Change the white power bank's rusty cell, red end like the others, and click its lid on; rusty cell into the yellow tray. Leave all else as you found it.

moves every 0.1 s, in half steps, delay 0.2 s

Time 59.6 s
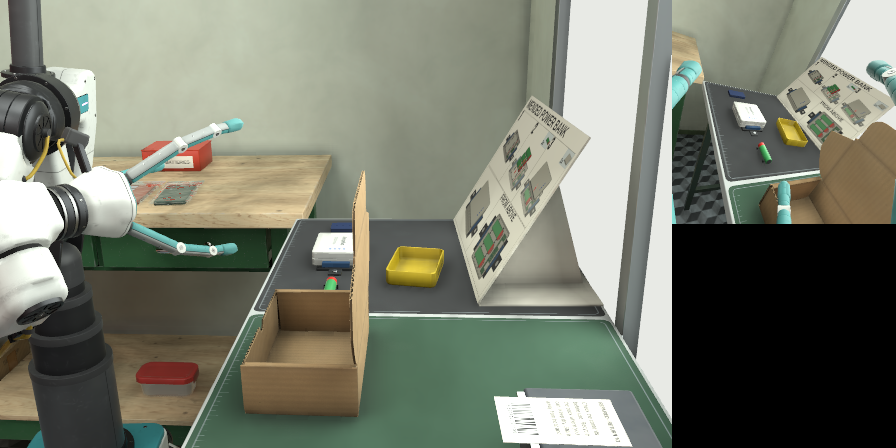C519 R454562475558507581580510441175t500404700i583548700m417548700e360620453

R497498502
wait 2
R499498503e498496504
Re497492507
Re495488510
Re493486512
Re493484514
Re491482515
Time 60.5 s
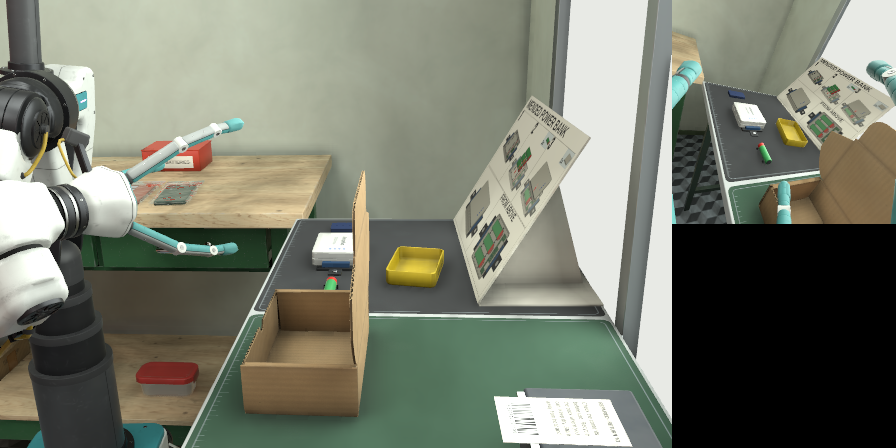C519 R454562475558507581580510441175t500404700i583548700m417548700e359619454

R498500504e490478518
Re489476519
Re487472520
Re487470520
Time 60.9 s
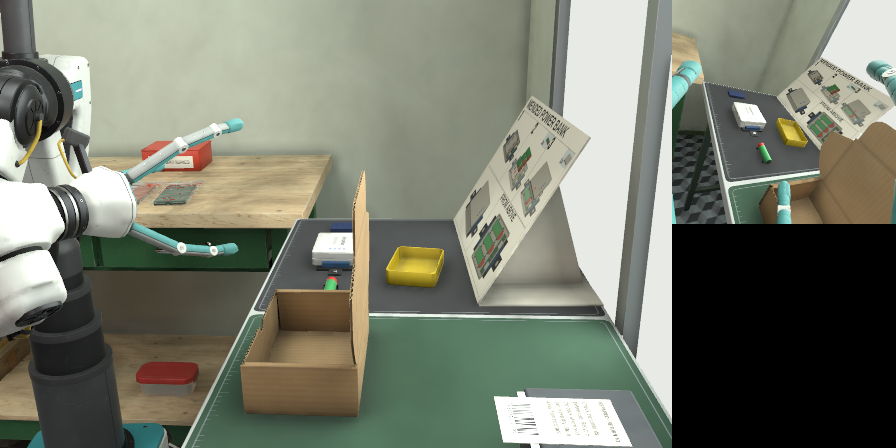C519 R454562475558507581580510441175t500404700i583548700m417548700e358616456

R498498501e488466522
Re486464523
Re486462523
Re488462522
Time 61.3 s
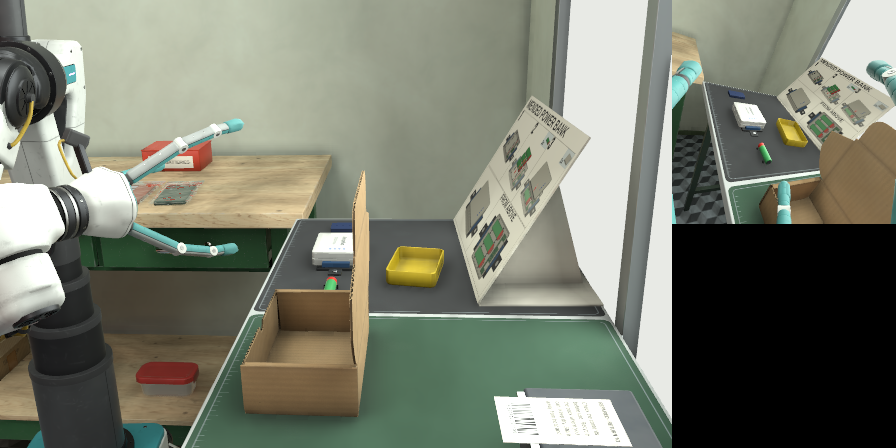C519 R454562475558507581580510441175t500404700i583548700m417548700e356612460

Re488462522
Re490460521
Re489458519
Re489458519
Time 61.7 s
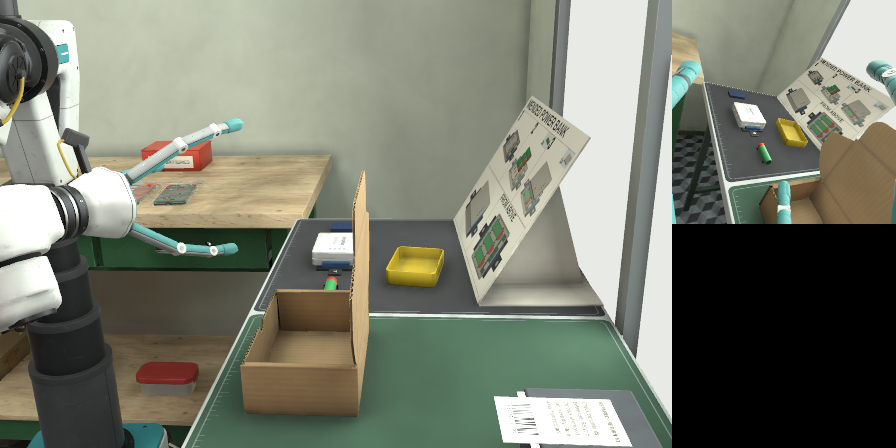C519 R454562475558507581580510441175t500404700i583548700m417548700e354605465

Re490456518
Re490456518
Re491454515
Re491454515
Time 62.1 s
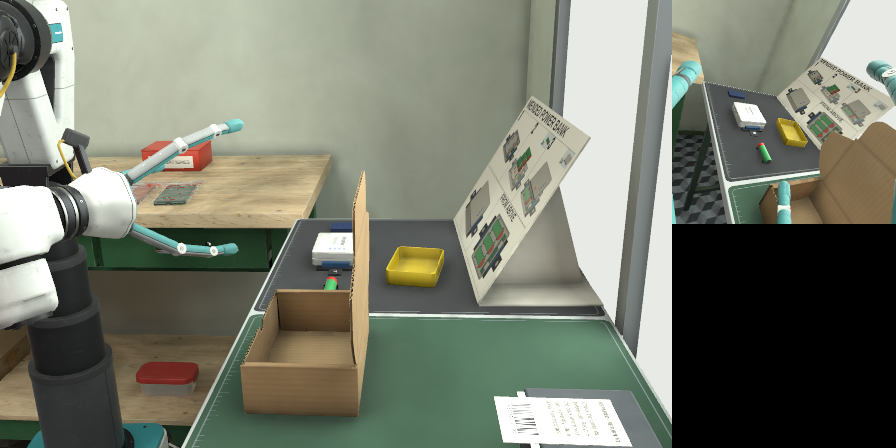C519 R454562475558507581580510441175t500404700i583548700m417548700e352599469

Re493454514
Re493454514
Re494454513
Re496454512
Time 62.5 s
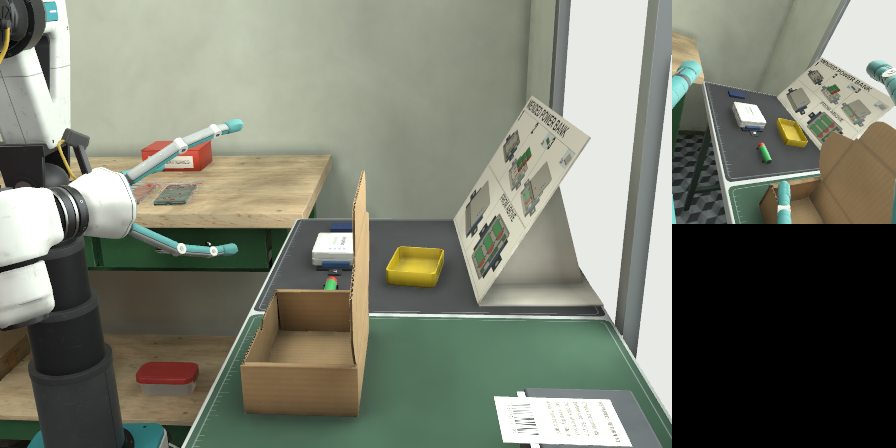C519 R454562475558507581580510441175t500404700i583548700m417548700e350591472

Re496454512
Re497452509
R498496501e498454508
Re499460506
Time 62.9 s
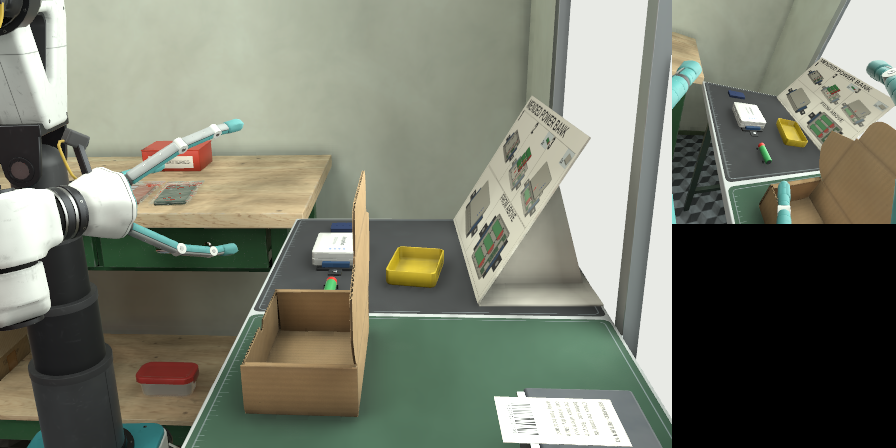C519 R454562475558507581580510441175t500404700i583548700m417548700e349584475

Re499468503
Re499474503
R498496504e500478500
Re500480500
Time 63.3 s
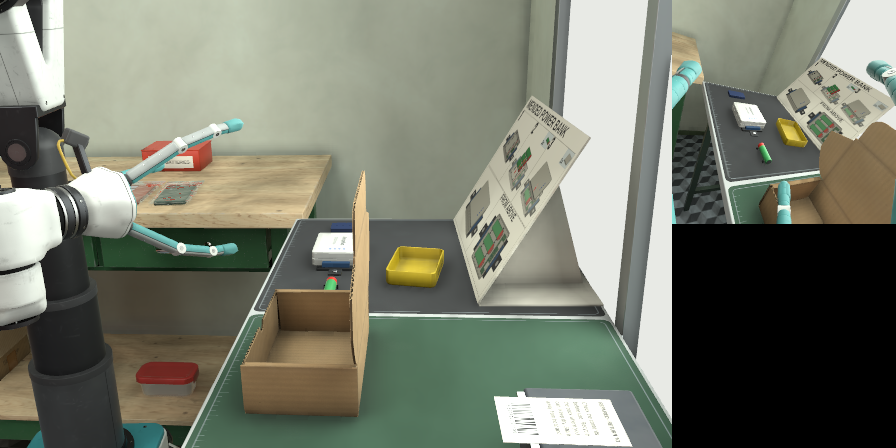C519 R454562474558507581580510441175t500404700i583548700m417548700e348577477

hold
hold
hold
hold
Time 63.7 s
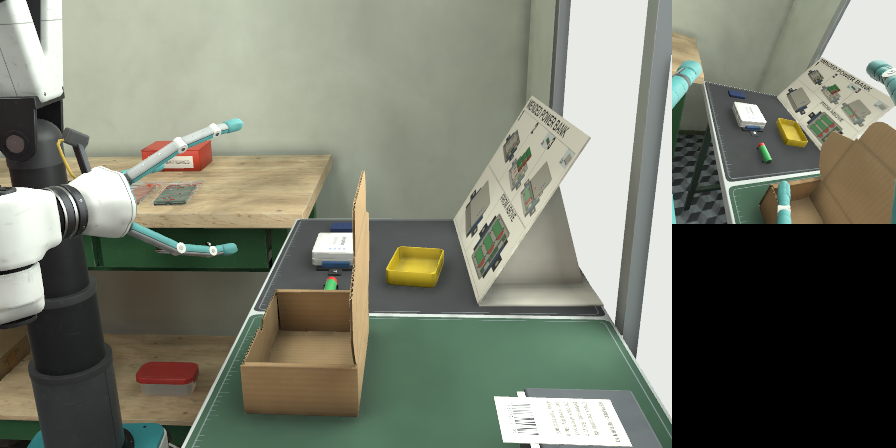C519 R454562475558507581580510441175t500404700i583548700m417548700e348574478

hold
R502494503
R506494506504500502500
R511492510508502505500
R518490512512502507500e506496498
R524486518513504508500e506496498
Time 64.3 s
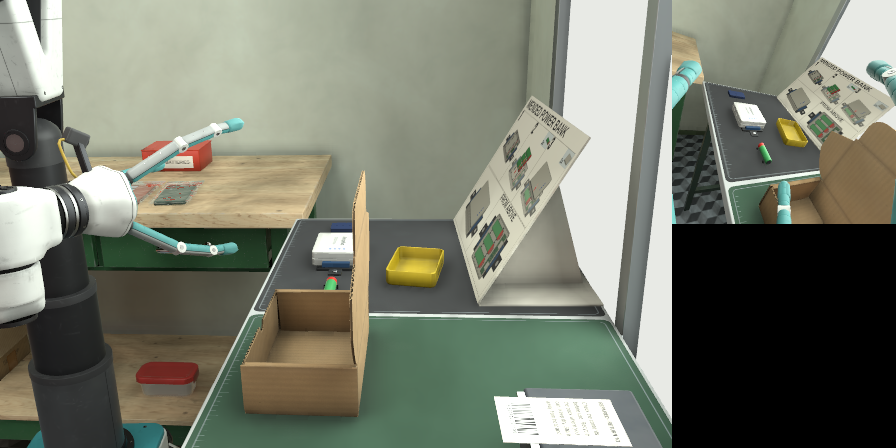C519 R454562475558507581580510441175t500404700i583548700m417548700e348574477

R531482523518504512500e508496497
R537480528521504515500e512502500
R543476534528504518500e514502500
R548472538532504520500e516504502
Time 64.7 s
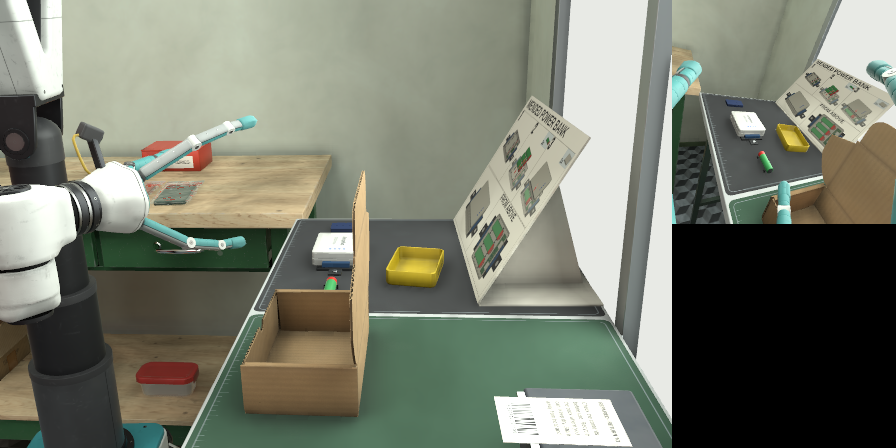C519 R458560477559504580579519441175t500404700i583548700m417548700e349573478

R553468542537504524500e516504502
R558464546541504526500e518504502
R560462549546502530500e519504504
R564460554552502533500e520504506
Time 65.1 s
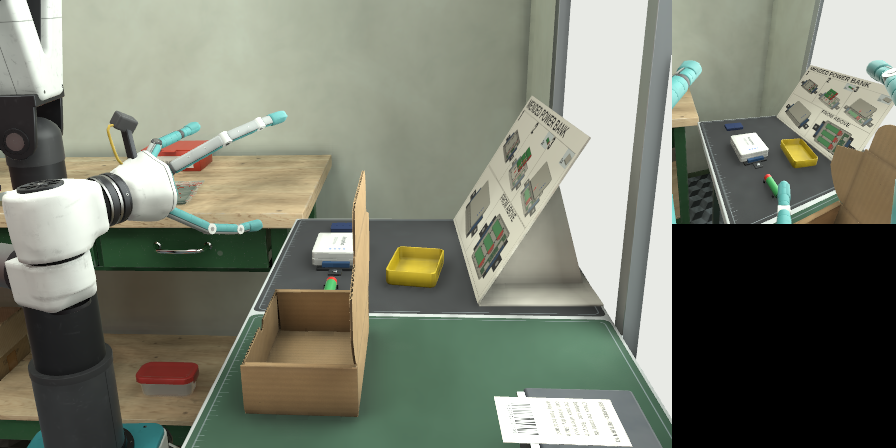C519 R467556483561496579574538445175t500404700i583548700m417548700e351574478

R564458559556500535500e520506509
R565456563561498539500e520506509
R567454566565496541500e523506509
R566454569570494545500e524506511
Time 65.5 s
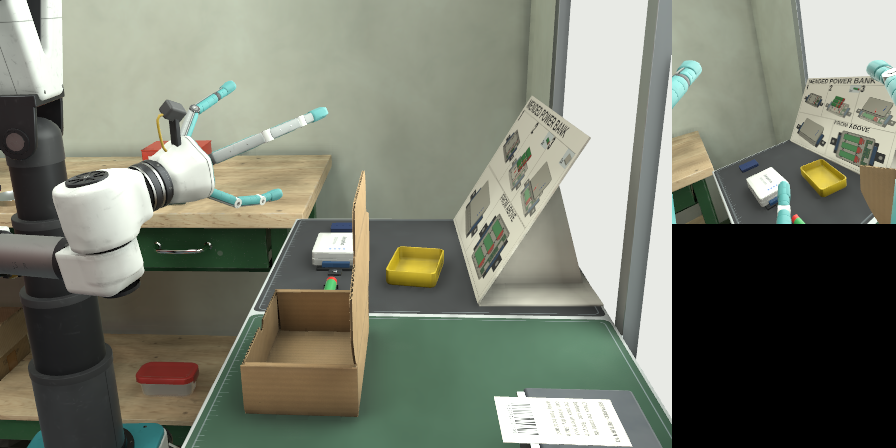C519 R478549491563486576564566460175t500404700i583548700m417548700e355575479

R567454574573490550500e524506511
R564456577578488554500e525506513
R562460581582484557500e523504514
R560464585584482560500e523504514
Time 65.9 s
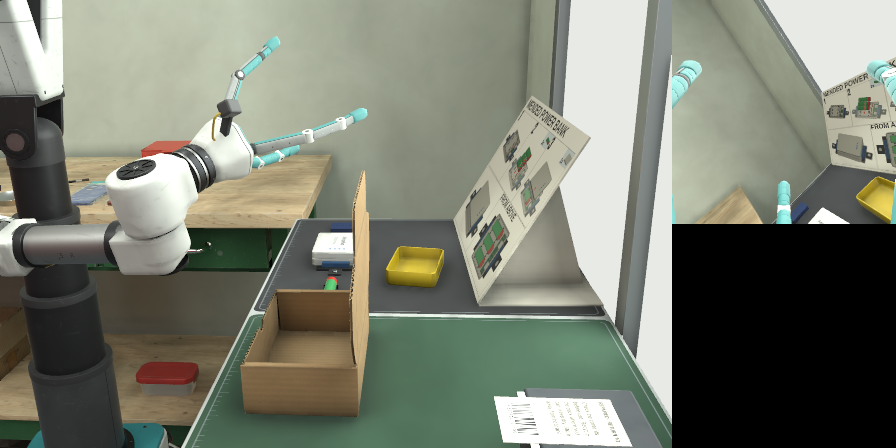C519 R490540502566474571543590493175t500404700i583548700m417548700e359576481

R559470588589478564500e525504513
R556476590590476568500
R554482594593474571500
R550490596592472572500
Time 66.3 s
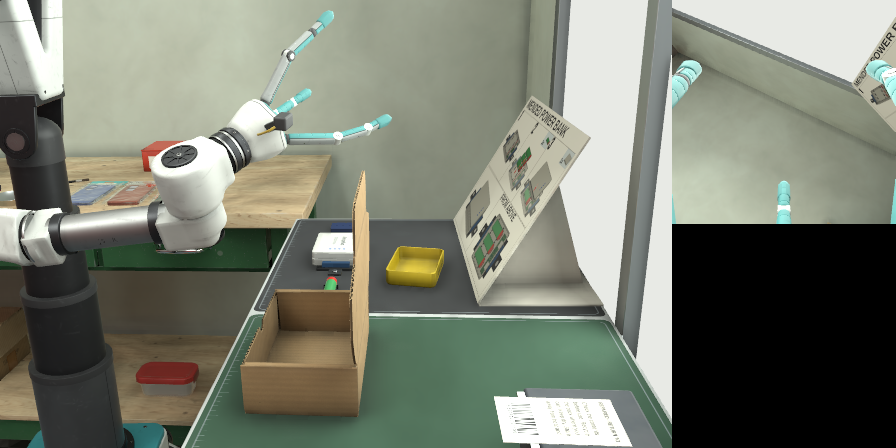C519 R501534515569465563508590542175t500404700i583548700m417548700e363576483

R546496597593472573500
R543500596589472576500
R540506591589474578500
R537510586586476578500
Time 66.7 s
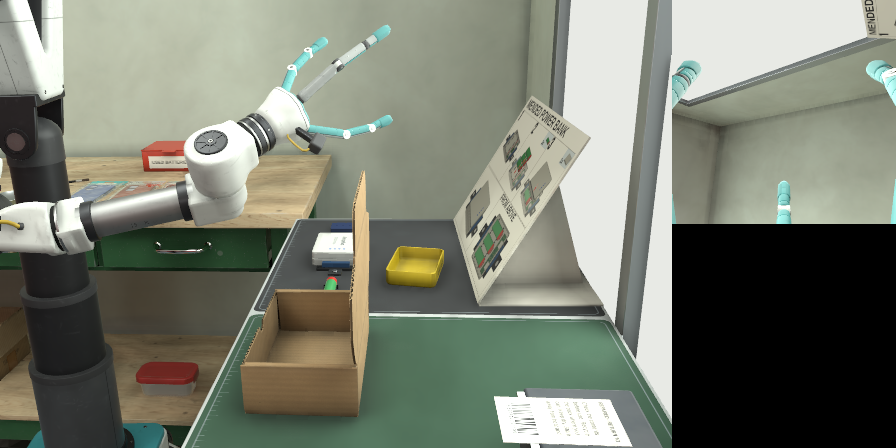C519 R511532531575463555466550580175t500404700i583548700m417548700e368577486

R533514581585480576500
R530516576582484575500
R525518572581488574500e543490493
R521524565578492573500e546488487
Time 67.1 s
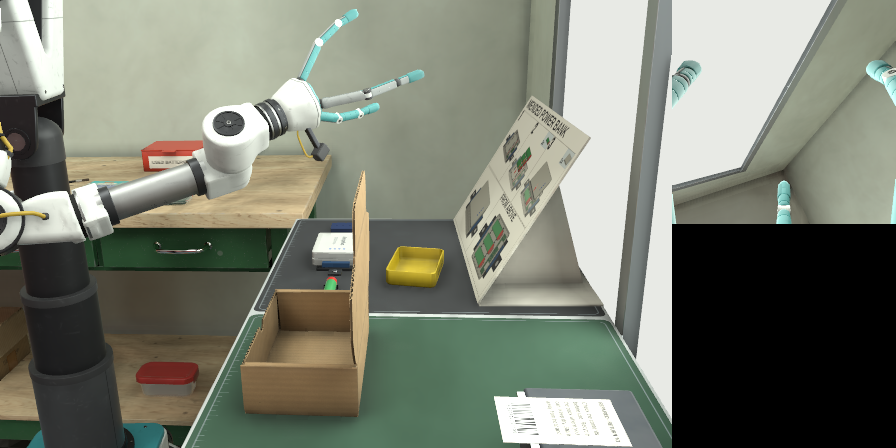C519 R518534545582472549446485583175t500404700i583548700m417548700e374577486

R515526557576496573500e547484481
R511528550573500569500e546482480
R503534546572504568500e547480477
R497538540568510565500e545480478
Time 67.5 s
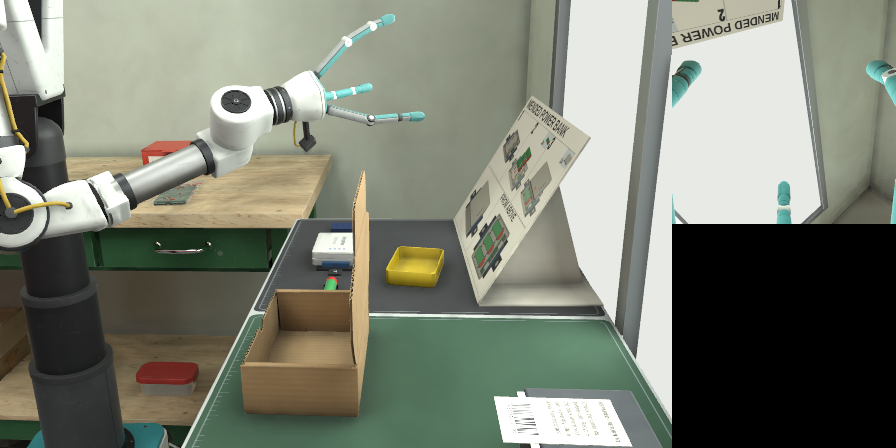C519 R523539556589488545461429559175t500404700i583548700m417548700e382575486

R492540536567514564500e545480478
R488542529564518561500e545478481
R483546525561522558500e542476480
R479546519558524556500e540476481
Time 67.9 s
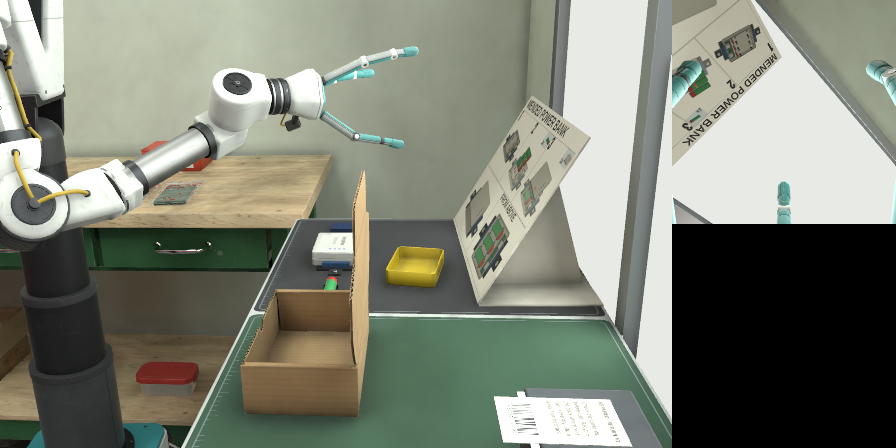C519 R523547562592506539496403524175t500404700i583548700m417548700e389573483

R474546515555528552500e539476482
R471546507550532548500e539478482
R468546502548534545500e537478483
R466544496543536541500e532478484
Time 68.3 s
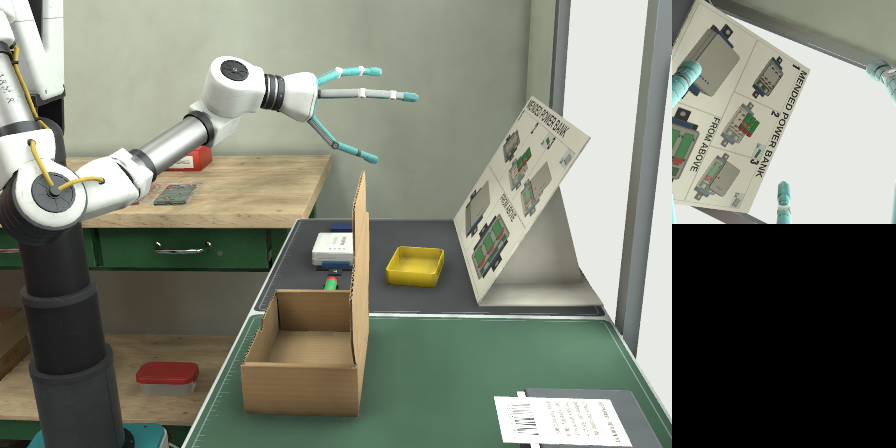C519 R521556565592524532529405487175t500404700i583548700m417548700e396569481

R464542492541536538500e531478485
R464540488536538534500e529478486
R464536485533538529500e527480487
R465532482529538526500e526480488
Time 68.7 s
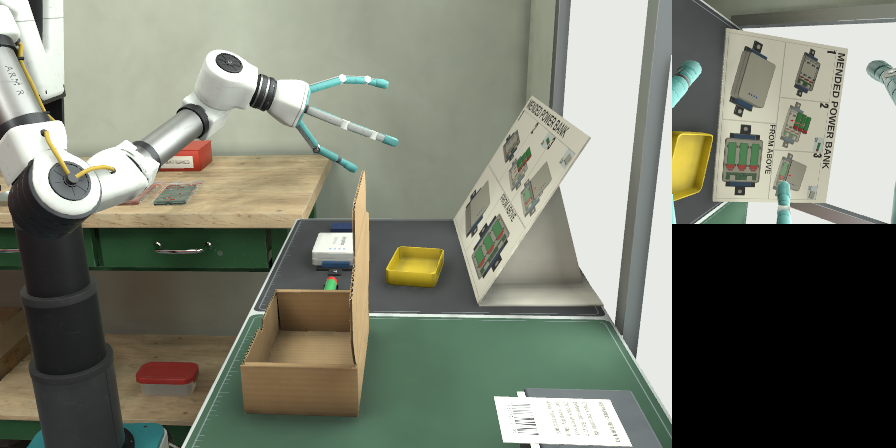C519 R515565564589540522545423456175t500404700i583548700m417548700e401566479

R464530481527536523500e523482488
R465526480525536520500e521482489
R467524478520534516500e518484488
R471518478518532512500e518484491
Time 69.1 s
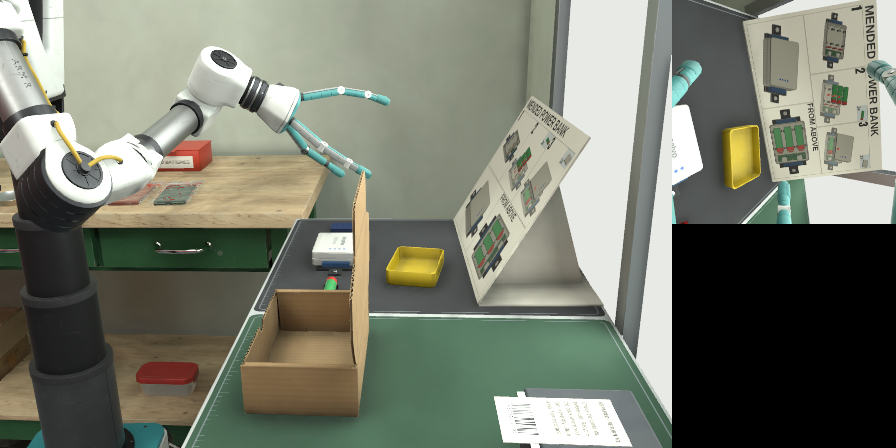C519 R509572560585551511544441433175t500404700i583548700m417548700e406563477

R471516478515530512500e513486491
R475512480514526510500e512488492
R476510482512524507500e510490493
R480508484508520505500e509492492
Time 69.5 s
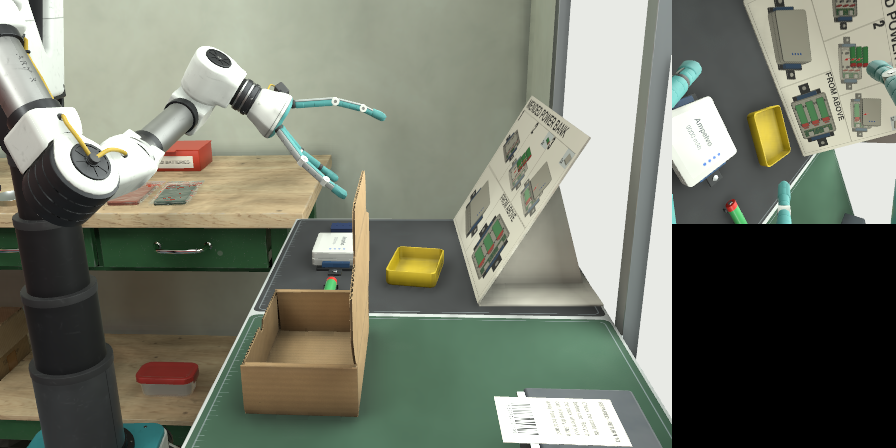C519 R504577555582557501534453419175t500404700i583548700m417548700e409560476

R482506488507516503500e507492493
R487504492505512504500e506492494
R490502495504510502500e504494495
R493500497
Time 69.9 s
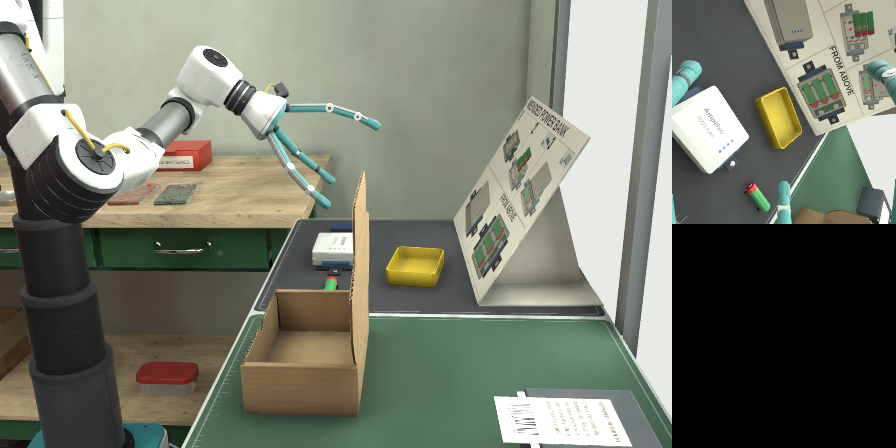C519 R500579551580560494525459412175t500404700i583548700m417548700e410559475

hold
hold
hold
hold
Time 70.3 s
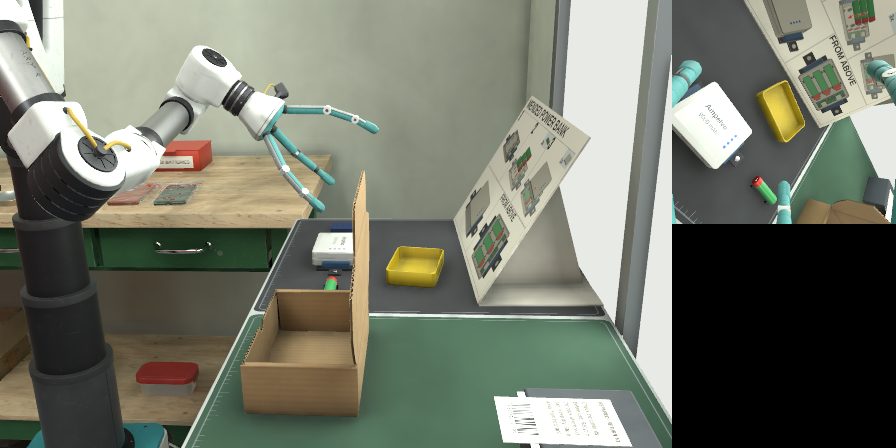C519 R499580550579561492521461411175t500404700i583548700m417548700e411558475

hold
R498498504
R496496505
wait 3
R503512505501500509500t500501500i499500500m501500500
R509528506502500518500t500507500i494497500m506497500
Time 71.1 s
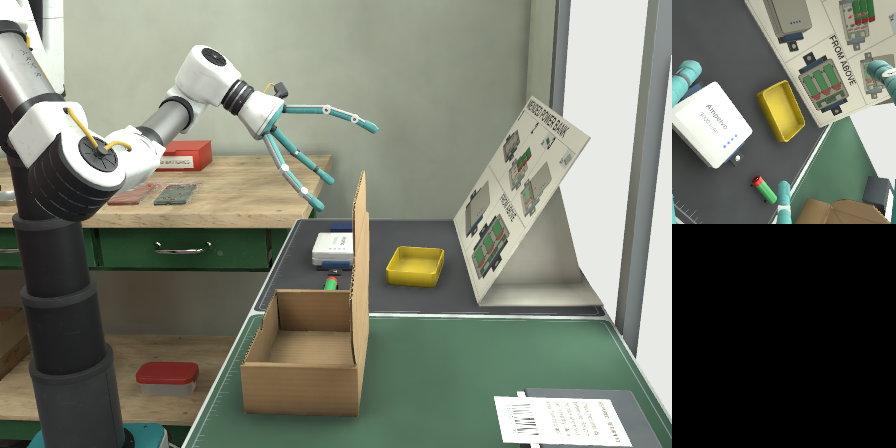C519 R499579550579561492521460411175t500404700i583548700m417548700e411558475

R514542507503500527500t500512500i490494500m510494500
R516548506503500531500t500511500i490494500m510494500
R516552506503500534500t500511500i491494500m509494500e522492512
R518552505505500533500i496497500m504497500
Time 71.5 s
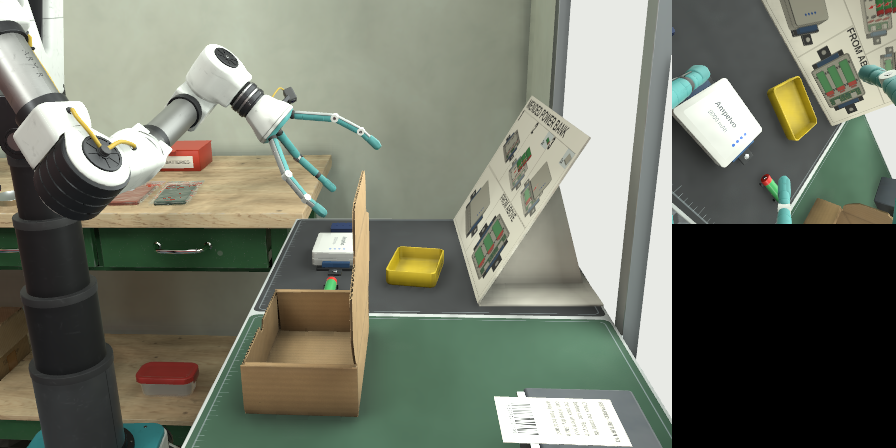C519 R500585551572569493525464410159t500414700i574543700m426543700e412559477

R519552507505500533500t500509501i488493502m512493502
R519554507505500533500t500501500i499500500m501500500
R519554507503500534500t500502499i498499499m502499499
R519554507503498531500t500511500i487493500m513493500
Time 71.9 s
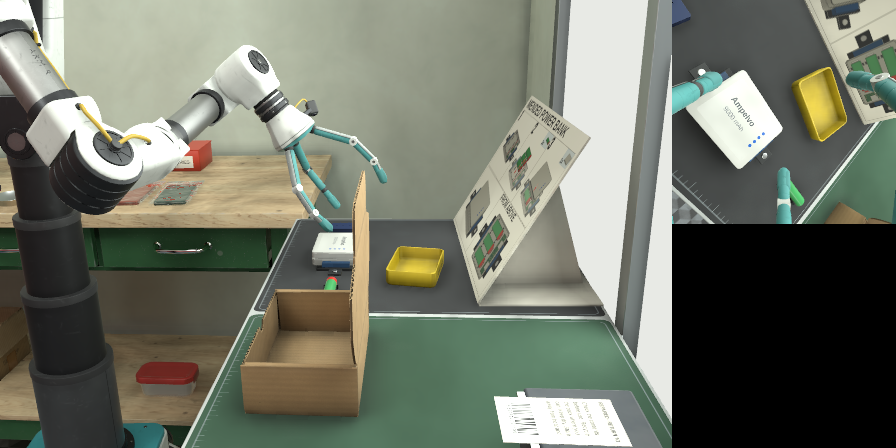C519 R503595552557582494532471409133t500426700i563536701m437536701e416558480

R515554505503498527500t500501499i500500499m500500499e521492517
R510552505503500519500t500497500i504502499m496502499e513494513
R504542502i507504499m493504499
R499532503500500504500
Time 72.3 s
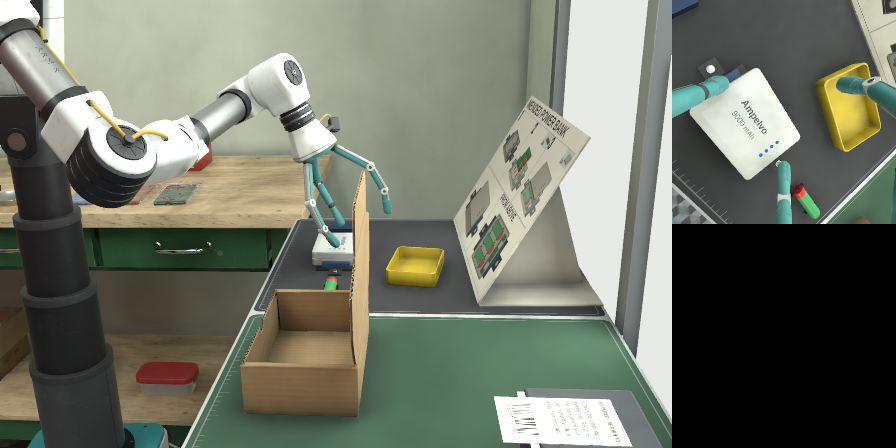C519 R505606553542591496537479409126t500429699i560534700m440534700e420557485

R497518502
hold
R499500503
Rt500502500i497499500m503499500
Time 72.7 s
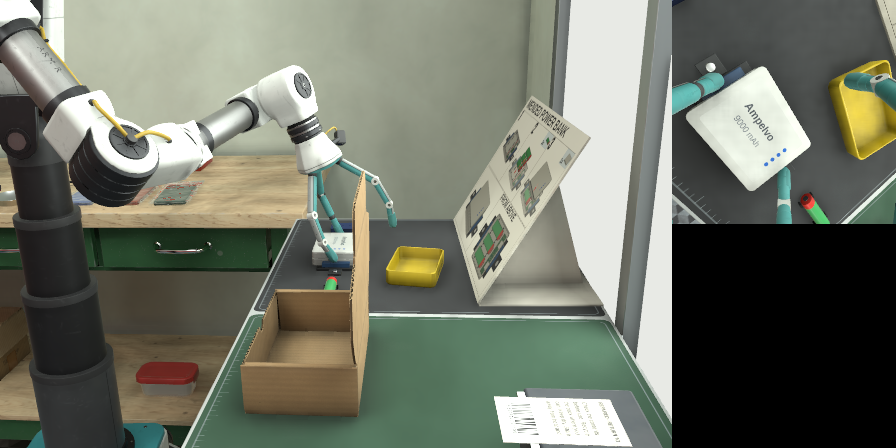C519 R505611553539592496537481409134t500426700i564537699m436537699e420557486

Rt500508500i493496500m507496500
Rt500512500i489494500m511494500
Rt500511500i490494500m510494500
Rt500506501i493496501m510494501
Rt500521500i477487499m528482499
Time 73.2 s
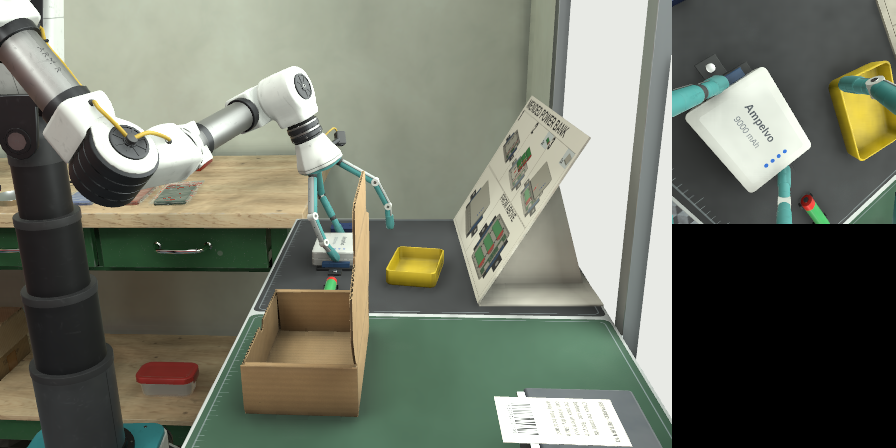C519 R505612553539592496537481409121t500432699i556533699m441534699e420557486

Rt500536497i462478494m546471494
Rt500539496i464479492m549468492
Rt500534498i485491497m539466494
R505494497t500523500i511506504m522467498
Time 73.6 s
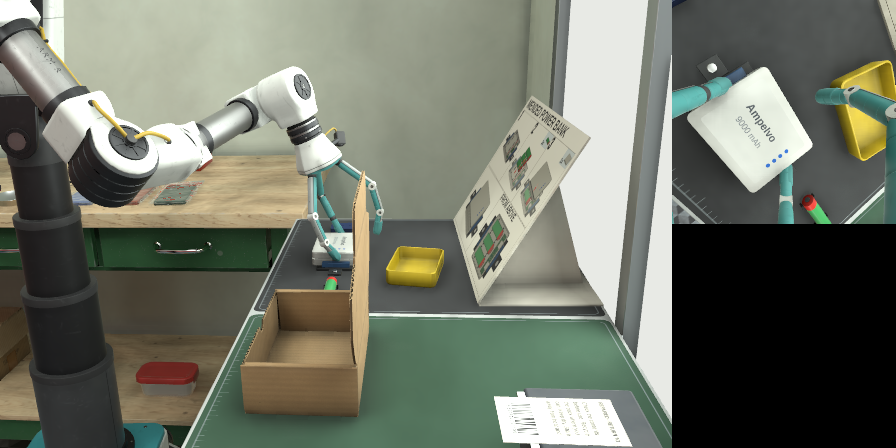C519 R505612553538592496537481409095t500436699i528517698m447537699e420557486

R505492497t500514501i525514507m509472500
R505490497t500509501i526515505m503477501
R503490501t501507501i520511502m502484500
R499490503i510506500m506487500
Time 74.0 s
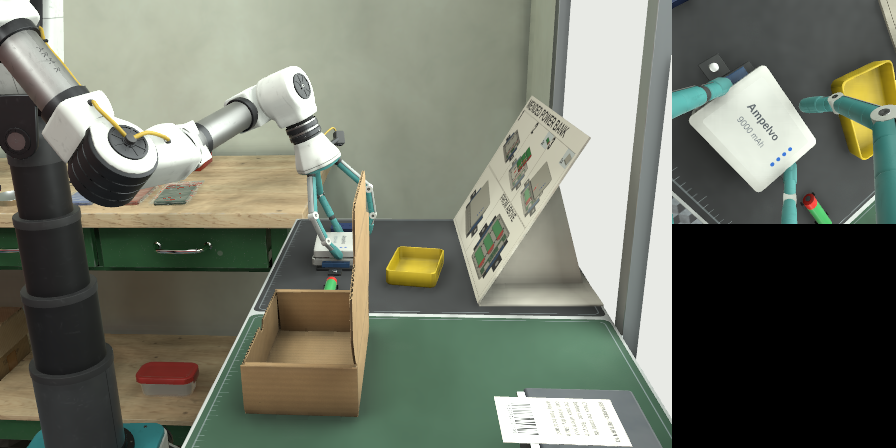C519 R505611553538592496537481409094t500435699i526515699m448537700e420557486

R498490504t500517500i494497499m520483499
R497490502t500530499i474485496m538474496
R497486502t500539497i466480492m548467492
R497478502t500534498i480488495m538463494
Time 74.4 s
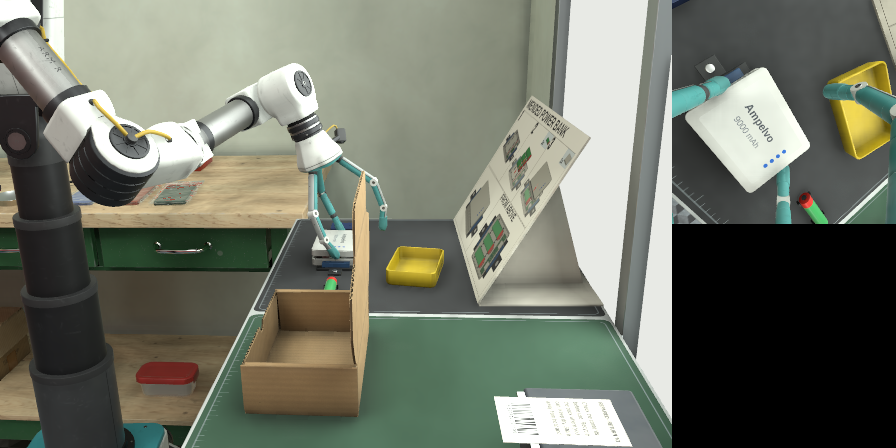C519 R505610553539592496537481409109t500433700i543525700m442533700e420557486

R498470501t500524499i505503502m520463497
R498474501t501515500i523513506m504467499
Rt501510501i526515505m500475500
Rt501507501i520512502m501484500
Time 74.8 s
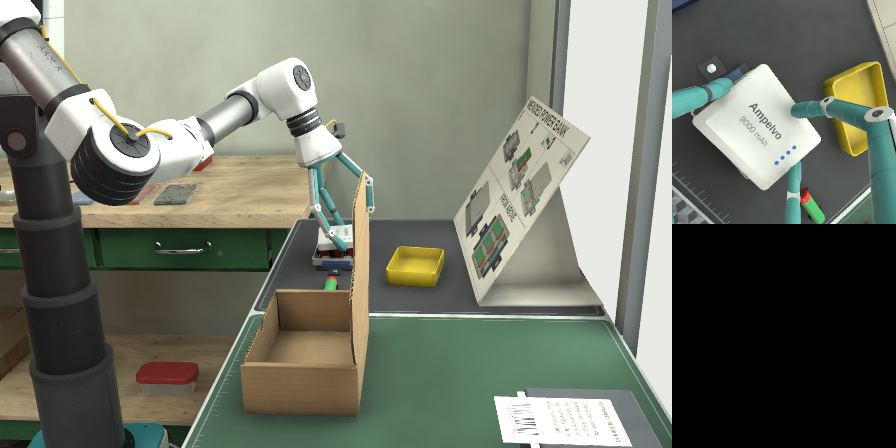C519 R505607553539592496537481409083t500436699i516509696m453541700e421556486

Rt501505501i514508500m505491501
Rt501512501i501501500m516487501
Rt501524500i482490498m531478499
R507498510500498500500t501530499i473485496m538473496
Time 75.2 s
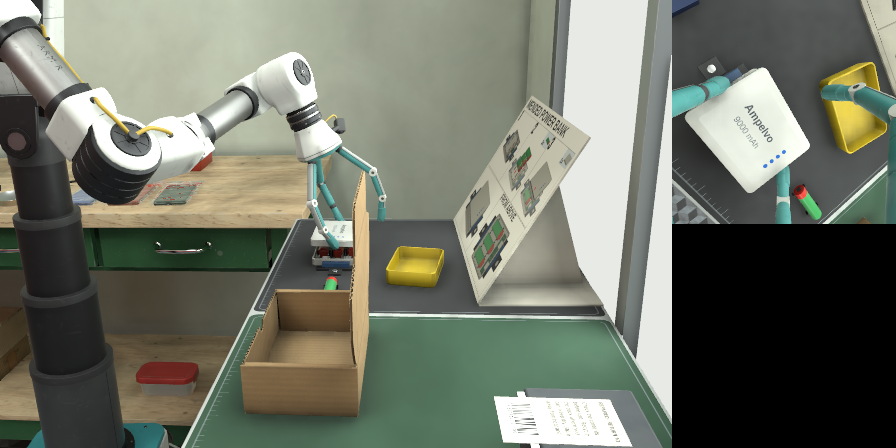C519 R505606553539592496537481409111t500433699i545526700m441533699e421556486

R520496520500494500500t501524499i487492498m527474497
R544496538500488500500t501517500i506503501m514473498e535482528
R571498554499482498500t501511501i517510503m504476500e550472544
R591498570499478498500t501507501i518511502m501482500e561464561
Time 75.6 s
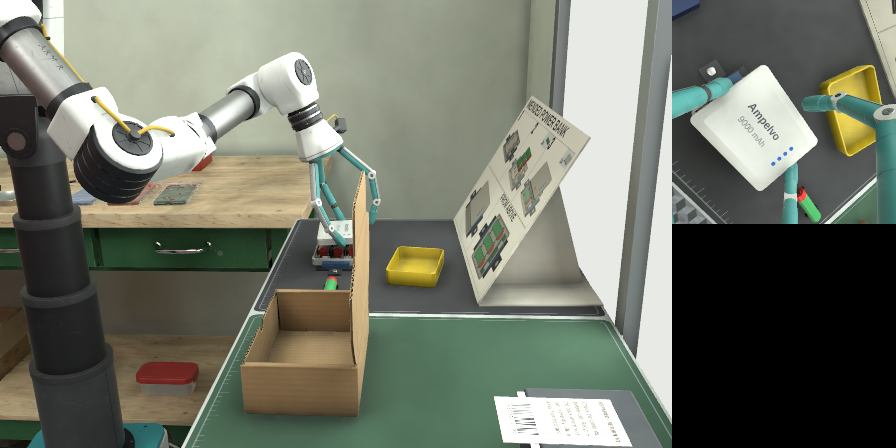C519 R506606554539592497538481410090t500436699i523513697m450539700e422556487

R600498578499474498500t501505501i515509501m503488501e564458573
R603498581499472498500t501510501i505502500m511488501e562456581
R603504578501472497500t501511500i499499499m514488500e557452585
R583518565501478497500t501511500i496498499
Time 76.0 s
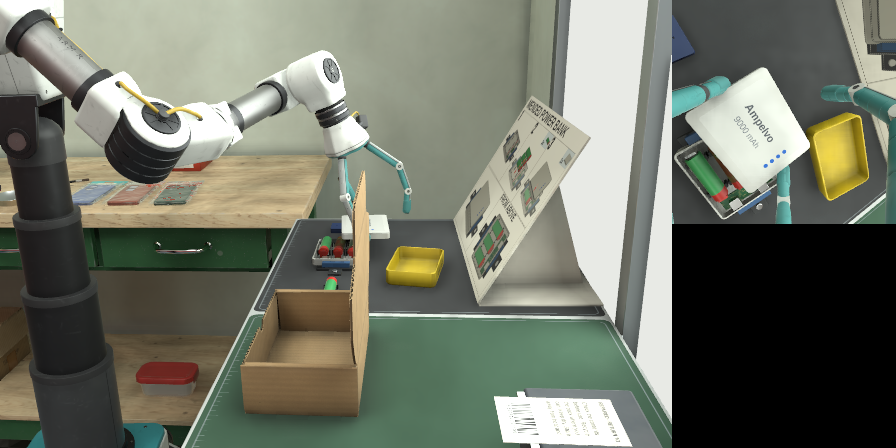C519 R520606564539592500548480415111t500433700i544526701m441533700e432550497

R553538542501486497500t501511500i498499500m513487500
R523548521
R504544507
R498528501
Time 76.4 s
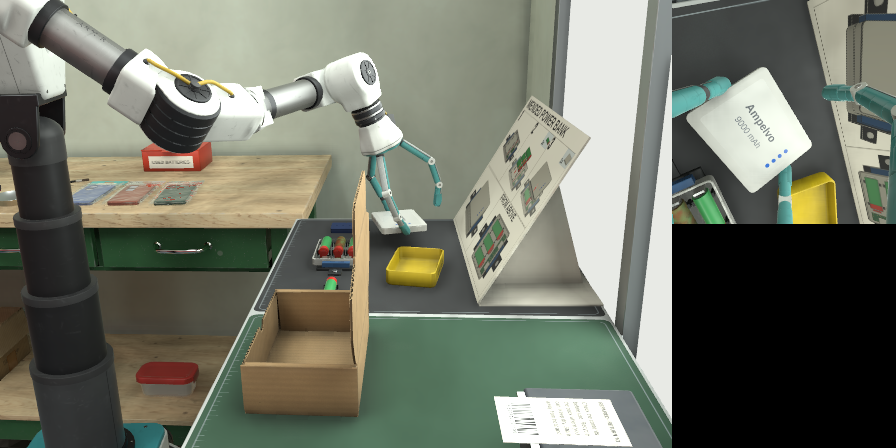C519 R535609576539592505559479422109t500434699i543525700m443534700e439544511

hold
Rt500505500m506493500
Rt500500501m500500501
R499496503t500499500i501501500m499500500
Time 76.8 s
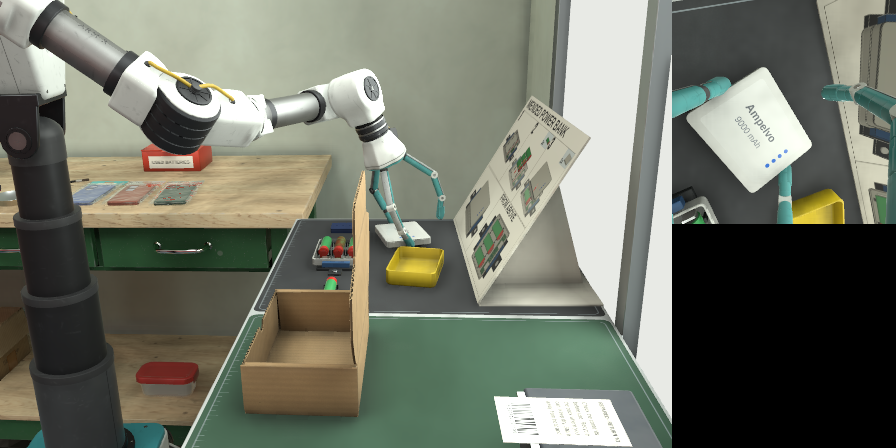C519 R536615577539592506560479423109t500434699i543525700m443534700e438545513

Rt500499500i502501500m499500500
Rt500498500i503502500m499500500
Rt500498500i503502500m498501500
Rt500498500i502501500
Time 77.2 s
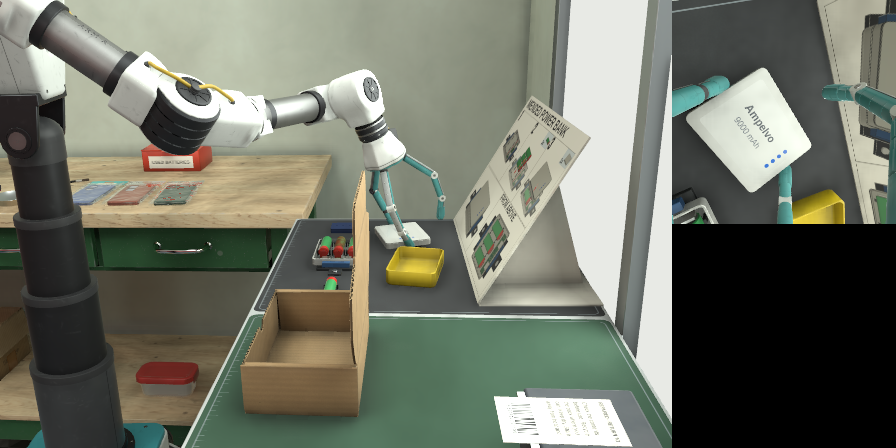C519 R537615577540592506560479423112t500432699i544525700m441536700e438545513

Rt500501500i505503500m499500500
Rt500499500i512507500m498500500
Rt500501500i512507500m499499500
Rm501499500
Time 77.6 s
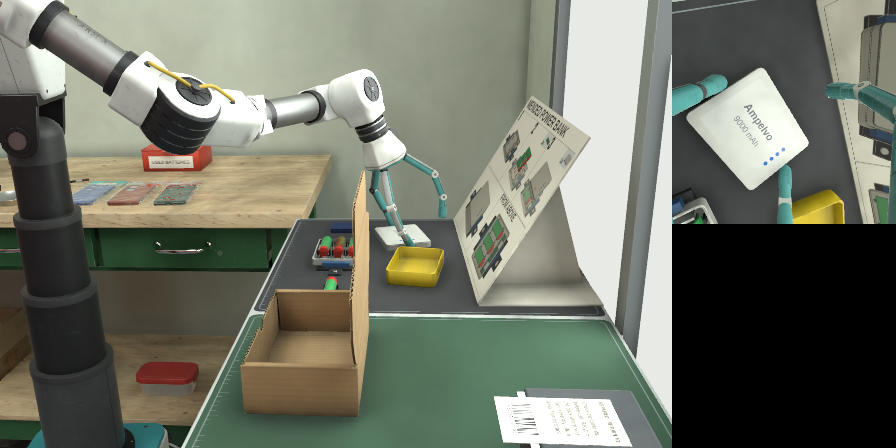C519 R537615577540592506560479423117t500430699i547528700m439536700e438545513

R498496501i503502499m502499500
Rt500497500i504502499m499500500
Rt500497500
R498498501t500498500i502501500
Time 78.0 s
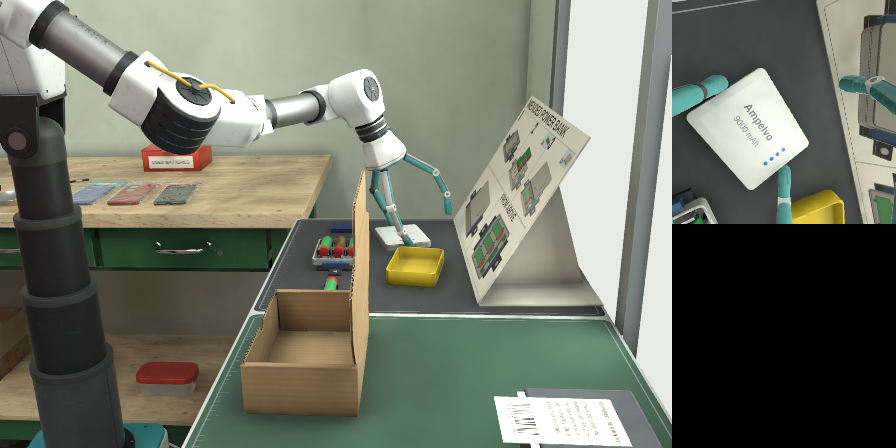C519 R537615577540592506560479423126t500431699i559534700m439535700e438545513

hold
Rt500497500i503501500m497502500
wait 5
R497480502
R493462500
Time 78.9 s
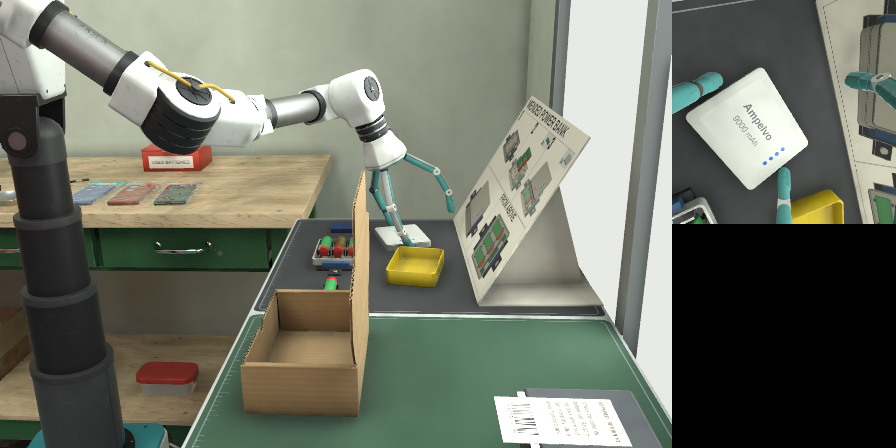C519 R537615577540592506560479423136t500425700i565537699m435537700e438545513

R475446487501504502500
R451444472499510503500t500503500i497499500m502499500e493504449
R423454455500518504500t500508500i492496500m507496500e478518433
R405466445499522506500t500512500i489494500m510494500e465528427
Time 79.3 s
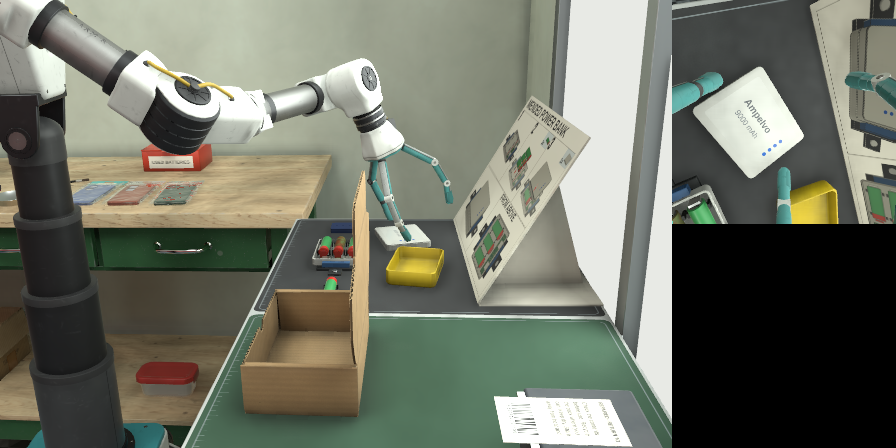C519 R535609576539592506559480422136t500425700i565537699m435537700e439545511

R393478438500526507500t500512500i489494500m510494500e454534429
R390484438500526507500t500512500i489494500m510494500e450534434
R397486440500524507500t500512500i489494500m510494500e452530441
R407490448499522506500t500512500i489494500m510494500e456526450
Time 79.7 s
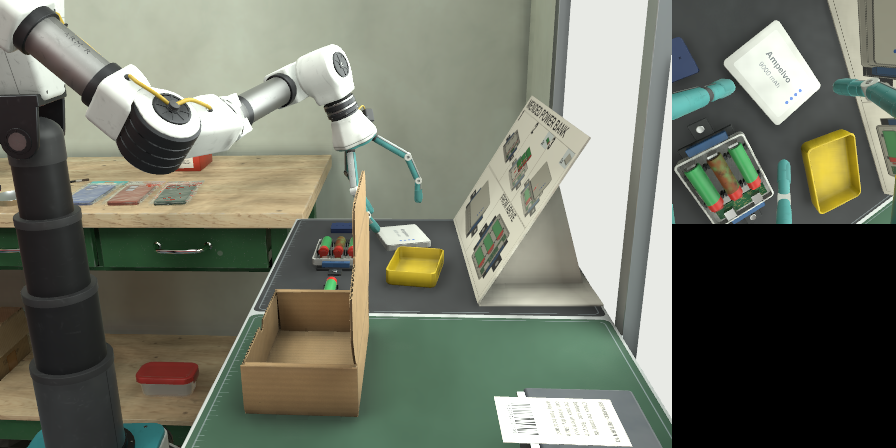C519 R519604566537593501549481415108t500440700i552530699m447530700e433549499

R430500462499516506500t500505500i496497500m509495500
R454508477498512504500t500505500i496498500m504498500
R477510491499506503500t500504500i496497500m504498500
Rt500513498i484490498m514492498
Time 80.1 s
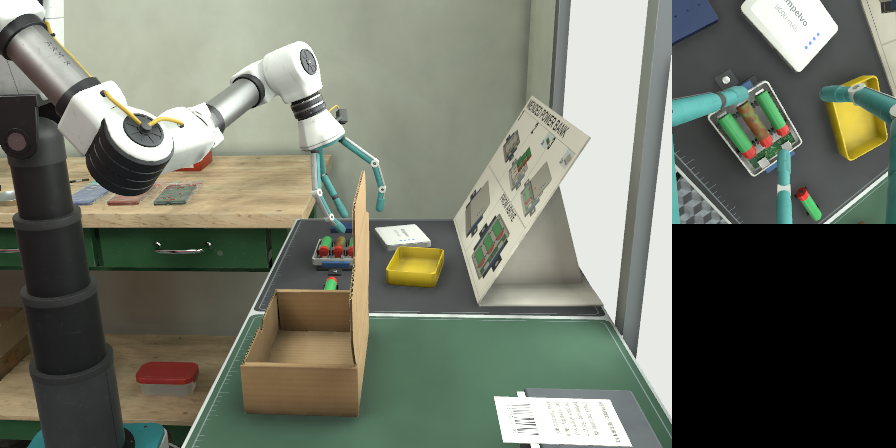C519 R504603557535594497540483410082t500452700i541524699m459523700e425554489

R496502500t500500499i499500500m501499500
Rt500496500i505503500
Rt500494501i508505501
hold
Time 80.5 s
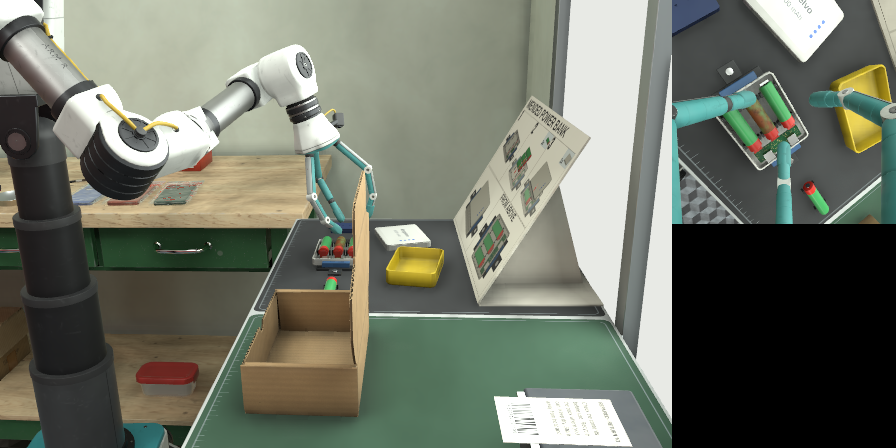C519 R503604556534594497538483409068t500458698i534520699m465520699e423555488

R498504501
R499516503
R498528501
R498532504
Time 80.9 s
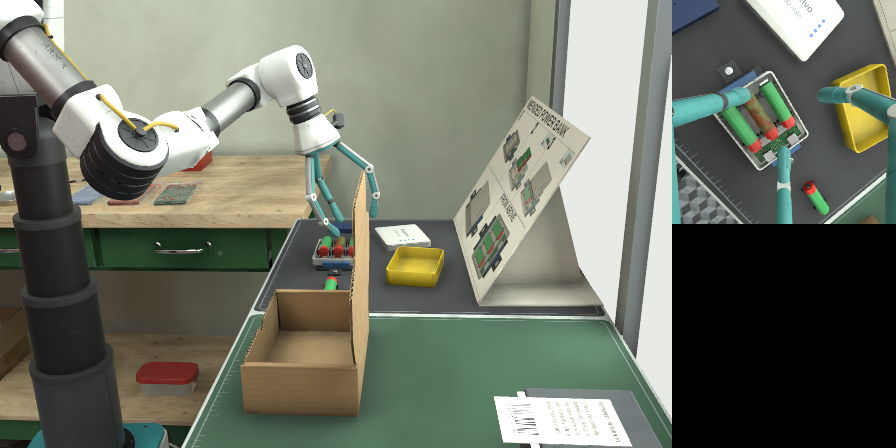C519 R503604556534594497538483409077t500455699i539523699m461522700e423555488

R497528502
R497524502
R498516501
R499510503
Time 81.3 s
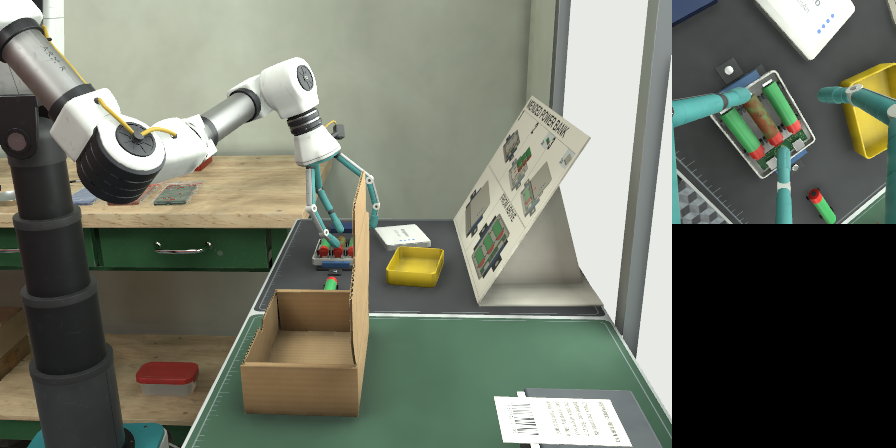C519 R502610556534594497538483409077t500455699i539523699m461522700e422557488

hold
hold
Rt500505500i495497500m505497500
Rt500511500i491494500m509495500
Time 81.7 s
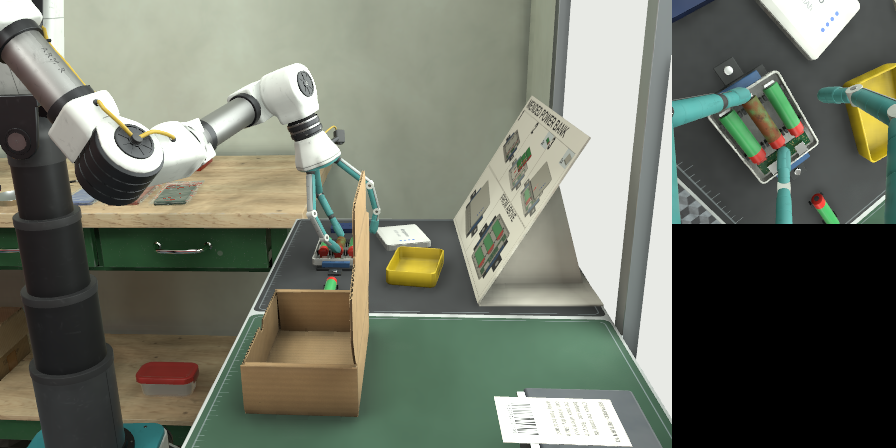C519 R503612556534594497538483409077t500455699i539523699m461522700e421557489

Rt500503499i496497499m505497499
R498498501t500505499i495497499m509493498
R498494501i496498499m509492498
R498488501t500510499i492496499m512490498
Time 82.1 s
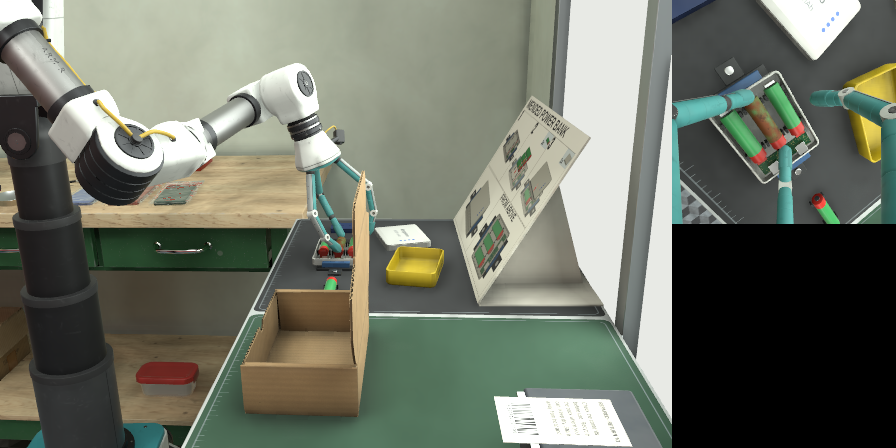C519 R503612556534594497538483409068t500459699i532518699m464523700e421557489

R498478501t500511499i493496499m514490498
R498470501i495497499
R498464501t500510499i495498499m512491498
R499458503e514486496
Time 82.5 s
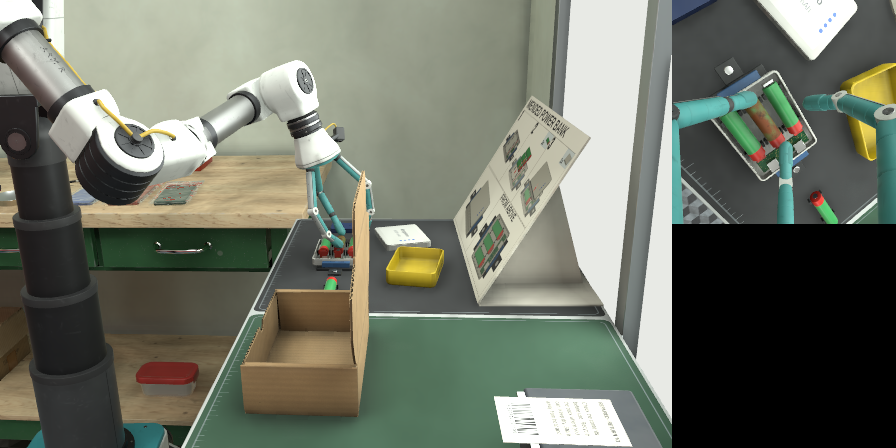C519 R503610556534594497538483409055t500462699i524514698m470521699e421557488

R498462504i498499500
R498474504
R497488502
hold
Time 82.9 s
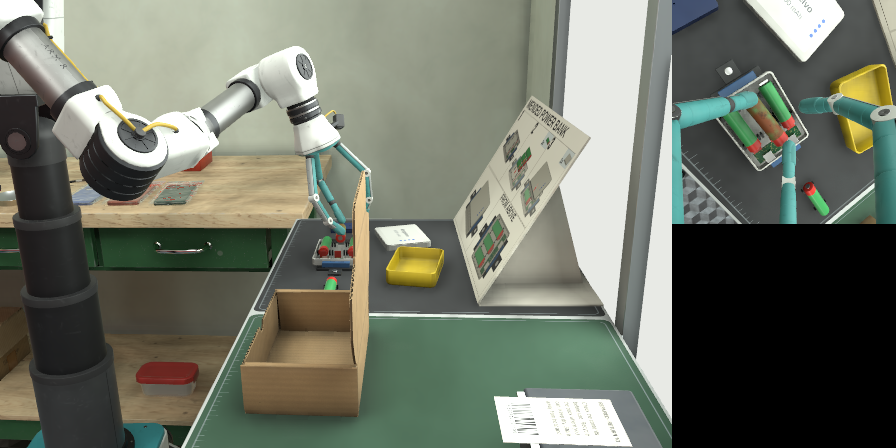C519 R503604556534594497538483409052t500463699i520512697m472523699e423555488

hold
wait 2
R515496490
R536496474
R566492450
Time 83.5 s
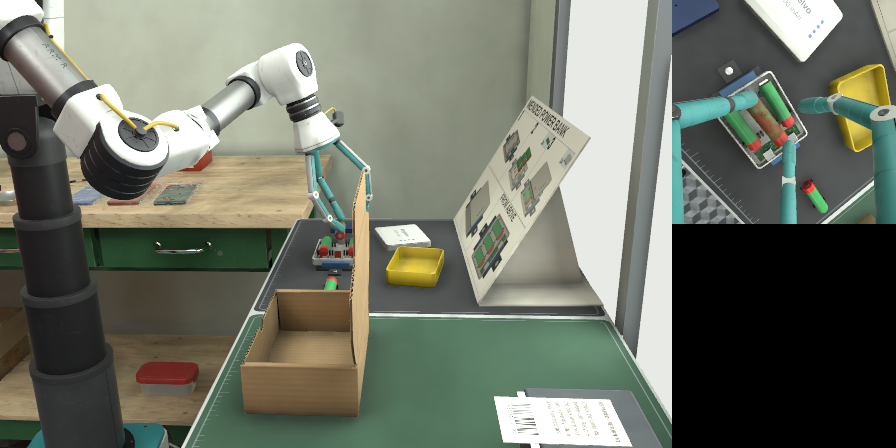C519 R503603556534594497538483409052t500463699i520512697m472523699e423555488

R588492434e526464478
R604488421e534456478
R610488417e537454483
R605488420e537458491
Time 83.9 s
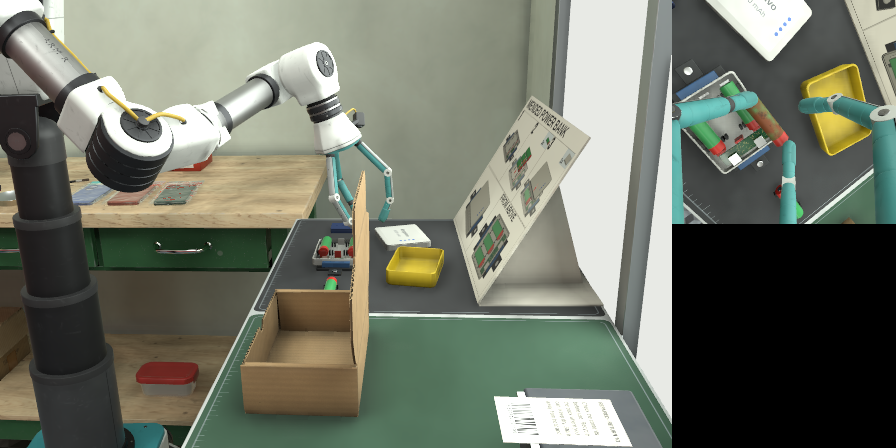C519 R514603547534594497538483409052t500463699i520512697m472523699e426552486

R595492426e533462495
R568506447
R540516467
R517516486
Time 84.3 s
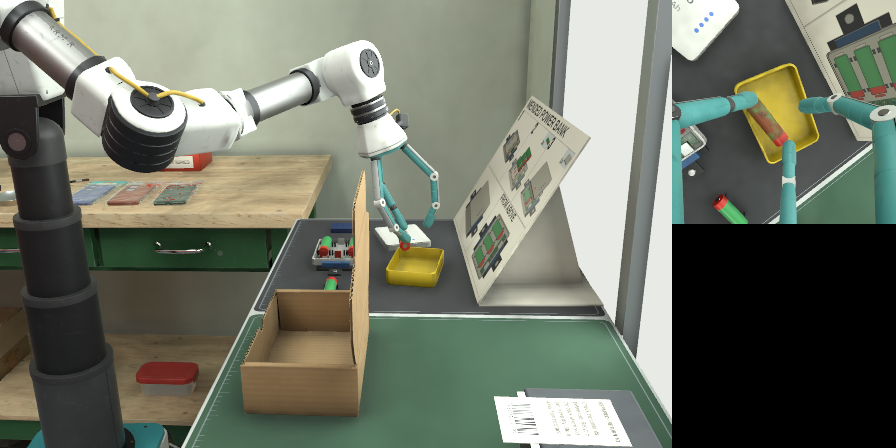C519 R532602534533594497538483409052t500463699i520512697m472523699e432545484

hold
hold
hold
R495510503499500498500
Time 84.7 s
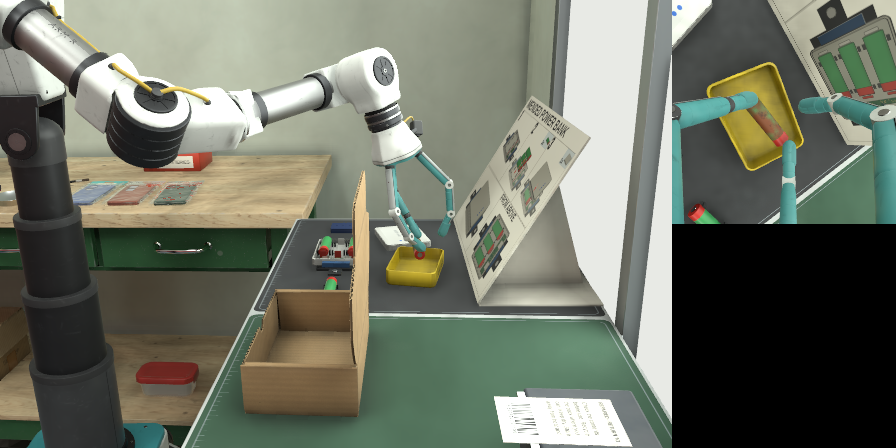C519 R536604531534594497538483409052t500463699i520512697m472523699e434543485

R493522504
R493534504
R495536503
R497530502
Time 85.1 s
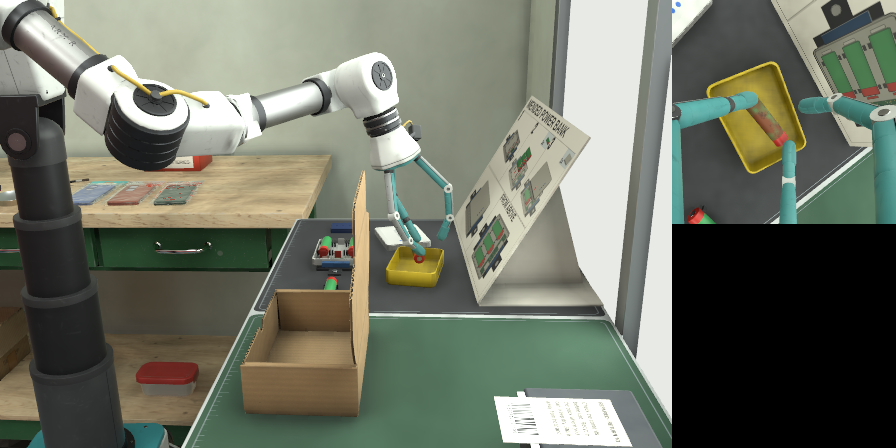C519 R536607531534594497538483409052t500463699i520512697m472523699e433544485

R497524502m509489498
Rt500505499i505502501m504492499
Rt500498500i513507502m496496500
Rt500493500i517510502m490500500
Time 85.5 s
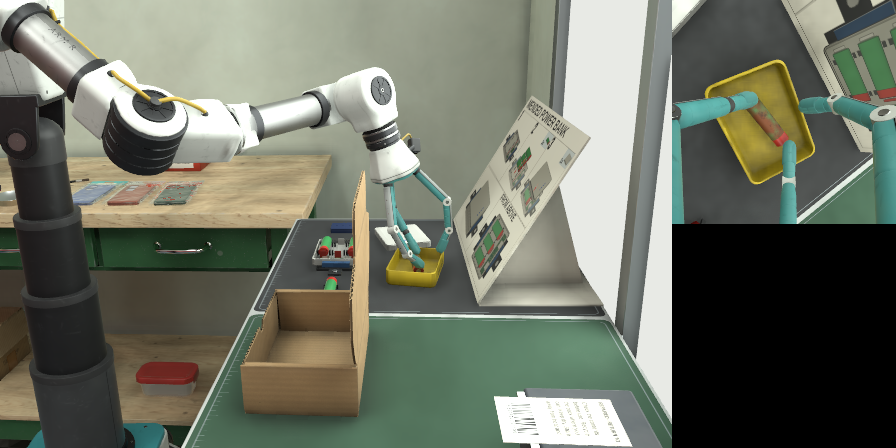C519 R535612531534594496538483409052t500463699i520512697m472523699e432546486

Rt500492501m490500500
Rt500493501
R499498503t500498500i502501500
hold
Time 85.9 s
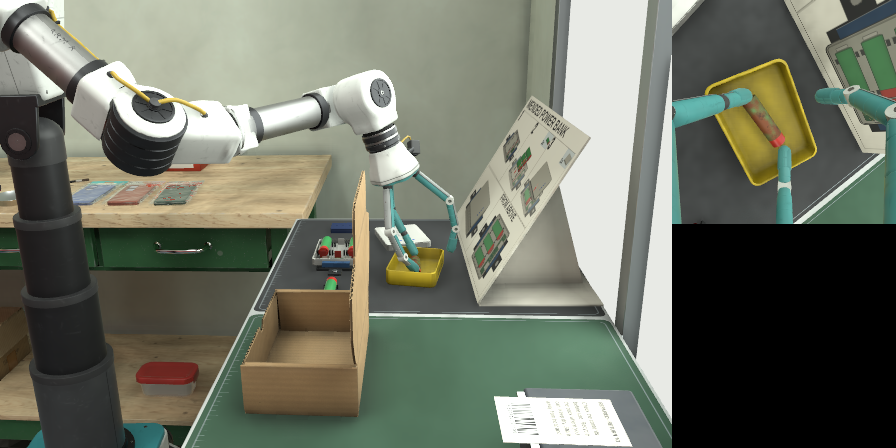C519 R535613531534594496538483409075t500456700i537522699m462522699e432546486

Rt500501500m500501500
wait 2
R494480499500498500500
R486464497499492503500t500497500i503502500m498501500
R465460487500476512500t500495500i505503500m496502500e499476458
R439470475500458522500m496502500
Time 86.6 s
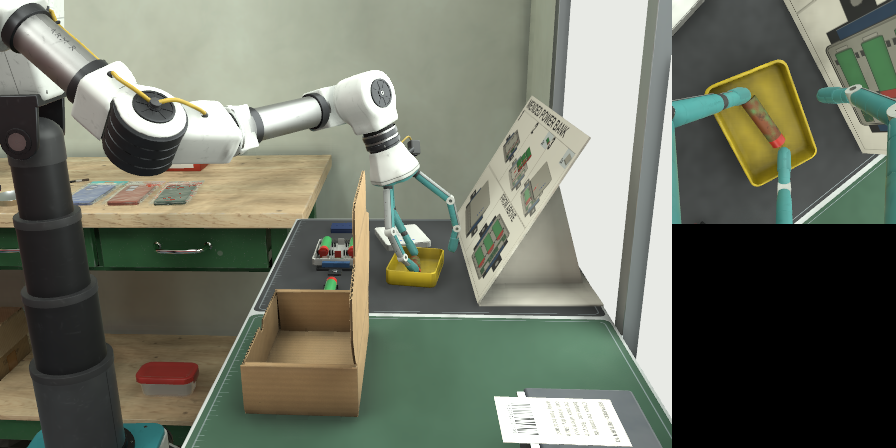C519 R535612531534594497538483409077t500455700i538522699m461523699e432546486

R418480462499442532500
R405486459501434538500
R401488457502430539500
R399490458502428539500
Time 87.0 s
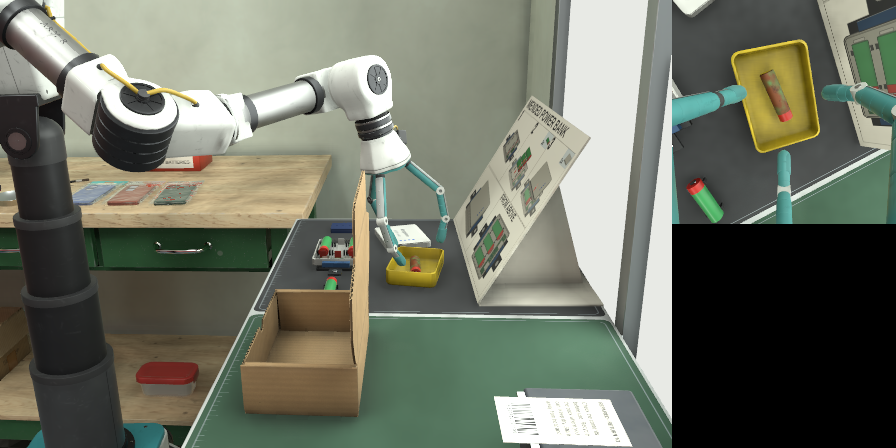C519 R527607528525597502557487419086t500450700i543525699m457525699e430542478

R399490458502428539500
R398490461500428540500
R403492465500430540500
R410494468500436536500
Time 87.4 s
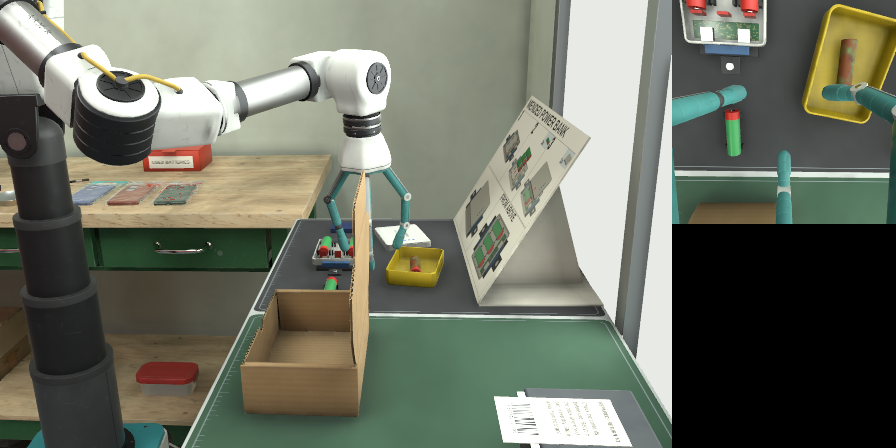C519 R508606520501600508586503449087t500450700i543525699m457525699e428538468

R433506477501452528500
R454516484500468519500
R477516494
hold
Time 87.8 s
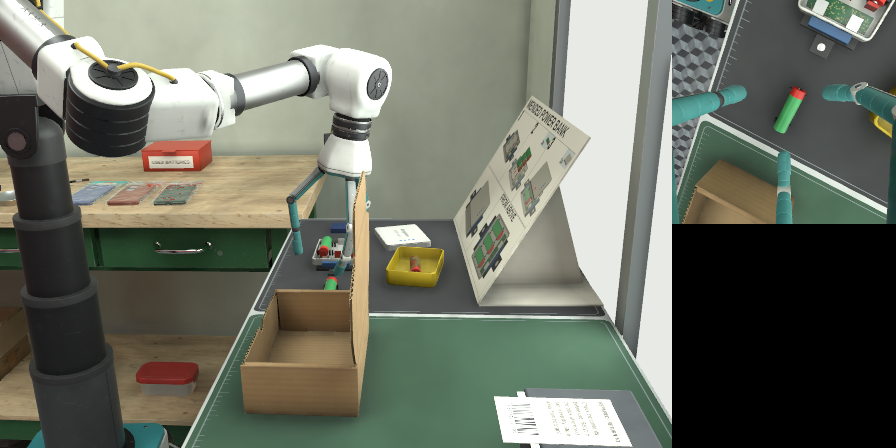C519 R492606514479598504596522484087t500450700i543525699m457525699e428534465

R497502502
hold
hold
hold
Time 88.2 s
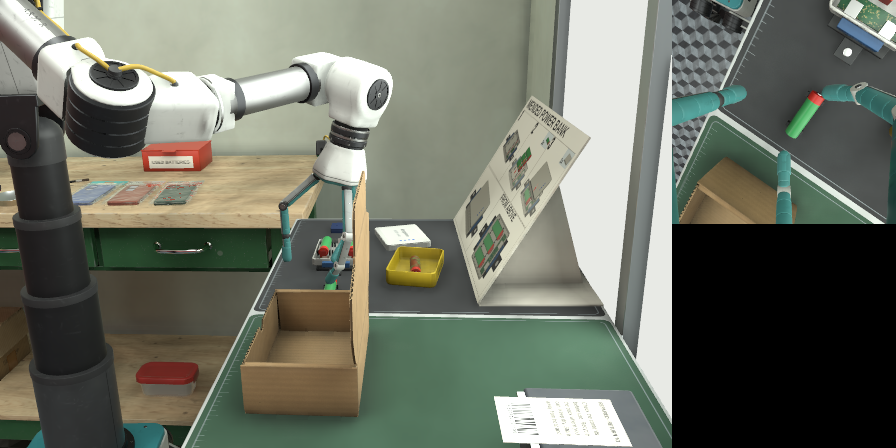C519 R489608513474597502596526491087t500450700i543525699m457525699e428535465

R498508504
R496520505
R494532506
R496532505e497506502
R497528502
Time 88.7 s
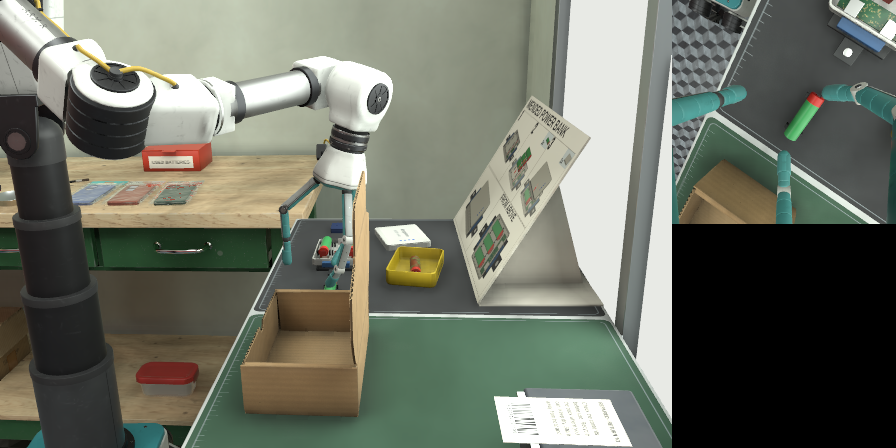C519 R489610513474597502596526491087t500450700i543525699m457525699e428535465

R499520503
R498512501
hold
hold
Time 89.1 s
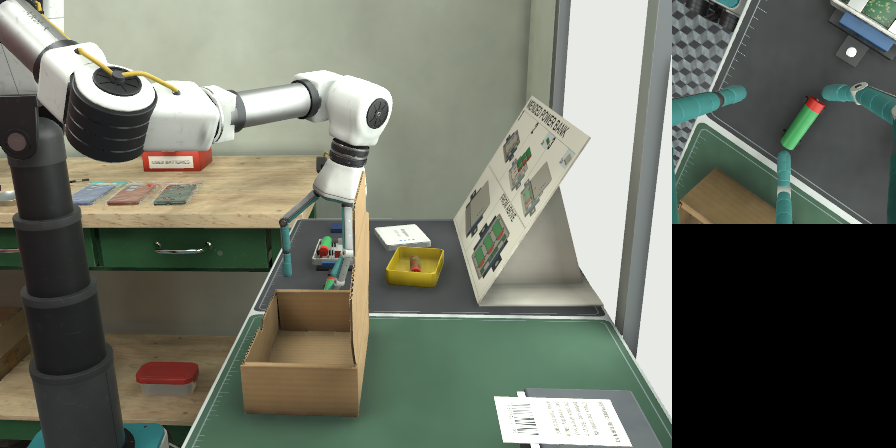C519 R489615513474596502596526491087t500450700i543525699m457525699e428537466

Rt500503500i498499500m502499500
Rt500508500i493496500m507496500
Rt500512500i490494500m510494500
Rt500504500i495497500m505497500
Rt500506499i490495499m510495499
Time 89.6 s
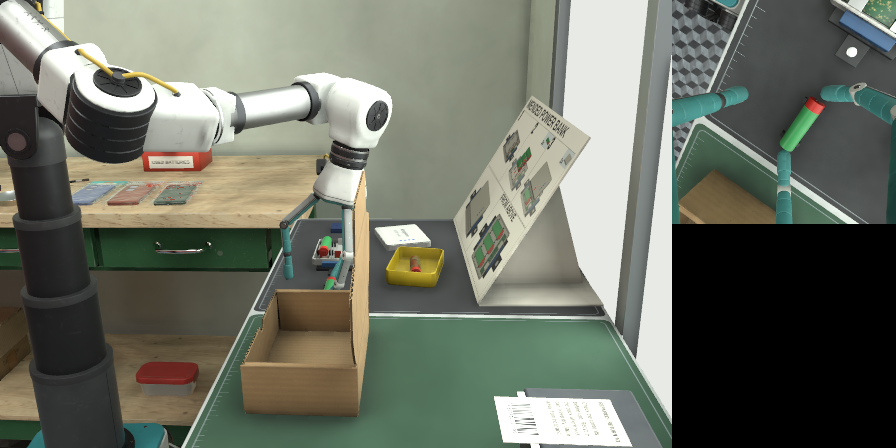C519 R489616513474597502596526491080t500454700i540523699m460523699e428537466

Rt500508498i486493497m514493497
Rm514493497
hold
R497496502t500495502i495501501m504501501
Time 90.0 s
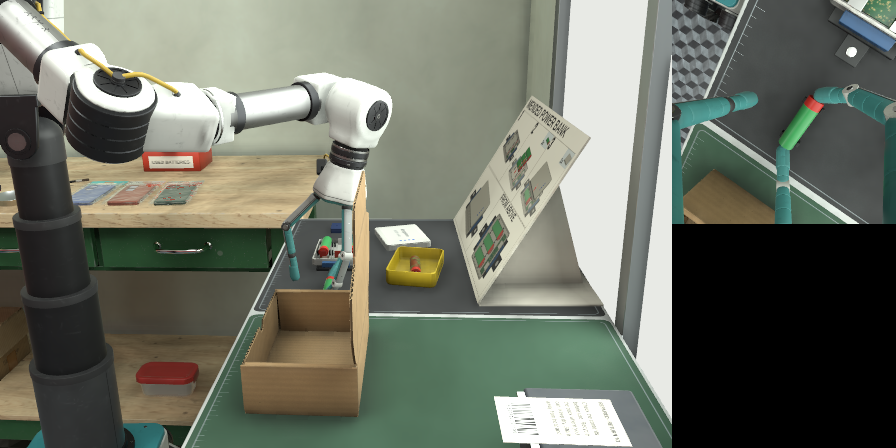C519 R489616513474597502596526491066t500465699i537519699m463519699e428537466

R495488503m505501501
R497478502t500496501i493501500m507501500
R497470502i492499500
R498470501i491499499m509499499
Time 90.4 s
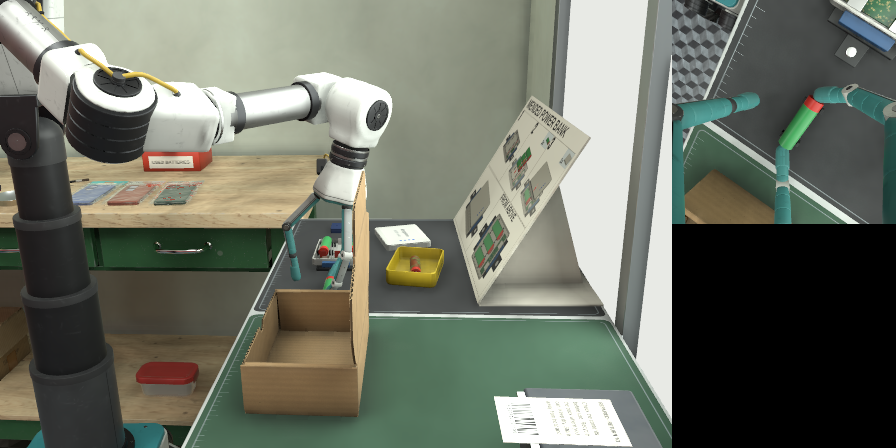C519 R489616513474597502596526491068t500464700i537520700m463520700e428537466

R498478501i490498499m510498499
hold
Ri489498499m511498499
Ri488498498m512497498
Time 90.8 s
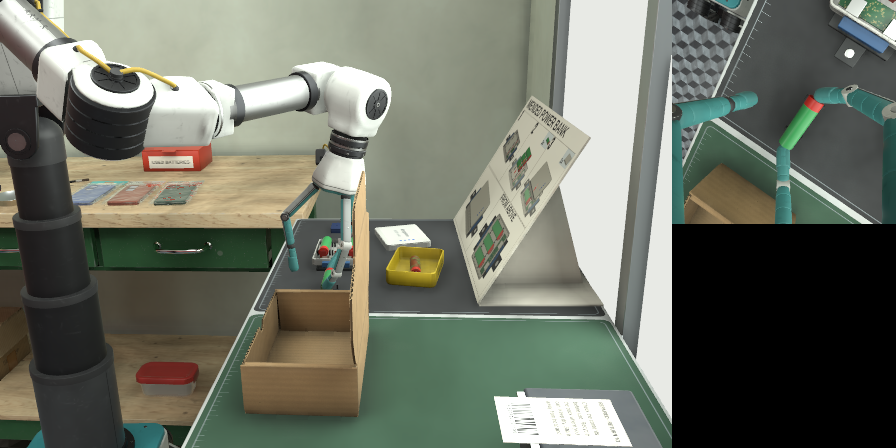C519 R489611513474597502596526491068t500463700i537520700m463520700e428536465

Ri487497498m513497498
Ri486497498m514497498
R498486504
R498470504502498499500i485497497m515497497
R499458510502486496500i484497497m516497497
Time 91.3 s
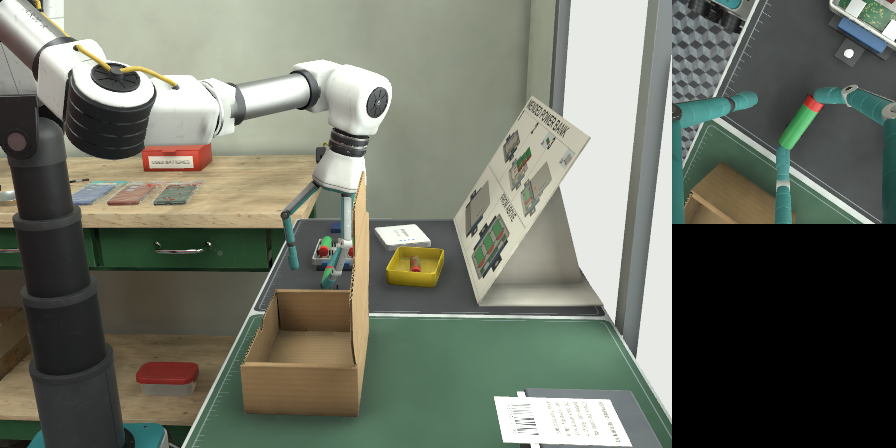C519 R489611513474597502596526491067t500463700i537520700m463520700e428535465

R502462518502466492500i483496497m517496497
R503474531504442488500
R506486542505422482500i482496497m518496497
R505492549506408480500i481496497m519496497
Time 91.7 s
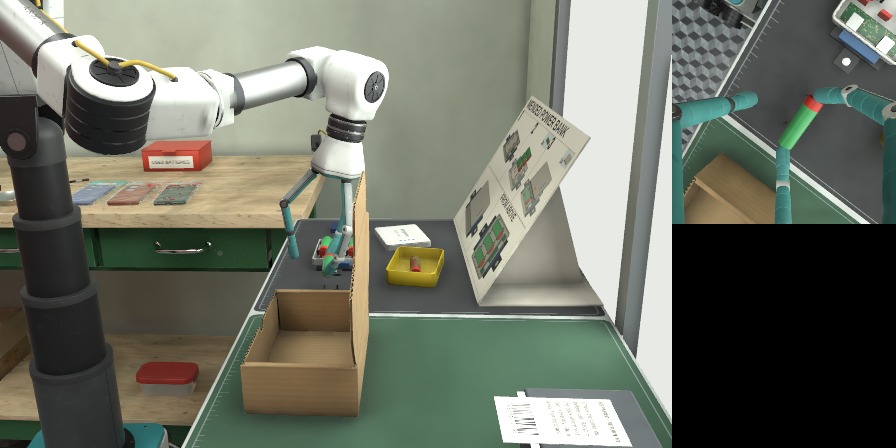C519 R489605515477597501597523502067t500463700i536519700m464519700e428534464

R505494552506400480500m520496497
R506494553504396481500i480496496e510486501
R508496552500396481500i479496496m521496496e513484501
R508496552498396482500i478496496m522496496
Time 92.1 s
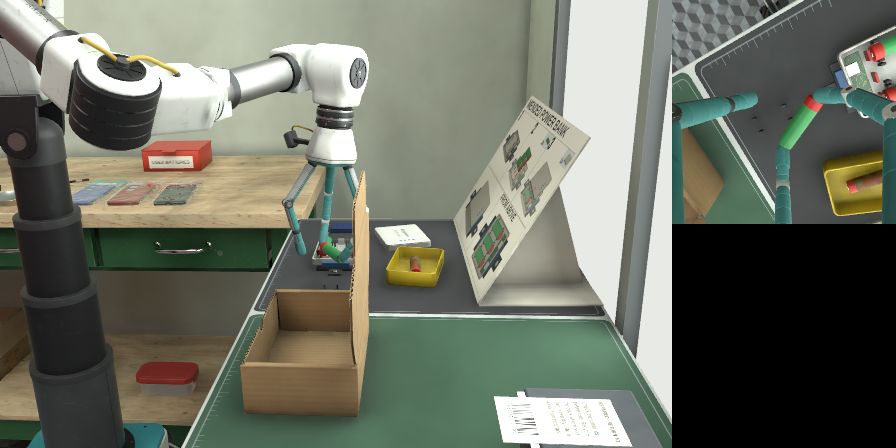C519 R491604522489599495584512553067t500463700i536519700m464519700e430533465

R506496553494396483500i478496496
R506494553490396485500i477496496m523496496
R507496555486396485500m524496496
R509496554481396486500i476496495m525496495
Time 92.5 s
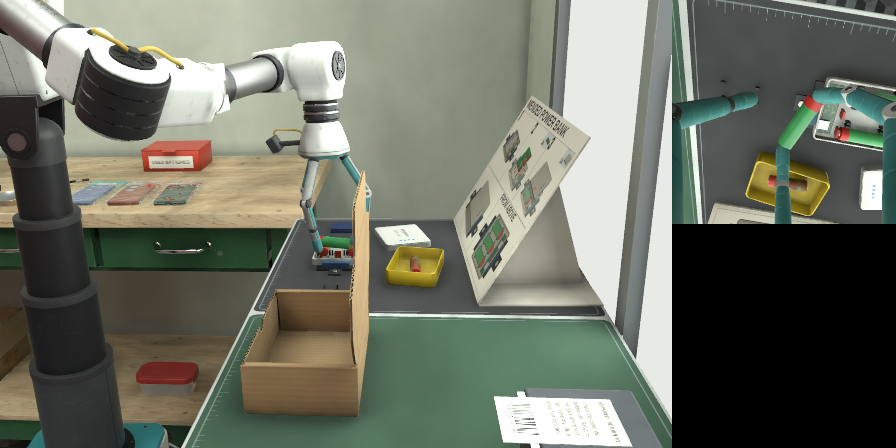C519 R494604531504600491539507592066t500463700i536519700m464519700e432530466

R507498555477396486500i475496495
R508496552474396489500i474496495m526496495
R506498553470398491500m527495495e530472524
R508496552466400491500i473495495
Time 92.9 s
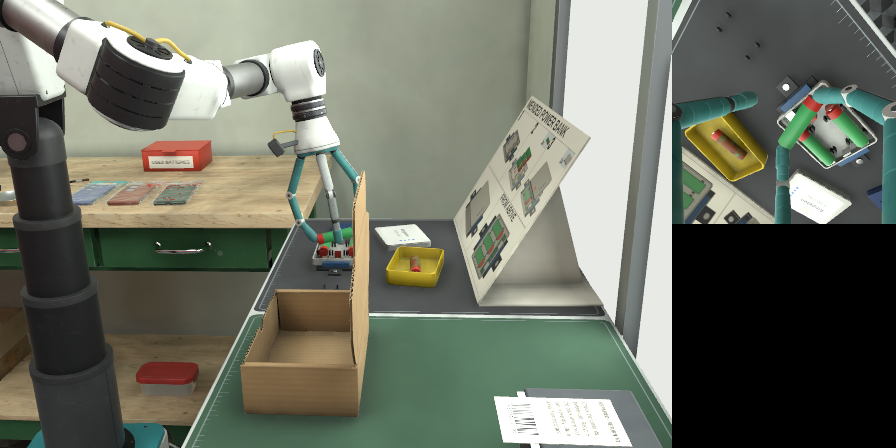C519 R496604539519597487480517597066t500463700i536519700m464519700e436528470

R508498552463402491500m528495495
R508498552460402493500i472495494m529495494
R507498551457404492500i471495494
R507498548460412493500i470495494m530495494
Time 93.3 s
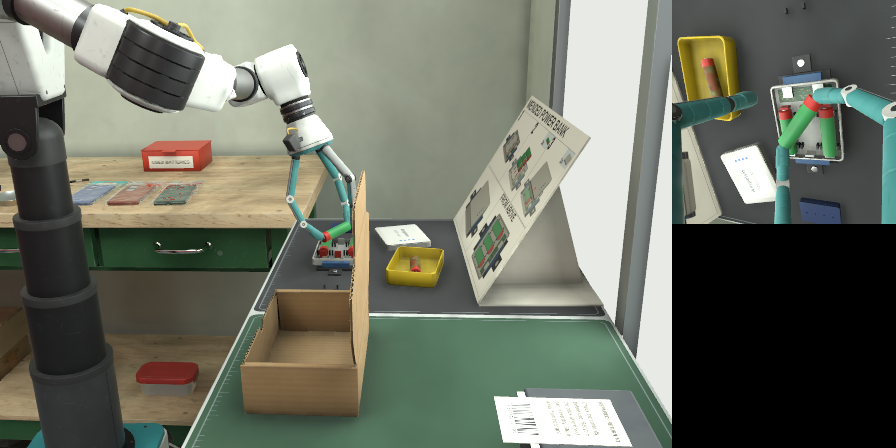C519 R499603548533593483432536564066t500463700i536519700m464519700e441524475

R504502540465424494500m531495494
R502510529475444495500i469495494
R500524519483466496500i469495493m532495493
R499528510492484498500i468495493m533495493
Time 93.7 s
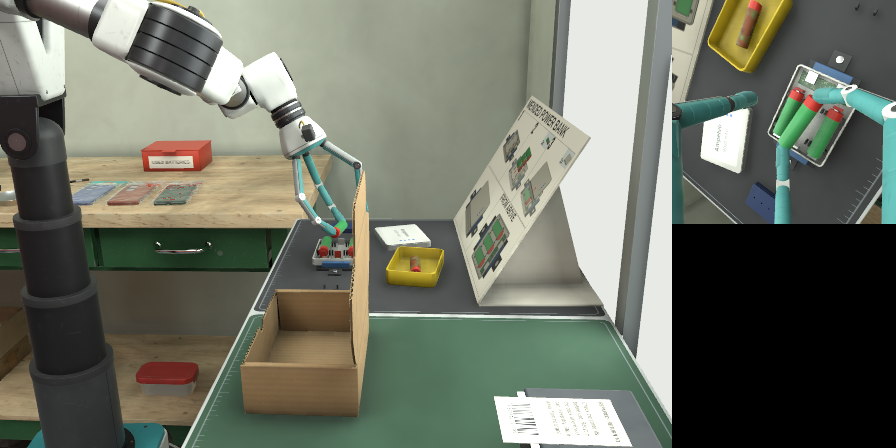C519 R501604555546587482413548514066t500463700i536519700m464519700e446519482

R499520506497494499500i467495493
Rm534494493
Ri466494492m534494492
Rm535494492
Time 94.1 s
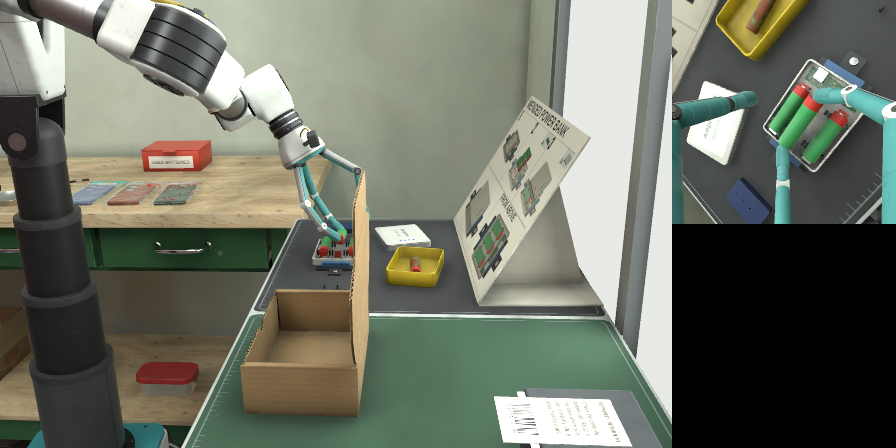C519 R502608557549586483413550502066t500463700i536519700m464519700e447520484

Ri465494492m536494492
Ri464494492
R496504500m537494492
R493510497i463494491m537494491
R493512500i462494491m538494491
R497510502
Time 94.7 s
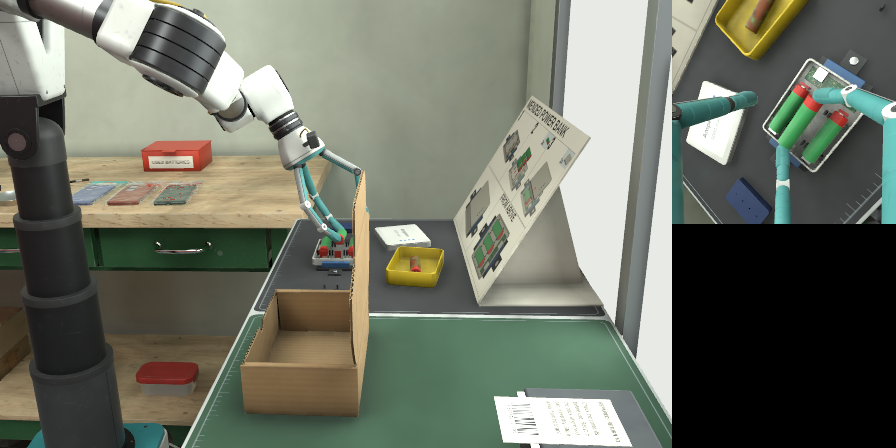C519 R502608557549586483413550502066t500463700i536519700m464519700e447520484

R498508504507500500500i461494491m539494491
R498508501513500499500m540494490
R498510497518500498500i459493490
R498510497519500497500t500496500i461495490m536497491
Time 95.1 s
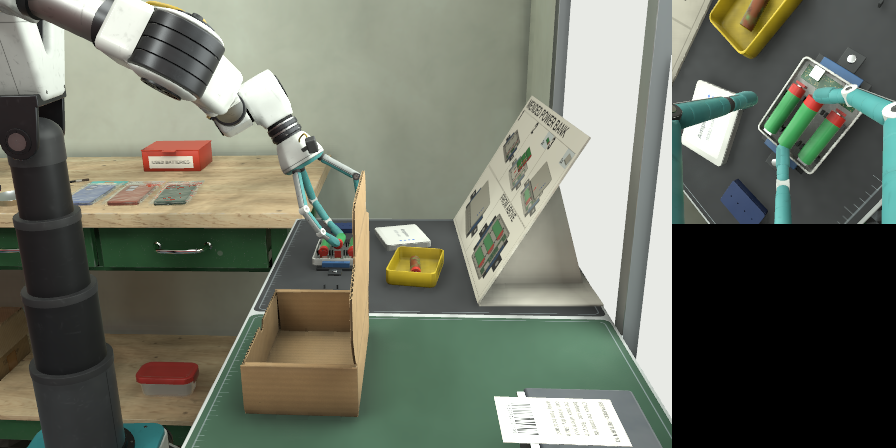C519 R501610557549586484413550502066t500463700i536519700m465519700e446521483

Rt500490500i466498492m531500493
R499506498507500500500t500488500i470500493m526504495
Ri471501494m525505495
Ri472502494m523506495
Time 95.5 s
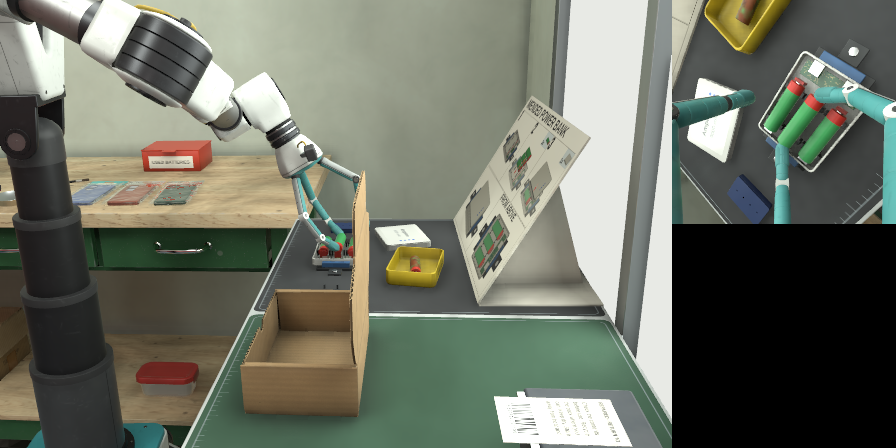C519 R501611556550587493414550507069t500458700i537520700m466518699e443522477

Ri473503495m522507496
Ri474503495m520507497
Ri476503496m519507498
Ri477503496m518508498
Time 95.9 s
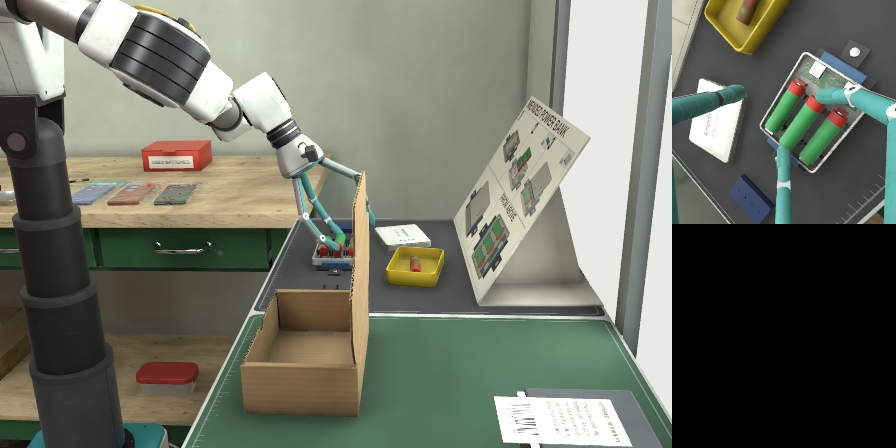C519 R501611556549587494414550508076t500450699i537522699m465521698e443522477

Ri478504497m516508499
R494506502500500500500i479504497m515509499
Ri481504498m513509499
Ri482503498m512510499
Ri484503498m511510499
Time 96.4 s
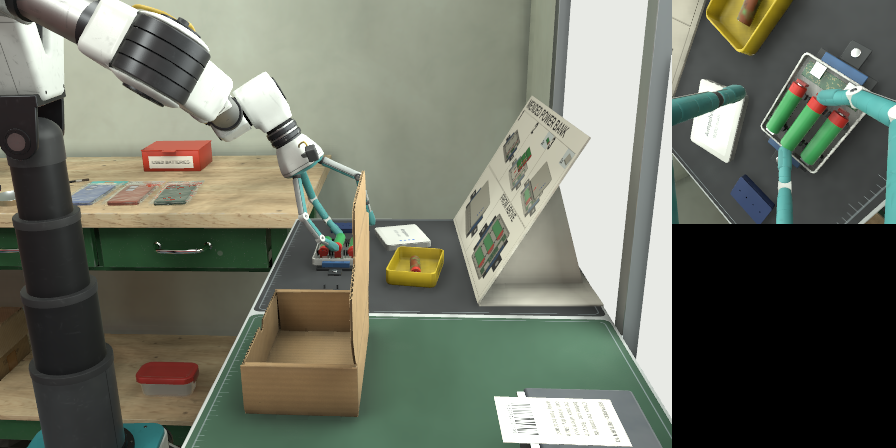C519 R502611556550587494414550508078t500450699i537524699m464522699e443522477

Ri485503499m509510500
Ri486503499m508510500
Ri488503499m507510500
Ri489504500m505510501
Ri490504500m504510501
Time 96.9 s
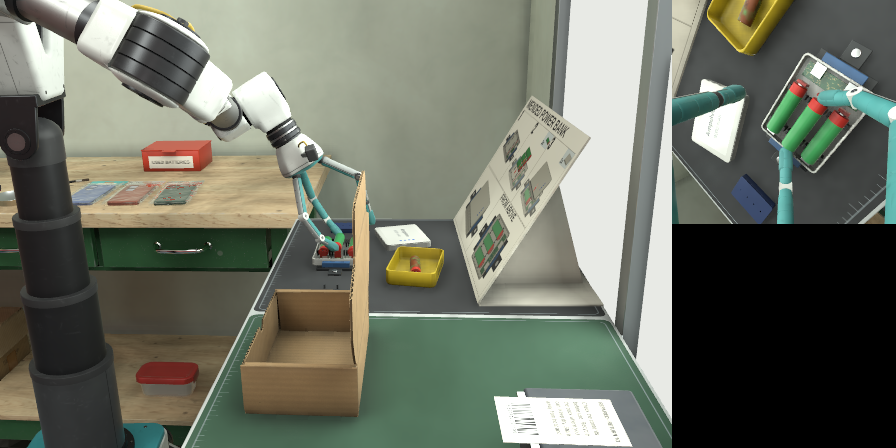C519 R502610556550586494414550508079t500450699i536524699m464524699e443522476

Ri492504500m503510501
Ri493504500m502509501
Ri495505500m503505500
Ri497506500
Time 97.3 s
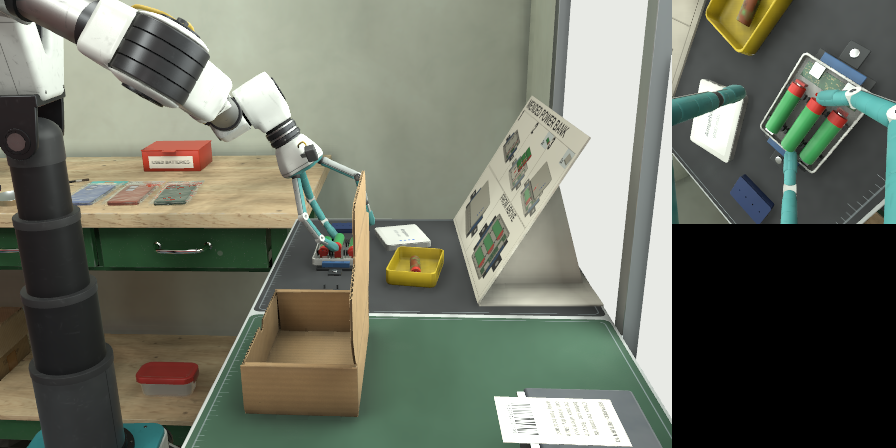C519 R501611556550587494414550508082t500450699i536523699m462532700e443522477

Ri498506500m502503499
Ri499506501m501503499
Ri501507501m500502499
Ri502507501m500501500
Ri503508501m499500500
Ri504508501m498500500
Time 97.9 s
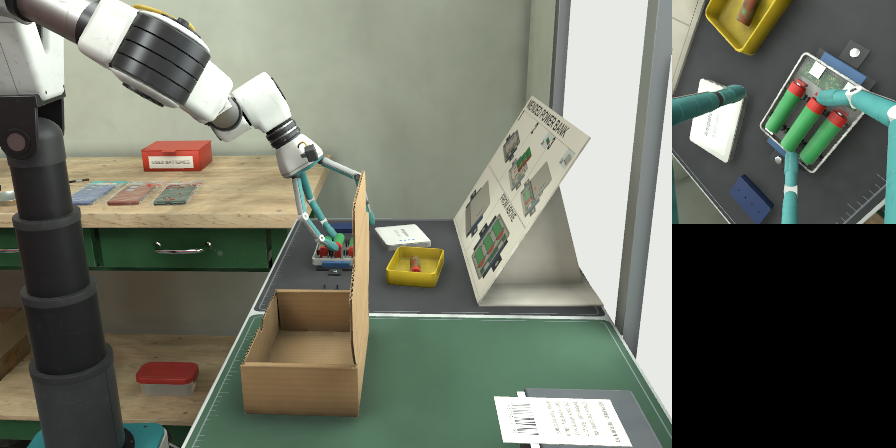C519 R501611556550587494414550508083t500450699i537523699m462532699e443522477

R497506502i505509502m497499501
Ri507509502m497498501
Ri508510502m496497501
Ri509510501m495497500
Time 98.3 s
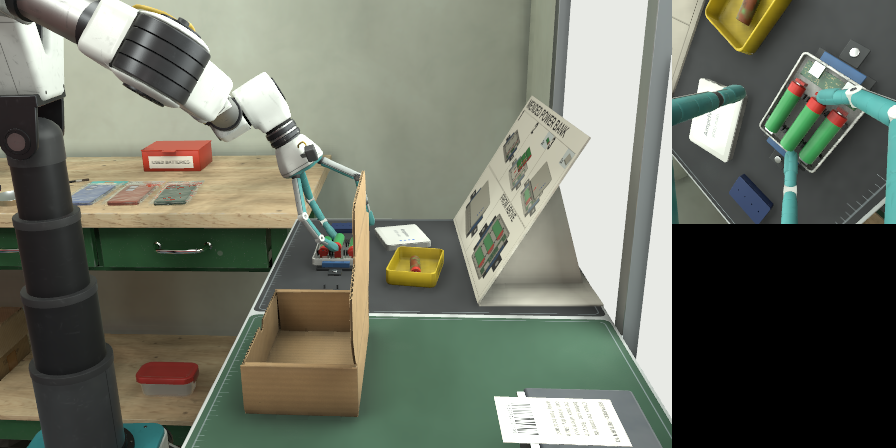C519 R501611556550587494414550507083t500450699i537523699m462531699e443522477

Ri509511501m494496500
Ri510511501m494496500
Ri500496500m493499501
Ri499494499m492500500
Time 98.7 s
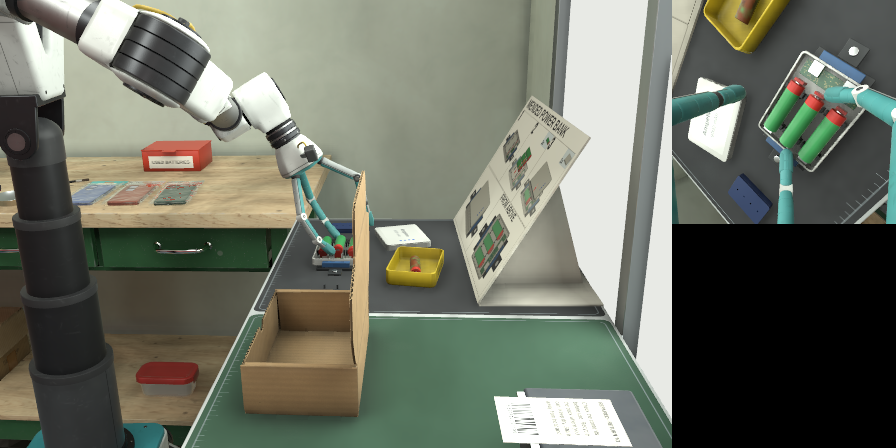C519 R501611556549587494413550508088t500450699i545531700m461525699e443522477

R499492503i499494499
R500472504i498497500m492502501
R513456513500496493500i499499500m493503501
R539448527500490481500m502501500e511476502
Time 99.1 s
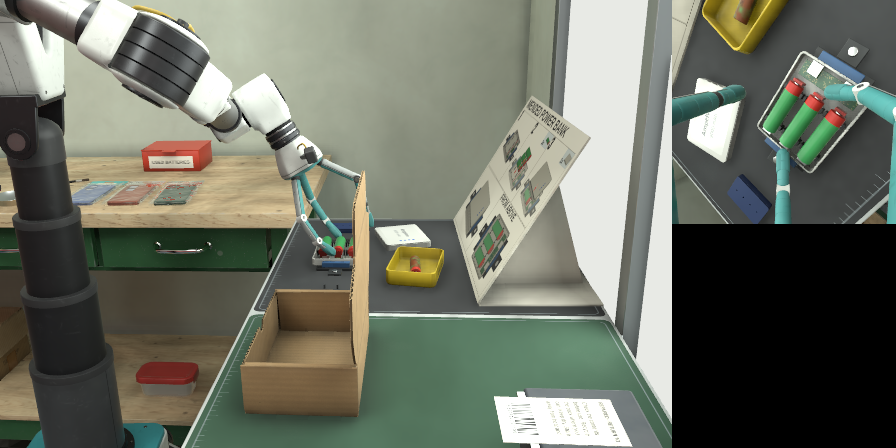C519 R501611556549587494414550508087t500450699i544526699m458522699e443522477

R563456542502484470500t500494500i505503500m499504500
R582468554502478463500t500488500i510506500m494506500
R591478560502476458500t500485500i514508500m489508500
R593482559503476457500t500484500i514508500m487508500
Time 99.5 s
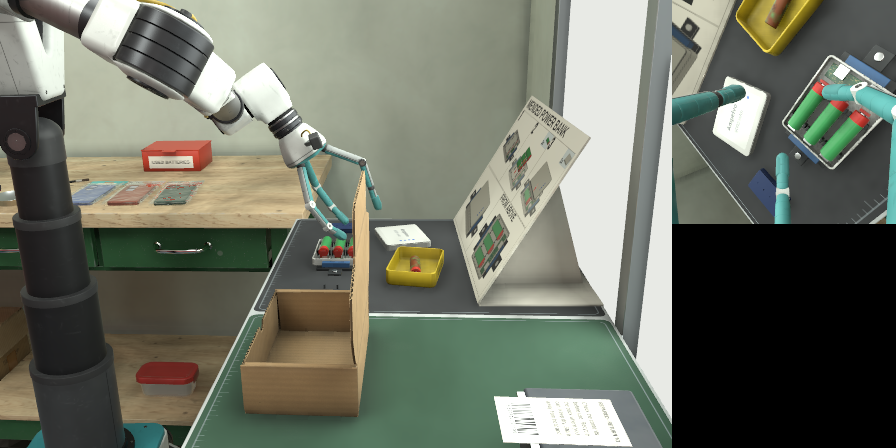C519 R507604560557582497418557504092t500448700i545526700m453526700e444519478

R589488559503476457500t500489500i510506500m490506500
R580496550502478463500
R560512542502482470500
R538526525
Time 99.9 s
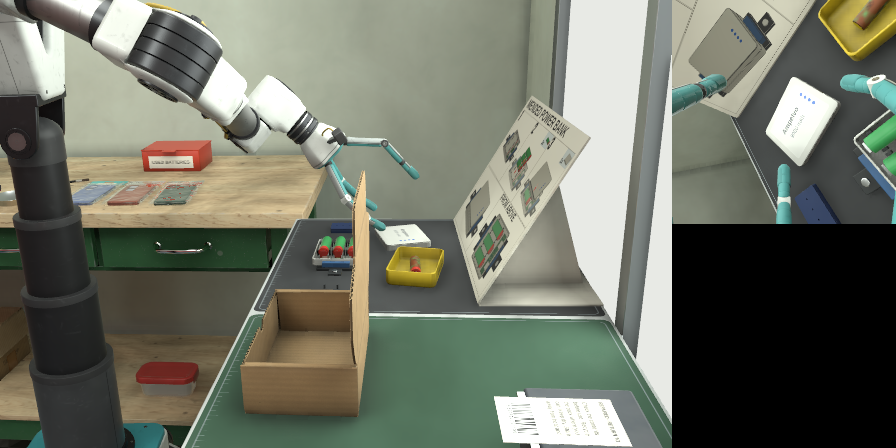C519 R524599570574567507433574495131t500428700i562536700m438536700e446522483

R515532512501494490500
R502522503
hold
hold
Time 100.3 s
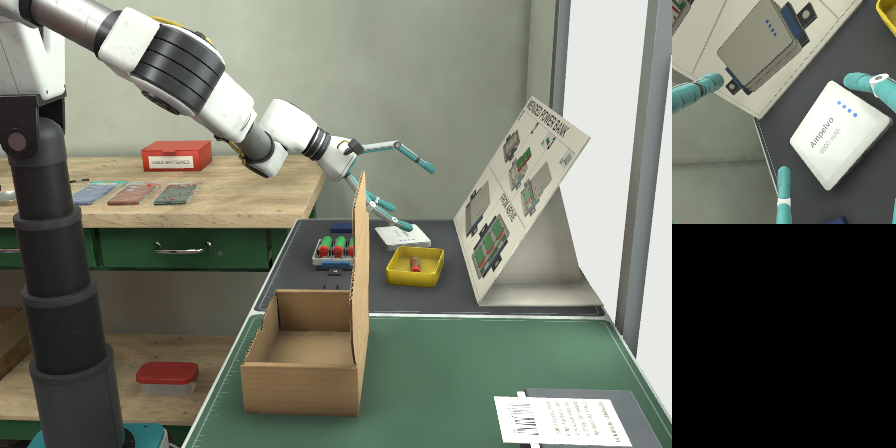C519 R533602576581557513444582491134t500427700i563537700m436537700e445527488

hold
R498512501
R498524501502498499500
R498534501
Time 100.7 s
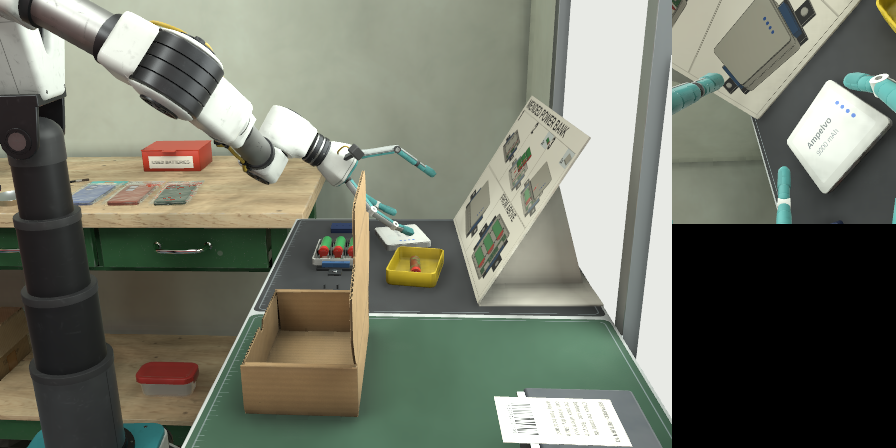C519 R533604576582556514445583491134t500427700i563537700m436537700e445528488

R498534501
R497530502500500500500
R497524502
hold
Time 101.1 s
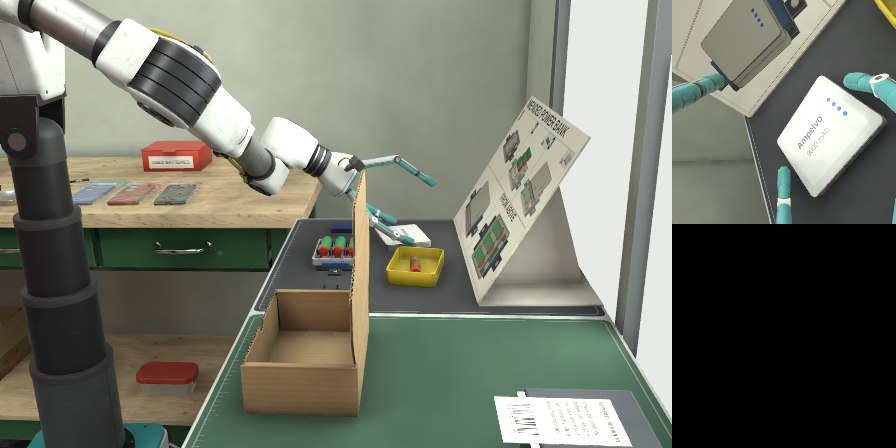C519 R533609576582556515445583491134t500427700i563537700m436537700e443531489

R498504501
hold
Rt500505500i496498500m504498500
Rm508496500
Rt500505500i496498500m503499500
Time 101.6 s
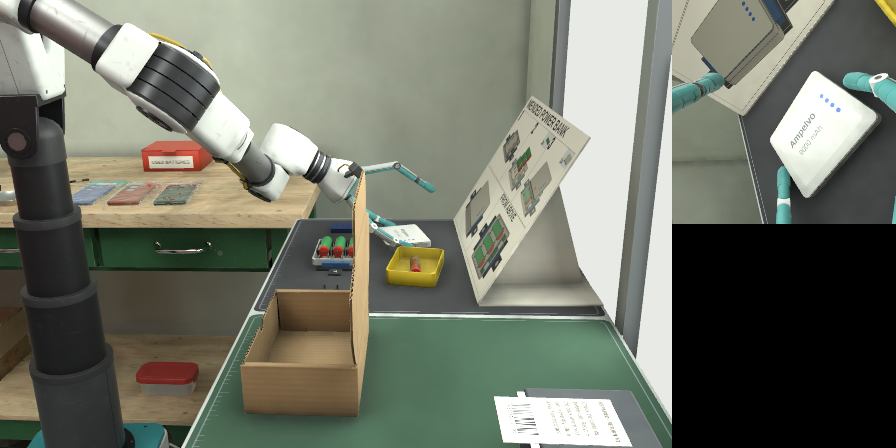C519 R533612576582556514445583491134t500427700i563536700m436536700e443533490

Rt500505500i496498500m503498500
Rt500502500m503498500
Rt500505500i491495500m510495500
Rt500509501i485492501m515492501
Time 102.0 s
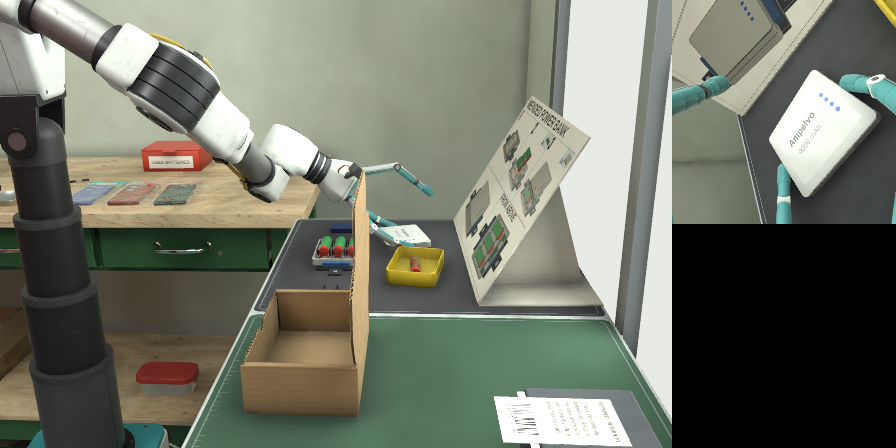C519 R533612576582556514445583491123t500434700i560534700m441534700e443533490

Rm515493501
R498494501t500496500i497502500m502502500
R498486501t500493499i497504500
R499480503i496504500m503504499
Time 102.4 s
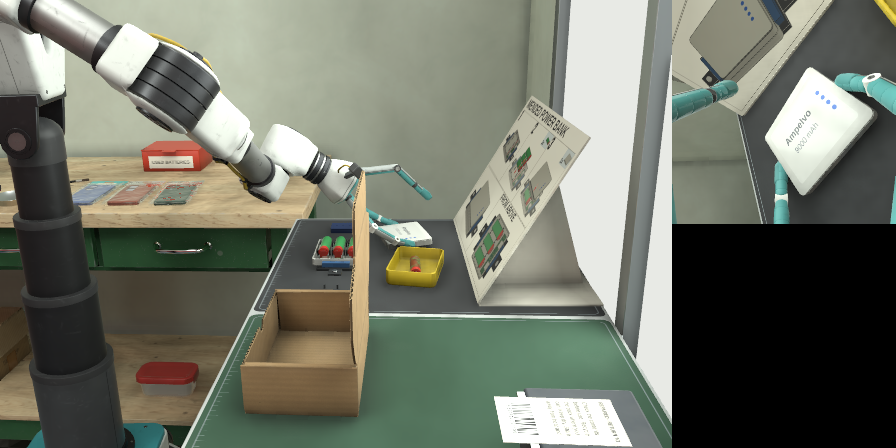C519 R533612576582556514445583491112t500442700i558529700m442529700e443533490

R499476503i495501500m505501500e508482495
R499480503i494500500m506500500
Ri494499500
R497494502i493499500m507499500
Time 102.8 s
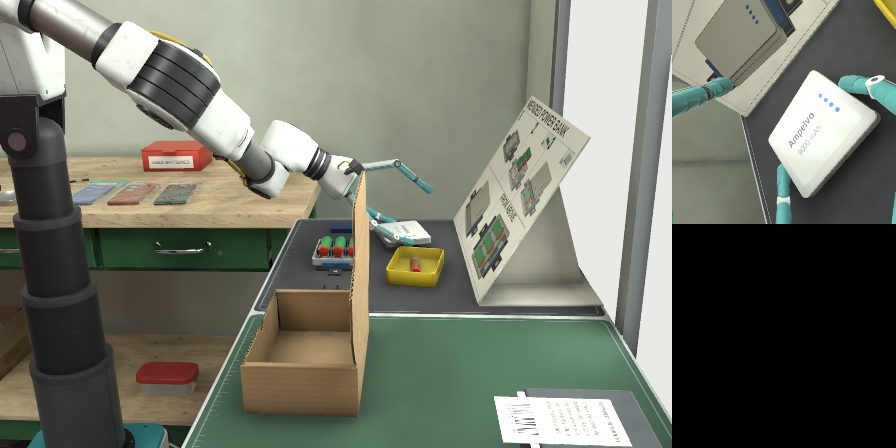C519 R533610576582556514445583491121t500436700i559534699m441534699e443532489

Ri493498500m507498500
Rm508498500
Ri492498500
R498494501i492497501m509498501
R498480501i491497501m509497501
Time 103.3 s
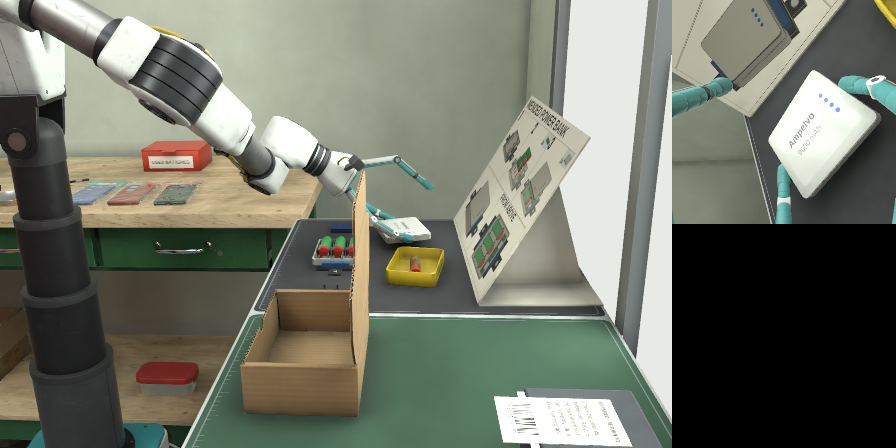C519 R533608576582556514445583491120t500436700i558534699m442534699e444530489

R494464499i490497501m510497501
R471456485500506500500
R445458467500514500500i489497501m511497501
R416474447498520501500
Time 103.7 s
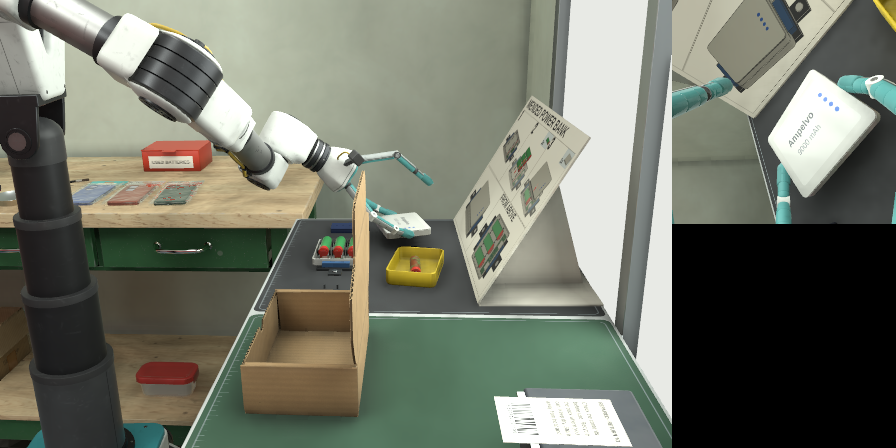C519 R533605576582556514445583491119t500436700i558533699m442533699e444529488

R402486437498524501500m512497501
R394494433498526501500i488498500
R397496433500528500500m513497500e468522461
R404500440499526498500i487497500e470522469
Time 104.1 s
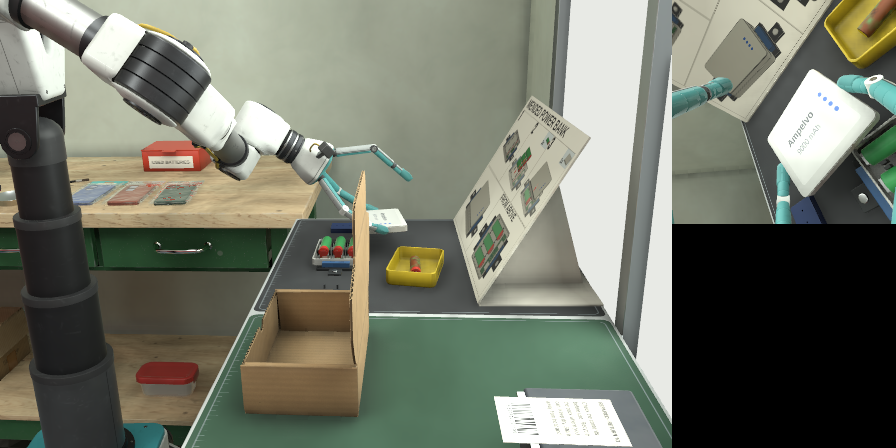C519 R519601566582556505444583497119t500435700i558532700m442533699e441529481

R420504450499522498500i486497500
R444514465497516499500m513497500
R469520482i485497500m514497500
R485520495500504500500
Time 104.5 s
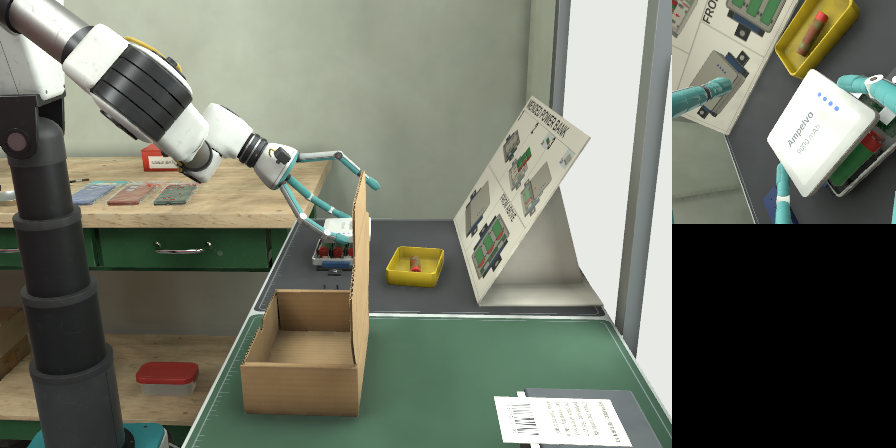C519 R504601555583556494444583505119t500435700i558532699m442532699e436533475

Rm515497500
R498502504i484498501m516497501
hold
hold
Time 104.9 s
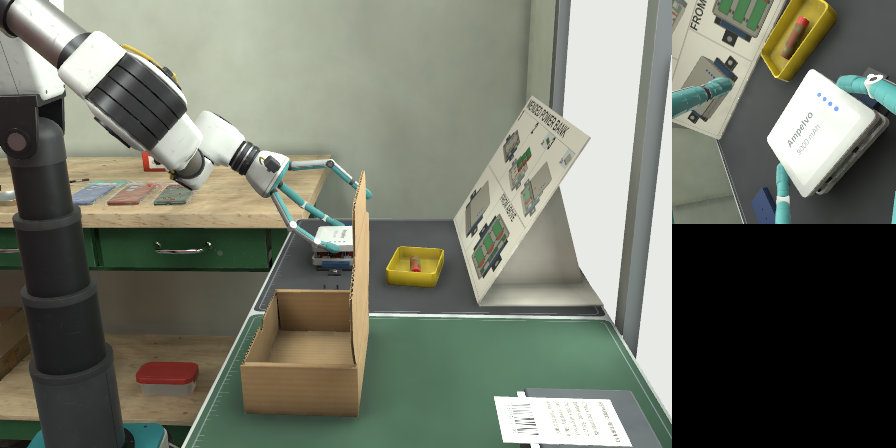C519 R501604553582556491444583506119t500435700i558532699m442532699e434535474

R498504504498500501500i483497500m517497500
R498510504499500503500
R497514502i482497500m518497500
R498512501
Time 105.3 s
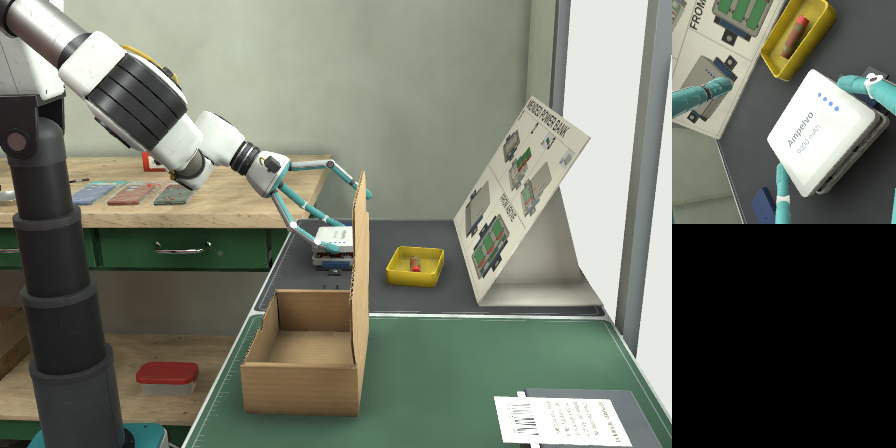C519 R502605553582556491444583506119t500435700i558533699m442532699e434535475

Ri481497500
Rm519497500
hold
Ri480496500m520497500
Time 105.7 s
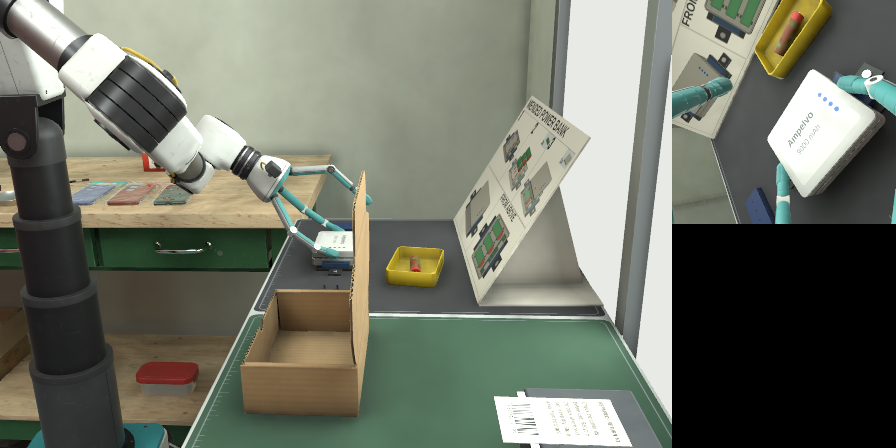C519 R501607553582557491443582506119t500435700i558533699m442532699e434536475

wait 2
Rt500498500i482498500m518499500
hold
R499496503t500495500i484499501m516500501
Ri485500501m515500501
R499494503t500498500
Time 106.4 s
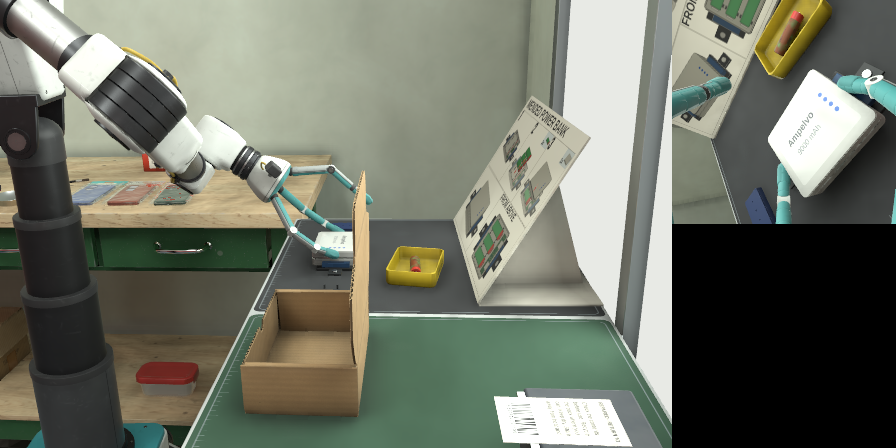C519 R501607553582557491443582506120t500434700i558533699m442533699e434536475

Ri485499501m514499501
Rt500497500i488500501m512500501
Ri489500501m511499501
Rt500498500i490499501m510499501
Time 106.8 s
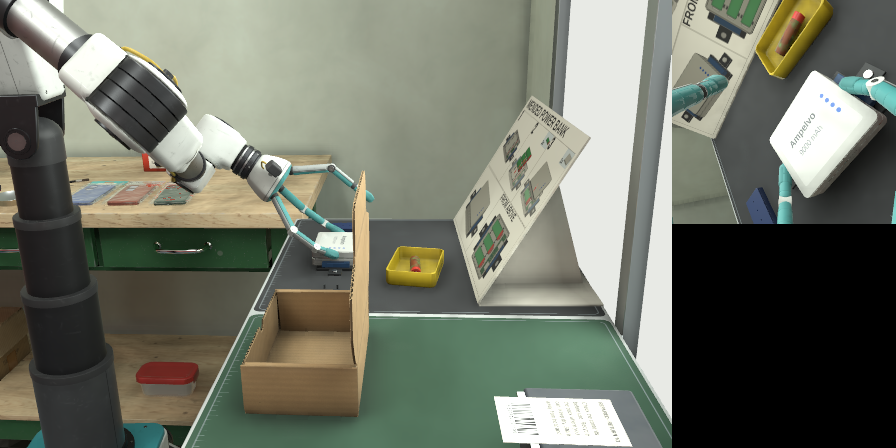C519 R502607553582557491443582506124t500430700i558535700m442536700e434536475

Ri490499501m509499501
Rt500497500i494500501m506500501
Ri495500501m505500501
Ri496500501m504500501
Ri497500501m503500501
Ri498500500m501500500
Ri499500500m500501500
Ri500501500m499501500
Ri501501500m499501500
Ri502501500m498501500
Ri503501499m496500499
R497494502i504500499
R497480502
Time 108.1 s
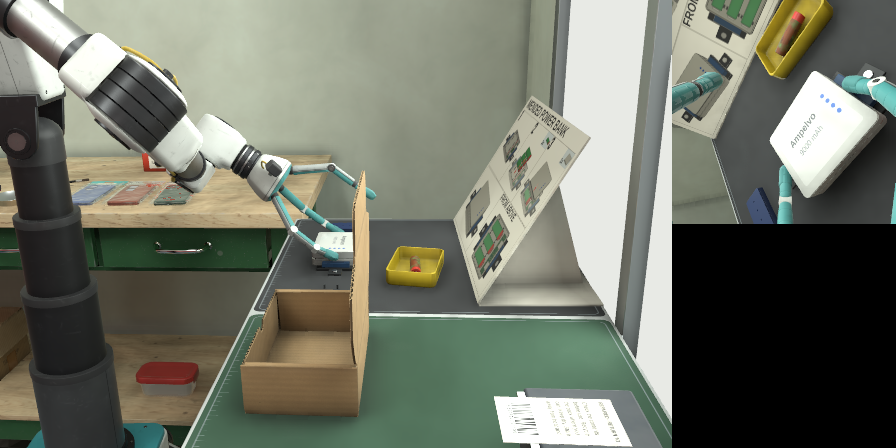C519 R502607553582557491443582506133t500425700i561537701m439537701e434536475

R499462503501500502500
R505450511503500508500m499500500
R509448521506500517500
R515462533512498526500
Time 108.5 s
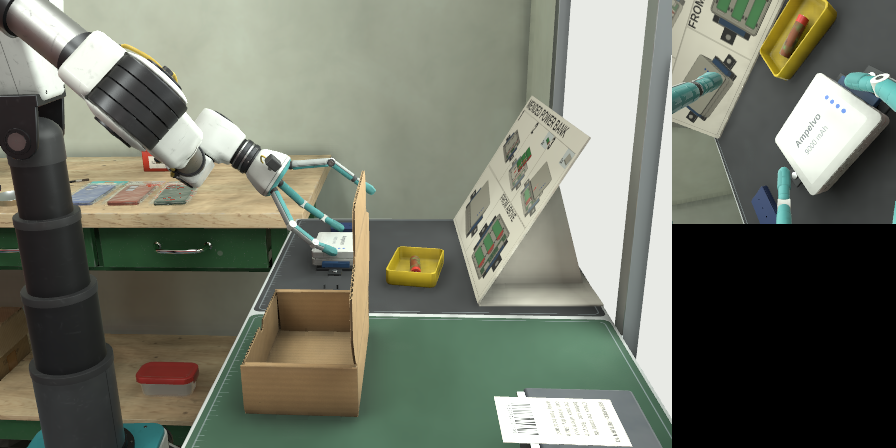C519 R502603553581558492443582506136t500425700i564537700m436537700e434535474

R518478543516498535500
R522490548518496539500
R524496551519496540500
R520502546518496536500
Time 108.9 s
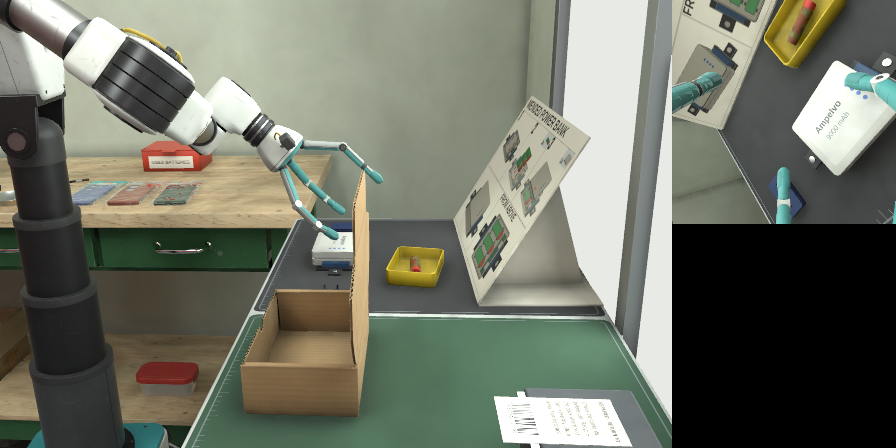C519 R504599559571570496431571511136t500425700i564537700m435537700e437530474

R515510538514498529500
R508518523509498518500e510490508
R503524512
R499526506
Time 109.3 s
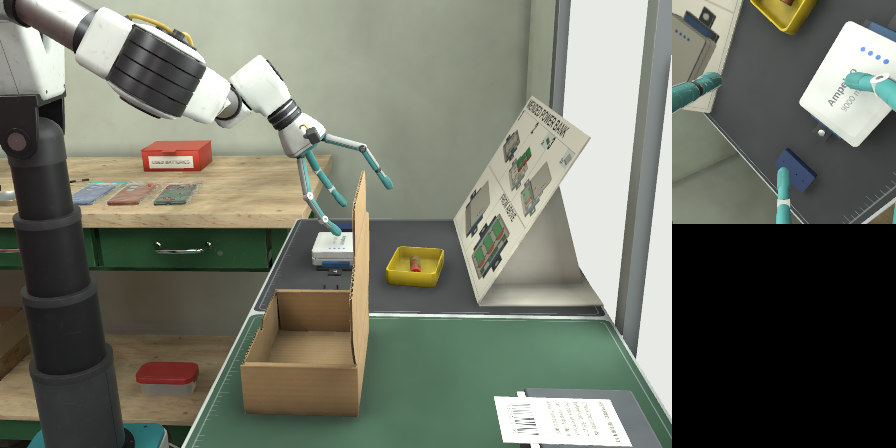C519 R506601567556583505418555516136t500425700i564537700m435537700e441526477

R497524502
R497522502
R498526501
R500530500i501504501
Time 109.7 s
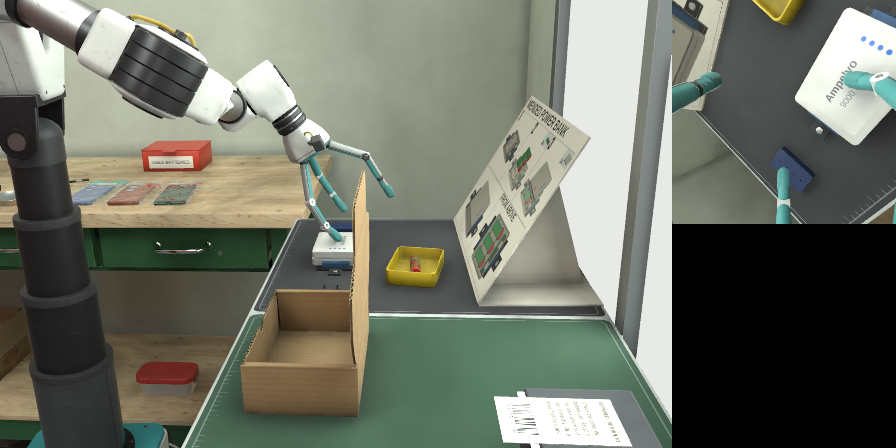C519 R506604568554584506416553516135t500425700i564535699m435537700e442526478

R502532499i501507501
Ri501509501
hold
Ri502512502
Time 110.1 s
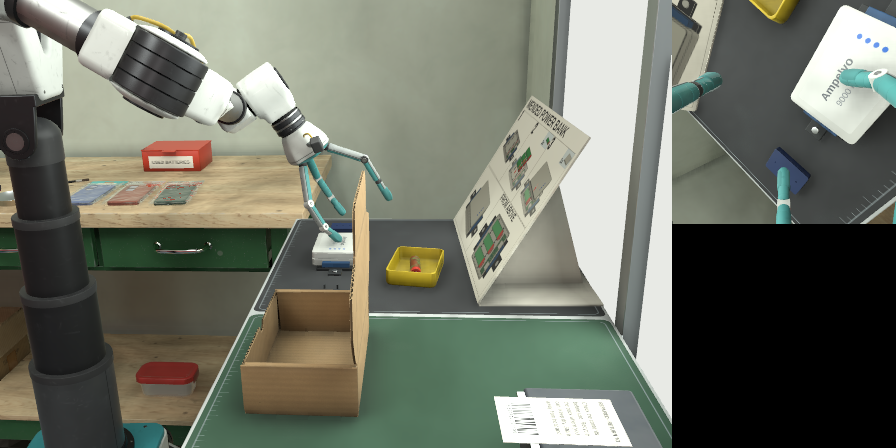C519 R505606568553585504416552515134t500425700i564530698m435537700e442527480

Ri503514502
Ri503515502
Ri503516502
R503516498i504518501
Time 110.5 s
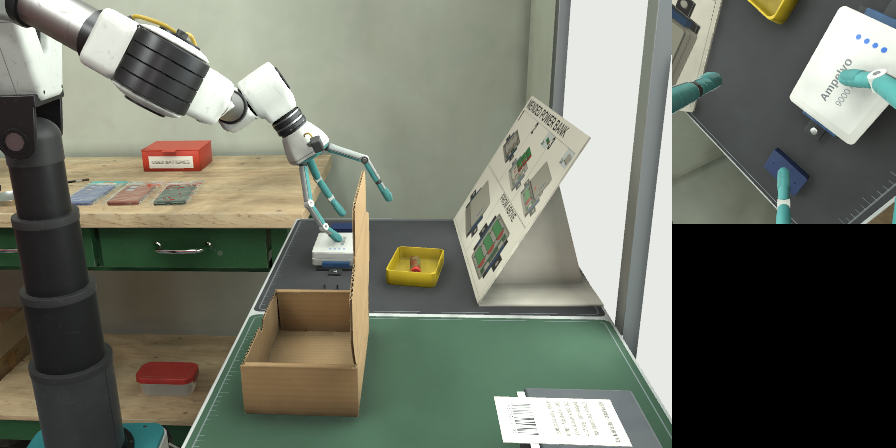C519 R505606568553585503416552514134t500425700i563530699m435537700e443527481

R505502497i504519501
R503484493508500495500i504520500
R498466489506500491500i504519499
R488464477500500481500i505516497
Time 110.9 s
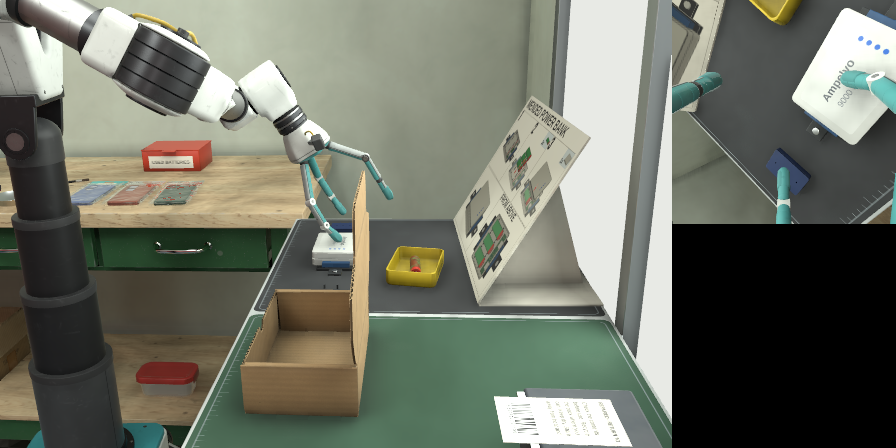C519 R506605568553585503416552514135t500425700i563535701m435537700e443526480

R478472462492502469500
R470490450484502460500i499491500
R469500444479504456500i497486501
R472514449480502458500
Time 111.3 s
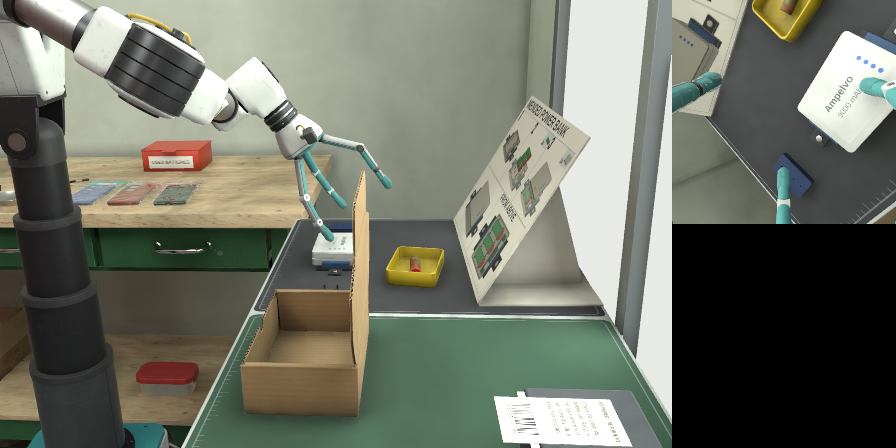C519 R505600563562579501422561514144t500425700i568552699m435537700e441526476

R478534462484502468500i499495500
R486546475489502479500
R493546490
R496534498
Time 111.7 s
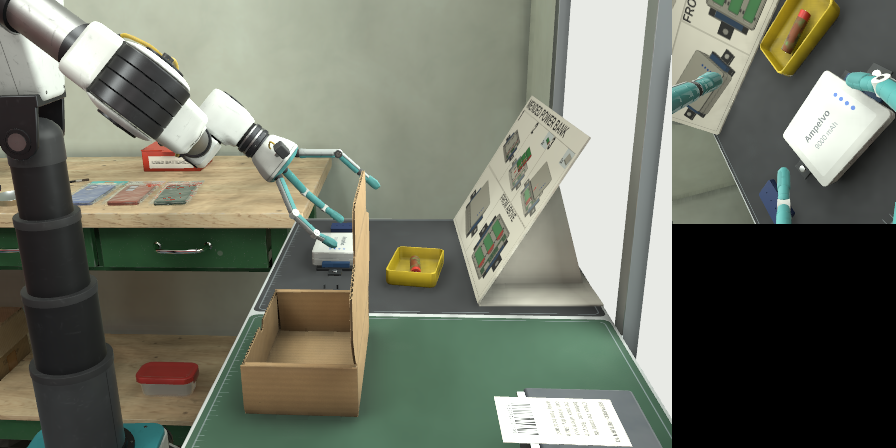C519 R502602554577563493437577507137t500425700i565538700m435537700e436531473

R498518501
hold
hold
Rt500505500i496497500m504498500
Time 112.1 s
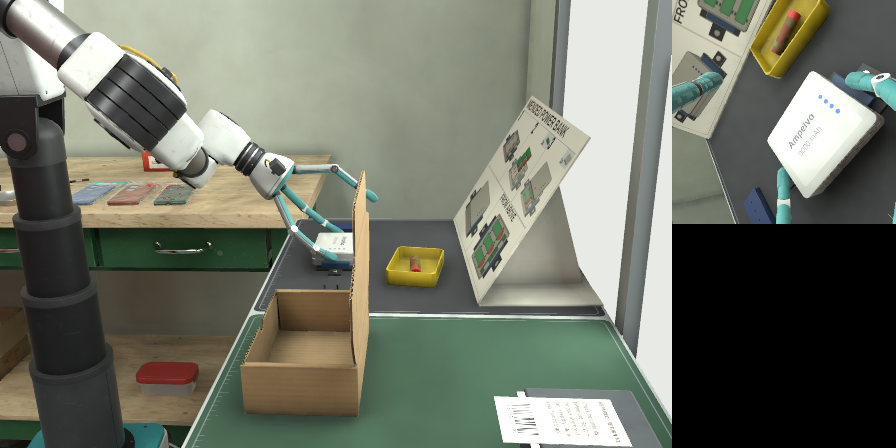C519 R502608553579561491440580506137t500425700i565537700m435537700e434535474

Rt500511500i491495500m509495500
Rt500504501i495497501m505497501
Rt500506501i490495501m510494501
Rt500509500i487493501m515492501
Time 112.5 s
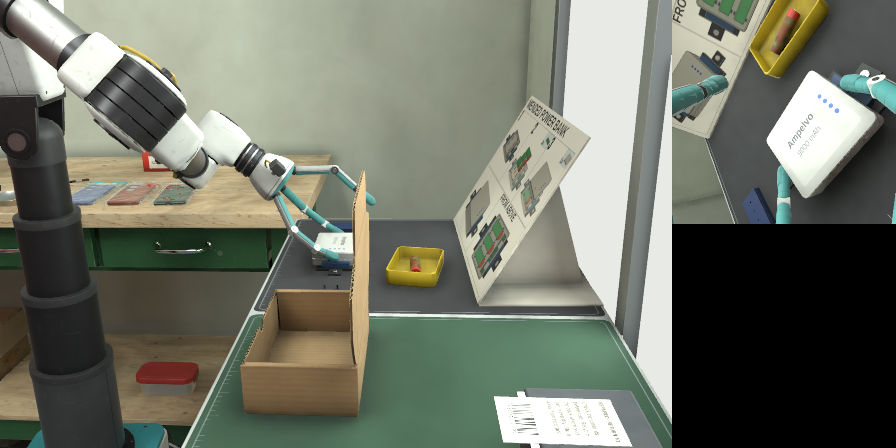C519 R502608553579561491440579506123t500433700i559534700m440535700e434536474

hold
Ri488494500
Rt500495499i499501499m504500499
Ri498501499m505500499
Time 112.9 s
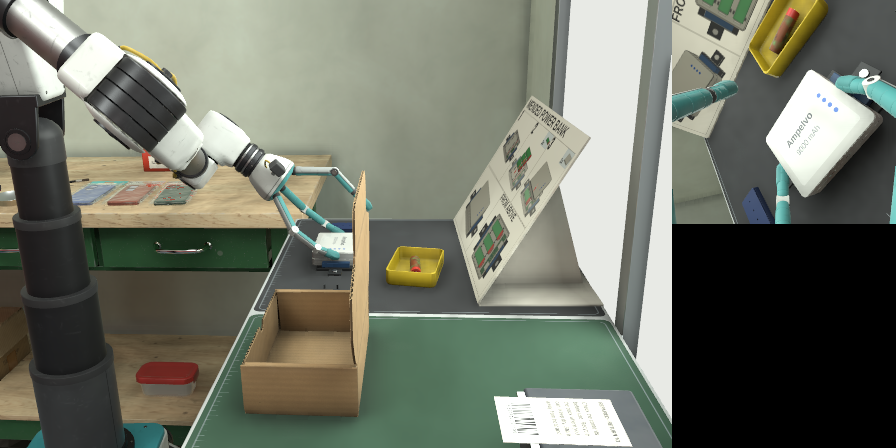C519 R502608553579561491439579506115t500442700i557532700m441533700e434536474

R498494501m506499499
R498494501m507498500
Ri496499500m508497501
hold
Ri496498500m509495501
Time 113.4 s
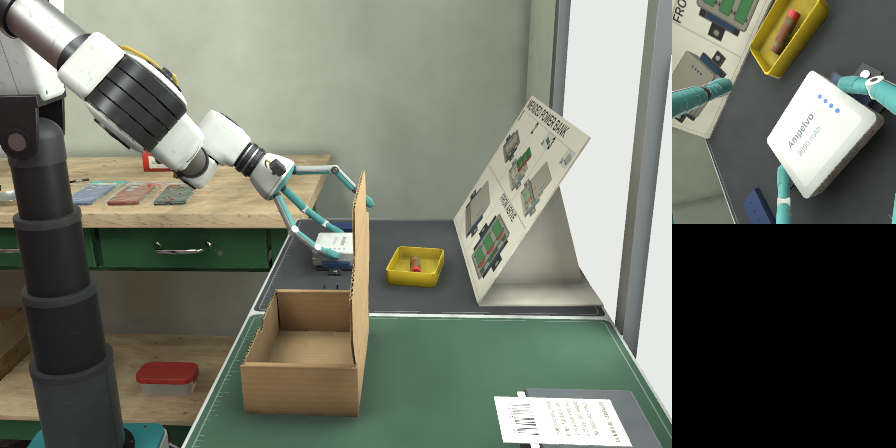C519 R502608553579561491440579506120t500436699i558534699m440535699e434536474

Ri495497500m510495500
Rm511494500
Rt500496500i497498500m509495500
Rm509496501
Rm509495501
hold
Rt500498500i499500501m508496501
Rt500497500i500500501m507496501
Ri501500501
Rm507496501
R498498501t500498500i502501500m505497501
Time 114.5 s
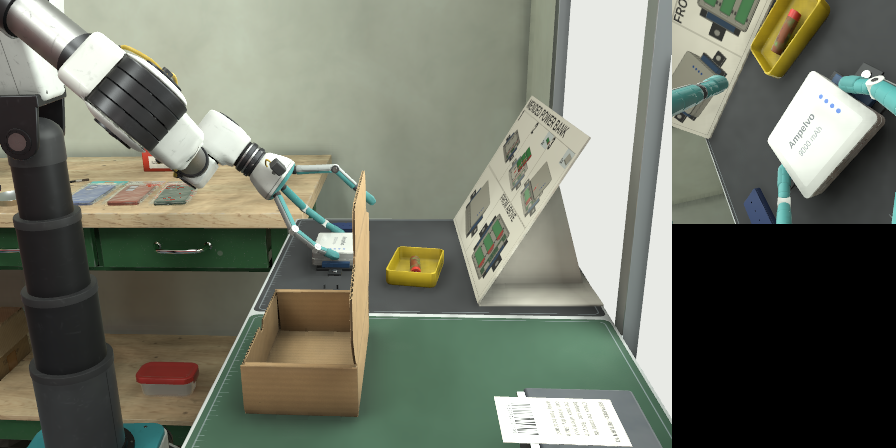C519 R502607553579561491440579506125t500430699i559534700m440535699e434535474

Rt500497500i504502499m504498501
Rm503498501
Rm503498501
Rt500499500i502501500m501499501
Rt500497500i503502500m499501500
Rm498501500
Ri501501500m498501500
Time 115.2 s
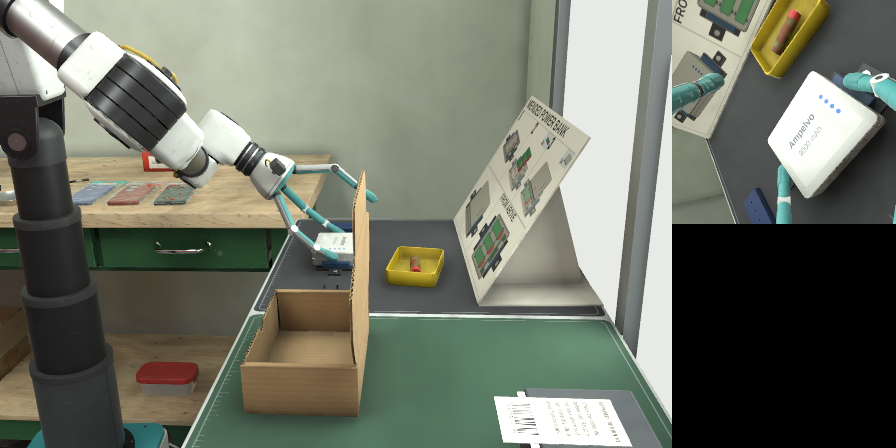C519 R502607553579561491440579506132t500427699i564537699m439535700e434535474

R499496503m497501500
R499480503m497501499e506486494
R495460503t500498500i502501500m496502499e508478490
R483434504501500497500t500494500i505503500m494504499
R464416507500500496500m495503500
R441412508499500491500
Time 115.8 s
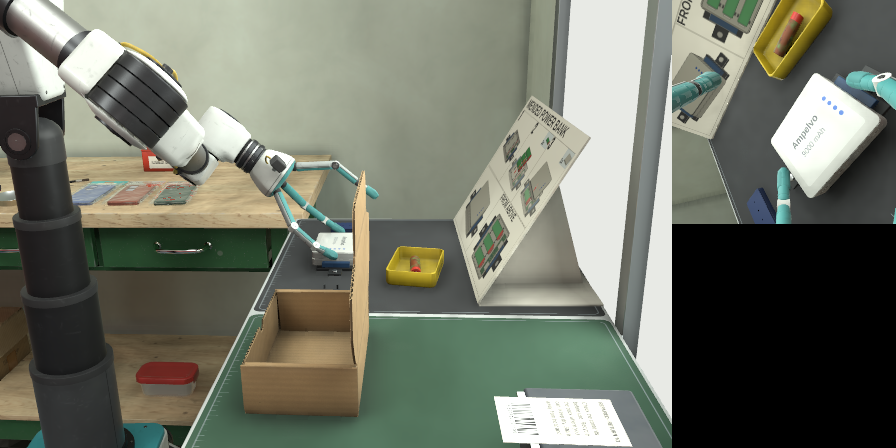C519 R502605553579561491440579506139t500424699i566538699m434537700e435534474

R424418511499500487500
R428436511499500487500
R443452508498500489500
R467472505
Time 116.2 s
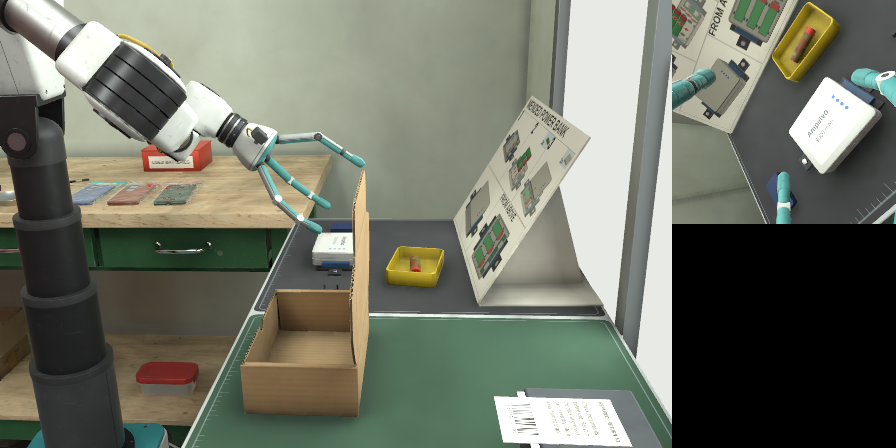C519 R494591554581557492443582506150t500419699i570541699m429541699e435532472

hold
R495496503
hold
hold
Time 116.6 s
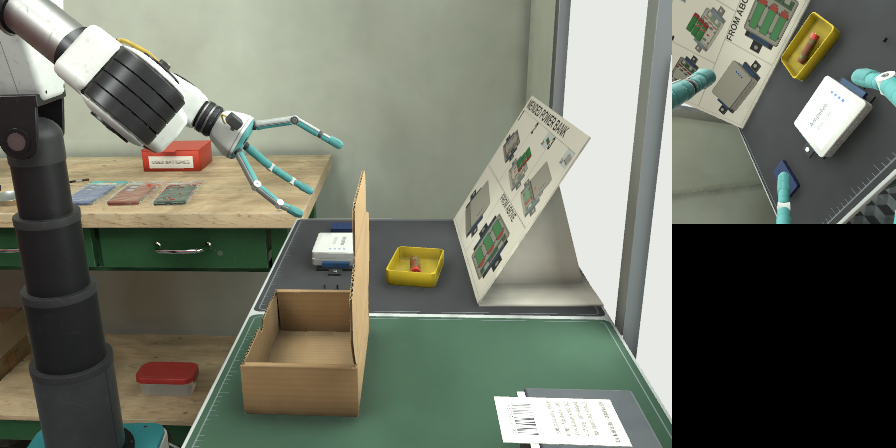C519 R487585554584554492446584505150t500419699i570541699m429541699e434533472

hold
hold
hold
hold
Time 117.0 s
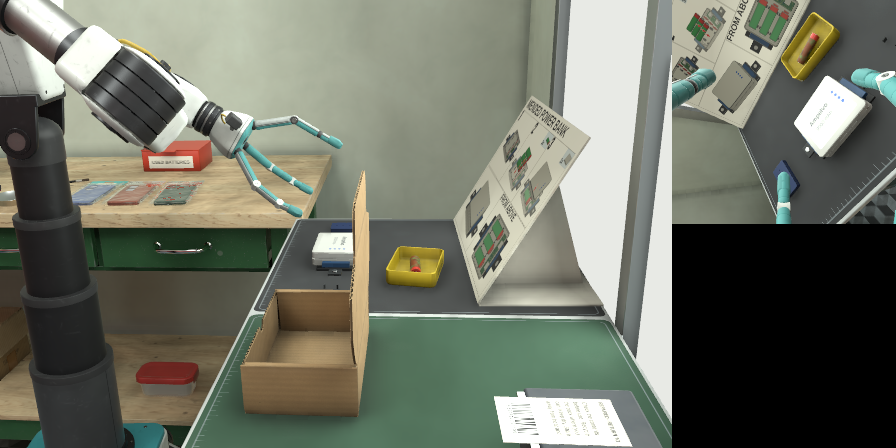C519 R487585554584554491447584505150t500419699i570541699m429541699e434533472

hold
hold
hold
hold
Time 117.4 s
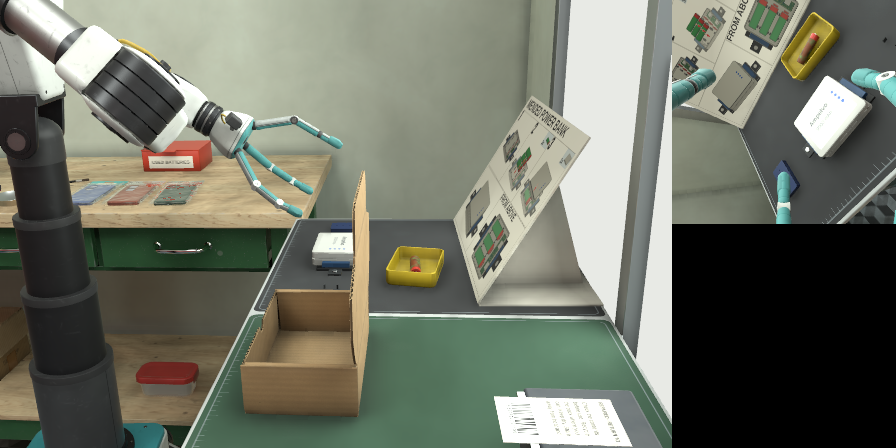C519 R487585554584554491447584505150t500419699i570541699m429541699e434533472

hold
hold
hold
hold
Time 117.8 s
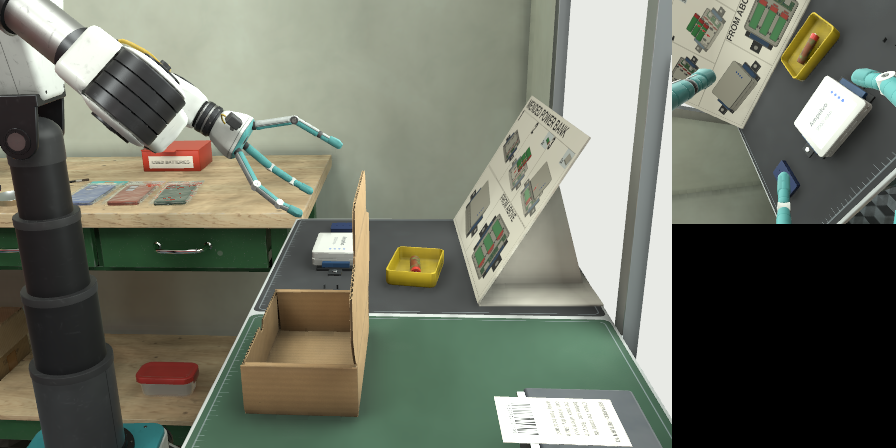C519 R487585554584554491447584505150t500419699i570541699m429541699e434533472

done
